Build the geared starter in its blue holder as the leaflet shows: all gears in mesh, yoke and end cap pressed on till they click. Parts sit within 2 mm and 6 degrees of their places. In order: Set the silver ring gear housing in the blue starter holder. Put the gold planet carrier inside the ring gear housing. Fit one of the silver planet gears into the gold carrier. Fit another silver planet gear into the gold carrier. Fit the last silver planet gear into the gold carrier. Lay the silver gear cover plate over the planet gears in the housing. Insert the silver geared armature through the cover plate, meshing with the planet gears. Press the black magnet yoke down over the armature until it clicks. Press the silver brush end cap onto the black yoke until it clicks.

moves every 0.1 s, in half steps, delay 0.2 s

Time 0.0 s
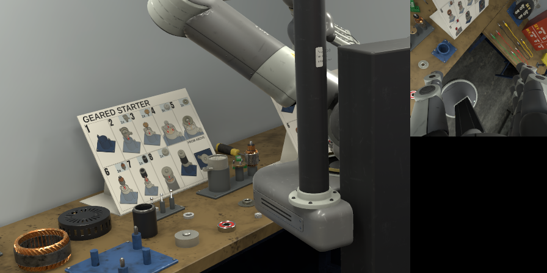C516 R573580671536586535593467486152t500408676i530590678m500590678r470590678e488525568

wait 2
R502502500
R502506502498500498500
R504510504494500497500e503496510
R506512503494500497500e505492512
R507516505492500497500e503494516
R507518505491502495500e506494518
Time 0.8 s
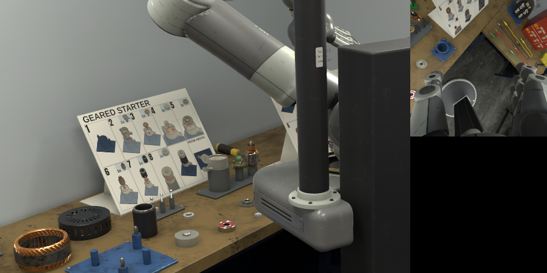C516 R573582671537587533593465487152t500408676i530590678m500590678r470590678e488524570

R507522507489500493500e508492517
R509524509487500493500e508490523
R509526511487500491500e510490525
R509528513487498491500e512488525
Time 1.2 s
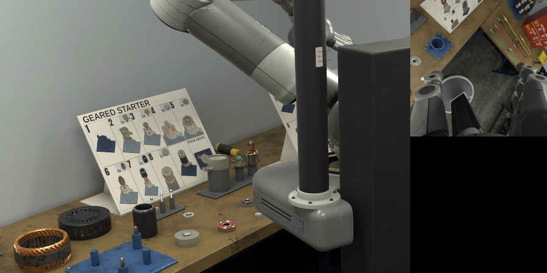C516 R575586672541587526591460489152t500408676i530590678m500590678r470590678e490522575

R507530513485496491500e513488527
R505532516485496491500e513488529
R504534518487494491500e517486531
R500534520487494491500e519484530
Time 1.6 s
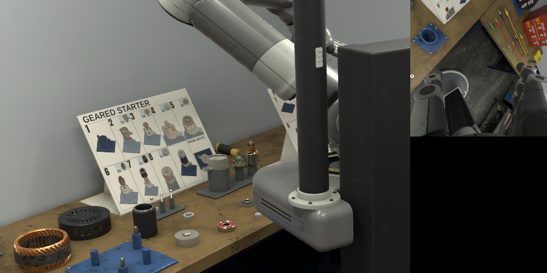C516 R577593675547587517588453496152t500408676i530590678m500590678r470590678e493520581

R496534524487492491500e521484530
R492536527487490491500e523486530
R489534531489488491500e525484530
R485534534491486493500e527482530
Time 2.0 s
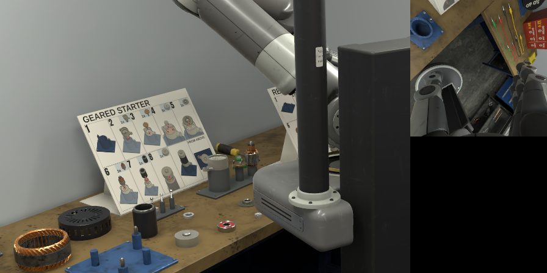C516 R577601680552585510585447506152t500408676i530590678m500590678r470590678e497517589

R479534536493484495500e529480527
R472532539494482497500e531482525
R464528544496482498500e533480525
R458526544500480500500e534480523
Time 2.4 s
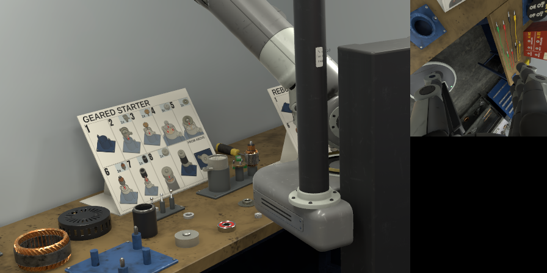C516 R573608688556582510580443519152t500408676i530590678m500590678r470590678e503513596

R452522547502478502500e536480519
R444518547502478504500e538480519
R436512548505478506500e540480516
R430506551509478505500e540480514
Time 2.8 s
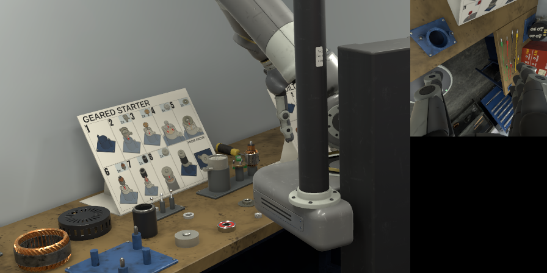C516 R563614698554582518576443532152t500408676i530590678m500590678r470590678e511510601

R426500549511478507500e539480512
R422494548511480511500e539480510
R420488542511482513500e539480508
R421486536513486515500e539480504
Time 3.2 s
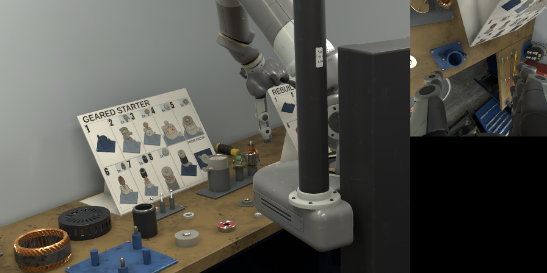C516 R546615709547583531572444541152t500408676i530590678m500590678r470590678e519506604

R426484527514490519500e538482502
R432484521514496523500e540482502
R439486512512502525500e540482502
R446488503511508527500e538484500
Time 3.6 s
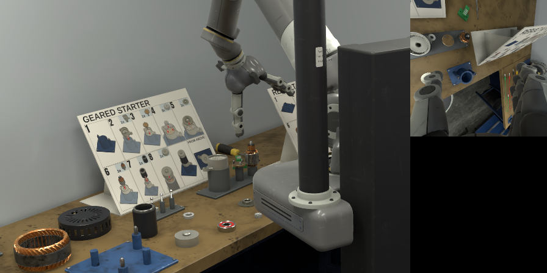C516 R531612716535584541574448542152t500408676i530590678m500590678r470590678e524503605

R454490498511512527500e536486499
R459492492509514527500e536486499
R463492489505516528500e534486497
R469490489505516528500e532488495
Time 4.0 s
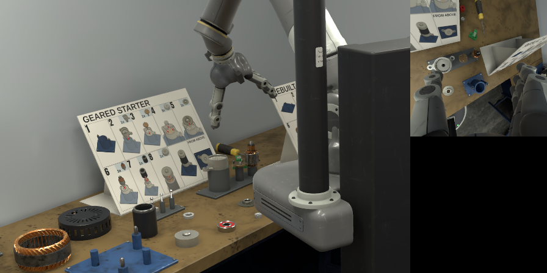C516 R516609718520586548587462532152t500408676i530590678m500590678r470590678e534499605

R471490489504516526500e530488495
R475488488502516524500e526490496
R477488488502516522500e524492494
R479488490502514520500e522494494
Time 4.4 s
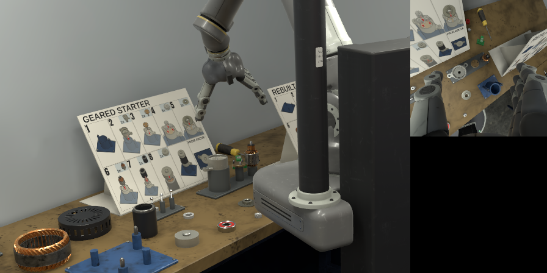C516 R509607715509587549596480519152t500408676i530590678m500590678r470590678e540496604

R481490490502512516500e518494494
R483490492501510514500e514494495
R487492493501508512500e512496495
R489494495501506510500e510496497
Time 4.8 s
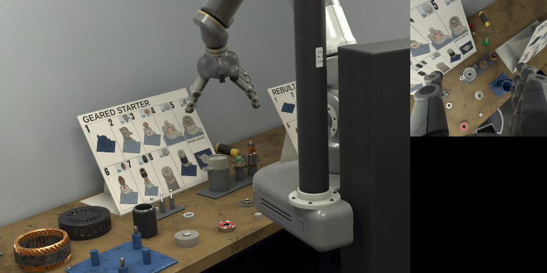C516 R504605713502587550599493508152t500408676i530590678m500590678r470590678e544495603

R494496497501504506500
R496496496500502504500
hold
hold
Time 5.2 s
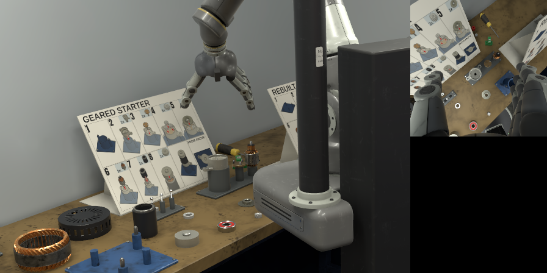C516 R502603712499586550600499504152t500408676i530590678m500590678r470590678e545494602

hold
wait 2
Ri500503499r500503499
Ri500513494r500513494
Ri500520490r500520490
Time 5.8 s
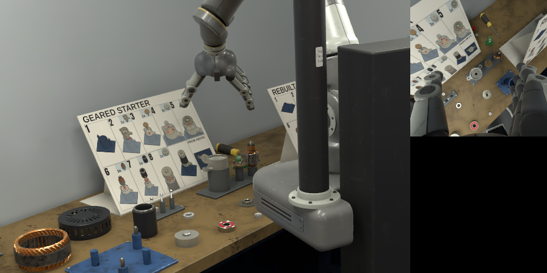C516 R502603712498586550600500503152t500408676i530590678m500590678r470590678e546494602

Ri500528483r500528483
Ri500522485r500522485
Ri500512490r500512491
Ri500506494r500506494
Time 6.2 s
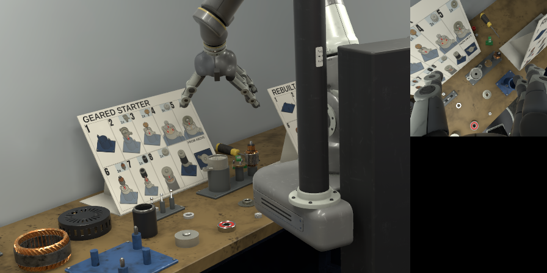C516 R502603712498586550600500503152t500407676i530615665m500590678r470615665e546494602

Ri500504496
Rt500501500i500505495m500499500
R500504502t500509500m500491500
R498512502498502500500t500512500m500488500
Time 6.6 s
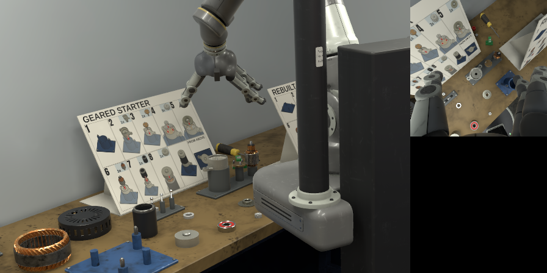C516 R502603712498586550600500503152t500407676i530619662m500590678r470621661e546494602

R498518502t500511500m500489500
R498524502500504500500t500509499m500490499
R498530504498506500500t500508499m500489499
R494534505498506500500t500507500m500489500
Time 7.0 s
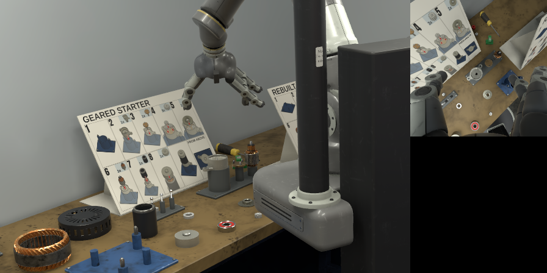C516 R502606712499587550600500502135t500419676i530619662m500577679r470619662e544495604

R497538506498508500500t500506500m500488500
R499540506498510500500t500507500m500487500
R497542506496512500500t500508500m500488500
R495542507496512500500t500508500m500488500
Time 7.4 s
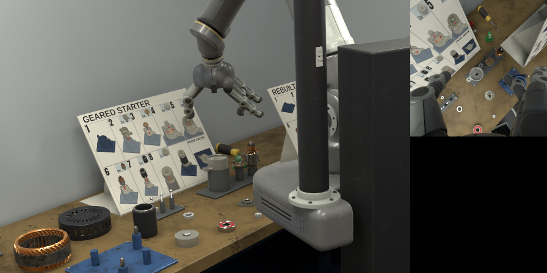C516 R501614713502588548600500496113t500427676i530619662m500563678r470619662e539499609

R497542506496510500500t500509499m500495500
R496542504498510500500t500509500m500495500
R496538504498510500500t500510500m500497500
R496534504498508500500t500510500
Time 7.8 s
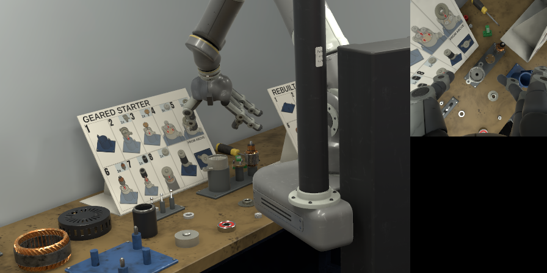C516 R500624715506589545599500487092t500436676i530619662m500552678r470619662e533503614

R498530504498506500500t500504500m500499500
R498526504t500504500i500504497m500488499r500504496
R498518502500502500500i500505495m500499500r500506495
R498514502t500504500e499508510
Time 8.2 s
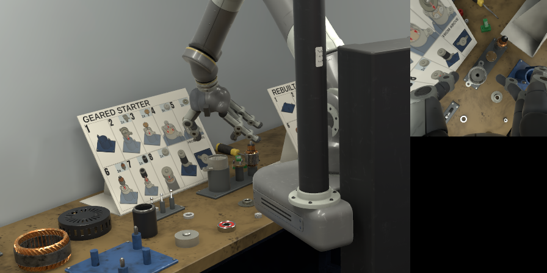C516 R500631716508590543598500482081t500444676i530619662m500549678r470619662e529507618

R498508502t500504500i500503497r500505496
Rr500503497
Rr500501499
R502500498
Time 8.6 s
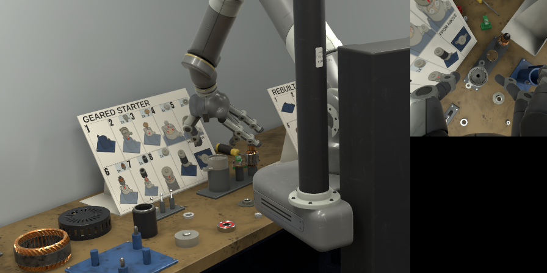C516 R499634716509590543598500481076t500448676i530624657m500548678r470624658e529508620

hold
R500500500
hold
hold
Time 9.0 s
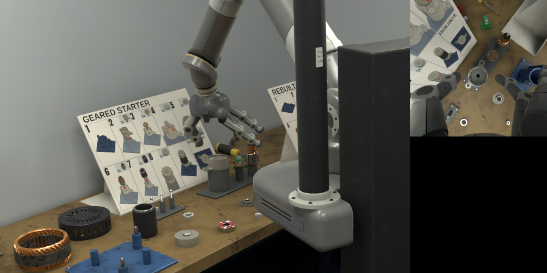C516 R499634716509590543598500481076t500449676i530625657m500548678r470625657e529508619

hold
R500520500
R500540500
R500550500
R500548500500500502500
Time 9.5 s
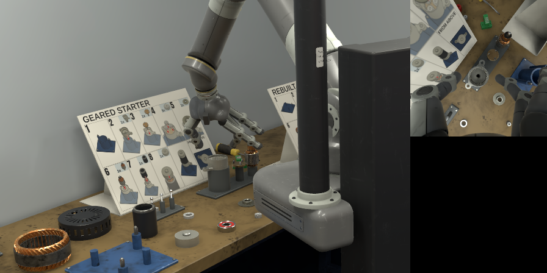C516 R499637716509590543598500481076t500449676i530625657m500548678r470625657e528509620

R500538500
R502526500
R502514500
R500504500
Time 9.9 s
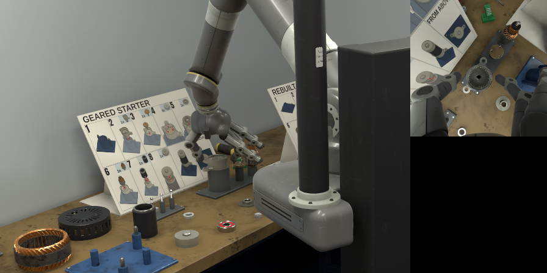C516 R499647716508590543598500481076t500449676i530625657m500548678r470625657e524514624

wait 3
Rt500505500m500495500
hold
Rt500505500m500495500
Rt500505500m500495500
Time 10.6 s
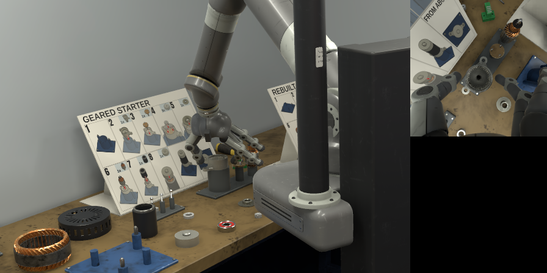C516 R499648716508590543598501481072t500451676i530625657m500546678r470625657e523514624

Rt500505500m500495500
Rt500505500m500495500
Rt500505500m500495500
Rt500505500m500499500
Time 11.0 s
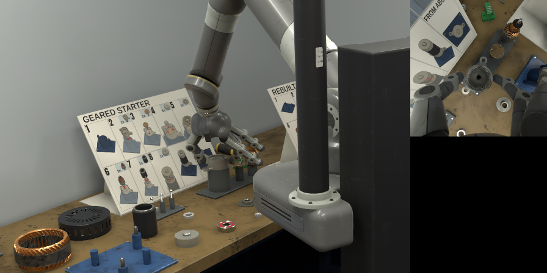C516 R499648716508590543598501481061t500456676i530625657m500540678r470625657e523514624

Rt500506500
Rt500503499m500496499
Rt500507498i500495504m500486497r500496503
Rt500512497i500493506m500478495r500493506
Rt500514497i500493506m500476494r500493506
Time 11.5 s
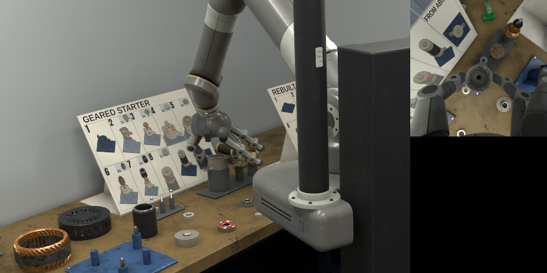C516 R499648716508590543598500481055t500460676i530624657m500539678r470624658e523514624

Rt500515497i500492506m500476494r500492506
Ri500492506r500492506
Ri500492506r500492506
Ri500492505r500492505
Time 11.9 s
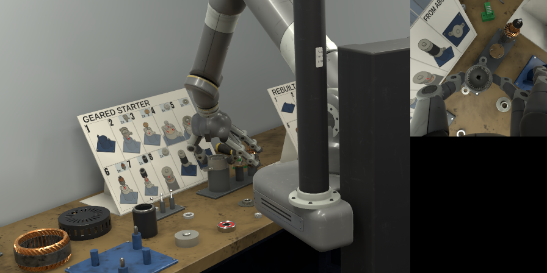C516 R499648716508590543598500481053t500461676i530614665m500537678r470614665e523514624

R500492498i500492505r500492505
R500482500i500492505r500492505
R500462500i500492505r500492505
R500442500i500492504
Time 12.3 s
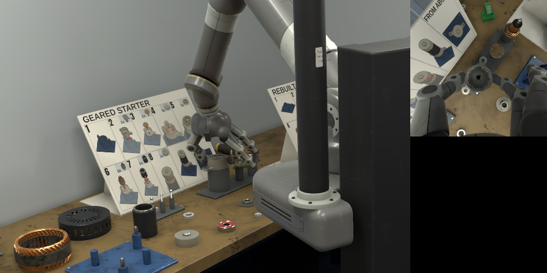C516 R499646716508590543598500481053t500461676i530605671m500537678r470605671e524514623

R500430498
R502432500
R514440499500502500500i500497501
R534452495500506500500
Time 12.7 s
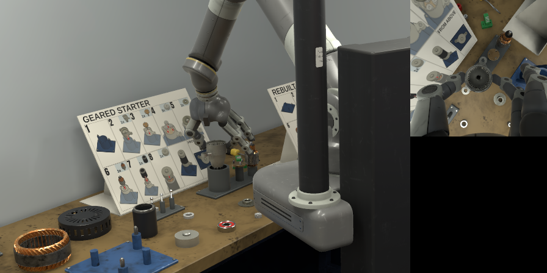C516 R499633716508590543598501481053t500461676i530597675m500537678r470599675e529508619

R561464488500512500500e536474480
R591472483500518500500
R609478482500524500500
R613484479498528500500
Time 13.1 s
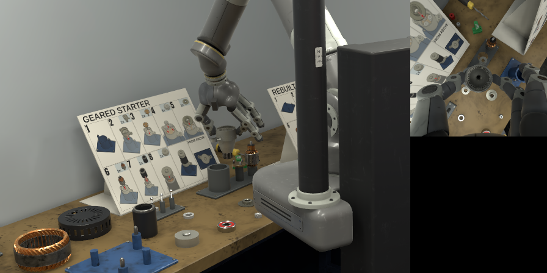C516 R509625714511590543597501474053t500461676i530595676m500537678r470599675e535503615

R611490480498528500500
R613494481500524498500
R601500482500520498500
R577506485500514500500
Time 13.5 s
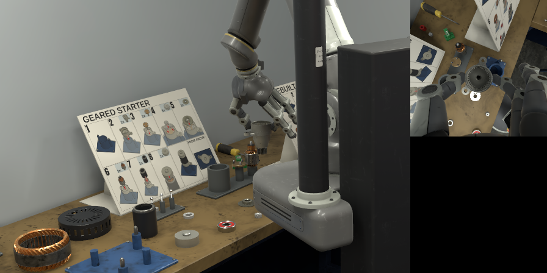C516 R538623710519590539589501454053t500461676i530595676m500537678r470599675e544497609

R547512492500508500500
R520520496
R504518500
hold
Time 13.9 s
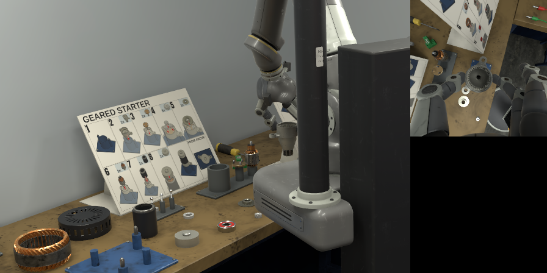C516 R550625708521590538585501448053t500461676i530595676m500537678r470599675e546497608

hold
hold
hold
hold
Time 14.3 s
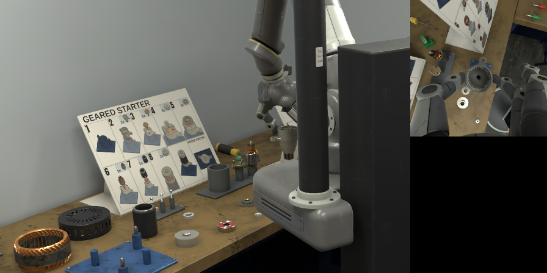C516 R550627708522590537585501448053t500461676i530595676m500537678r470599675e545497610

R500498498
hold
hold
hold
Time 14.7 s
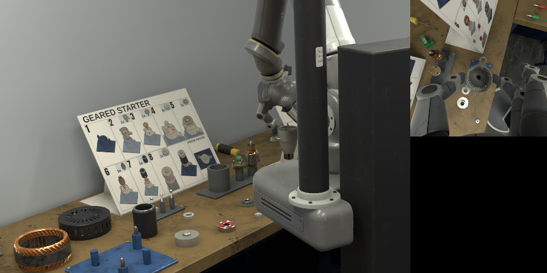C516 R550627707522590537585501448053t500461676i530595676m500537678r470599675e545497610

R498502500500500498500
R498512498
R498532498
R500550500
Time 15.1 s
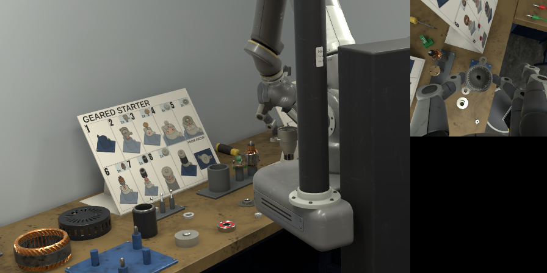C516 R550628707523590537585500448053t500461676i530595676m500537678r470599675e545498610

R502558500
R500556498e461530530
R500544498500500500500e462526522
R500530498e473520515
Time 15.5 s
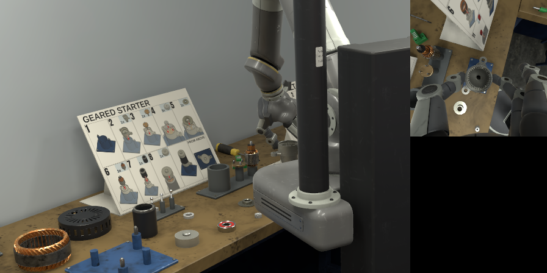C516 R550641707523590537585500448053t500461676i530595676m500537678r470599675e537504618

R500520500e481514510
R500516500e483512510
R498510498
hold
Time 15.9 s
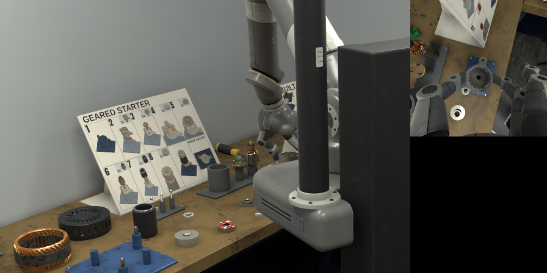C516 R550647707523590537585500448053t500461676i530595676m500537678r470599675e532507621

R500500500
hold
hold
R500502500t500508499m500488498
Rt500501500m500499500
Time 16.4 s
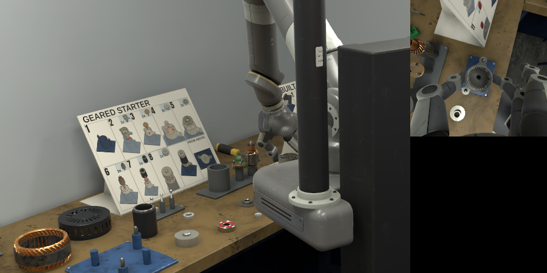C516 R549647707523590537585500448055t500460676i530595676m500539678r470599675e532507621

Rt500498500m500501500
Rt500497500m500502500
R502502500t500496500m500503500
Rt500492500i500509496m500507500r500507496
Ri500517491r500514491
Ri500517490r500518488
Ri500516489r500517487
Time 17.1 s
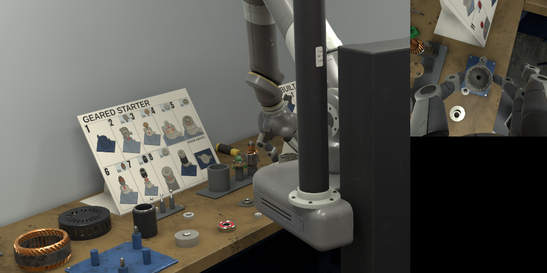C516 R550648707523590537585500448065t500455676i530599674m500543678r470602673e532508621

Ri500514489r500513490
Ri500511491
Ri500507494r500504496
Ri500504497r500501499
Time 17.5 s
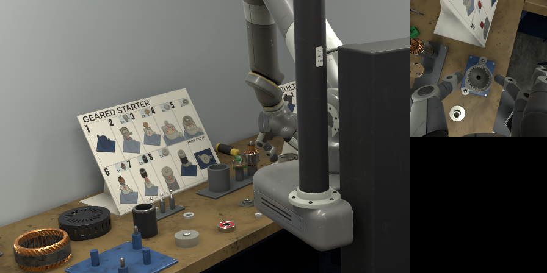C516 R550648707523590537585500448071t500452676i530617663m500546678r470620661e532508621

Rr500501499
hold
R500484500
R500460500e509482473
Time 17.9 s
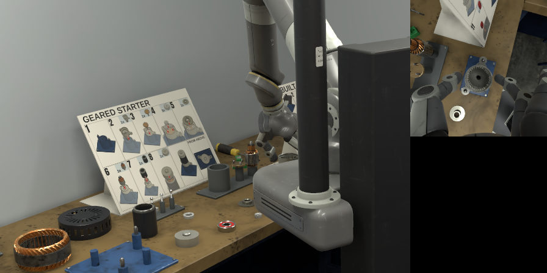C516 R550648707523590537585500448071t500452676i530625657m500546678r470625657e532508621

R500456500
R498478500
hold
hold
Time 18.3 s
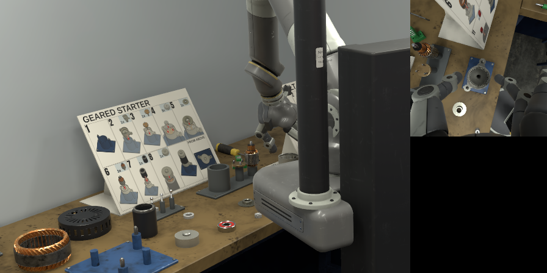C516 R550641707523590537585500448072t500452676i530625657m500546678r470625657e534505617

hold
R502498498t500497501m500503501
Rt500487504m500513503
R500500500t500471504m500528503
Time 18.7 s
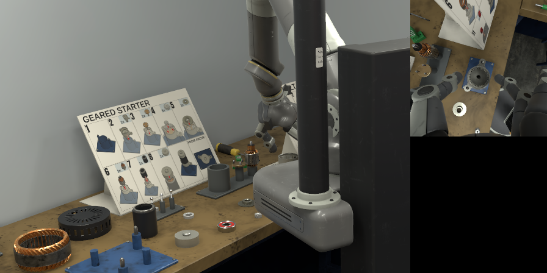C516 R550641707523590537585500448072t500451676i530625657m500546678r470625657e534504616

Rt500461500m500536500
Rt500468497m500531497
hold
Rt500491497
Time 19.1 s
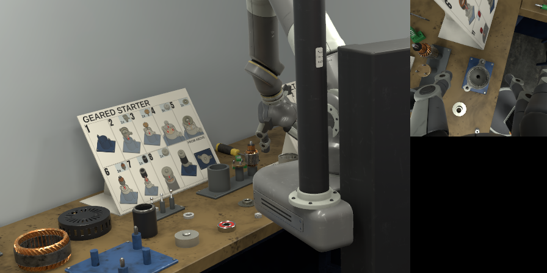C516 R550641707523590537585500448134t500420680i530625657m500578681r470625657e534504616

Rt500496498
Rt500498499
R500500504t500508499m500492499
R499498508t500512500m500489500
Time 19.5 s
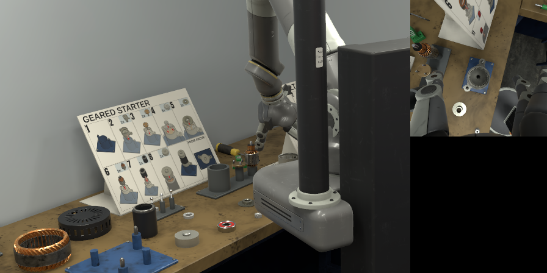C516 R550641707523590537585500448152t500408676i530625657m500590678r470625657e534504616

R497498514500498500500m500489499
R496498518t500509499m500489500
R494496521500496500500t500507499m500489500
R494496525500496500500t500507499m500488500
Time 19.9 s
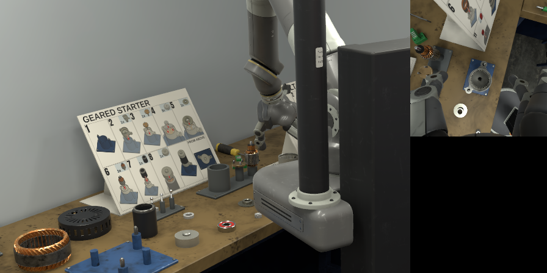C516 R549640710523590537586500448133t500420677i530625657m500576678r470625657e534505618

R493496529498494500500t500507500m500489500
R487496531498492502500t500507500m500489500
R485494534500492502500t500507500m500488500
R483494532500490500500t500508500m500488500
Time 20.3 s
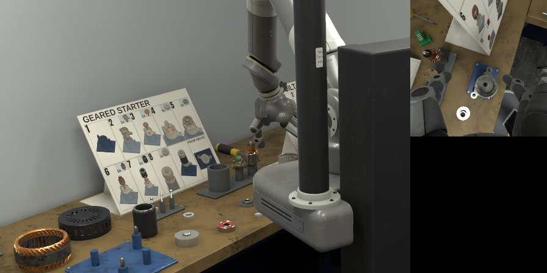C516 R547639717521591537588500452111t500428676i530624657m500562678r470625657e536507621

R479494530500490500500t500509500m500488500
R479494530500490502500t500509500m500488495
R475494529498488502500t500509500m500488490
R474496527498488500500t500510499m500487483
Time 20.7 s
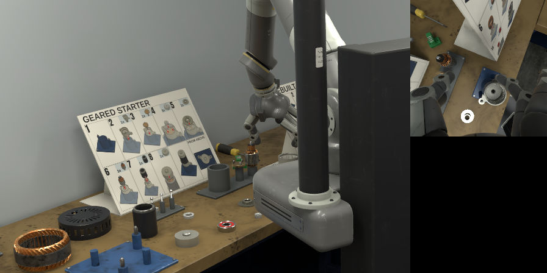C516 R542638724517591538591500459088t500437676i530624657m500547677r470625657e538508625

R472498523500488500500t500510500m500490487
R470498521500488502500t500510500m500497493
R468498519500488502500t500511493m500498497
R467500517498488500500t500512489
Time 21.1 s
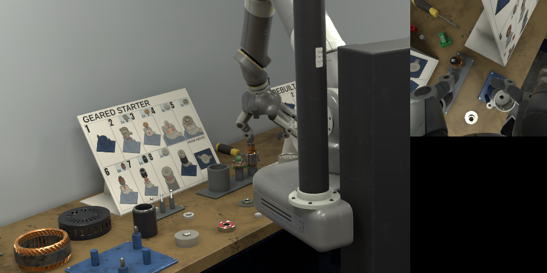C516 R537638728514591539594499467065t500446676i530624657m500534662r470625657e538510627

R465504513498490500500t500512484m500499499
R465506511500490500500t500510489m500499500
R465506509500488500500t500505500i500498502m500495499r500498502
R464508505498488502500t500495505i500501500m500501500r500501500
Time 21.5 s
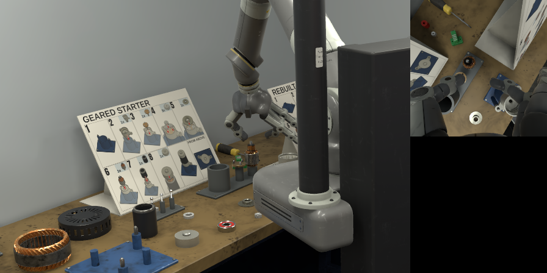C516 R529638732511592539597499475049t500461664i530624657m500533660r470625657e538512630

R468512503498490502500t500498500m500501500
R472514501500492500500t500501495m500501500e499508510
R472516499500494500500t500503497i500498502m500495498r500498502
R478516500500494502500t500500499i500500499m500501500r500500499
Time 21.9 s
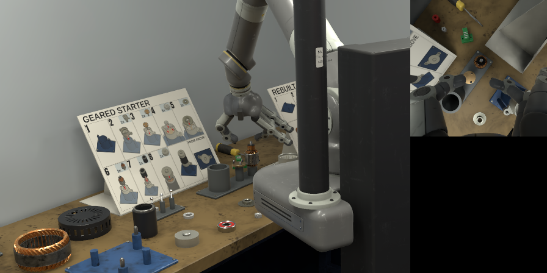C516 R521641733507592539599499484047t500462662i530625657m500532660r470624657e537515633

R482520500500494502500t500501498r500501499
R488522497500496500500i500502498
R490522497500496500500i500503497r500505496
R494522499500496500500i500503497r500503497
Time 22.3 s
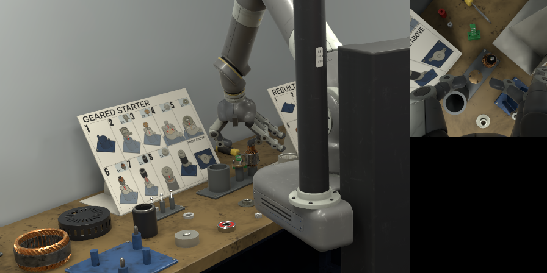C516 R517645733505592539599500487045t500464659i530621661m500532659r470622660e536516634

R498530500i500505496
R500544500i500503497
R500550500
R500542500i500504496
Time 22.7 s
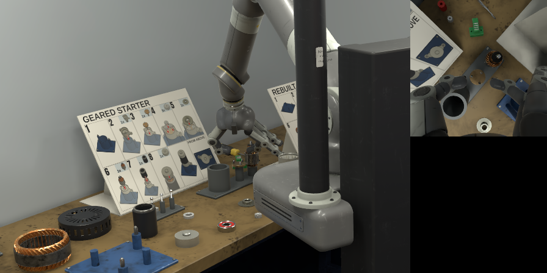C516 R516652733505592539599500489045t500465658i530621660m500533660r470625657e533521637

R502524500
R502508500i500505496
Ri500505496
Ri500504496
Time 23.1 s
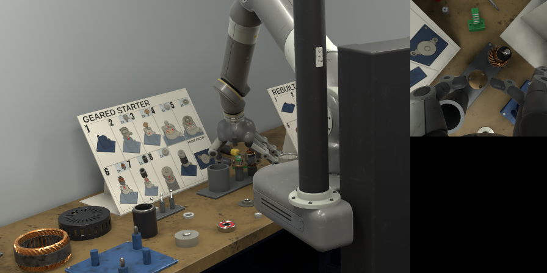C516 R516659733505592539599500489045t500465658i530621661m500533660r470625657e532524640

Ri500501499
Ri500502498
hold
hold
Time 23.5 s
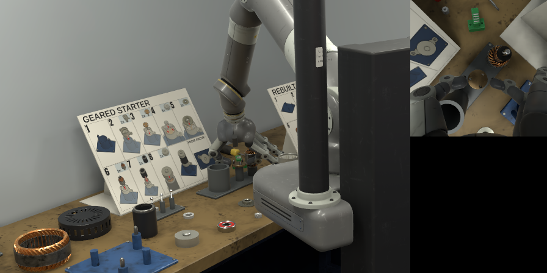C516 R516659733504592539599500489045t500465658i530623659m500533660r470625657e532524640

Rt500503500i500502498m500495501
hold
Rm500495500
Rt500506500m500495500
Rm500495500
Rt500500499m500495500
Rt500500499m500497499r500499501
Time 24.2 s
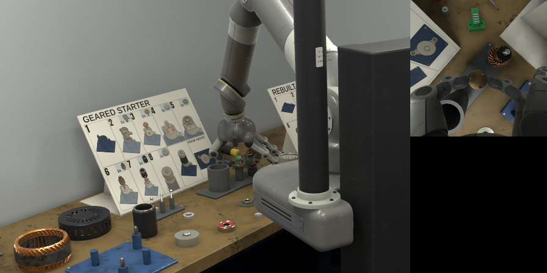C516 R516659733504592539599500489037t500468658i530622660m500528660r470625657e532524640

R500502500t500502498i500500499m500495497r500495505
Ri500498502r500493506
Rt500504499i500497502m500495498r500493506
Ri500499501r500495504
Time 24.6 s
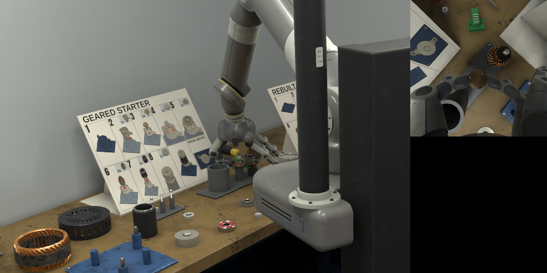C516 R516659733504592539599500489034t500469658i530619662m500526660r470621660e532524640

Rr500495504
Ri500501499
R500498500
R500492500
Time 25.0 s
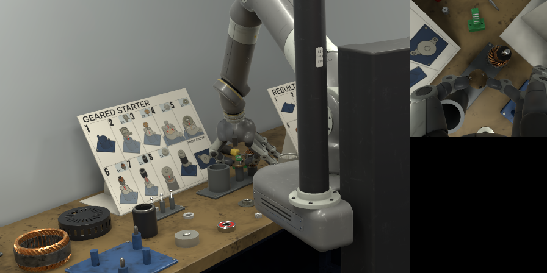C516 R516658733504592539599500489034t500469658i530617664m500526660r470615665e532524640

R500482500i500498501m500494498
R500468500t500505498i500496503m500493497r500498501
R500454500i500494504m500492497r500497502
R500442500t500506498i500493505m500491497r500496503
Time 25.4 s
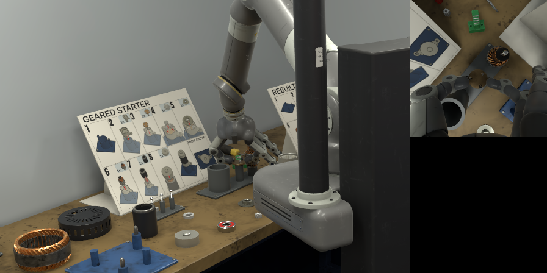C516 R516656732504592539599500489033t500469658i530615665m500526660r470614666e532523639

R511432493i500494504m500491496r500494504
R530430479t500507498i500493504m500490496
R555436461i500494503m500489495e552444455
R579448442500498500500t500507497i500494503r500495503e561442448
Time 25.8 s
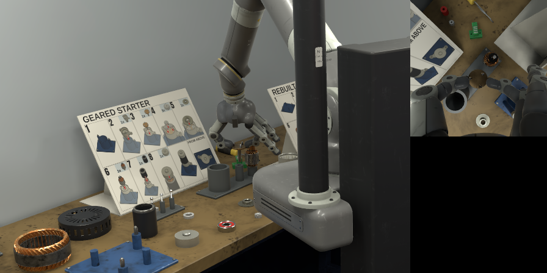C516 R519641730504592539599500489033t500469658i530607670m500526660r470608670e537513631

R598462430i500493503r500495503
R601474424498498500500i500493503r500495503
R594486431
R577498444i500496502r500498501
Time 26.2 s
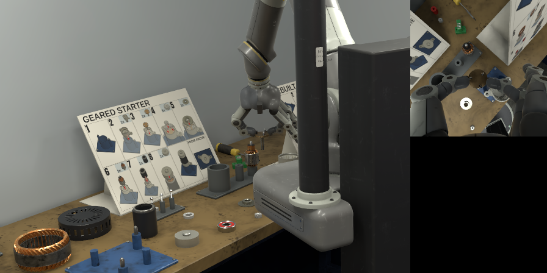C516 R539631716504592540600500491033t500469659i530599674m500526660r470603673e551500618

R551514465
R523530486
R504534498r500498500
R500530500
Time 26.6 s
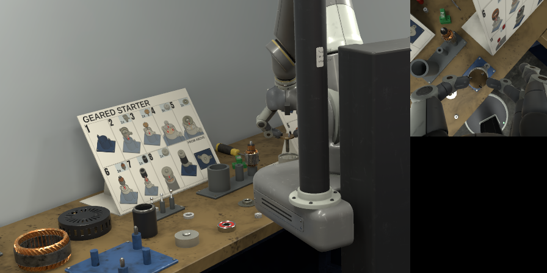C516 R551634708503592539600500491033t500469659i530595676m500526660r470601674e556498614

R500518498r500498501
Rr500496502
hold
hold
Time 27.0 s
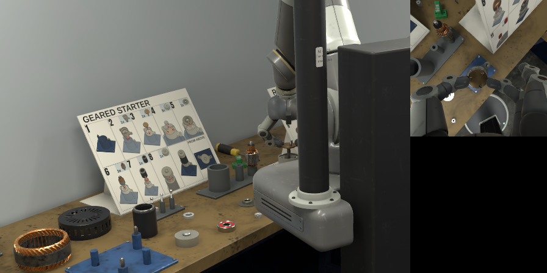C516 R551639707504592539600500491033t500469659i530595676m500526660r470598675e555499617

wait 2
R500502500500502500500
R500504500500504500500
R500510500
R500516500
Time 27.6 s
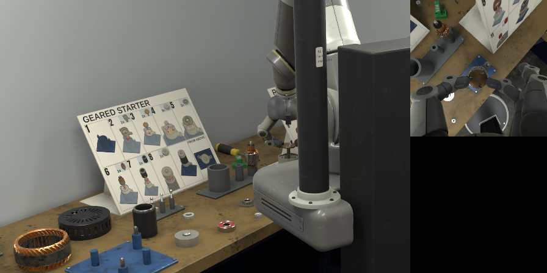C516 R550639707504592539600500490033t500469659i530595676m500526660r470595676e554500617

R500520500
R500520500
R500520500
R500518500
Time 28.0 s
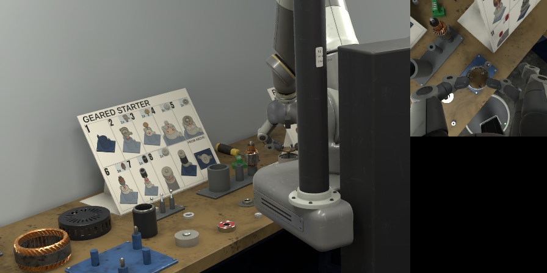C516 R550643708505592538599500489033t500469659i530595676m500526660r470595676e552502620

R500510498
R500502500
hold
hold
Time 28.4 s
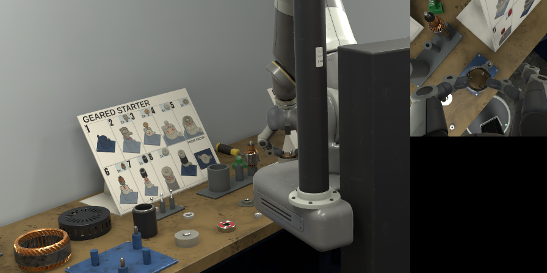C516 R550646707504592539599500489033t500470658i530595676m500526660r470595676e552503622

hold
Rt500504499m500494498
Rt500501500m500499500
Rt500498500m500502500
Rt500497500m500503500
Rt500495500m500505500
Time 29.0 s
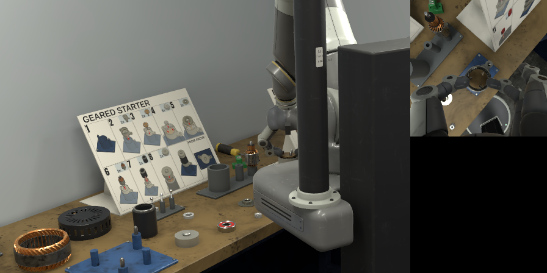C516 R550646708504592539599500489033t500470658i530595676m500526661r470595676e552503622

Rt500495500m500504500
Rt500495500m500503500
R500502500m500502500
Rt500497501m500502500
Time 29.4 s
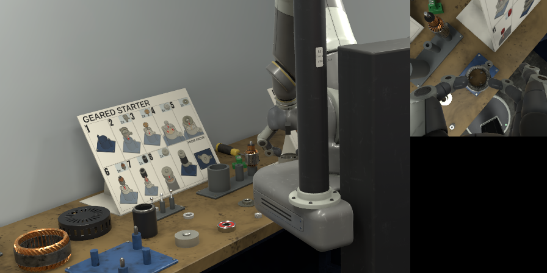C516 R550646708504592539599500489041t500466658i530595676m500530660r470595676e552503622

hold
Ri500530481m500501500r500530481
Rt500501501i500528483m500497499r500527483
Rt500504500i500515491m500494498r500515490
Rt500505499i500496503m500492497r500494504
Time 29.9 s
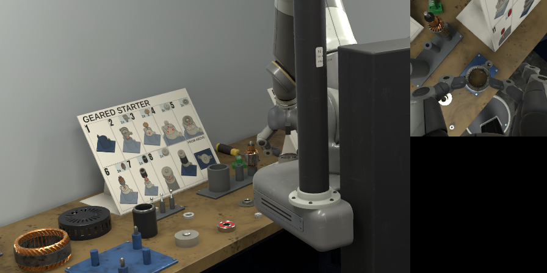C516 R550646708504592539599500489044t500464658i530610669m500531660r470609669e552503622

Rt500502500i500505495m500503501r500506495
R500496500t500505500i500508493m500499502
R500486500t500505500
R495478492t500505500
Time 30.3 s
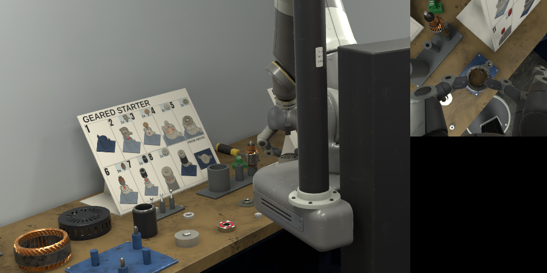C516 R550646708504592539599500489037t500467657i530618662m500527659r470618662e552503622

R488476477t500502499i500501500m500498499r500500499
R478484460500502498500t500502500m500499500r500500499e487484465
R467502445500504498500t500501500i500499501m500497499r500499501
R462516437t500503499i500496504m500493498r500497503
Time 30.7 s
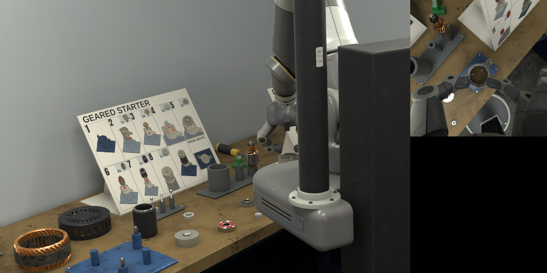C516 R549641704505592539599500489030t500472657i530625657m500525660r470624658e551499616

R462524437500502498500t500501500i500501499m500501500r500501500
R466528439500504498500
R466528441500504498500
R464530441500504496500m500502501
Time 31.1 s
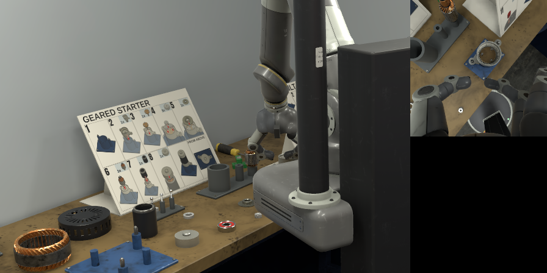C516 R541645690507592539599499486026t500473657i530623659m500522659r470624658e539499609

R464532439500504496500
R464536435498504498500
R459542430498504498500
R459546430500504498500
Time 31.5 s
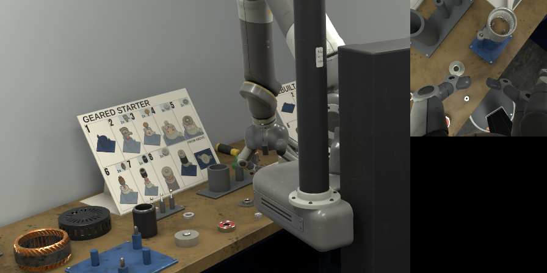C516 R533652676510592538599497483029t500473658i530625657m500525660r470625657e523502602

R469542445
R482532463
R495516484
hold
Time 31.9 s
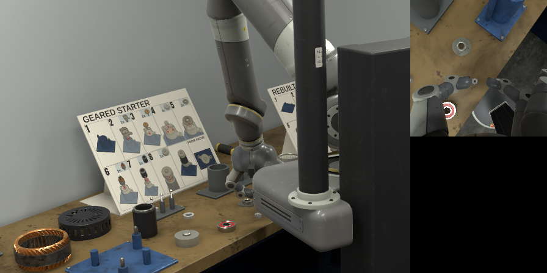C516 R526660664511592538598496481029t500473658i530625657m500525660r470625657e511508596

hold
hold
hold
R498522500
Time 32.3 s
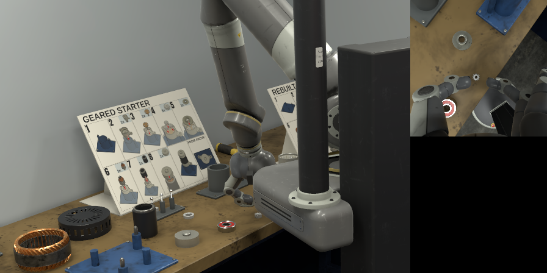C516 R525662662511592538598496481029t500473658i530625657m500525660r470625657e508509595

R496542498
R496542500e472532525
R500528500e486522523
R502514500e493510515
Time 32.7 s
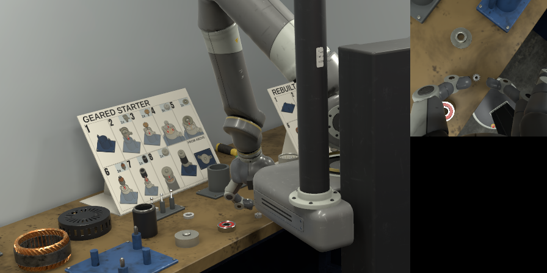C516 R525667662511592537598496481029t500473658i530625657m500525660r470625657e504513598

R500504500500500500500e499502506
Re502500502
hold
hold
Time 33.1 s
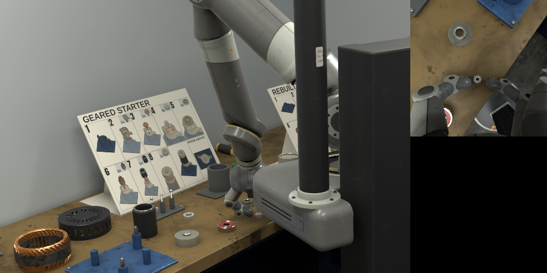C516 R525671662512592538598496481029t500473658i530625657m500525660r470625657e502516601

hold
Rt500504500m500496500
Rt500505500m500495500
Rm500495500
Rt500504500m500495500
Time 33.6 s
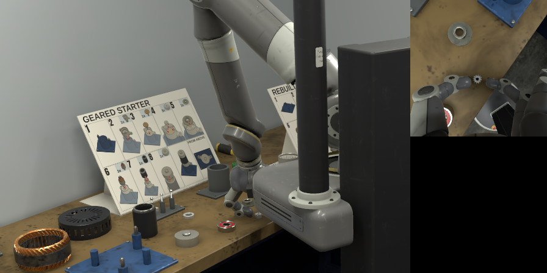C516 R525671662512592537598496481026t500474658i530625657m500524660r470625657e502516601

Rm500495500
Rt500503500m500495500
Rt500503500m500495500
Rt500504500m500495500
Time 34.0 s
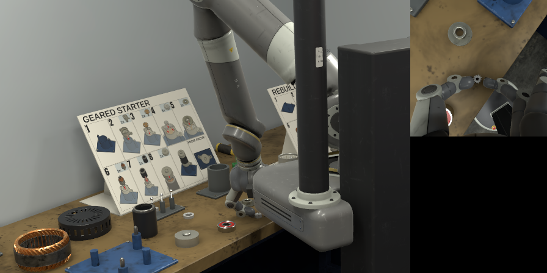C516 R525671662512592537598496481017t500478658i530625657m500518660r470625657e502516601

Rt500504500m500498500
Rt500501499i500499501m500497498r500499501
Rt500502498i500495504m500495497r500495504
Ri500493506r500492507
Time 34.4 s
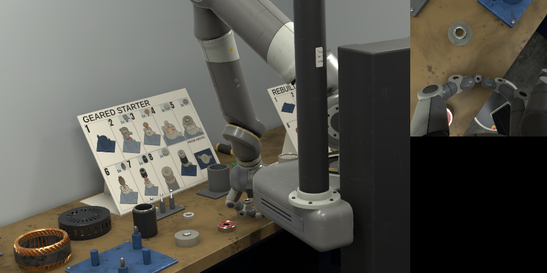C516 R525671662512592538598496481012t500481659i530625657m500516661r470625657e502516601

Rt500503498i500493506m500493497r500492506
Ri500492506r500492506
Ri500492506r500492506
Ri500492506r500492505
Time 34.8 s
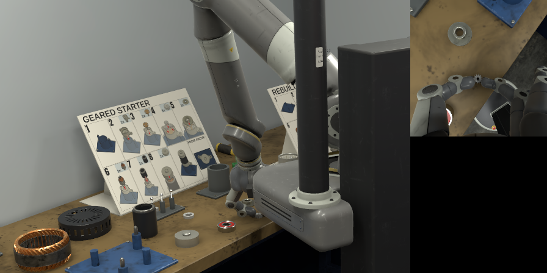C516 R525671662512592537598496481012t500480658i530617664m500515660r470615665e502516601

Ri500492505m500494497r500492505
hold
R500492500i500498501r500494503
R502480504i500496502r500494503
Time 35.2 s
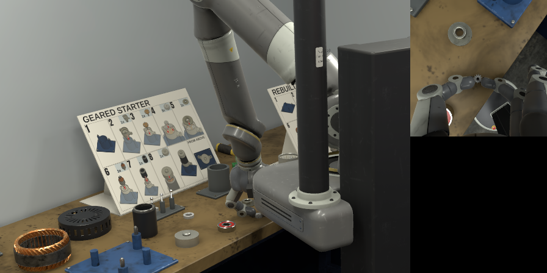C516 R525671662512592537598496481012t500480658i530607671m500515660r470607670e502516601

R512466519500496500500
R525456536500492500500
R537448555500488502500i500496502r500498501
R544444564500484502500
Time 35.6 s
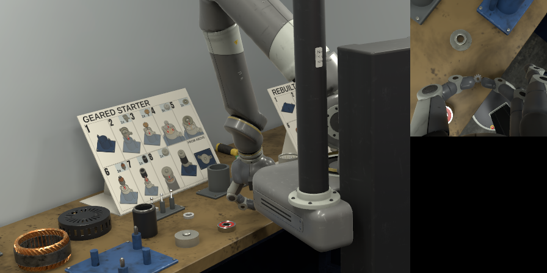C516 R527664666510592538599496484012t500480658i530603672m500515660r470601673e510510601

R542450558500484502500
R533462547498486502500
R526466542500486500500
R528468540500486500500
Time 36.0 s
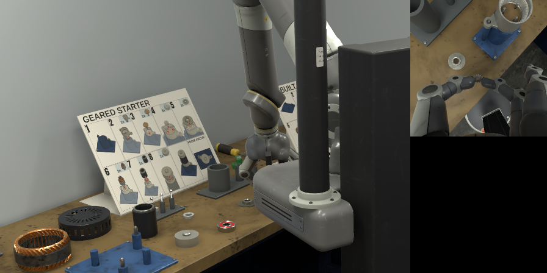C516 R535653678504592538600497496012t500480658i530601674m500515660r470600674e531501608

R526472538500488502500
R526474538500488502500
R523476536500488502500
R523476536500490502500
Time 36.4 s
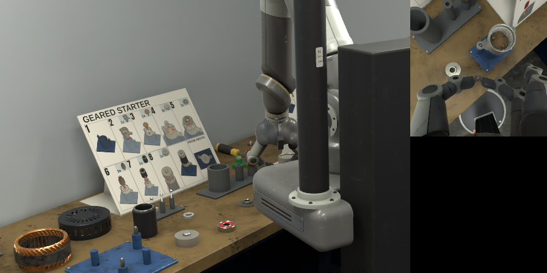C516 R541648686501592539600497505012t500480658i530600674m500515660r470600674e542498610

R528476538500490502500e555498509
R530476543500490502500
R531476547500488502500
R530486543500490500500
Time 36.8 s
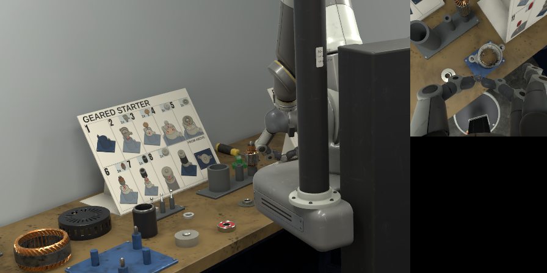C516 R547642696496592539599498514012t500480658i530600674m500515660r470600674e559497613

R525504536500494500500
R514518523500496502500
R507518509
R502510502500500500500
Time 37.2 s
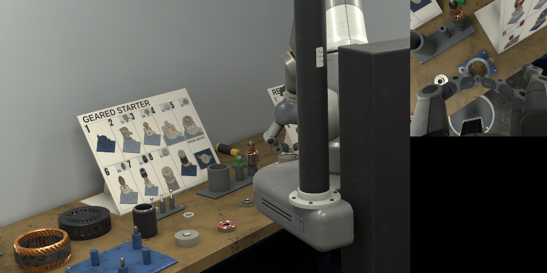C516 R552642704494592538598499520012t500480658i530600674m500515660r470600674e567500618

hold
hold
hold
hold
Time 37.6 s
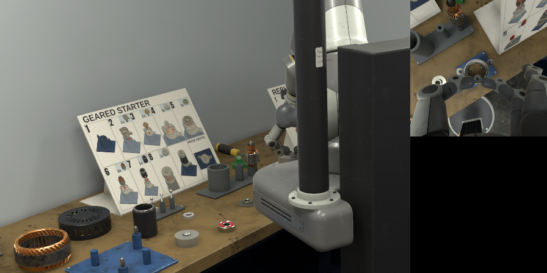C516 R552643704494592538598499520012t500480658i530600674m500515660r470600674e567500619

hold
hold
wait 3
R500504500
R500508500500498500500
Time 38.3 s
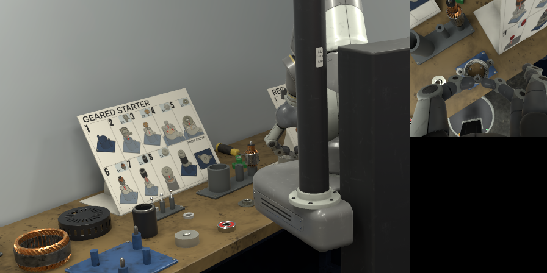C516 R552643704494592538598499520012t500480658i530600674m500515660r470600674e567500619

R500512500
R500512498
R500508498
hold
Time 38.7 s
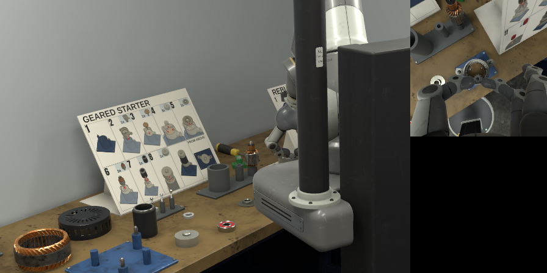C516 R552645704493592538598499521012t500480658i530600674m500515660r470600674e567501621

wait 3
Rt500502499m500497498
Rt500500499m500499500
Rt500498500m500502500
Rt500497500m500503500
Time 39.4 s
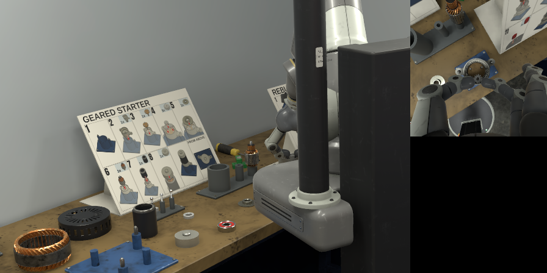C516 R552646704493592538598499521012t500480658i530600674m500515660r470600674e567501621

Rt500495500m500505500
Rm500505500
Rt500495501
Rt500496501m500504501
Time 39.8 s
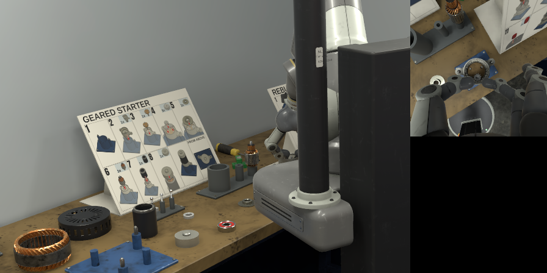C516 R552646704493592538598499521017t500477657i530600674m500518660r470600674e567501621

hold
Rt500497501m500501500
Rm500499500
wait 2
R498492500t500495502i500512493m500504500r500512493
R494486499t500494501i500516490m500505499r500516490
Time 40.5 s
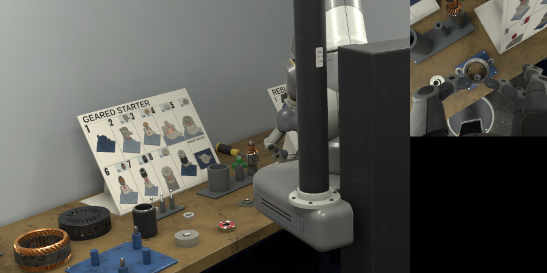C516 R552646704493592538598499521024t500474657i530600674m500521661r470600674e567501621

R476482484t500499500i500516489m500504499r500516490
R453482468500496500500t500502500i500513490r500513491
R428488459500494498500t500503499i500510492r500510492
R413494456500492498500
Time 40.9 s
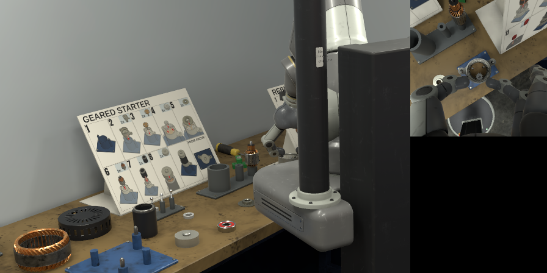C516 R550643703493592538598499521032t500469658i530614665m500525660r470614665e565500618

R402498457500490500500t500501500
R400502459500488500500r500502498
R396506464500488498500i500501499
R389506468500486498500
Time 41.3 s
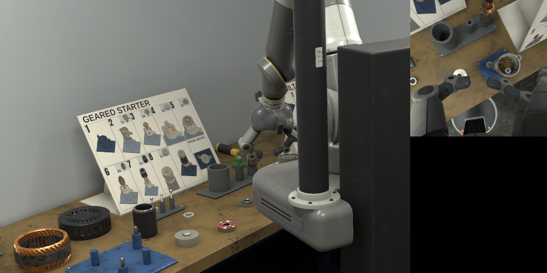C516 R529641692491592538596498528030t500472658i530624658m500525660r470623658e550497611

R383508471500484500500
R383512477500484500500
R382516483502484500500
R382520487502484500500
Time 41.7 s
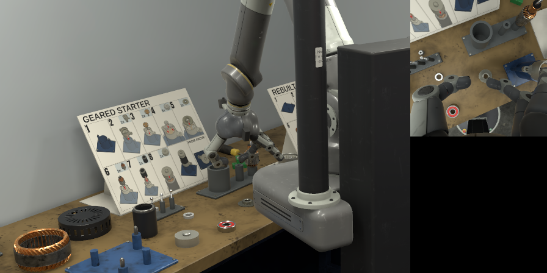C516 R504643685488592537592497538030t500472658i530625657m500525660r470624657e536499608

R383522493500484500500
R385526499500486500500
R390536504500488500500
R394550508502488500500
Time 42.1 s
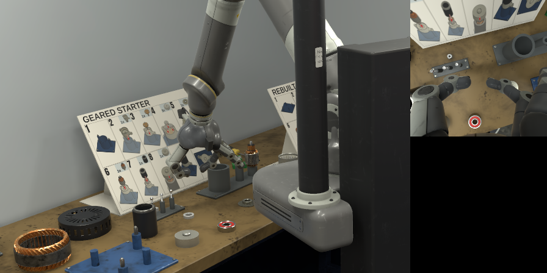C516 R477648682484592535587496549030t500472658i530625657m500525660r470624657e521507609

R419556510502490500500e444556527
R453554508
R482538506500498502500
R496516502
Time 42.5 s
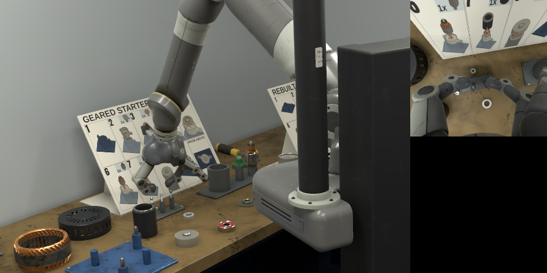C516 R457659684483592534583495555030t500472658i530625657m500525660r470624657e508519614

hold
R502500500
hold
hold
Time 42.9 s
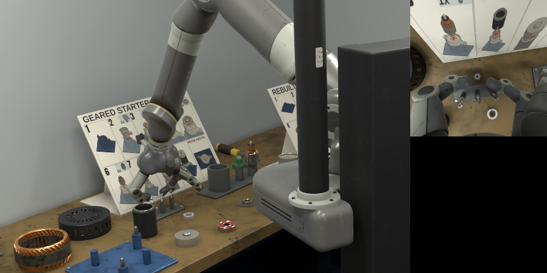C516 R455662684482592534583496556030t500472658i530625657m500525660r470624657e507520615

R500520500
R500540502
R500542502
R500530502
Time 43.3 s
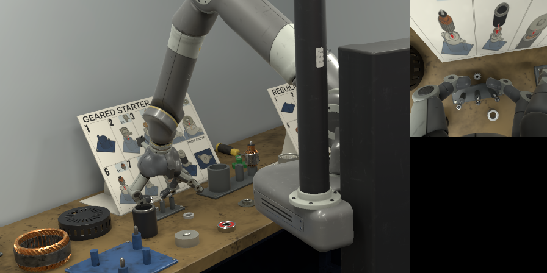C516 R455667685482592534583496556030t500472658i530625657m500525660r470624657e505523616

R500514500
hold
hold
R502500500
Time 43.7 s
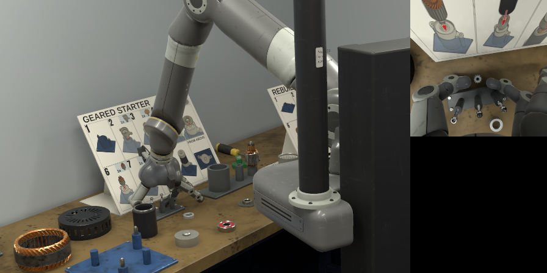C516 R455671685482592534583496556030t500472658i530625657m500525660r470624657e503526617

hold
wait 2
Rt500505500m500495500
hold
hold
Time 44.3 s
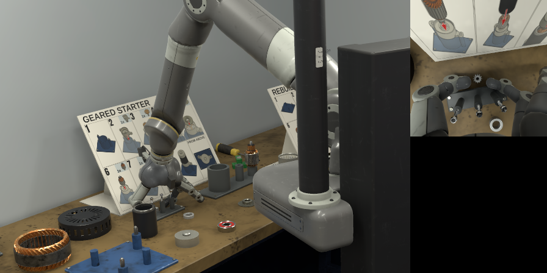C516 R456671685482592534583496556028t500473658i530625657m500525660r470624657e503526617

Rt500503500m500495500
Rt500503500m500495500
Rt500503500
Rt500504499m500495500
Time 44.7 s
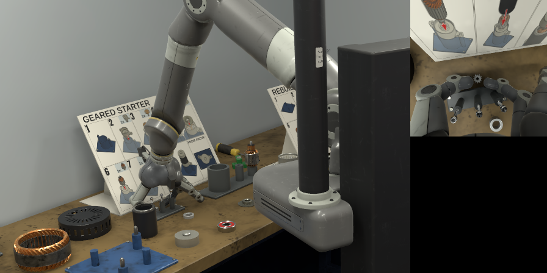C516 R456671685482592534583496556018t500478658i530625657m500518660r470624657e503526617

Rt500504499m500495500
Rt500504499
Rt500500499m500499499
Rt500502498i500495504m500496497r500496504
Ri500493506m500495497r500493506
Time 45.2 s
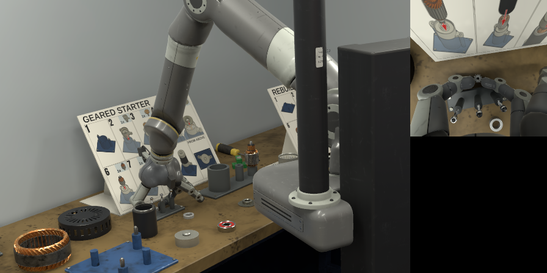C516 R456671685482592534583496556012t500480658i530625657m500515661r470624657e503526617

Rt500503498i500493506r500493506
Ri500492506m500495498r500492506
Ri500492506r500492506
Ri500492506r500492506
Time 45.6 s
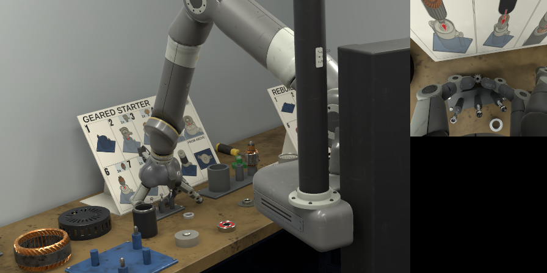C516 R456671685482592534583495556012t500480658i530619662m500515660r470621660e503526617

R498500500500500502500i500492505r500492506
Ri500492505
R500502500i500493504r500492506
R500498500i500493504
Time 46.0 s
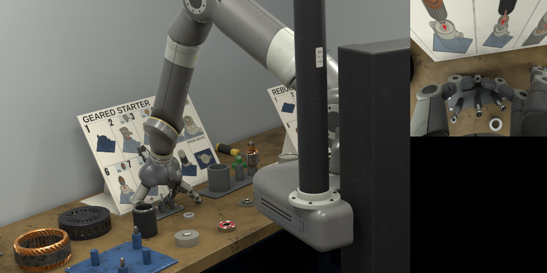C516 R456671685482592535583495556012t500480658i530608669m500515660r470617663e502526616

R500488500
R504468500r500492505
R512440503r500492505
R533420509r500493504
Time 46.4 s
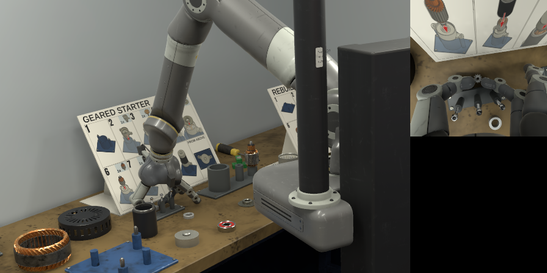C516 R456669685482592535583495556012t500480658i530601673m500515660r470611668e504523616

R562412514498502500500r500493504
R584416520
R599428525498502500500
R607442528498502500500
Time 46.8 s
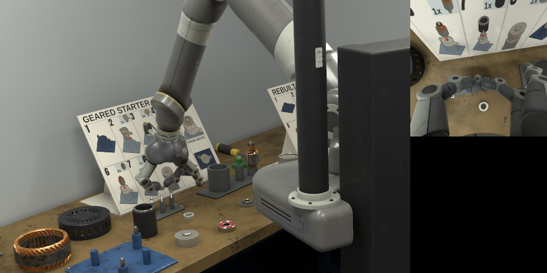C516 R465651687482592535583496555012t500480658i530600674m500515660r470603672e520510614

R613452529498504500500
R615460529
R613468527498502500500
R613474529498504502500e568482496
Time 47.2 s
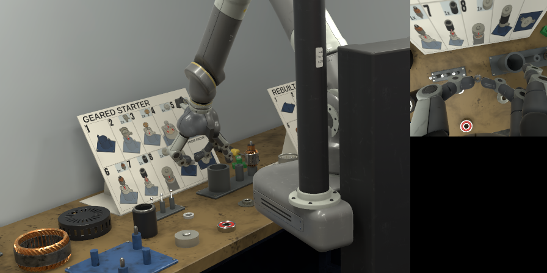C516 R486640693482592535584496554012t500480658i530600674m500515660r470601673e535502614

R617478529e551486491
R619482529498502500500e546490494
R619490531498502500500e542494502
R619502531500502500500
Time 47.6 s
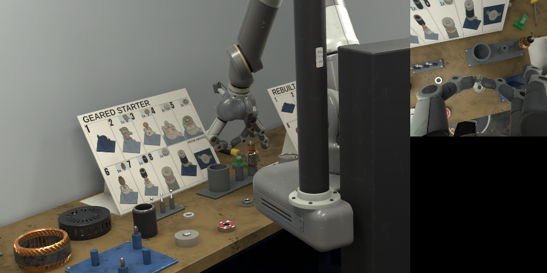C516 R512633699482592535586498552012t500480658i530600674m500515660r470601673e551498613

R615516531500502500500
R597530525
R562546514500502500500
R531548507
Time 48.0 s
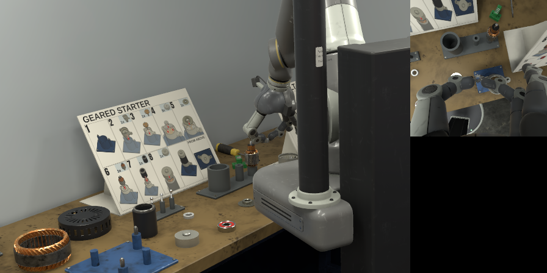C516 R541634707482592535587498550012t500480658i530600674m500515660r470601673e565499617

R510532503
R502514500
hold
hold
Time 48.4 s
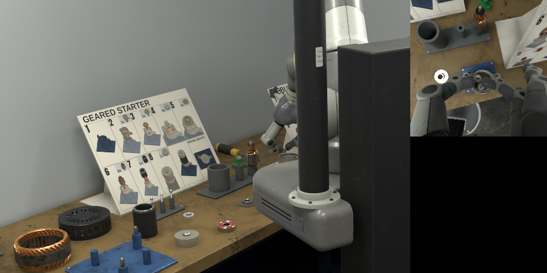C516 R547642709482592535587498550012t500480658i530600674m500515660r470601673e569502623

hold
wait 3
Rt500503499m500494497r500499500
hold
hold
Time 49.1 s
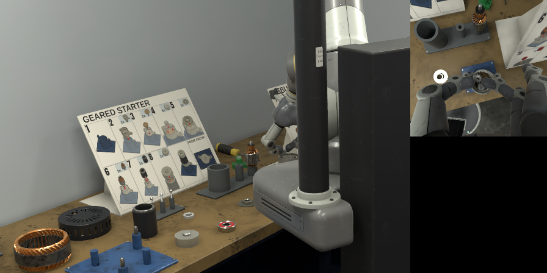C516 R547643708482592535587498549012t500480658i530600674m500515660r470601673e569502623

R500504500
R500510500
R500514500
R500514500
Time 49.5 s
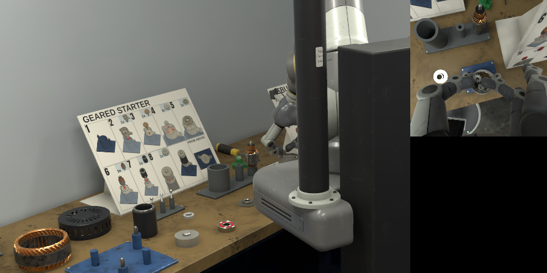C516 R547643708482592535587498549012t500480658i530600674m500515660r470600674e569503623

R500508500
hold
hold
hold
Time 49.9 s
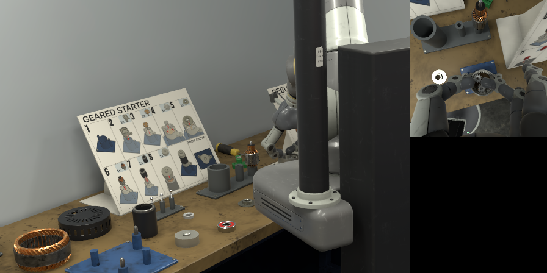C516 R547646708482592535587498549012t500480658i530600674m500515660r470600673e569504625

hold
R500504500
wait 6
Rt500502500m500497499
Rt500501500m500499500
Rt500498500m500502500
Rt500497500m500503500
R502504500t500495500m500505500
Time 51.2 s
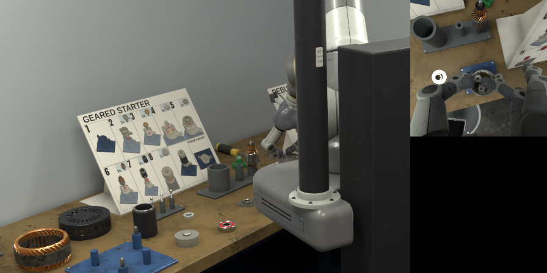C516 R547646708482592535587498549012t500480658i530600674m500515660r470600673e569504625

Rm500504500
R500504498t500495501
Rt500495501
hold
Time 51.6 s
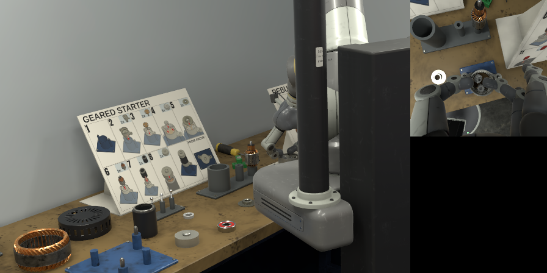C516 R548646709482592535587498549020t500477657i530600674m500520660r470600673e570504625

Rt500496502
R498502498
Rt500496503
hold
Rt500497503
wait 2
R494496499498502498500t500488502i500512493m500510500r500512493
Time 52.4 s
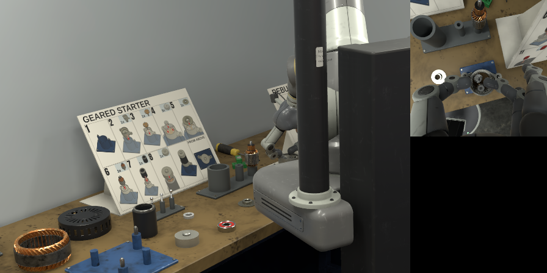C516 R548646708482592535587498549023t500474658i530600674m500520660r470600673e570504625

R488488497496504498500t500482503i500516490m500513500r500518489
R479490494494508499500t500485502i500516489r500519488
R475496494492512497500t500497500i500514490r500513491
R473500494492512497500t500504498i500510492r500508494
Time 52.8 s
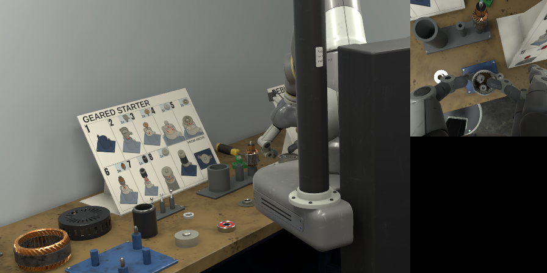C516 R545644707484593532589499546047t500461660i530614665m500531660r470616664e564503623

R473502494492512497500
R485502495r500502498
R496500498r500503497
Ri500501499
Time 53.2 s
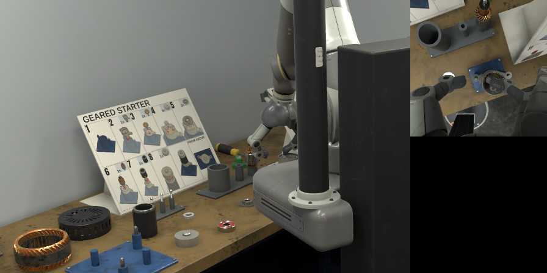C516 R540644706488595529592500539046t500463659i530623658m500533660r470622659e556503623

hold
hold
R498504500
R500508500
R500510500
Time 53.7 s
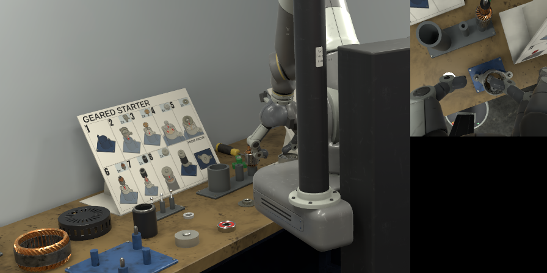C516 R540644706488595529592500539045t500464658i530624657m500533660r470622659e555503623

R500512500
R500512500
R500512500
R500502500
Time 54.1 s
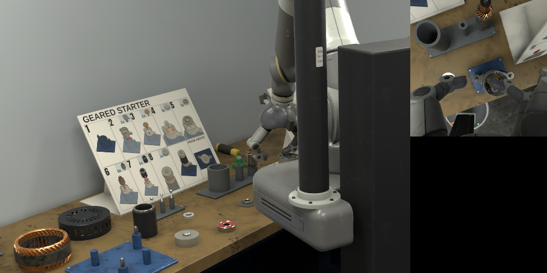C516 R540646706488595529592499539044t500464658i530624657m500532659r470622659e555504624

R500492500
R504486502
R510482503
R519488506
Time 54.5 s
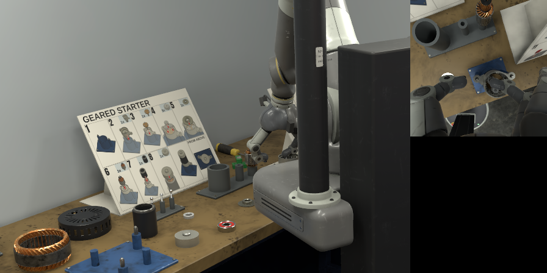C516 R540646706488595529592500539045t500464658i530624657m500533660r470622659e555504624

R523496510
R517500508
hold
hold
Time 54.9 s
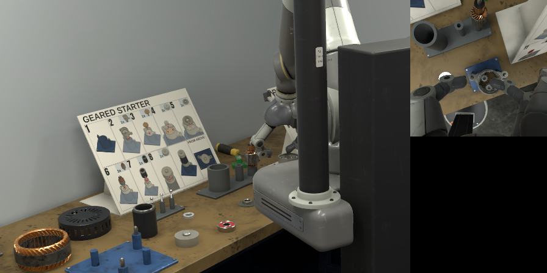C516 R544644708488595529592500539045t500464658i530625657m500533660r470622659e558503624

hold
hold
R496482500498486500500t500502500m500496500r500503498
R490466499498468500500t500508500m500495500
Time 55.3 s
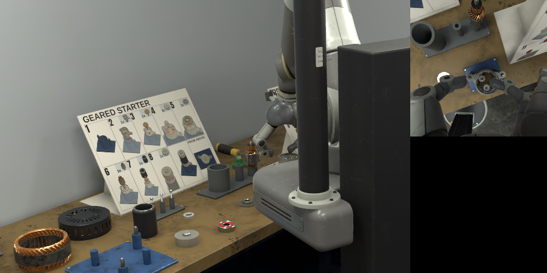C516 R545644708488595529592500539045t500464658i530625657m500533660r470622659e558503624

R484462498498450500500m500495500
R474466498498436498500m500495500
R468472499498430498500t500500499m500498499
R464476497498430500500t500501498i500495505m500496498r500495504
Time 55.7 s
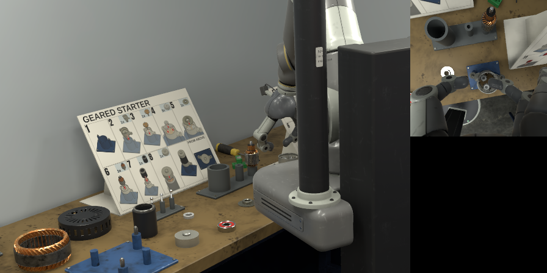C516 R542639708482595524580500559036t500470658i530625657m500529660r470624657e562502622

R463480495498432500500t500498500i500500501m500499500r500501500
R461482494498436498500t500501500i500498502m500497500r500498502
R461486494498450498500t500501501i500502498m500500501r500503498
R467490493498466500500t500502500i500501499m500498500r500500501
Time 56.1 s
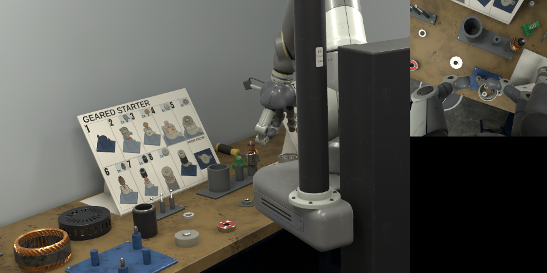C516 R533632706474596510533499595031t500471657i530623658m500525659r470623658e567504625

R481494494498482500500i500503497m500501501r500501499
Rt500501500
Rr500501499
Ri500504496r500504497
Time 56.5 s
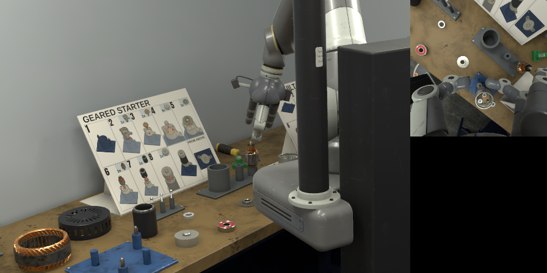C516 R527630705473596503510500599029t500472658i530622659m500524660r470623659e567505627

B501500500
Rr500502498 B507500500
B519500500
B533500500
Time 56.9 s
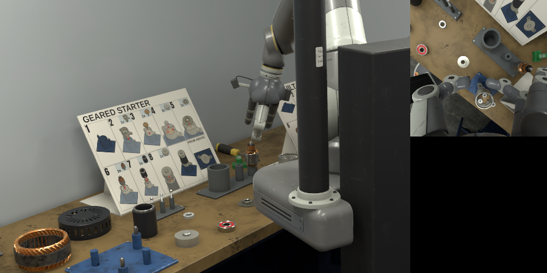C516 R527630705473596503511500599029t500473658i530622659m500525660r470625657e566505628

R497502506500500500500 B545500500
B553500500
R500500500 B558500500
B559500500
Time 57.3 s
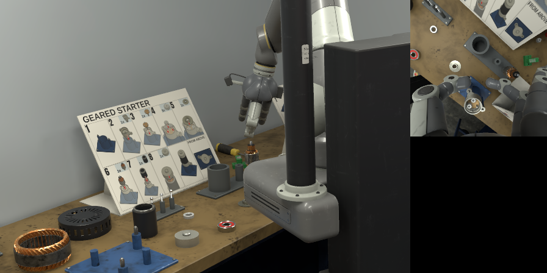C516 R521630720473596503511500599029t500473658i530622659m500525660r470625657e559505645

B558500500
B552500500
B544500499
B533500499
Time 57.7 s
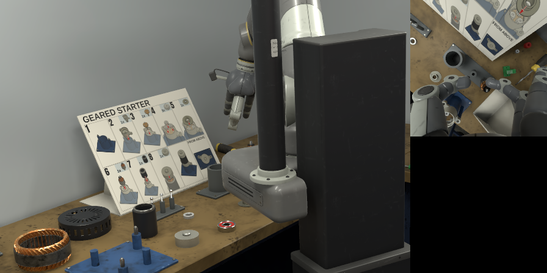C516 R510630744473596503511500599029t500473658i530622659m500525660r470625657e549505668

B520500500
hold
hold
hold
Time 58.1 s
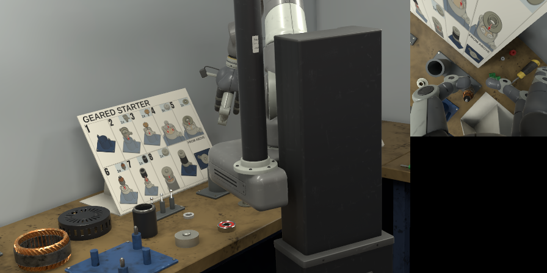C516 R505631756473596503511500599029t500473658i530622659m500525660r470625657e545505677

hold
R496522522500492500500
R494540541502480500500
R493550551502462502500
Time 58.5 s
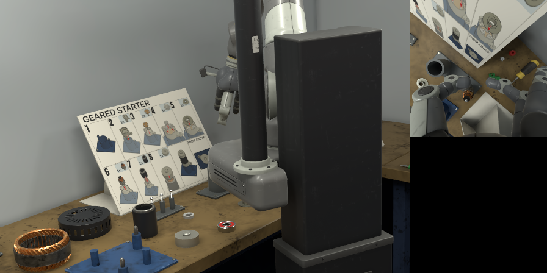C516 R506630755473596503511500599029t500473658i530622659m500525660r470625657e545505676

R495548549504444502500
R498542542504436502500
R499534536504436502500
R501532532502436502500
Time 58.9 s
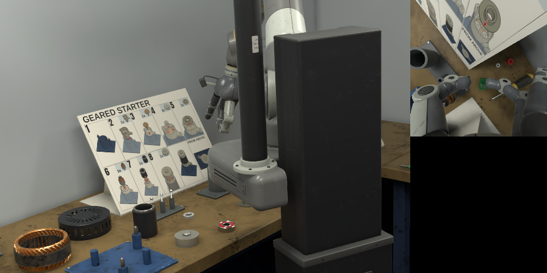C516 R504640765472596496482499598029t500473658i530622659m500525660r470625657e547516690

R499530528502434502500
R497528528502434502500
R497528528502436502500
R498530526502436502500
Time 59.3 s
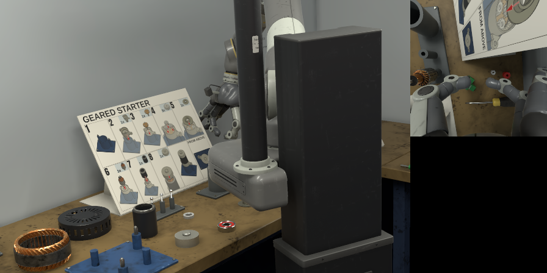C516 R504648772476596484436496576029t500473658i530622659m500525660r470625657e548531702

R496530526500434502500
R494530527500434502500
R494532527500438502500
R496528522500450500500
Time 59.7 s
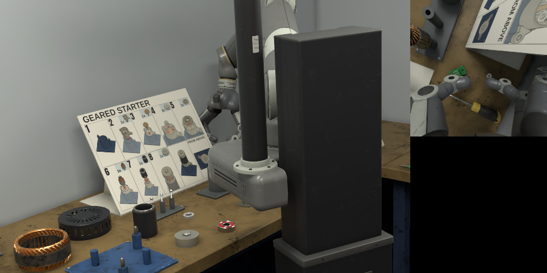C516 R504655779486595474404494529029t500473658i530622659m500525660r470625657e542551712

R496524516500464500500
R497512508502480500500
R500504504
hold
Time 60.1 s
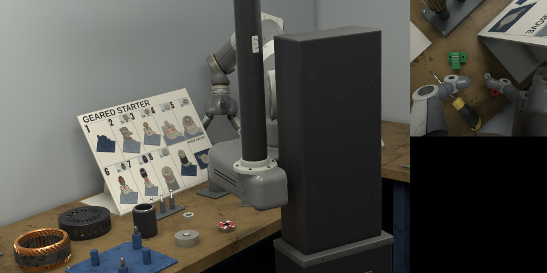C516 R503661783495595470400493494029t500473658i530622659m500525660r470625657e536561715

R500500500500500500500
hold
hold
R486508499
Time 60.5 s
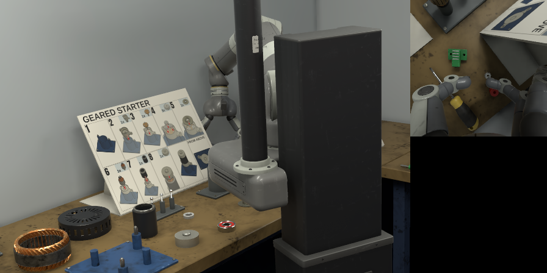C516 R503661783495595470400493493029t500473658i530622659m500525660r470625657e535561715

R472518499
R468522499
R472522499
R480526498
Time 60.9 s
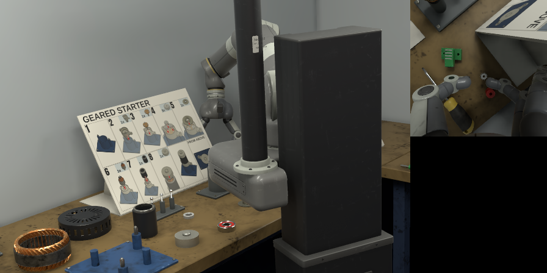C516 R498664783496595470400493493029t500473658i530622659m500525660r470625657e532565716

R488530499
R494524503
R498520500
hold
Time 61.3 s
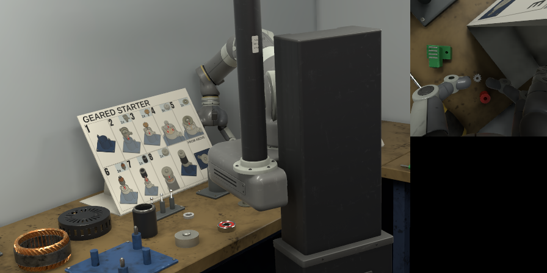C516 R495670783495595470400493493029t500473658i530622659m500525660r470624658e530569716

R500504500
hold
Rr500502498
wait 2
Rt500505500i500503498m500495500r500501499
hold
Rm500495500
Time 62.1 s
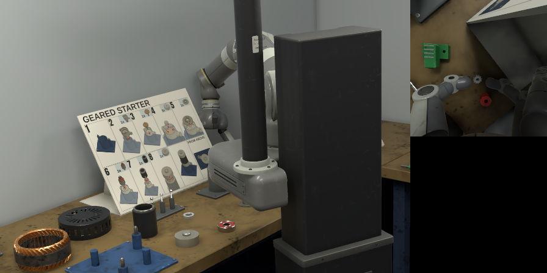C516 R495671783495595471401493493029t500473658i530622659m500525660r470624657e530570716

Rt500504500m500495500
Rm500495500
Rt500503500m500495500
Rt500504500m500495500
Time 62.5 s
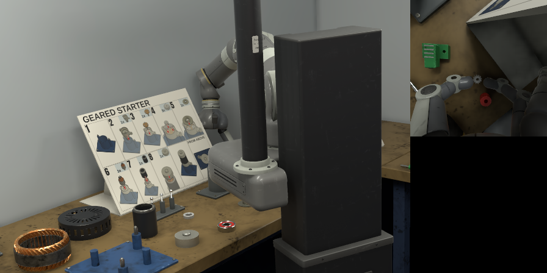C516 R495671783495595471401493493017t500478658i530624657m500518660r470624657e530570716

Rt500504500m500495500
Rt500500499m500498499
Rt500501498i500496504m500495497r500496503
Ri500493506m500495496r500493506
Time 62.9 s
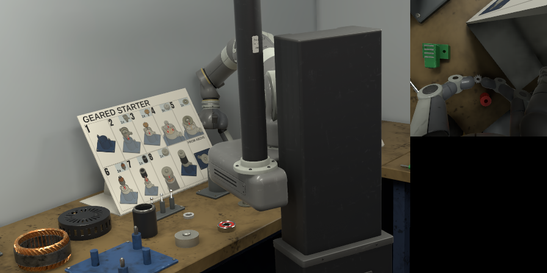C516 R495671783495595471400493493012t500480659i530625657m500515661r470624657e530570716

Rt500504498i500493506m500494497r500492506
Rt500503499i500492506m500496498r500492506
Ri500493505r500492506
Ri500494504
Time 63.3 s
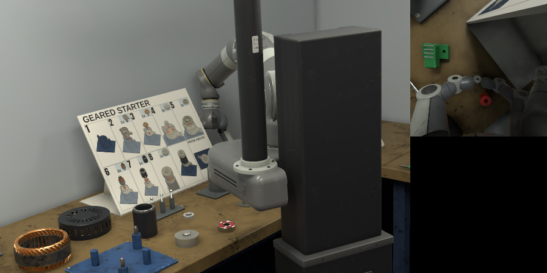C516 R495671783495595471400493493012t500479658i530618662m500514660r470617663e530570716

R500496500i500495503r500496503
R502486500500502500500
R508474499500512498500
R520464500500528498500
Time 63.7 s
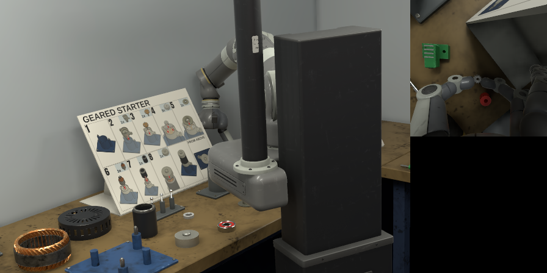C516 R495671783495595471400493493012t500480658i530612667m500515660r470612667e530570716

R530456497500544500500
R531450493500556500500
R529448487500562498500e556424479
R522450482500566498500i500499501r500499501
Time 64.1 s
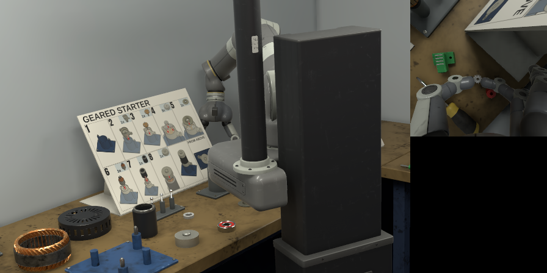C516 R499662782489596473402494519012t500480658i530610668m500515660r470610668e538556714

R518454478500566498500i500497502m500495498r500497502
R515456472498566498500i500495503r500495503
R511456469498566498500t500504498i500494504m500494497
R509458465498566498500i500494503r500495503
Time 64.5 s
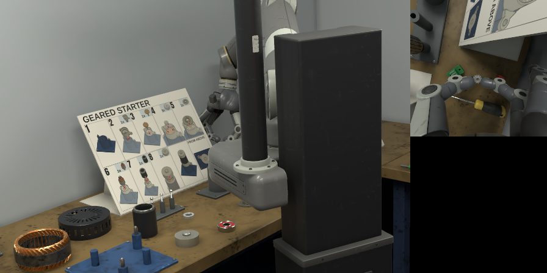C516 R504653779480596480420496560012t500480658i530609669m500515660r470609669e546543709

R506458459498564498500i500495503r500495502
R504458453498564500500r500496502
R501456448496564500500
R500452440496560498500
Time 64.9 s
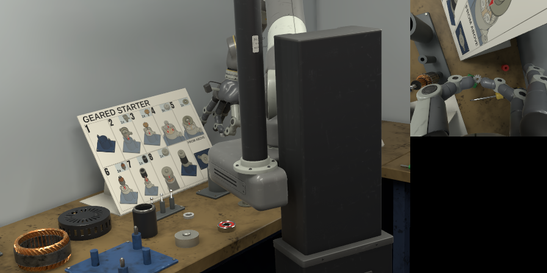C516 R506643772474596491460497591012t500480658i530602673m500514660r470603672e549525698

R499456442496548498500
R499462448498530500500i500499500r500499501
R499476466498514500500
R499490486
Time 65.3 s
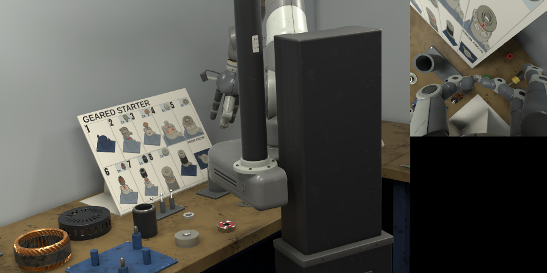C516 R506632758473596502507499600012t500480658i530601673m500514660r470601673e547506678

R498500498498500500500t500503499i500501500m500495498
Rt500502499i500504498m500496498r500503498
Ri500506497r500506496
Ri500507496r500507496 B497500500
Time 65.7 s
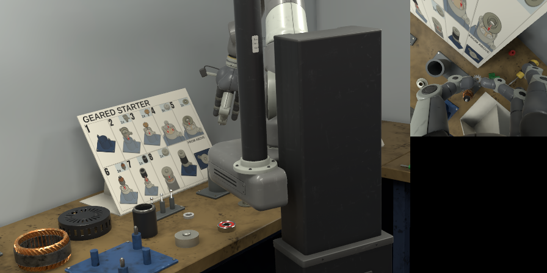C516 R506630755473596503511500599012t500480658i530600673m500514660r470601674e546504676

Rr500506496 B487500500
Ri500504497r500504498 B474500500
B461500500
B451500501
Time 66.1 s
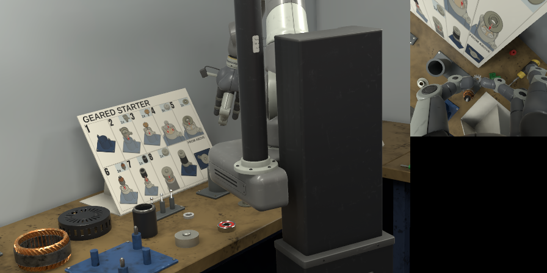C516 R506631753473596503511500599012t500480658i530607670m500514660r470607670e547505674

B444500501
Ri500501500r500501499 B441500500
B441500500
B444500500
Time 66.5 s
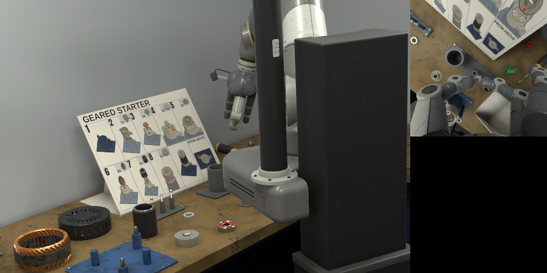C516 R515630734473596503511500599012t500480658i530609668m500514660r470609669e555505656

B451500500
B461500500
B473500500
B487500500
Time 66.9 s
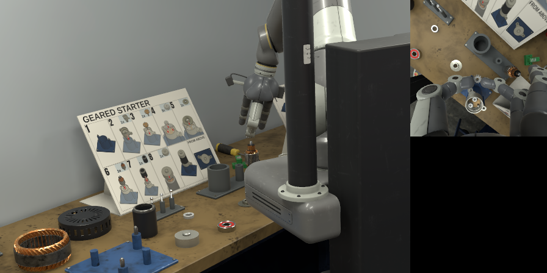C516 R526630709473596503511500599012t500479658i530610668m500514660r470610668e567505629

hold
hold
hold
hold
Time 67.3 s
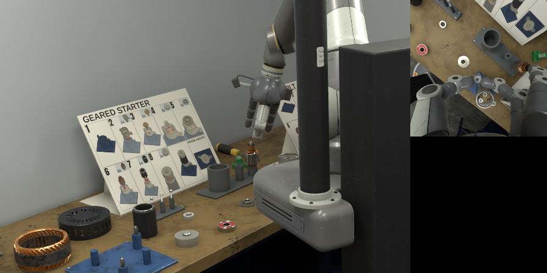C516 R528630704473596503511500599012t500479658i530610668m500514660r470610668e568505626

R516488502500514500500
R533482509500530500500
R549490509502546500500
R557506511502558502500
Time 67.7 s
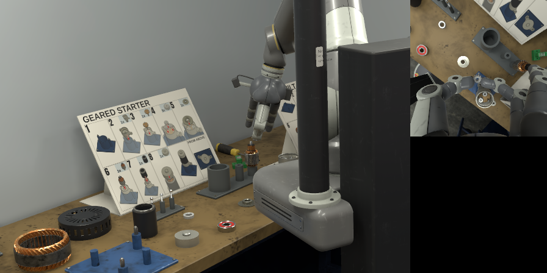C516 R529629705473596504515500599012t500479658i530610668m500514660r470610668e568504625

R555518511502564502500t500503499r500499501
R553522511504568500500i500498501m500495498r500498501
R549526511504568498500t500504498i500496502r500496503
R547532510502564498500i500495503m500494497r500494503
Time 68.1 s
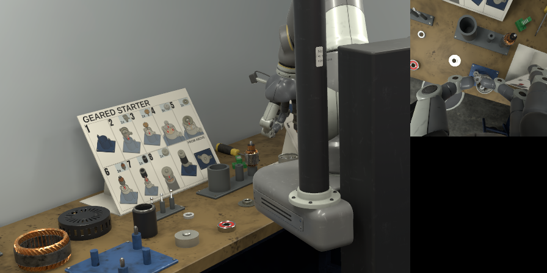C516 R542631708477596518560499580012t500480658i530610668m500514660r470610668e567501620

R539544508502554498500i500494503r500494504
R529548507502542498500i500495503r500495503
R516536504502524498500i500496502r500496502
R504520502502508498500
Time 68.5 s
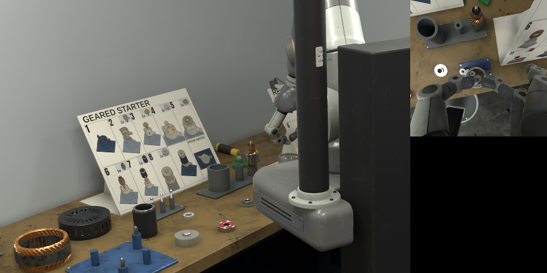C516 R552639711488596526589498545011t500480658i530604671m500514661r470604672e562503624

Rm500495497
R500502498t500503499i500503499m500496498r500503498
Ri500505497r500506497
Ri500506497r500507496
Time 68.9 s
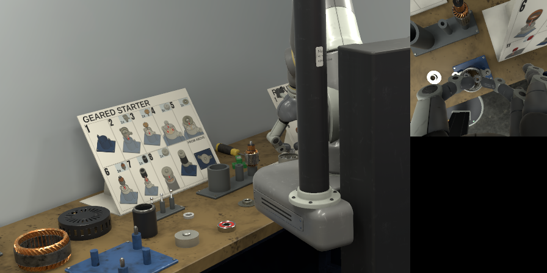C516 R553643711491596528592497539011t500480658i530601673m500514661r470601673e561504625

Ri500505497r500506497
hold
hold
Ri500502499r500501499
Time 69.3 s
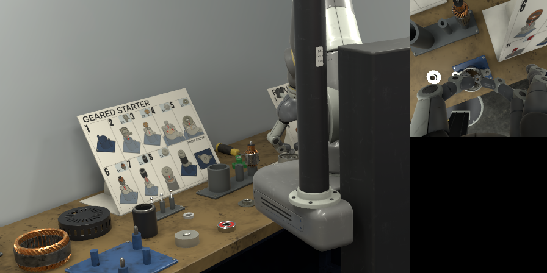C516 R553643711491596528592497539011t500480659i530608670m500514661r470608669e561504625

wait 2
R500506500
R500512500
R498514500
R500514500
R500508498
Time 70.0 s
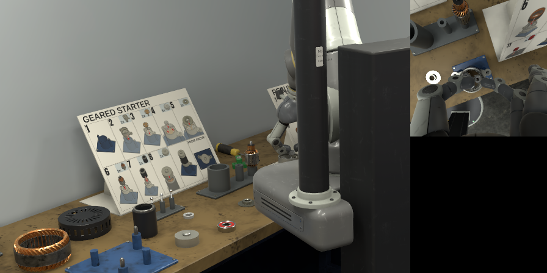C516 R553644711491596528592497539011t500480659i530610668m500514661r470610668e561504626

hold
hold
R500502500
hold
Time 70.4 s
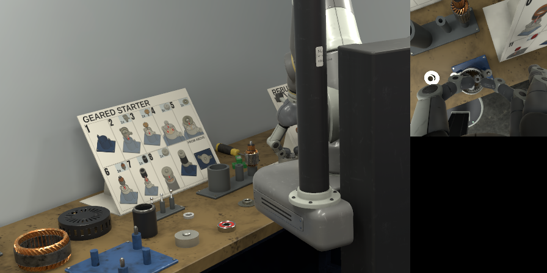C516 R553646711491596528592497539011t500480659i530610668m500514660r470610668e561505627

hold
Rt500502499m500498499
Rt500500499m500499500
Rt500498500m500502500
Rt500497500m500503500
Rt500495500m500505500
Rt500496500i500504497m500508501r500504497
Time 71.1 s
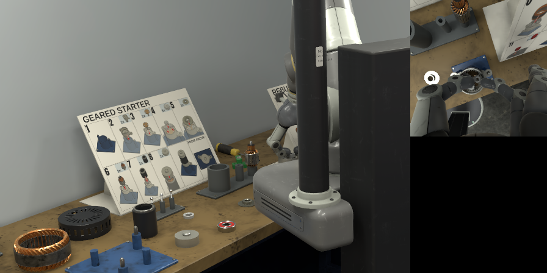C516 R553646711491596528592497539012t500479659i530610668m500514660r470610668e561505627

Rt500499499i500509493m500508501r500509494
Ri500511492m500507501r500511492
Ri500510492m500506501r500510493
Rm500504501r500506495
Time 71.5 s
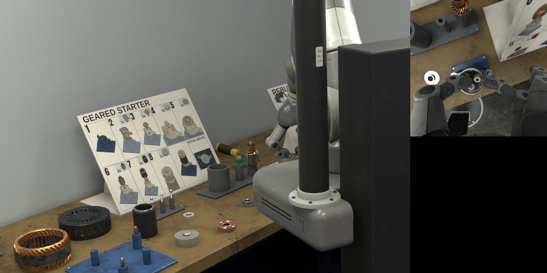C516 R553646711491596528592497539022t500475658i530616664m500520659r470616664e561505627

Ri500502498m500499500r500504497
Ri500504496m500497500r500502498
hold
Rr500501499
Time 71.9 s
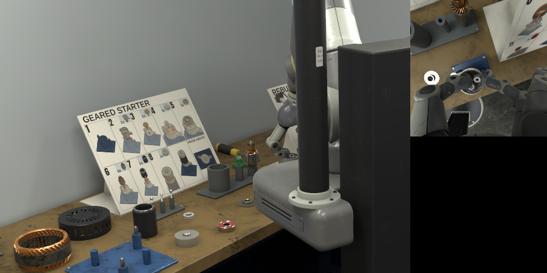C516 R553646711491596528592497539025t500476658i530621661m500524660r470624658e561505627

hold
R502494500t500491500m500509500
R504484502t500489501m500511500
R511484505500500502500m500510500
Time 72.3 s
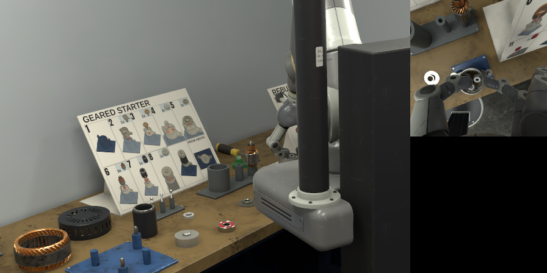C516 R553646711491596528592497539023t500476658i530621660m500522660r470625657e561505627

R517492510500500504500
R523500514500500504500t500497500
R523502514500500504500
R517502508
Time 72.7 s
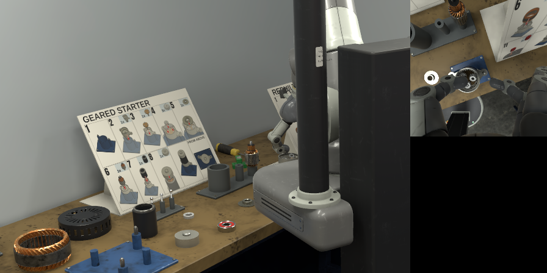C516 R557644713489595528592499539044t500465658i530621660m500533660r470625657e564505627

R508502503500500502500
hold
hold
R500504500
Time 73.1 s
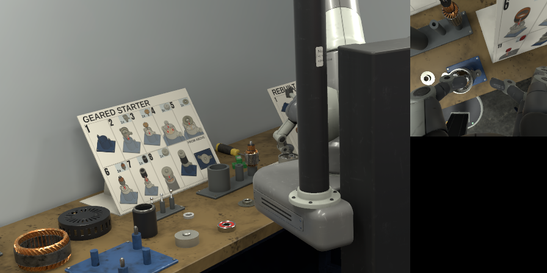C516 R559644714488595528592500539045t500465658i530621660m500533660r470625657e567505628

R500508500
R500510500
R500510500
R500510500
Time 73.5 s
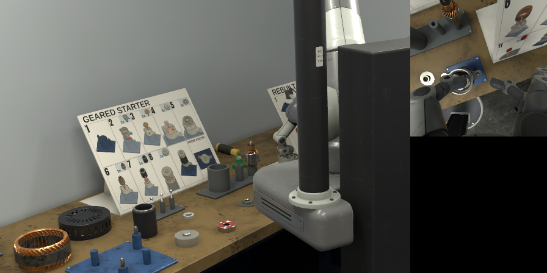C516 R559646714488595528592500539045t500465658i530621660m500533660r470625657e567506629

R500508500
R500502500
R500496500
R496488498
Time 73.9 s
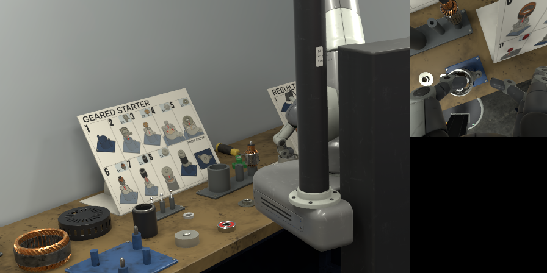C516 R559647714488595528592500539045t500465658i530621660m500533660r470625657e567507629

R489482495
R481488492
R475496488
R483500492
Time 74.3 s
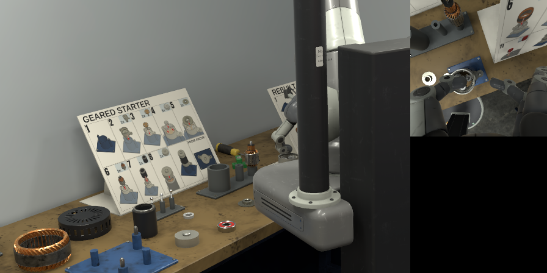C516 R557644713488595528592500539045t500465658i530621660m500533660r470625657e566505627

hold
hold
hold
hold
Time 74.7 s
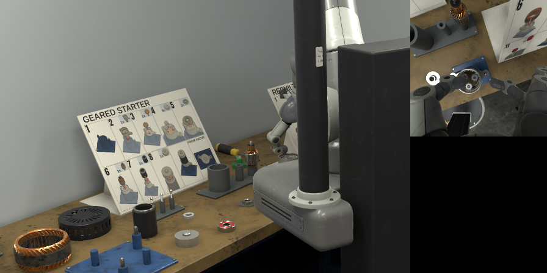C516 R555644712488595528592500539045t500464658i530621660m500533660r470625657e564505626

R498496500t500502500i500504496m500496500
R502494496t500503500m500495500
R509486473502504500500
R513484449504508500500i500504496m500499500
R499494428506512499500t500504499i500503498m500497499r500497503
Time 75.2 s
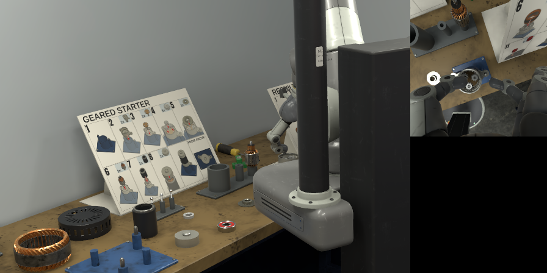C516 R555643711488595529592500539040t500466658i530620661m500529660r470625657e564503624

R479510422506516499500t500503500i500504496m500499500r500499500
R462522437506518499500t500502499i500503497m500497499r500498501
R454528456504518498500t500501500i500503497m500501500r500501499
R448530463504516498500r500505496
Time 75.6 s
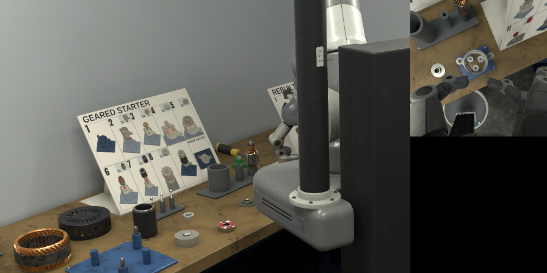C516 R553643696491594534596498529035t500469658i530622659m500527660r470623659e561498615

R447530471506516497500r500505496
R450528481506516497500r500503497
R449528489506514499500
R447530491506514499500r500501499
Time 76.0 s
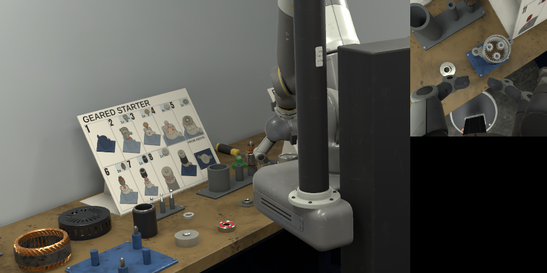C516 R542649688497592539599496516035t500470658i530624657m500528660r470625657e547499615

R437534492506514497500r500503497
R423538497506516495500e391540494
R430538503504514498500e403542495
R442538503504510498500e417542496
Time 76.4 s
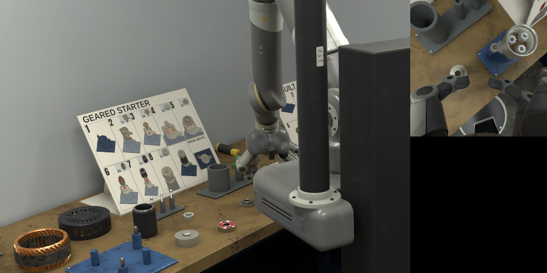C516 R529656687503591542600495505035t500470658i530624657m500528660r470622659e528506615

R464524503e451528497
Re484510500
hold
hold
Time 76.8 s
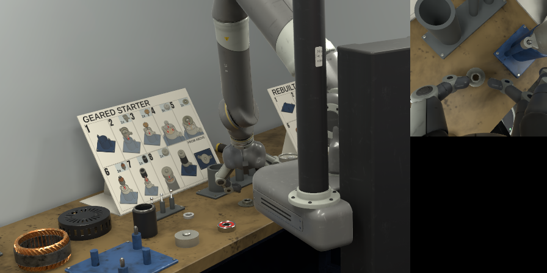C516 R519663688507590544600493498035t500470658i530624657m500528660r470622659e517512614

hold
R502522502
R504542504
R502542504
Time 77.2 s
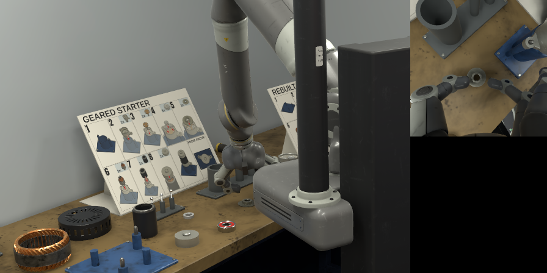C516 R519663688507589544600493499035t500470658i530625657m500528660r470622659e517513616

R498530502
R500514498
hold
hold
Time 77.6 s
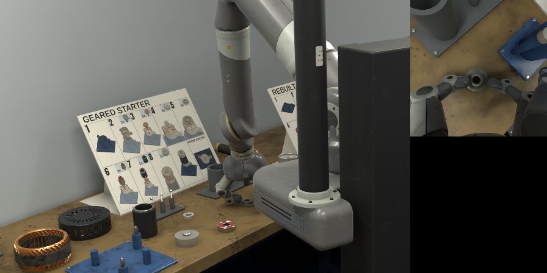C516 R520671688507590544600493498035t500470658i530625657m500528660r470622659e518516623

hold
hold
Rt500504500m500496500r500503498
R500502500
Rt500504500m500496500
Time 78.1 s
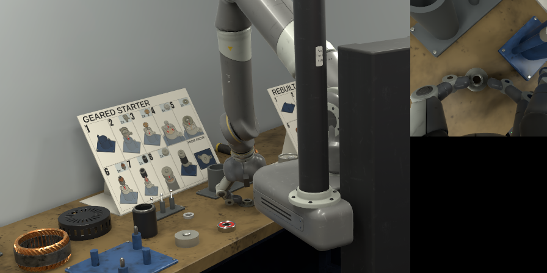C516 R520671688507590544600493498035t500470657i530625657m500528660r470622659e519516624

R500502500500502500500t500503500m500496500
Rm500496501
R502502500500500500500t500498501m500496501
Rm500495500
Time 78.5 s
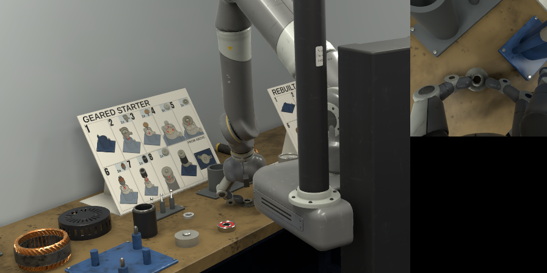C516 R519671688507590544600494498027t500474657i530625657m500524660r470624657e519517624

Rm500495500
Rm500495500
Rm500495500
Rt500502500m500498499
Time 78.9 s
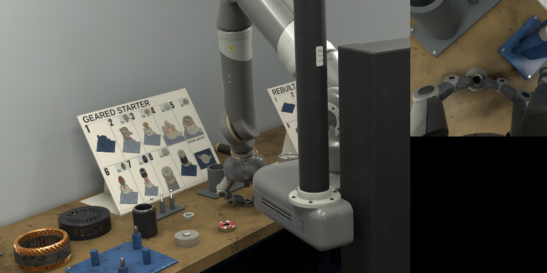C516 R520671688507590544600494498021t500473657i530625657m500518660r470625657e520516624

R498502500t500504499i500496504m500496497r500496504
Ri500493506r500493506
Rt500504499m500494497r500493506
Ri500495504
Ri500495504m500495499r500494505
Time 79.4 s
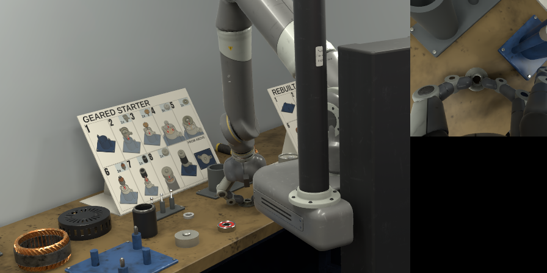C516 R520671688507590544600494498019t500474657i530619662m500517659r470621660e519516624

Rt500504499i500494504r500493505
R500496500
R498488500
R509476491i500498501m500495497r500493505
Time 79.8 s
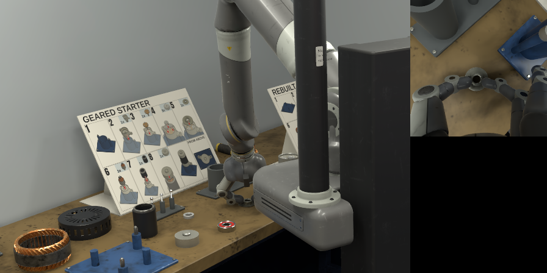C516 R520671688507590544600493498019t500474658i530612667m500516660r470618663e518516623

R530462473502498502500t500505498i500496502m500492496r500493505
R551446467504498502500i500493505m500493497r500492505
R570430477506496499500i500493504m500494497r500492505
R578420497506494499500i500493504m500493497r500492505
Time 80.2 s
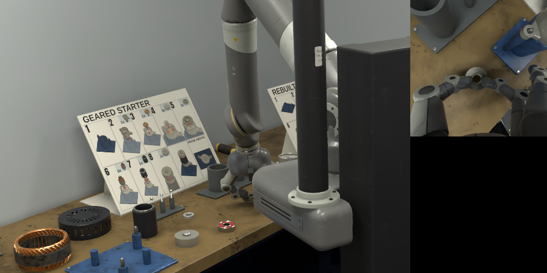C516 R524665684506589545600494499019t500475658i530609668m500517661r470611668e523512620

R576418521506496499500t500505498i500493504m500491496r500492505
R571422548508496499500t500506497i500493504m500490495r500493504
R561428569508494499500t500507497i500494503
R550444580506496499500m500489494r500497501
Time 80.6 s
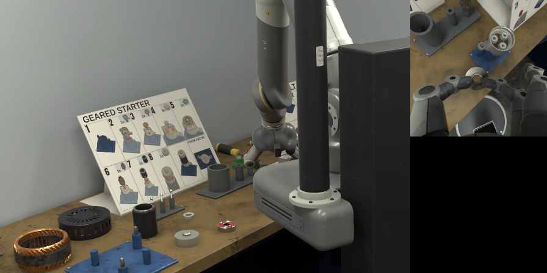C516 R542645687504586551600493503019t500475658i530600674m500517661r470600674e544497608

R538464585506498499500i500497501r500498501
R523494572504498500500t500506497m500490495r500497501
R510522547502498502500m500491496r500497501
R504532524m500490495
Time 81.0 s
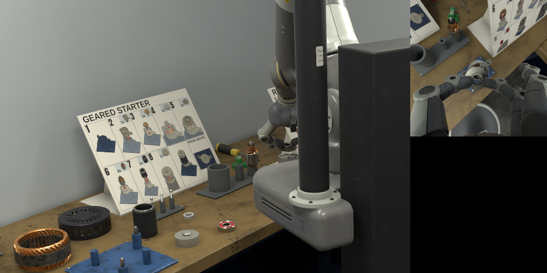C516 R551637705503584554600493505019t500475658i530595676m500517661r470597676e550497612

R501526508t500507497m500489494
R498514500502500500500
R498506498t500506497m500490495
Rt500504498m500493496
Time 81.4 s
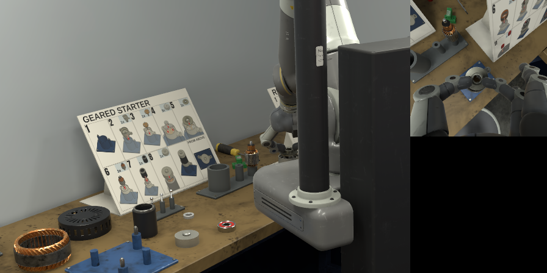C516 R551642708502584554600494506019t500475658i530595676m500517661r470594676e553500618

Ri500503499m500494497r500503499
Ri500505498r500505498
Ri500505497r500506497
Ri500504498r500505497
hold
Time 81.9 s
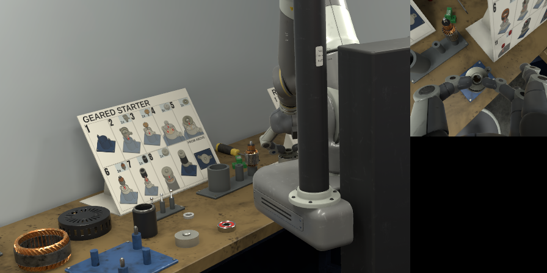C516 R551643708502584555600494506019t500475658i530598675m500517661r470597675e554500619

hold
Ri500501499r500502499
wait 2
R502502498
R502506498
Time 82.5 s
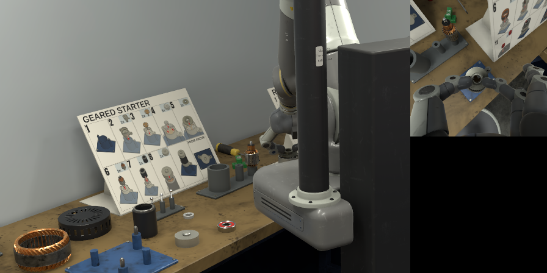C516 R551643708502584555600494506019t500475658i530601673m500517661r470602672e554500619

R500508498
R500506500
R500502498
R500500496
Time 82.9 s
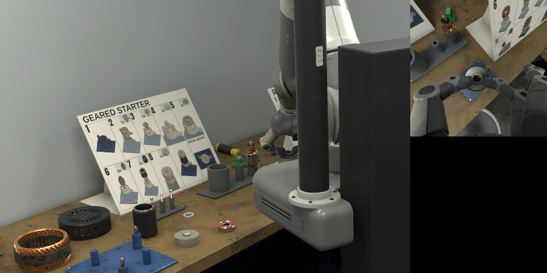C516 R551644708502584555600494506019t500475658i530602672m500517661r470602672e554501620

R500500496
R500500496
R500500498496500498500
R500502500492500499500
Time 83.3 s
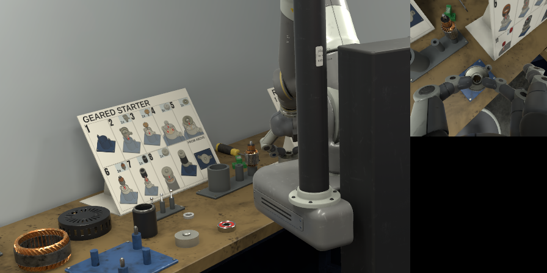C516 R551644707502584555600494506019t500475658i530602672m500517661r470602672e554501620

R500502500490500499500
R502502500488500499500
R500502502488500499500
R500502502490500499500
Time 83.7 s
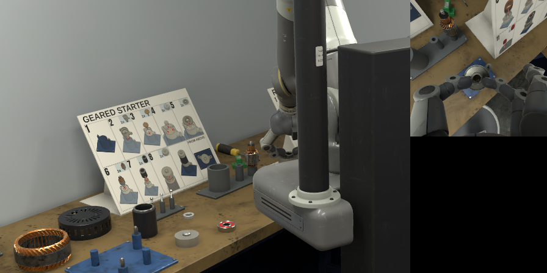C516 R551645707503587548600493506018t500475658i530602672m500517661r470602672e549501619

R500502502492500499500
R500502502492500499500
R500502502
R500504500
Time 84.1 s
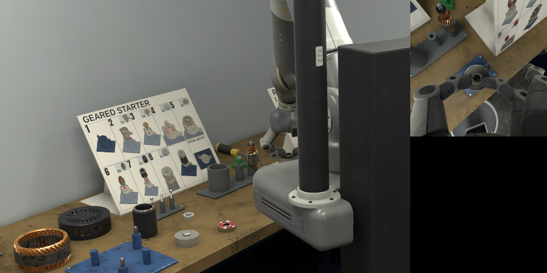C516 R551645707503591542600493507018t500475658i530602672m500517661r470602672e544503620

hold
Ri500499501m500493496r500499501
Rt500505498i500497502m500492496r500496502
Ri500495503m500491496r500494503
Rt500506498i500495503m500490495
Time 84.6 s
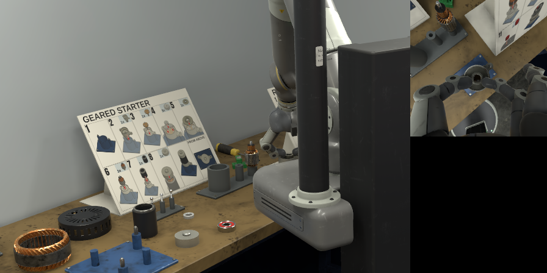C516 R551646707503591542600493507018t500475658i530601673m500517661r470602673e544503620

Rt500507497i500496502m500489494r500496502
Ri500497501
Rr500498501
Rt500505498m500491496
Rt500502499i500501500m500497498r500501500
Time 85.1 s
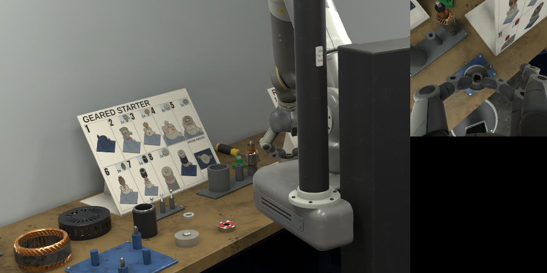C516 R551646707503591542600493507018t500475658i530595676m500517661r470596676e544503620

Rt500499500m500501500
Rt500498500m500502500
Rt500496500m500504500
R500502500t500494500m500505500
Rt500494501i500514492m500507500r500513492
Ri500518489r500517490
Ri500522486m500503499r500518489
Rt500496502i500517488r500515489
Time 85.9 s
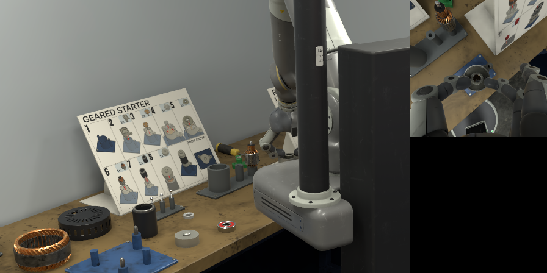C516 R551646707503591542600493507026t500472657i530598675m500522661r470599675e544503620

Rt500496502r500511491
Rt500496502i500506495r500508493
Rt500496502r500505496
hold
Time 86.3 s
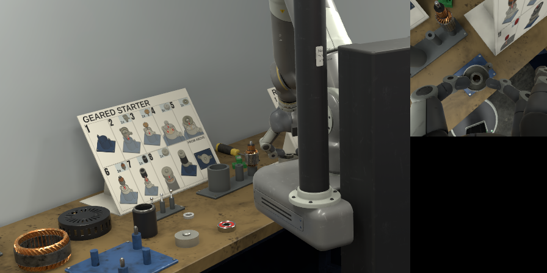C516 R552646707503591542600493507031t500471657i530622659m500525660r470621660e544503620

Ri500501499
hold
R498494500t500496502
R494486505t500496503
R480478522
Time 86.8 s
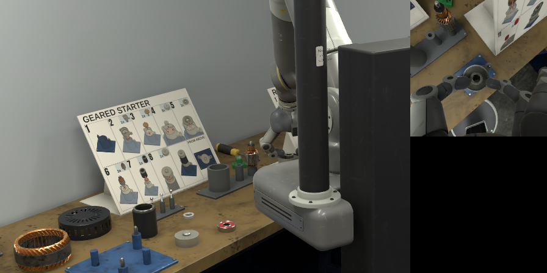C516 R552645707503591541600493507031t500470658i530624657m500525660r470625657e544503620

R466476545t500503500
R456478562t500505498
R450480569t500506498
R459486558
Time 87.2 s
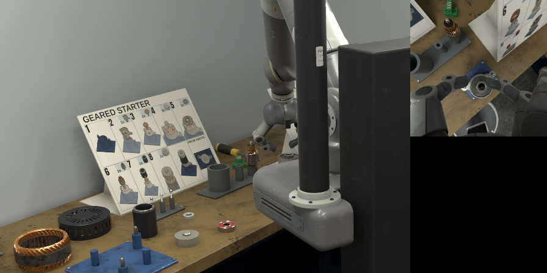C516 R545640716503591541600493507032t500470659i530624657m500525660r470625657e537505620

R472494541
R486498521t500501500
hold
hold
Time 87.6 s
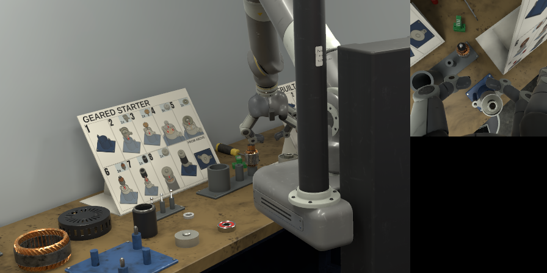C516 R538639726504591541600493507028t500473658i530624657m500525660r470624657e530510623

hold
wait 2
Rt500492508m500508508
Rt500475518m500528518
Rt500453520m500551519
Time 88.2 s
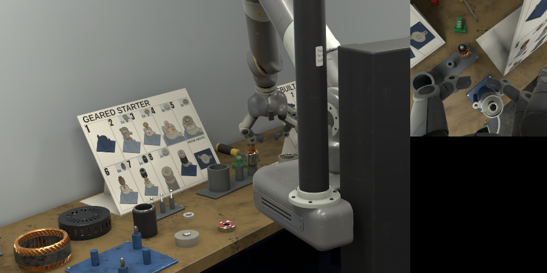C516 R538639726503591542600493507028t500473658i530624657m500525660r470625657e530510623

Rt500447512m500555510
Rt500457502
Rt500475497m500519497
Rt500488497m500506498
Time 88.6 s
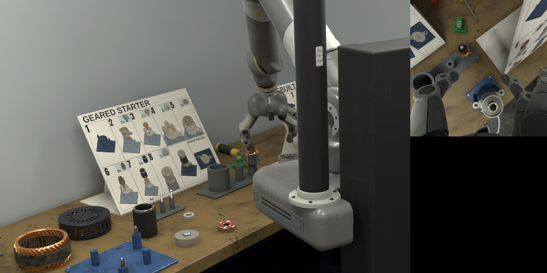C516 R538639726503591542600493507131t500425680i530624657m500580681r470625657e530510623

hold
Rt500502499m500497500
R496498504500502500500t500511500m500488500
R495498509500504500500m500488500
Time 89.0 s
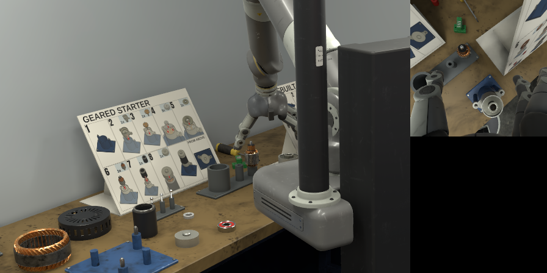C516 R538639726503591542600493507152t500408676i530624657m500590678r470625657e530510623

R491498511500506500500t500510499m500490499
R489496513500508502500t500508499m500490499
R489496515500512502500t500507499m500489500
R489498515500514500500t500506499m500488500
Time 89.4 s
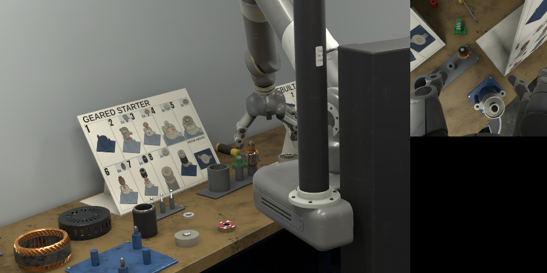C516 R537638727505591541600493503132t500420676i530624657m500576678r470624657e527512624

R490498517500514500500t500507500m500488500
R487496515500516502500t500507500m500488500
R487496515500518502500t500508500m500488500
R489498515500518502500t500509500m500488500
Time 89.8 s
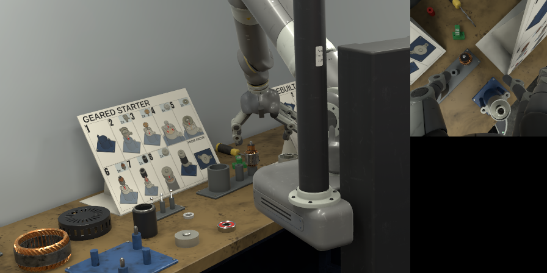C516 R534637731508591540600494493110t500428676i530624657m500562678r470624657e521516624

R487498515500518502500t500509500m500488500
R490498517500518502500t500509500m500488500
R489498515500516502500t500510500m500495500
R489498515502516500500t500510500m500495500
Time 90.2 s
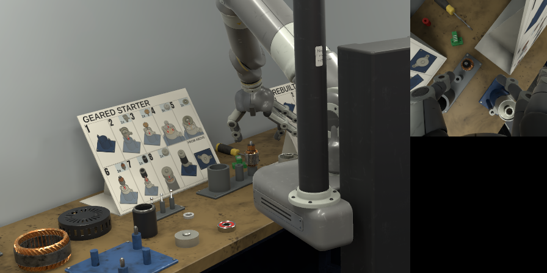C516 R532637734512591539598497478087t500437676i530624657m500547678r470624657e514521625

R487498515502518500500t500510500m500496500
R488500517500518502500t500510500
R490502517500516502500t500511500
R491502515502514502500t500502500i500499501m500496500r500499501
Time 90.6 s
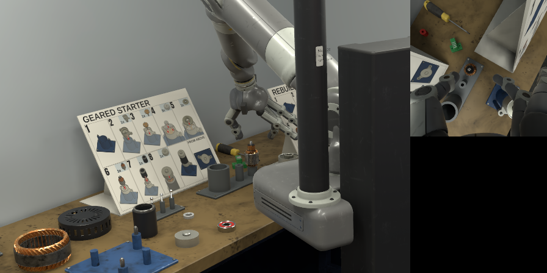C516 R529636738516591537594498465070t500448676i530624657m500541678r470624657e508527626

R489502513502514502500t500504499i500495504m500491498r500495504
R489504513500512500500t500501500i500501500m500499500r500500499
R491506513500510500500t500506499i500499500m500496499r500499500
R493508511502508502500t500504500i500503497m500505501r500503497
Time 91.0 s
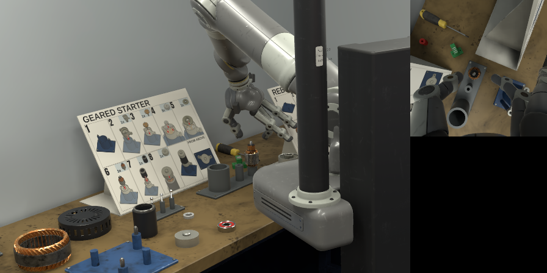C516 R527637741519591536589499454058t500454676i530622659m500535677r470622659e505533628

R497510506500506502500
R498514504500506500500r500501499
R498532502r500501500
R498548500r500501500
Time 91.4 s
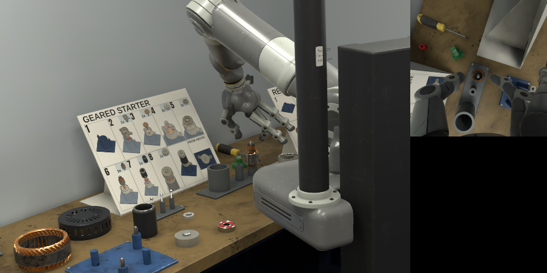C516 R526639743521591535586500449057t500458676i530624657m500538678r470624657e503537629

R500552500
R502550500
R502540500
R500530500
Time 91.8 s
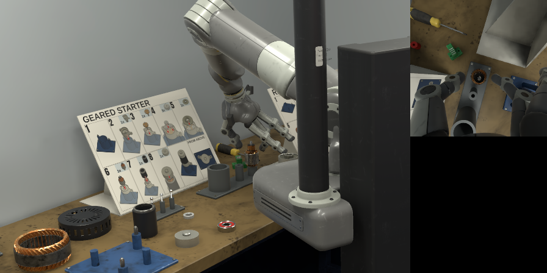C516 R525649743522591535585499448058t500458676i530624657m500539678r470625657e502542632

R500516500
hold
hold
hold
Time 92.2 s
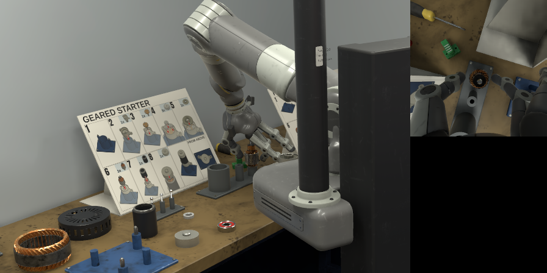C516 R525655743521591535586500448058t500458676i530624657m500539678r470625657e501544633

hold
Rt500505500m500495500
hold
Rm500495500
Rt500505500m500495500
Rt500505500m500495500
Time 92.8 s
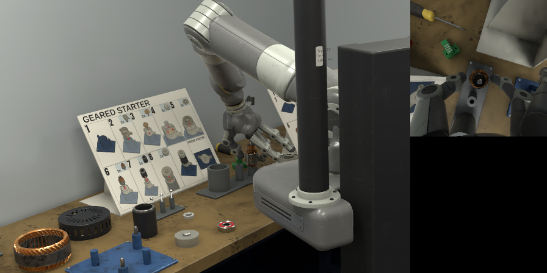C516 R525655743521591535586500448051t500462676i530624657m500535678r470625657e501544633

Rt500505500m500495500
Rt500505500m500495500
Rt500505500m500499500
Rt500505500
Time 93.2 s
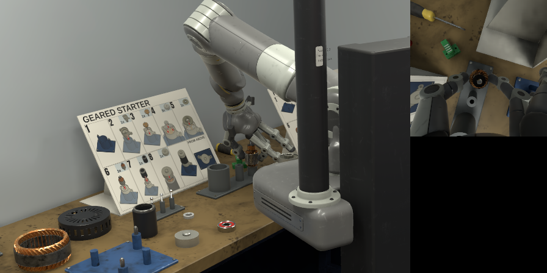C516 R526655743521591535586500448040t500467676i530624657m500530678r470625657e501544633

Rt500504499i500499502m500492498r500499501
Rt500509497i500496504m500482495r500495504
Rt500513496i500493506m500475492r500491507
Rt500513496i500493506m500477492r500492507
Rt500514496i500492506m500477492r500492506
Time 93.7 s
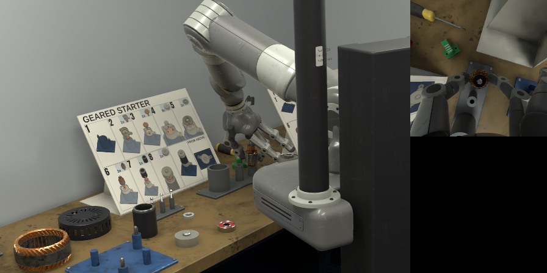C516 R526655743521591535586500448036t500469676i530622659m500529678r470622660e501544633

Ri500492506r500492506
Ri500492506r500492506
Ri500492505r500492505
R498484500i500492505r500494504
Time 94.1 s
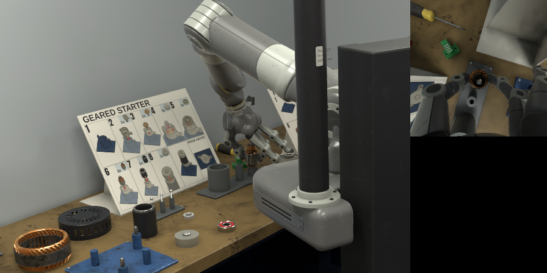C516 R526655743521591535586500448035t500469676i530613666m500528678r470612667e501544633

R498458500i500492505r500498501
R499434490500494500500i500492505r500497502
R495420472500486500500
R497422450500474500500e519416444
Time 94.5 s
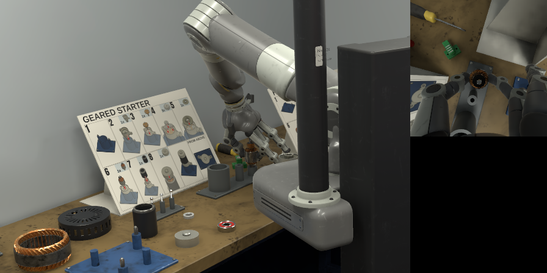C516 R525649743521591535586499449036t500469676i530604672m500528678r470606672e502539630

R499432424500462500500e521408428
R507444407500452500500r500500499e533404421
R517454400500446500500e553404427
R531464407498448500500i500500499r500499500e573412441
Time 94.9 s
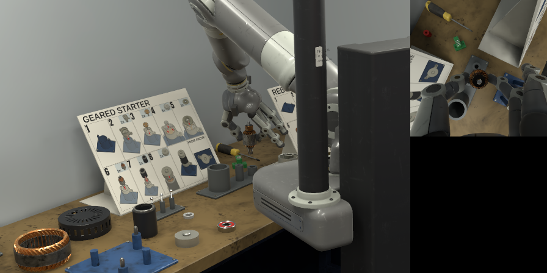C516 R524634730512591539596500471035t500469676i530599675m500528678r470603673e508519615

R548472417498450500500r500495502e586424456
R560478432498454500500
R574482451498460500500i500496501r500495502
R582488474498466500500i500496502r500496502
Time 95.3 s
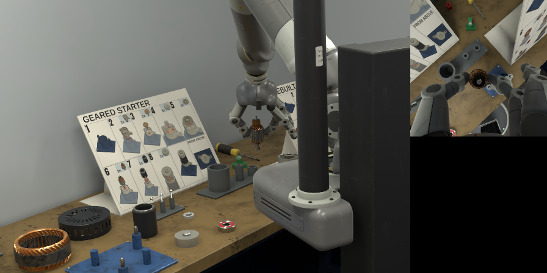C516 R532627710496591541599500511035t500469676i530598675m500528678r470600674e527501605

R574496499498474500500
R555504513500484500500
R529514509500492500500
R508518501
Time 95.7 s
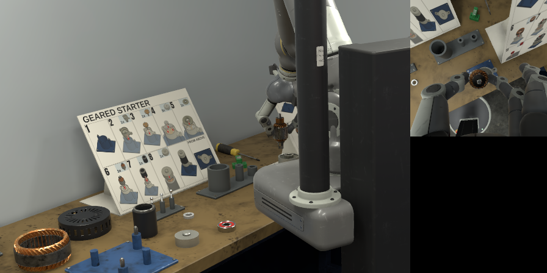C516 R548626706486591539594499534035t500469676i530595676m500528678r470595676e543497608

R500510500
R500502498
hold
hold
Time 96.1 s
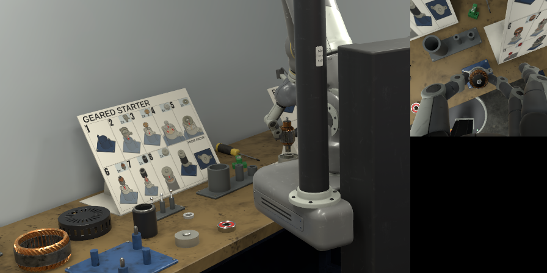C516 R550629707486591538593500536035t500469676i530595676m500528678r470595676e543498611

hold
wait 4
R500498500
R500500500
R500504500
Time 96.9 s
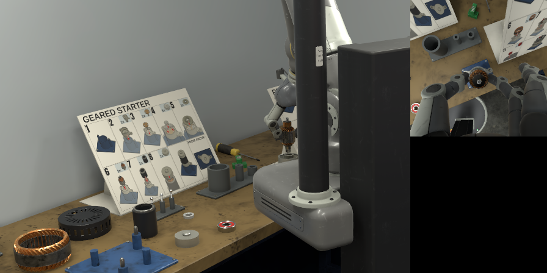C516 R550629707486591538593500536035t500469676i530595676m500528678r470595676e543498611

R502506500
R502508500
R502506500
R500502498500502500500
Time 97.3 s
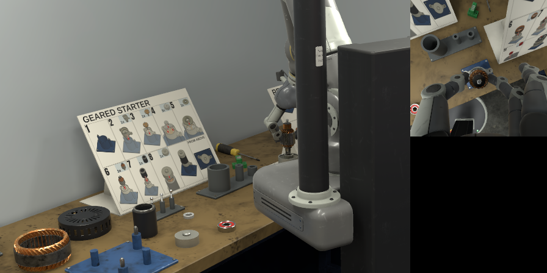C516 R551631707486591538593500536035t500469676i530595676m500528678r470595676e543499612

hold
hold
hold
R500502500500506500500
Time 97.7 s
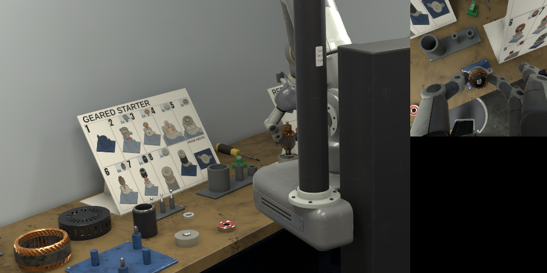C516 R551632707486591539594499535035t500469676i530595676m500528678r470595676e543499612

R500508500500508500500
R500508498500494500500
R502504500500484500500
R502502500500494500500
R500504498500508500500
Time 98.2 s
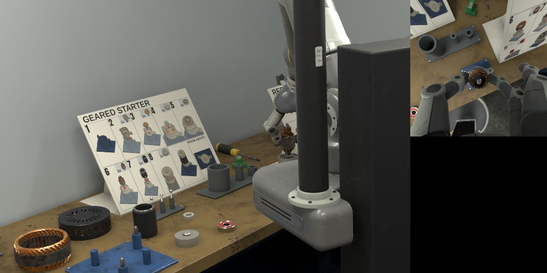C516 R550634707486591538593499536035t500469676i530595676m500528678r470595676e544500614

R498506498
R500508498500500500500
hold
R500510500
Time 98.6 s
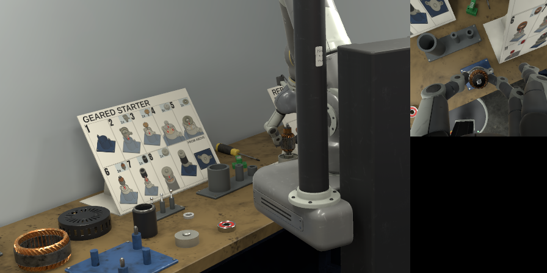C516 R551634707486591539594499535035t500470676i530595676m500528678r470595676e543500614

hold
hold
hold
R500502498
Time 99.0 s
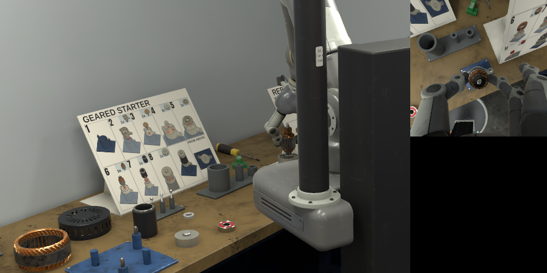C516 R551634707486591539594500535035t500470676i530595676m500528678r470595676e544500614

R500492498
R500486500
R500478500
R500476500
R500478500
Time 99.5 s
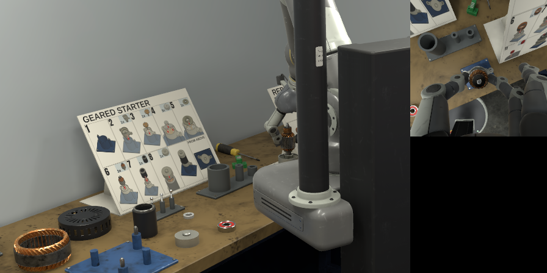C516 R551633707486591538594499535035t500469676i530595676m500528678r470595676e543499613

R500484500
hold
hold
hold
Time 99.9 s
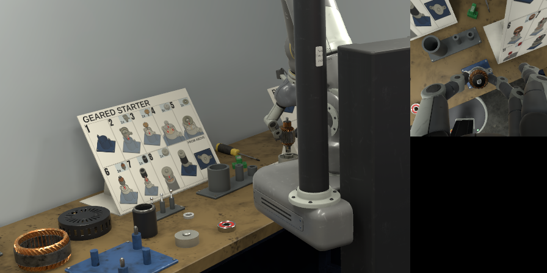C516 R551629707486591539594499535035t500469676i530595676m500528678r470595676e543498610

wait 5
R502498500500480500500
R504500500500460498500
R506502501500456498500
R504502500498460500500
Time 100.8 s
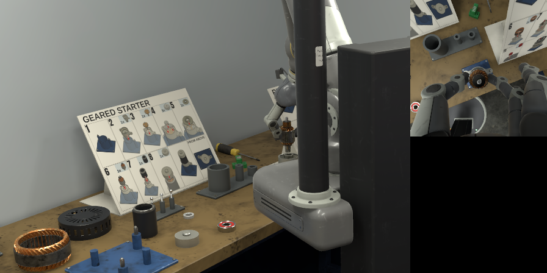C516 R550629707483591537589499545035t500469676i530595676m500528678r470595676e546498612

R500502500500476500500
R500504500
R500508498500500502500
R502506498
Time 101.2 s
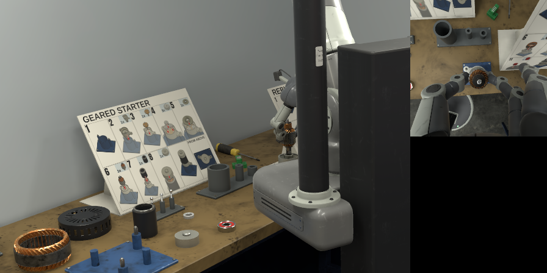C516 R551630708475592531576498565035t500469676i530595676m500528678r470595676e549499616

R502502500
hold
hold
R500502498500506500500
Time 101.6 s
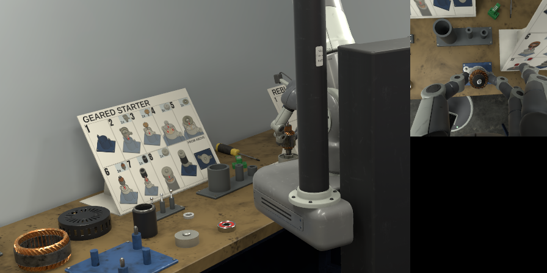C516 R551632707475592531576499565035t500469676i530595676m500528678r470595676e550500617

R500508498500508500500
R500508498500496500500
R502504500500484500500
R504502500500494500500
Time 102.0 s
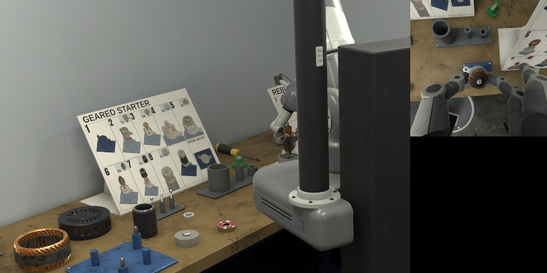C516 R551633707476592532578499562035t500469676i530595676m500528678r470595676e549500617

R502504500500508500500
R500506498
R500508500500500498500
R502510500
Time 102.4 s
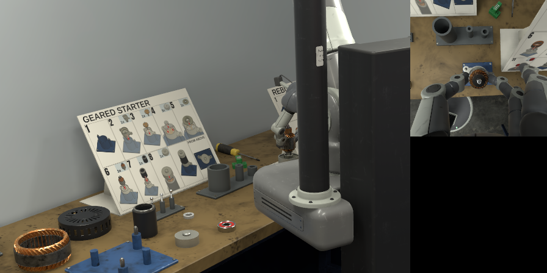C516 R551634707475591532577499564035t500469676i530595676m500528678r470595676e550501618

R502512498
hold
hold
hold
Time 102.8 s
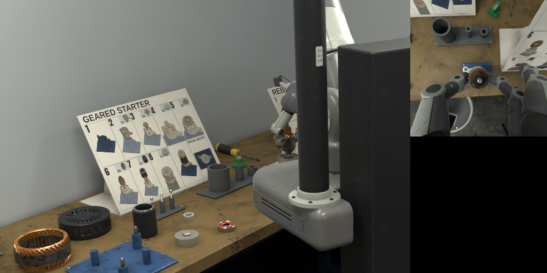C516 R551634708475591532576499565035t500470676i530595676m500528678r470595676e549501619

R500502498
R502492498
R500486498
R500478498t500515495m500478493
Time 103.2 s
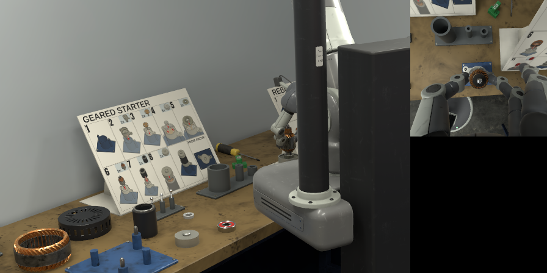C516 R551634707475592531576499565035t500469676i530595676m500528678r470595676e549501618

R500474500
R500478500
R500486500
hold
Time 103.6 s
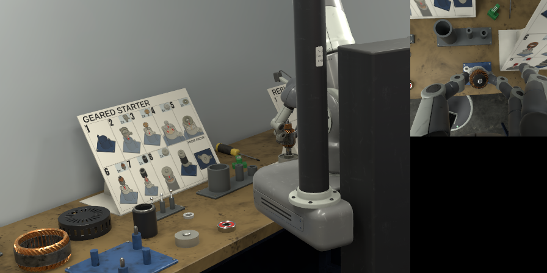C516 R551630707475592531576499565035t500470676i530595676m500528678r470595676e550499616

hold
hold
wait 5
R500498498502510500500
R500500498504518500500
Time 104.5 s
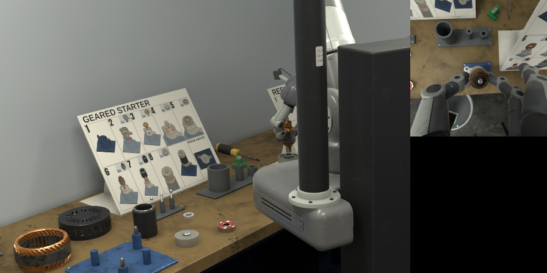C516 R551629707475592531576499565035t500470676i530595676m500528678r470595676e550499615

R498500496504520498500e483498486
R498500496504520498500
R498504498
R502506500
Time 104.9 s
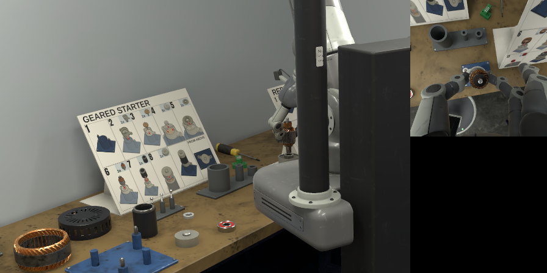C516 R551630707480591536584497554035t500470675i530595676m500528678r470595676e548498613

R502508500500500500500
R500506498
R500502498
hold
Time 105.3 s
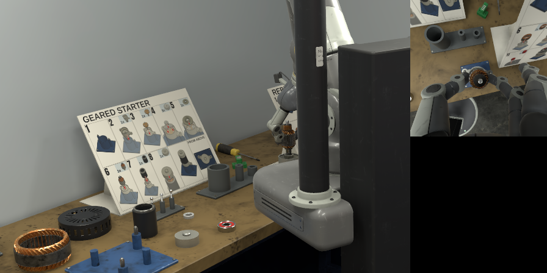C516 R551632707482591537586496551035t500470675i530595676m500528678r470595676e546499613

hold
hold
hold
R500502498500506500500
R500506498500510500500
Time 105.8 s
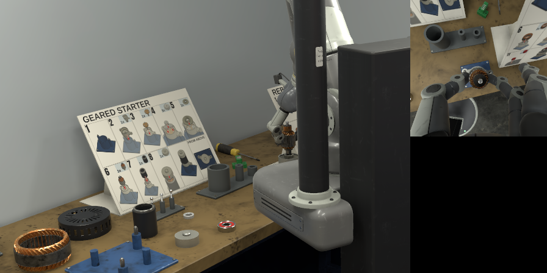C516 R551632707482591537586496552035t500470675i530595676m500528678r470595676e547499614

R500508500500496500500
R500506500500484500500
R502504500500494500500
R500502498500508500500
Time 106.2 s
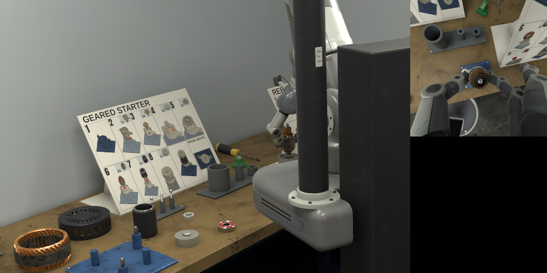C516 R551634707481591537585496553035t500470675i530595676m500528678r470595676e547500615

R500502498
R500502498500500500500
R502502500
hold
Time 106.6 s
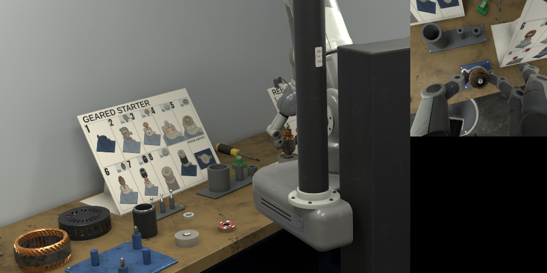C516 R551635707482591537586496550035t500470675i530595676m500528678r470595676e546500616

R500498498
hold
hold
hold
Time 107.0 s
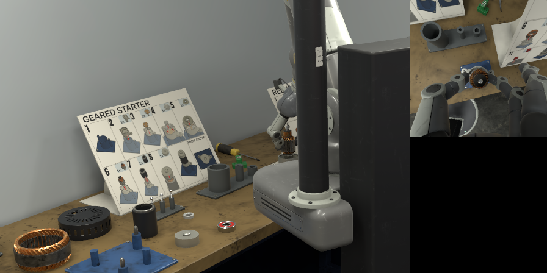C516 R551636707482591537586496551035t500470675i530595676m500528678r470595676e546500616

R500498500502514500500
R498498498500528500500
R496498496500538500500
R496498498500544500500
R496498500500544500500
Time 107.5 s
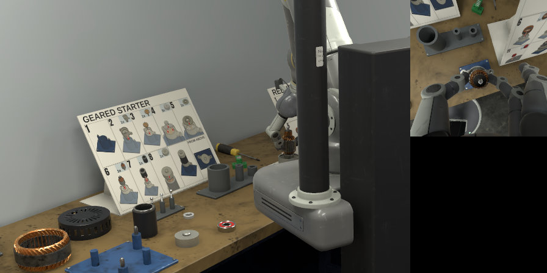C516 R551636707486591539591496542035t500470675i530595676m500528678r470595676e544500615

R496498500500542498500
R498498500500534498500
R498498500500524500500
R500498500502512500500
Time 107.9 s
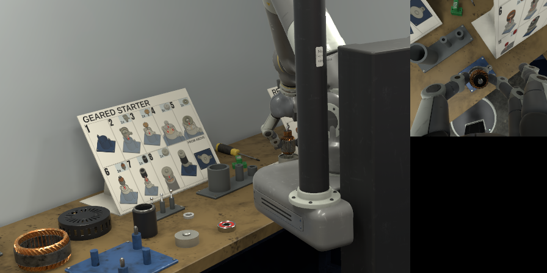C516 R550636707501591541600496506035t500470675i530595676m500528678r470595676e529503611

hold
hold
hold
R500500500t500507498m500488497
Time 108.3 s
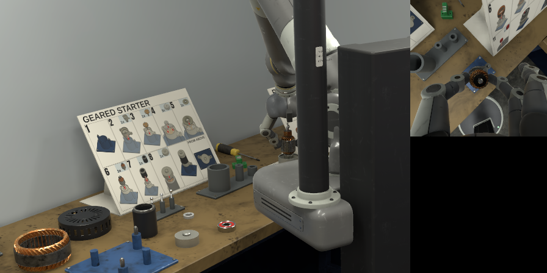C516 R550636707504591542600496498035t500470675i530595676m500528678r470595676e526504610

Rt500499500m500499500
Rt500498500m500501500
Rt500497500m500503500
Rt500497500m500504500
Rt500492500i500509496m500508500r500509496
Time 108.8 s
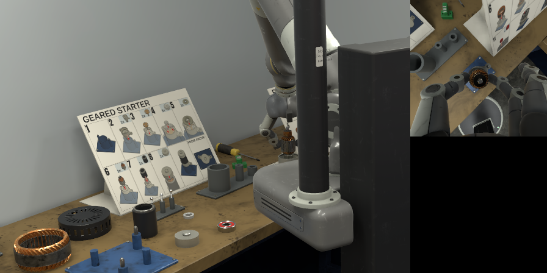C516 R550636707504591542600496498041t500467676i530595676m500531679r470595676e526504610

Ri500517491r500517491
Ri500517490r500519489
Ri500515490r500515490
Ri500514490r500512491
Ri500512491r500510492
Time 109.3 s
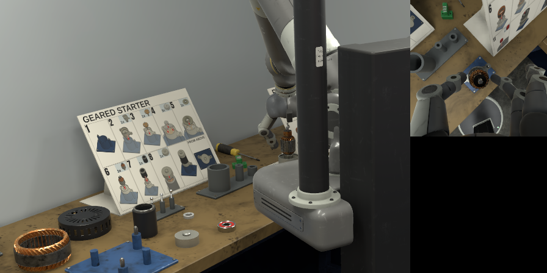C516 R550636707504591542600496498054t500461676i530608669m500538679r470609669e526504610

Rr500507494
Rr500504496
Ri500501499
Rr500504496
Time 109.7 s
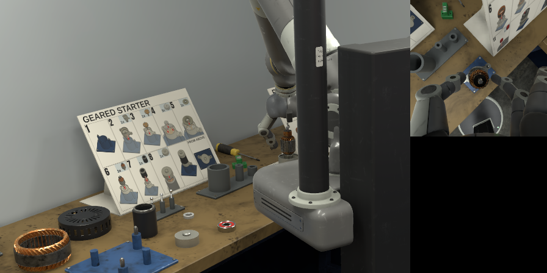C516 R550636707504591542600496498055t500460676i530623658m500538679r470623659e526504610

R500484500498502500500t500492500m500508499r500503497
R500456500t500491500i500502498m500509499r500503497
R498450480500498500500r500503497
R495466446500494500500t500495500m500504500r500503497
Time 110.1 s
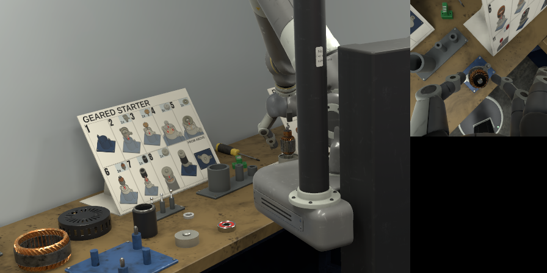C516 R550633707504591541600496498062t500457676i530623659m500542678r470620661e525503607

R479484422502488500500i500503497r500503497
R449496408502484500500
R427504408500480500500r500503497e537470428
R414508416500476500500r500503497
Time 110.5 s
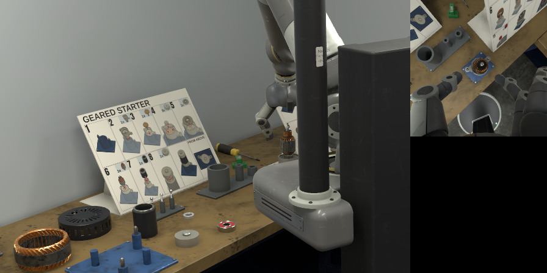C516 R546626694501590543600497504073t500451676i530623659m500547678r470618663e532495592

R406510424500474502500
R403512429500472502500r500505496
R399514433500470502500
R398514439500468502500
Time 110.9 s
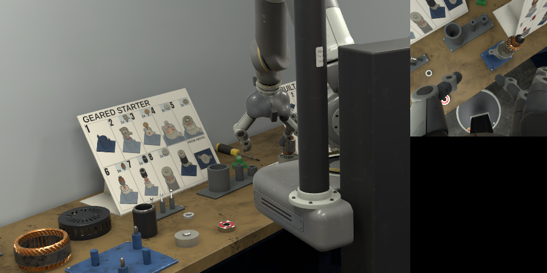C516 R527628676493590543597497523074t500451676i530622659m500547678r470616665e538491580

R396512444500468504500r500505496
R394514446500468504500r500504496
R393514450500468504500
R391514454500470504500r500504496
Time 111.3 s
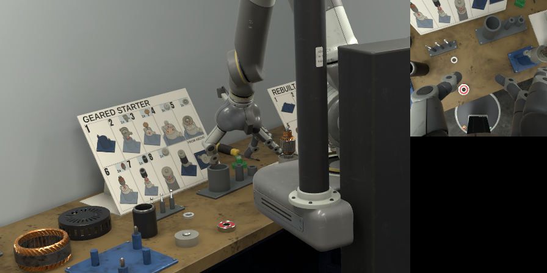C516 R503631662482589541589498546074t500451676i530622659m500547678r470621660e538491579

R390514458500472504500
R388516460498474504500
R386520465498476504500
R387522469500478504500
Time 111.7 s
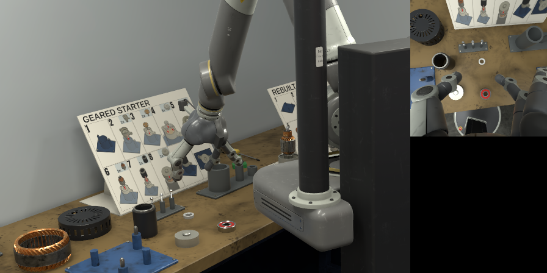C516 R479636652472589536577498564074t500451676i530622659m500547678r470621660e532494583

R403524475500484504500
R428526483498490502500r500505496
R459520492498494502500
R484508498r500503497
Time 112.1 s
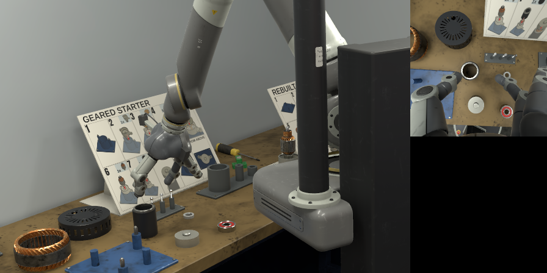C516 R458641646466588532568499574074t500451676i530622659m500547678r470621660e523498586

hold
R500498502
hold
hold
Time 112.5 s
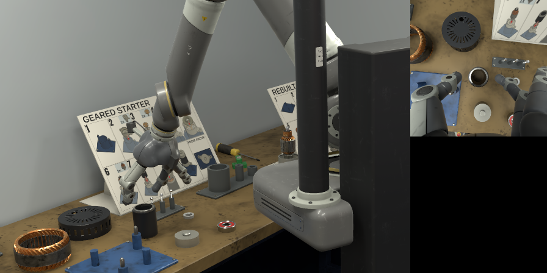C516 R453643645465588531566500575074t500451676i530622659m500547678r470625657e520500589

hold
hold
hold
R500520502
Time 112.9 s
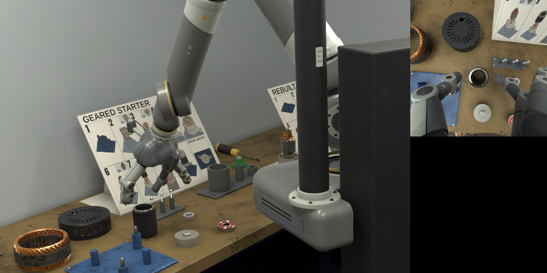C516 R453643645465588531566500575074t500451676i530622659m500547678r470625657e520500589

R502542502
R502550504
R500546502
R498536498
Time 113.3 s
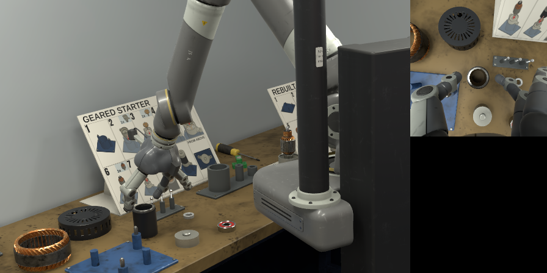C516 R453651645465588531566500575074t500451676i530622659m500547678r470625657e519504599

R500526498
R500514500
hold
hold
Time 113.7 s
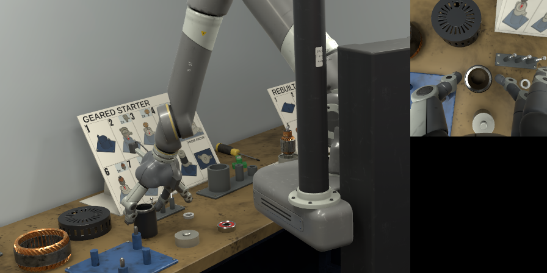C516 R453657645465588531566500575074t500451676i530622659m500547678r470625657e517507606

hold
R502500500
hold
hold
hold
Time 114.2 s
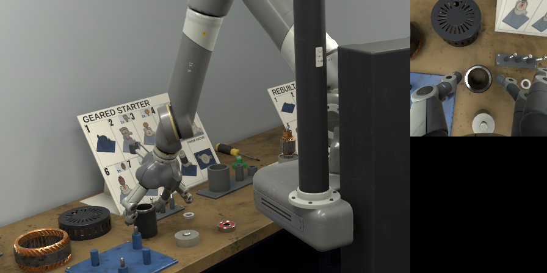C516 R453657645465588531566500575074t500451676i530622659m500547678r470625657e517507606

Rt500505500i500502498m500495500
hold
Rt500505500m500495500
Rt500505500i500503497m500495500
Rt500505500m500495500
Rt500505500m500495500
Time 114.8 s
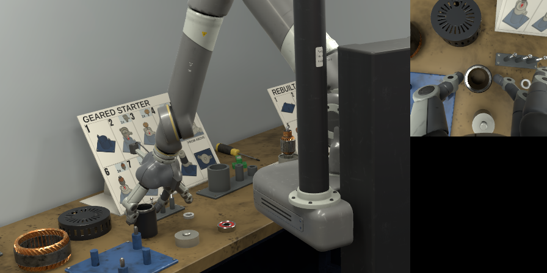C516 R453657645465588531566500575064t500455676i530621660m500542678r470625657e517507606

Rt500505500m500495500
Rt500500501m500495500
Rt500499500m500499500
Rt500509498i500502498m500486497r500497503
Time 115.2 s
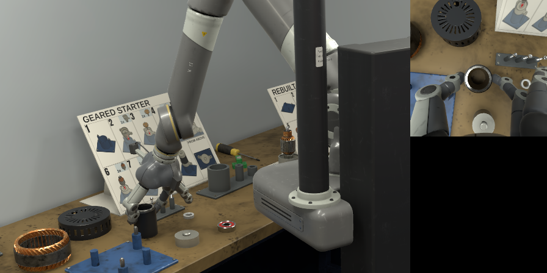C516 R453657645465588531566500575056t500458676i530621660m500537678r470625657e517507606

Rt500520495i500499501m500473492r500493506
Rt500527492i500495504m500462486r500493506
Ri500493506r500492506
Rt500527492i500492506m500462486r500492506
Rt500526493i500493505r500492506
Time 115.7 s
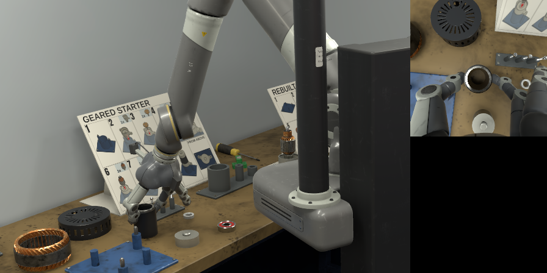C516 R453657645465588531566500575052t500461675i530616664m500535678r470618663e517507606

Ri500495503r500492505
Rr500492505
Ri500501499r500492505
Rr500492505
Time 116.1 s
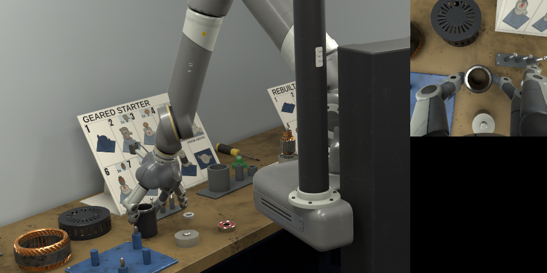C516 R453657645465588531566500575051t500461675i530604673m500535678r470608670e517507606

R502498500r500492504
hold
hold
Rr500496502
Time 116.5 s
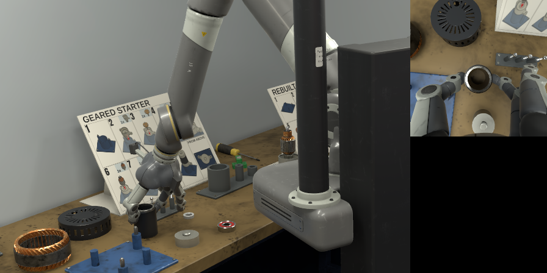C516 R453657645465588531566500575051t500461675i530603673m500536678r470598675e517507606

hold
R500496500
R500486500
R504474502
R523458512500502500500
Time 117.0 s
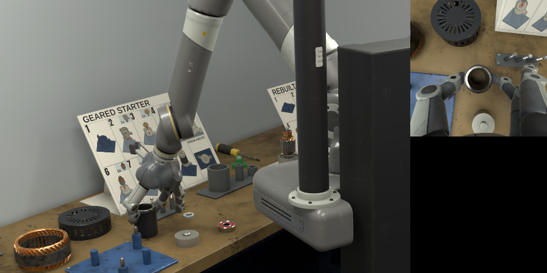C516 R453657645465588531566500575051t500461675i530603673m500536678r470595677e517507605

R545446526500504500500
R564440540500508502500
R579440549500510500500
R587440554500512500500
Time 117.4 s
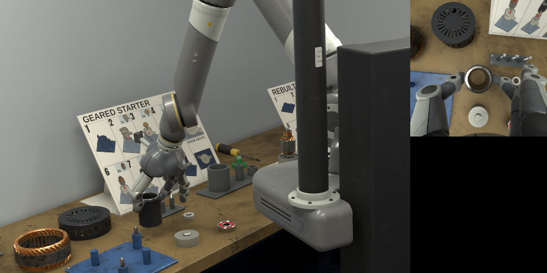C516 R460648649465588532567500574051t500461675i530603673m500536678r470594677e527500600

R585442552500514500500
R589446554500514498500
R587448554500514498500
R588450556500516500500
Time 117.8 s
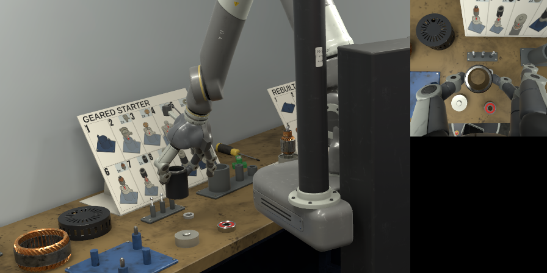C516 R478635661468588535574501567051t500461675i530603673m500536678r470594677e539493592

R590452556500518500500
R592452556500518498500
R590452556502518498500
R588452556502518498500
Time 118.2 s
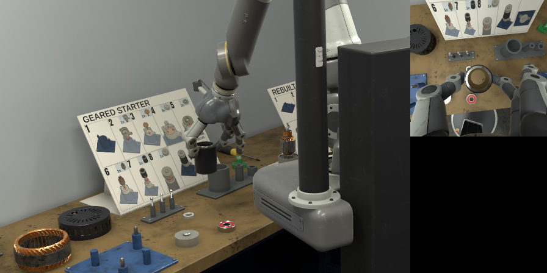C516 R498624673472588538582501558051t500461675i530603673m500536678r470594677e548490586

R590452558500518498500
R590454560500518498500
R590456560502516500500
R592460558502514500500
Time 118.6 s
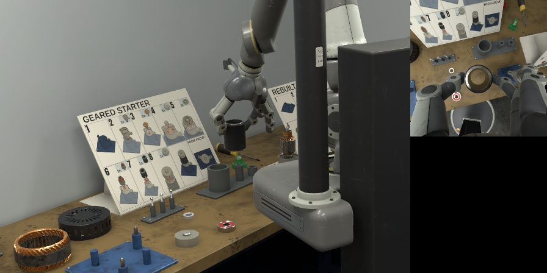C516 R518613686478588541589501546051t500461675i530603673m500536678r470594677e555489584

R592462558500514498500
R590468558500512498500
R583478554500508500500
R566498540502506500500
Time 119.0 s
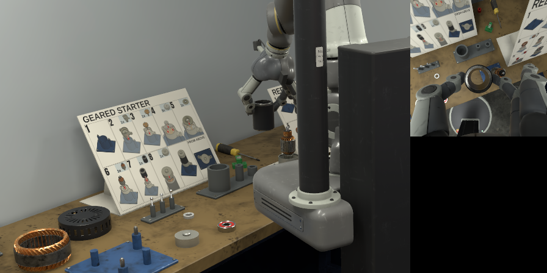C516 R538605699482588543593501536051t500461675i530603673m500536678r470594677e556489587

R545518526
R519538512
R504548504500502500500
R500544498
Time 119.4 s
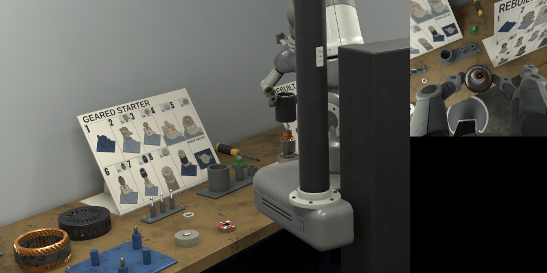C516 R551605707484588544594501533051t500461675i530603673m500536678r470594677e553491593

R498532498
R500516496
hold
hold
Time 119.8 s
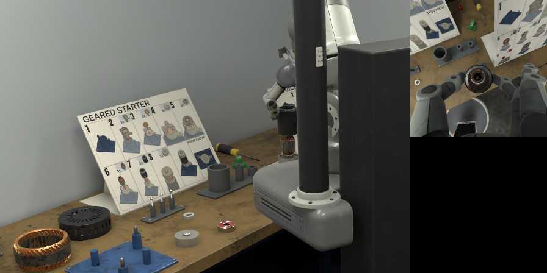C516 R551616707484588544595501532051t500461675i530603673m500536678r470594677e550493600

hold
hold
hold
hold
hold
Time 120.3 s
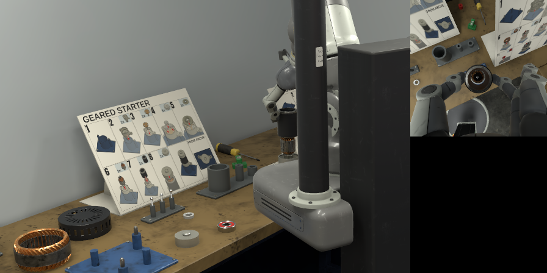C516 R551616707484588544595501532051t500461675i530603673m500536678r470594677e551493600

hold
R498502500500500498500
R498508500
R498516500502500498500
R502520500
R502522500
R500520498
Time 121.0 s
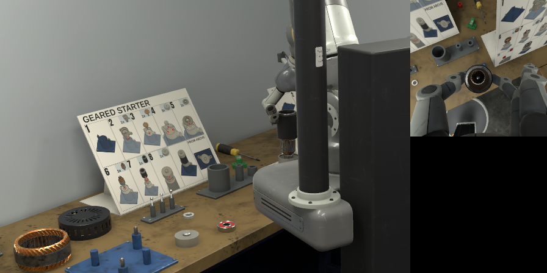C516 R551619707486588545595499532051t500461675i530603673m500536678r470594677e549494602

R502510498
hold
hold
hold
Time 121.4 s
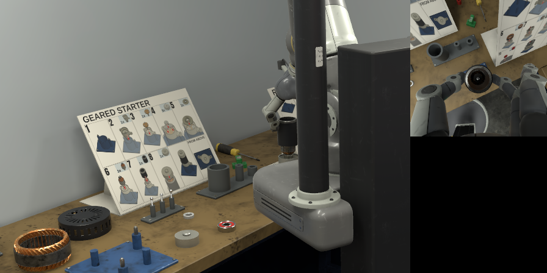C516 R551623707486588545595499532051t500461675i530603673m500536678r470594677e549494604

R500498500
hold
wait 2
R500512498
R500528498
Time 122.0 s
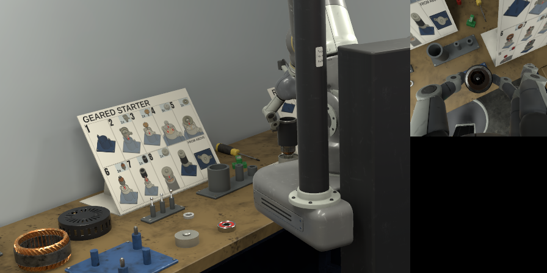C516 R551623707486588545595499532051t500461675i530603673m500536678r470594677e549495604

R500534500
R502530500
R502522498
R500514498
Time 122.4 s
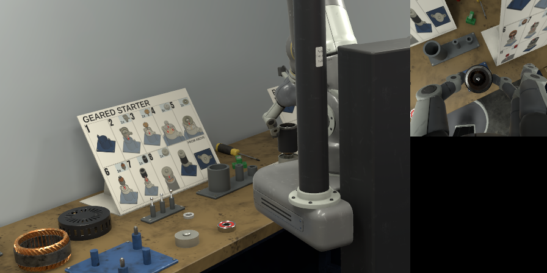C516 R551629707486588545595499532051t500461675i530603673m500536678r470594677e549497610

R500512500
R500514498
R500512500
hold
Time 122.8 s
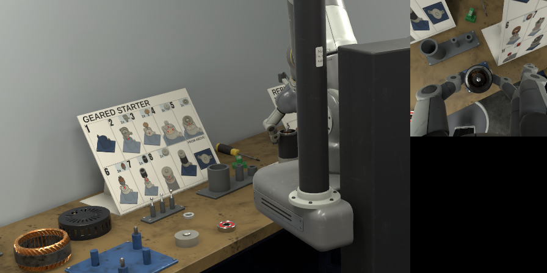C516 R551632707486588545595499532051t500461675i530603673m500536678r470594677e550497612

hold
R500510500
R500500500
R500490500
R500490500
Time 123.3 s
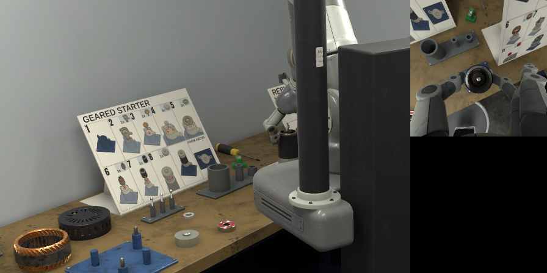C516 R551632707485588545595499532051t500461675i530603673m500536678r470594677e550497611

R500490500
hold
hold
hold
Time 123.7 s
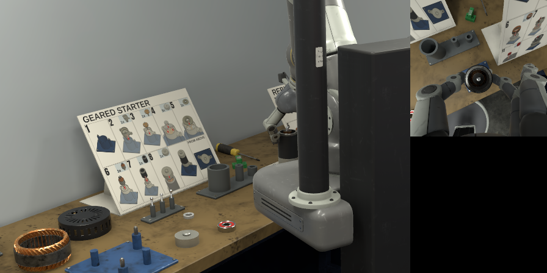C516 R551632707486588544595499532051t500461675i530603673m500536678r470594677e550497611

R500494500t500520495i500504497m500470491
Rt500507499i500502499m500489498
Rt500499500i500501500m500501500
Rt500498500m500502500
Rt500497500m500503500
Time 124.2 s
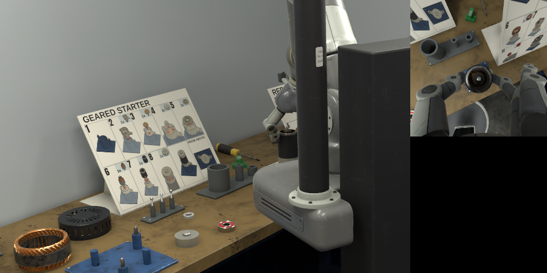C516 R551631707486588545595499532054t500460676i530603674m500537678r470594677e550497611

Rt500496500i500499500m500503500
Rt500491500i500511493m500508500r500515492
Rt500493500i500514491r500520488
Rt500496500i500513491r500521487
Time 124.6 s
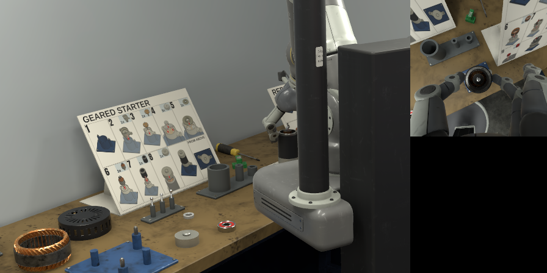C516 R551631708486588545595499532060t500457676i530602674m500540678r470595677e550497610

Ri500508494r500516489
Ri500508493r500512491
Ri500508493r500507494
Ri500505496
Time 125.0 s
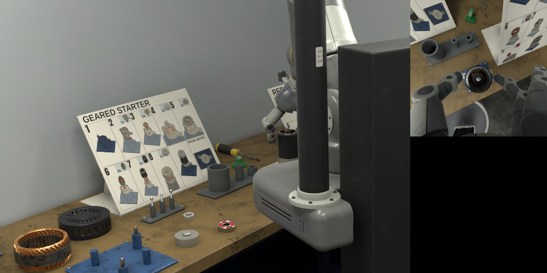C516 R551631707486588545595499532071t500452676i530619662m500546678r470621660e550497610

Rr500502498
Ri500505496r500504496
hold
Rr500504496
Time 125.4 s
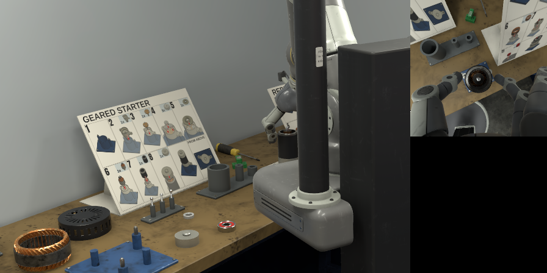C516 R551631707486588545595499532071t500452676i530624657m500546678r470622660e550497610

R500478500t500499500m500501500r500504496
R500442500
R495424490500498500500r500503497
R484434477498494500500t500499500
R464460461498486500500
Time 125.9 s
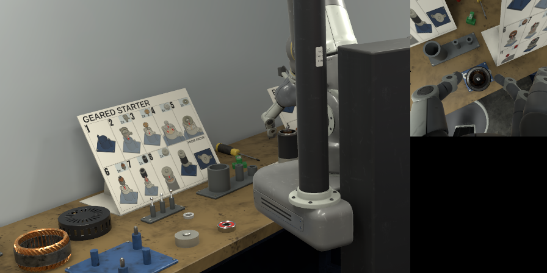C516 R551625708486588545595499532072t500451676i530623658m500547678r470622659e550495606

R442484439498478498500
R428502420498472500500
R422516415498464500500
R422526415498460500500r500503497
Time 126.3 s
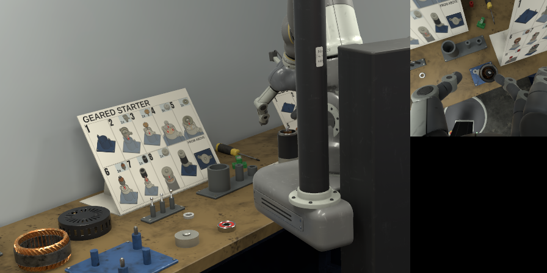C516 R541615696480589542589499545073t500451676i530623658m500547678r470621660e555490590

R422532417498458500500
R424534417498454500500
R426538419498452500500r500503497
R424542421498452500500
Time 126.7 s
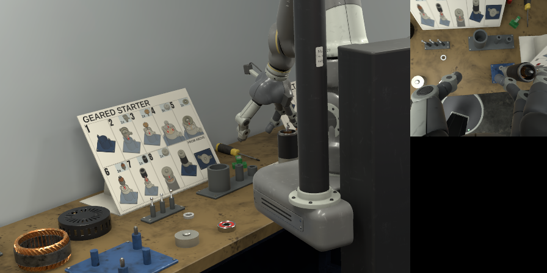C516 R523621677469589534572498570073t500451676i530623659m500547678r470620661e557489586

R424544421498452500500
R424544419498452500500r500503497
R426546421498454500500
R426552423498456500500r500503497e449514531
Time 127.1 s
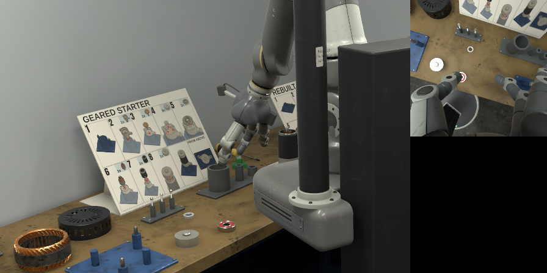C516 R506631658460590520542498591073t500451676i530623659m500547678r470619662e552490589

R427554425498458500500r500507494e441520534
R429558426498464500500r500507494
R433564430498470502500
R446564443498476502500
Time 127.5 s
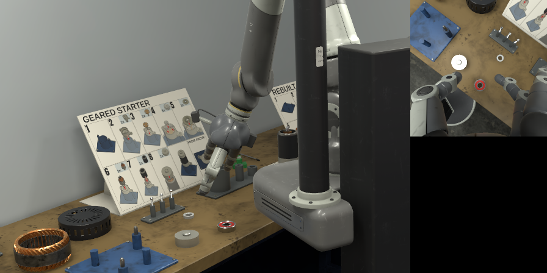C516 R492641643457590507513499599073t500451676i530623659m500547678r470618663e543492594

R465556465500484500500
R482538482
R495516494500498502500
hold
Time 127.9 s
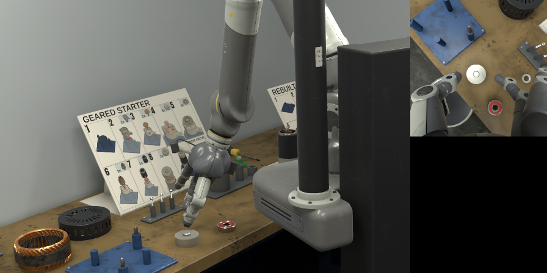C516 R480655630457590498494500600073t500451676i530623659m500547678r470624657e528500603

R502500502
hold
hold
R500500500
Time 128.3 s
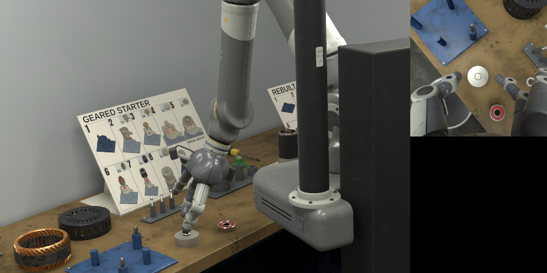C516 R480656629457590498493499600073t500451676i530623659m500547678r470625657e528501604

hold
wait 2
R500526500
R498552500
R498552502
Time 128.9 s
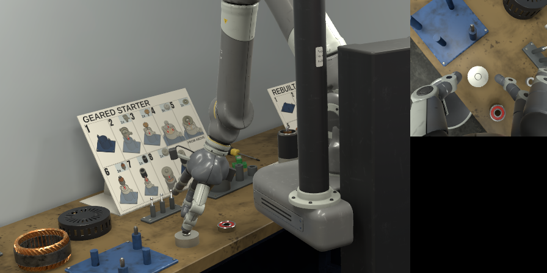C516 R480657629456590498493499600073t500451676i530623659m500547678r470625657e528501604

R500538502
R502520500
hold
hold
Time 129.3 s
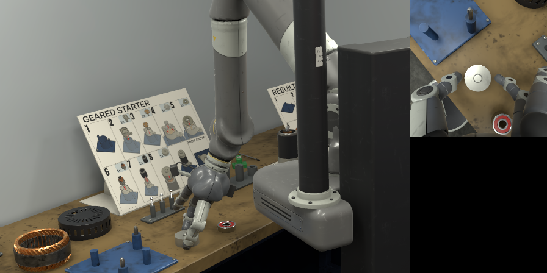C516 R480667630457590497493500600073t500451676i530623659m500547678r470625657e519508610

hold
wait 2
Rt500505500m500495500
hold
Rt500505500m500495500
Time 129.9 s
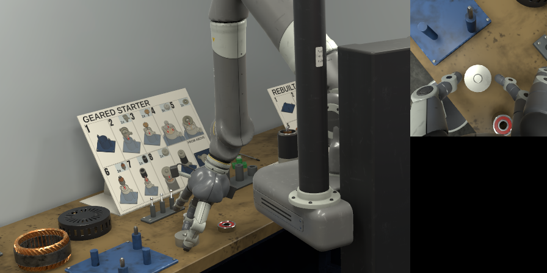C516 R479667630457590498493499600073t500451676i530623659m500547678r470625657e518509611

Rt500505500m500495500
Rt500505500m500495500
Rt500505500m500495500
Rt500505500m500494500
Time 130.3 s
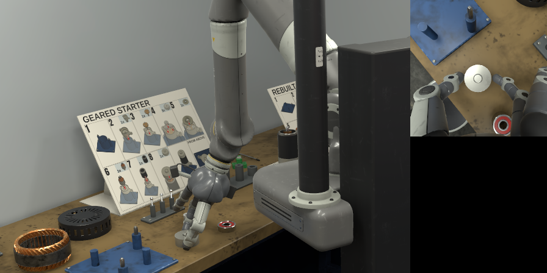C516 R479667630457590498493499600060t500457676i530623659m500540678r470625657e518509610

Rt500501500m500494500
Rt500509499i500500499m500486497r500498501
Rt500518495i500497503m500472491r500495504
Rt500527492i500493506m500462485r500493506
Ri500492506m500463486r500492506
Rt500527493i500491506m500461486r500492506
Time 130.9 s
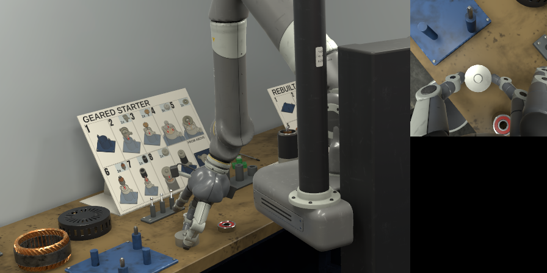C516 R479667630457590498493499600053t500460676i530620662m500536678r470621660e518509611

Ri500493505r500492506
Ri500492505r500492505
Ri500492505r500492505
Rr500492505
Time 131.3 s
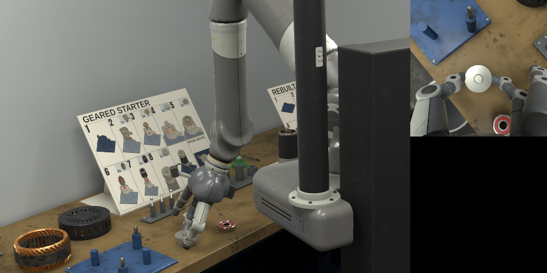C516 R479667630457590498493499600052t500461675i530611668m500536678r470613666e518509611

R500494500i500494503r500492505
R500484498i500495502r500492505
R509464507498504500500
R524440524498508500500i500495502
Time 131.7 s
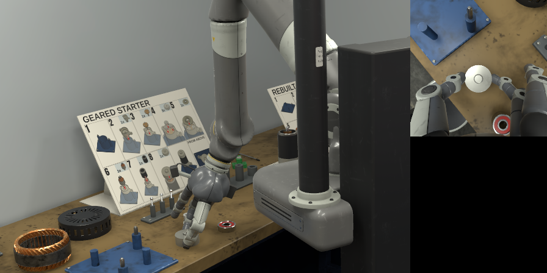C516 R479667630457590498493499600052t500461676i530603673m500536678r470605672e518508610

R542426544500514500500
R556424559500522500500
R565428568500528500500i500498501
R569432574500530500500
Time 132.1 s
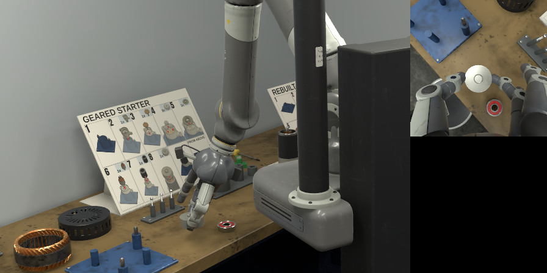C516 R486653637456590501502500600052t500461676i530596675m500536678r470599675e535497603

R571434576500534498500
R572438578500538498500
R572440578500538498500
R574442577500540498500
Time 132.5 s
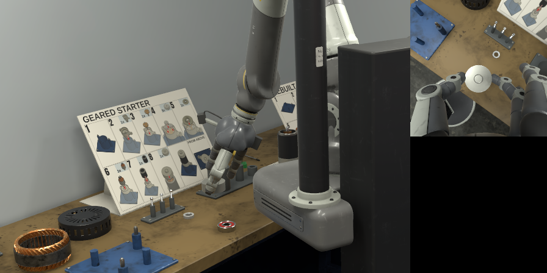C516 R499639651457590511523499597052t500461676i530595676m500536678r470599675e546492596

R574444579500542500500
R574444581500542500500
R574446581500540498500
R574450581500538498500
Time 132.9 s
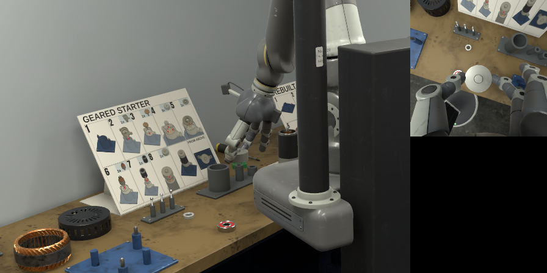C516 R515627668462590523551500586052t500461676i530595676m500536678r470599675e554490589

R576454583502536498500
R578458585502534498500
R576468583500530498500
R574480581500526500500e472514545
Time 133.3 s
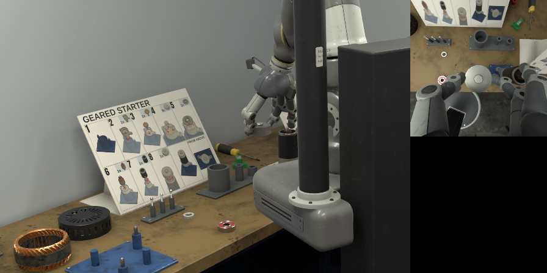C516 R534614689472590533576500565052t500461676i530595676m500536678r470599675e556489590

R561502569502520500500e471516551
R541526546502512498500
R522538524502508498500
R509534507
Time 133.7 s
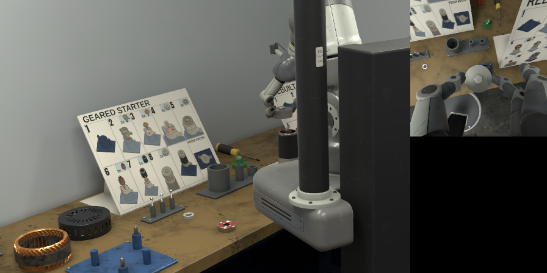C516 R548611704478590537586500551052t500461676i530595676m500536678r470599675e552492598

R500526500
R500520498
R500514498
hold
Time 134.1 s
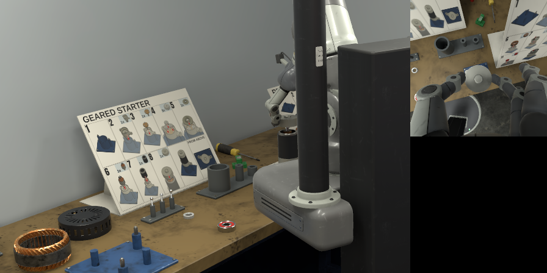C516 R551619708480590538588499548052t500461676i530595676m500536678r470599675e549495606

hold
hold
hold
hold
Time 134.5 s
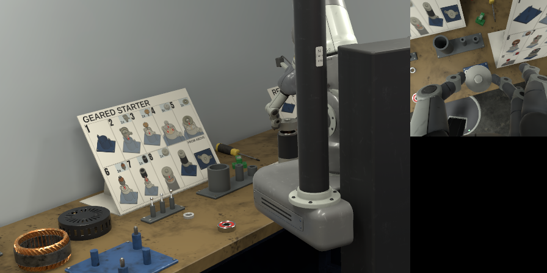C516 R551620707480590538588499548052t500461676i530595676m500536678r470599675e549495606

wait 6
R498500500
hold
hold
R500500500
hold
hold
R500502500
R500504500
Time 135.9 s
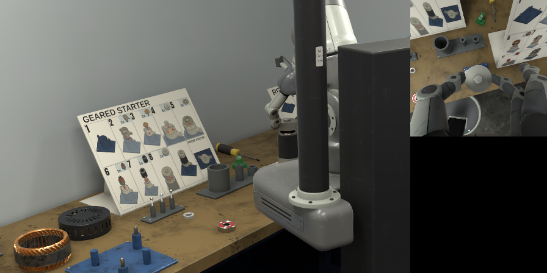C516 R551621707480590538588499548052t500461676i530595676m500536678r470599675e549495606

R500508500500500502500
R500510500
R500510500
R500510500
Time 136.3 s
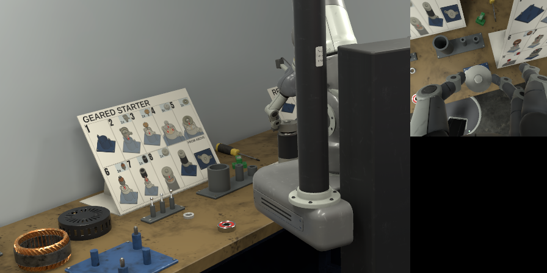C516 R551622708479590538588500548052t500461676i530595676m500536678r470599675e549495607

hold
hold
hold
hold
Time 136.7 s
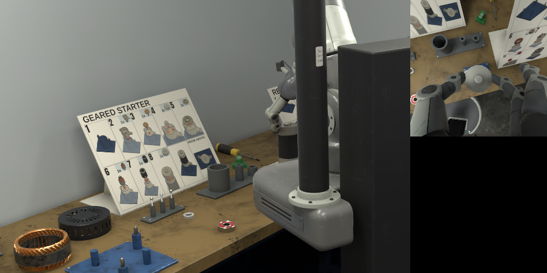C516 R551624708479590538588500548052t500461676i530595676m500536678r470599675e549496609

hold
R500504500
R500512500
R500516500
R500520500
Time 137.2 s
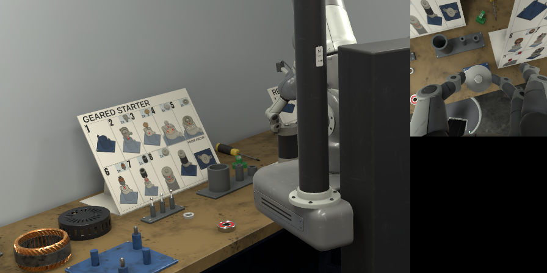C516 R551624708479590539588500548052t500461676i530595676m500536678r470599675e549496609

R500520500
hold
hold
hold
R500510500
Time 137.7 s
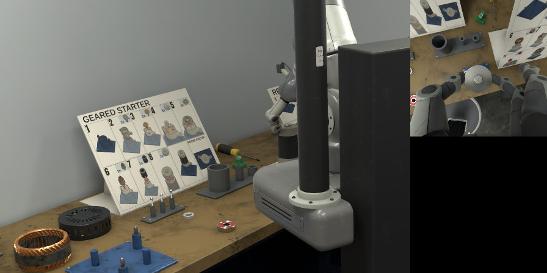C516 R551625708479590539588499548052t500461676i530595676m500536678r470599675e549496610

R500502500
R500496500
R498490500
hold
R500492500
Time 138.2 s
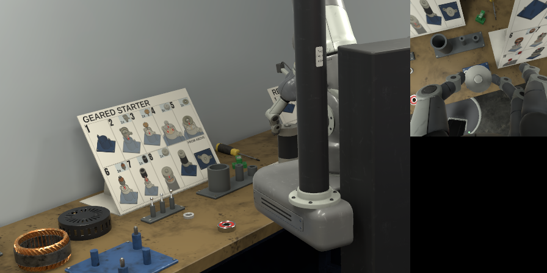C516 R551625708480590539588499548052t500460676i530595676m500536678r470599675e549496609

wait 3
Rt500513497m500479495
Rt500500499m500499500
Rt500499500m500501500
Rt500498500m500502500
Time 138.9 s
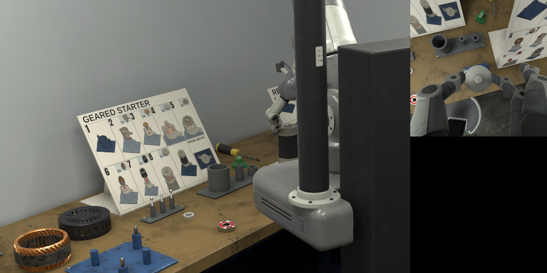C516 R551624708480590538588499548053t500460676i530595676m500536678r470599675e549496609

Rt500497500m500503500
Rt500492500i500508496m500508500r500507496
Rt500492500i500519490m500508500r500514491
Rt500495500i500520488r500519487
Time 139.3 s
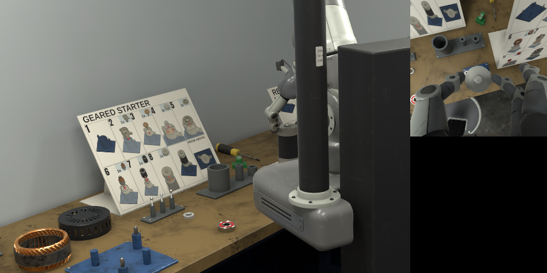C516 R551623708479590539588500548059t500457676i530595676m500539679r470599675e549496608

Ri500516489r500517487
Rr500512490
Ri500507494r500508494
hold
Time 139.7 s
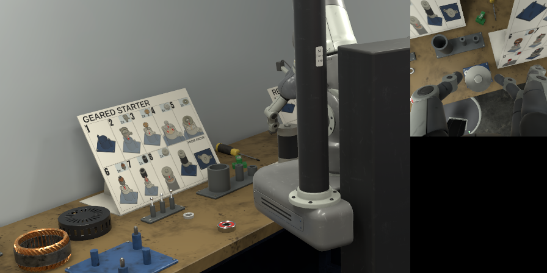C516 R551623708479590539588500548071t500452676i530613667m500546679r470620661e549496608

hold
R500470500t500492500i500506495m500508500
R500442496t500486500m500514500
R502434482
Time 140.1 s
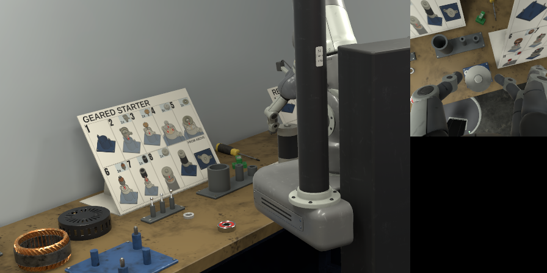C516 R551621708479590539588500548074t500451676i530615665m500548679r470624657e550495607

R503438470t500491500i500506495
R504438459r500500499
R506438453
R504450459i500505496r500501499
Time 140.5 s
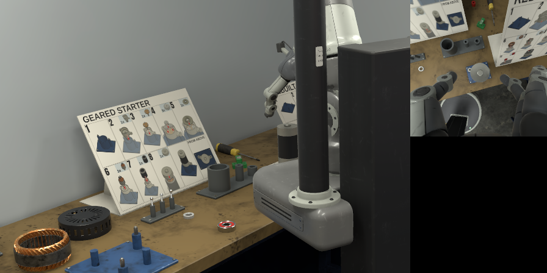C516 R551608703479590539588500548098t500439676i530617664m500560679r470624657e554491597

R504466474i500505496
R501484488i500505496r500503497
Ri500504496r500504496
hold
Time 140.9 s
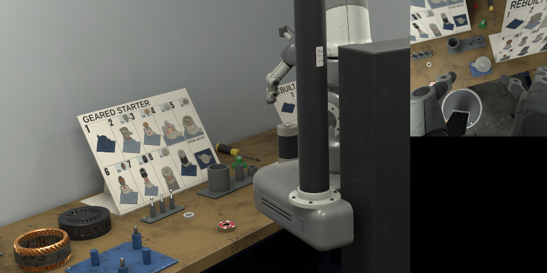C516 R552598695479590539588500548099t500438676i530622659m500560679r470622660e564488582

Ri500503497r500503497
Ri500505496
hold
Ri500503497r500503497
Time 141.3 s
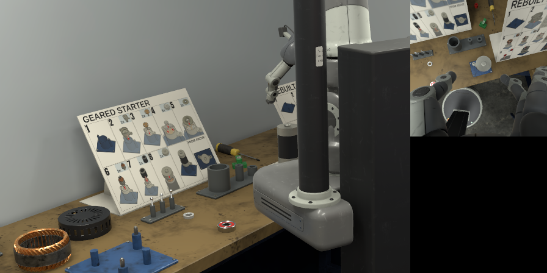C516 R552598695479590539588500548099t500438676i530622659m500560679r470620661e564488582

hold
Rr500503497
Rr500503497
Rr500503497
Rr500503497
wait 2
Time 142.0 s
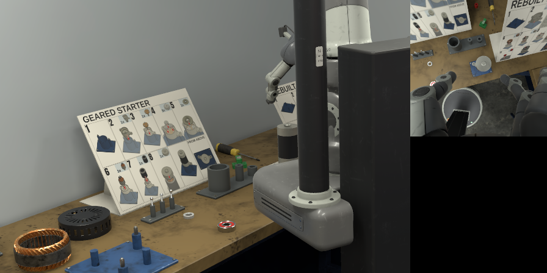C516 R552598695479590539588500548099t500438676i530625656m500560679r470616665e563488582

hold
Rr500506495
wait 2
Rr500505496
Rr500505496
Rr500505496
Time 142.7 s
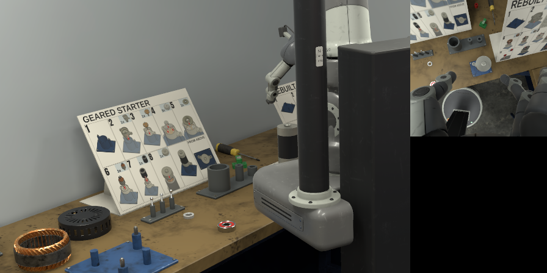C516 R552598695479590539588500548099t500438676i530625656m500560679r470618663e563488582

Rr500504496
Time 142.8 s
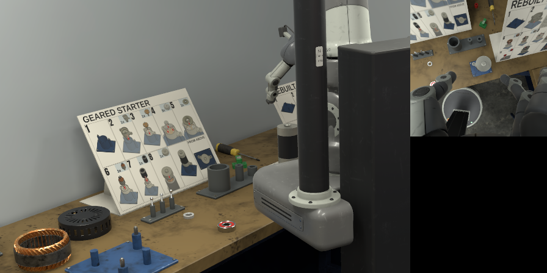C516 R552598695479590539588500548099t500438676i530625656m500560679r470619662e563488582

done
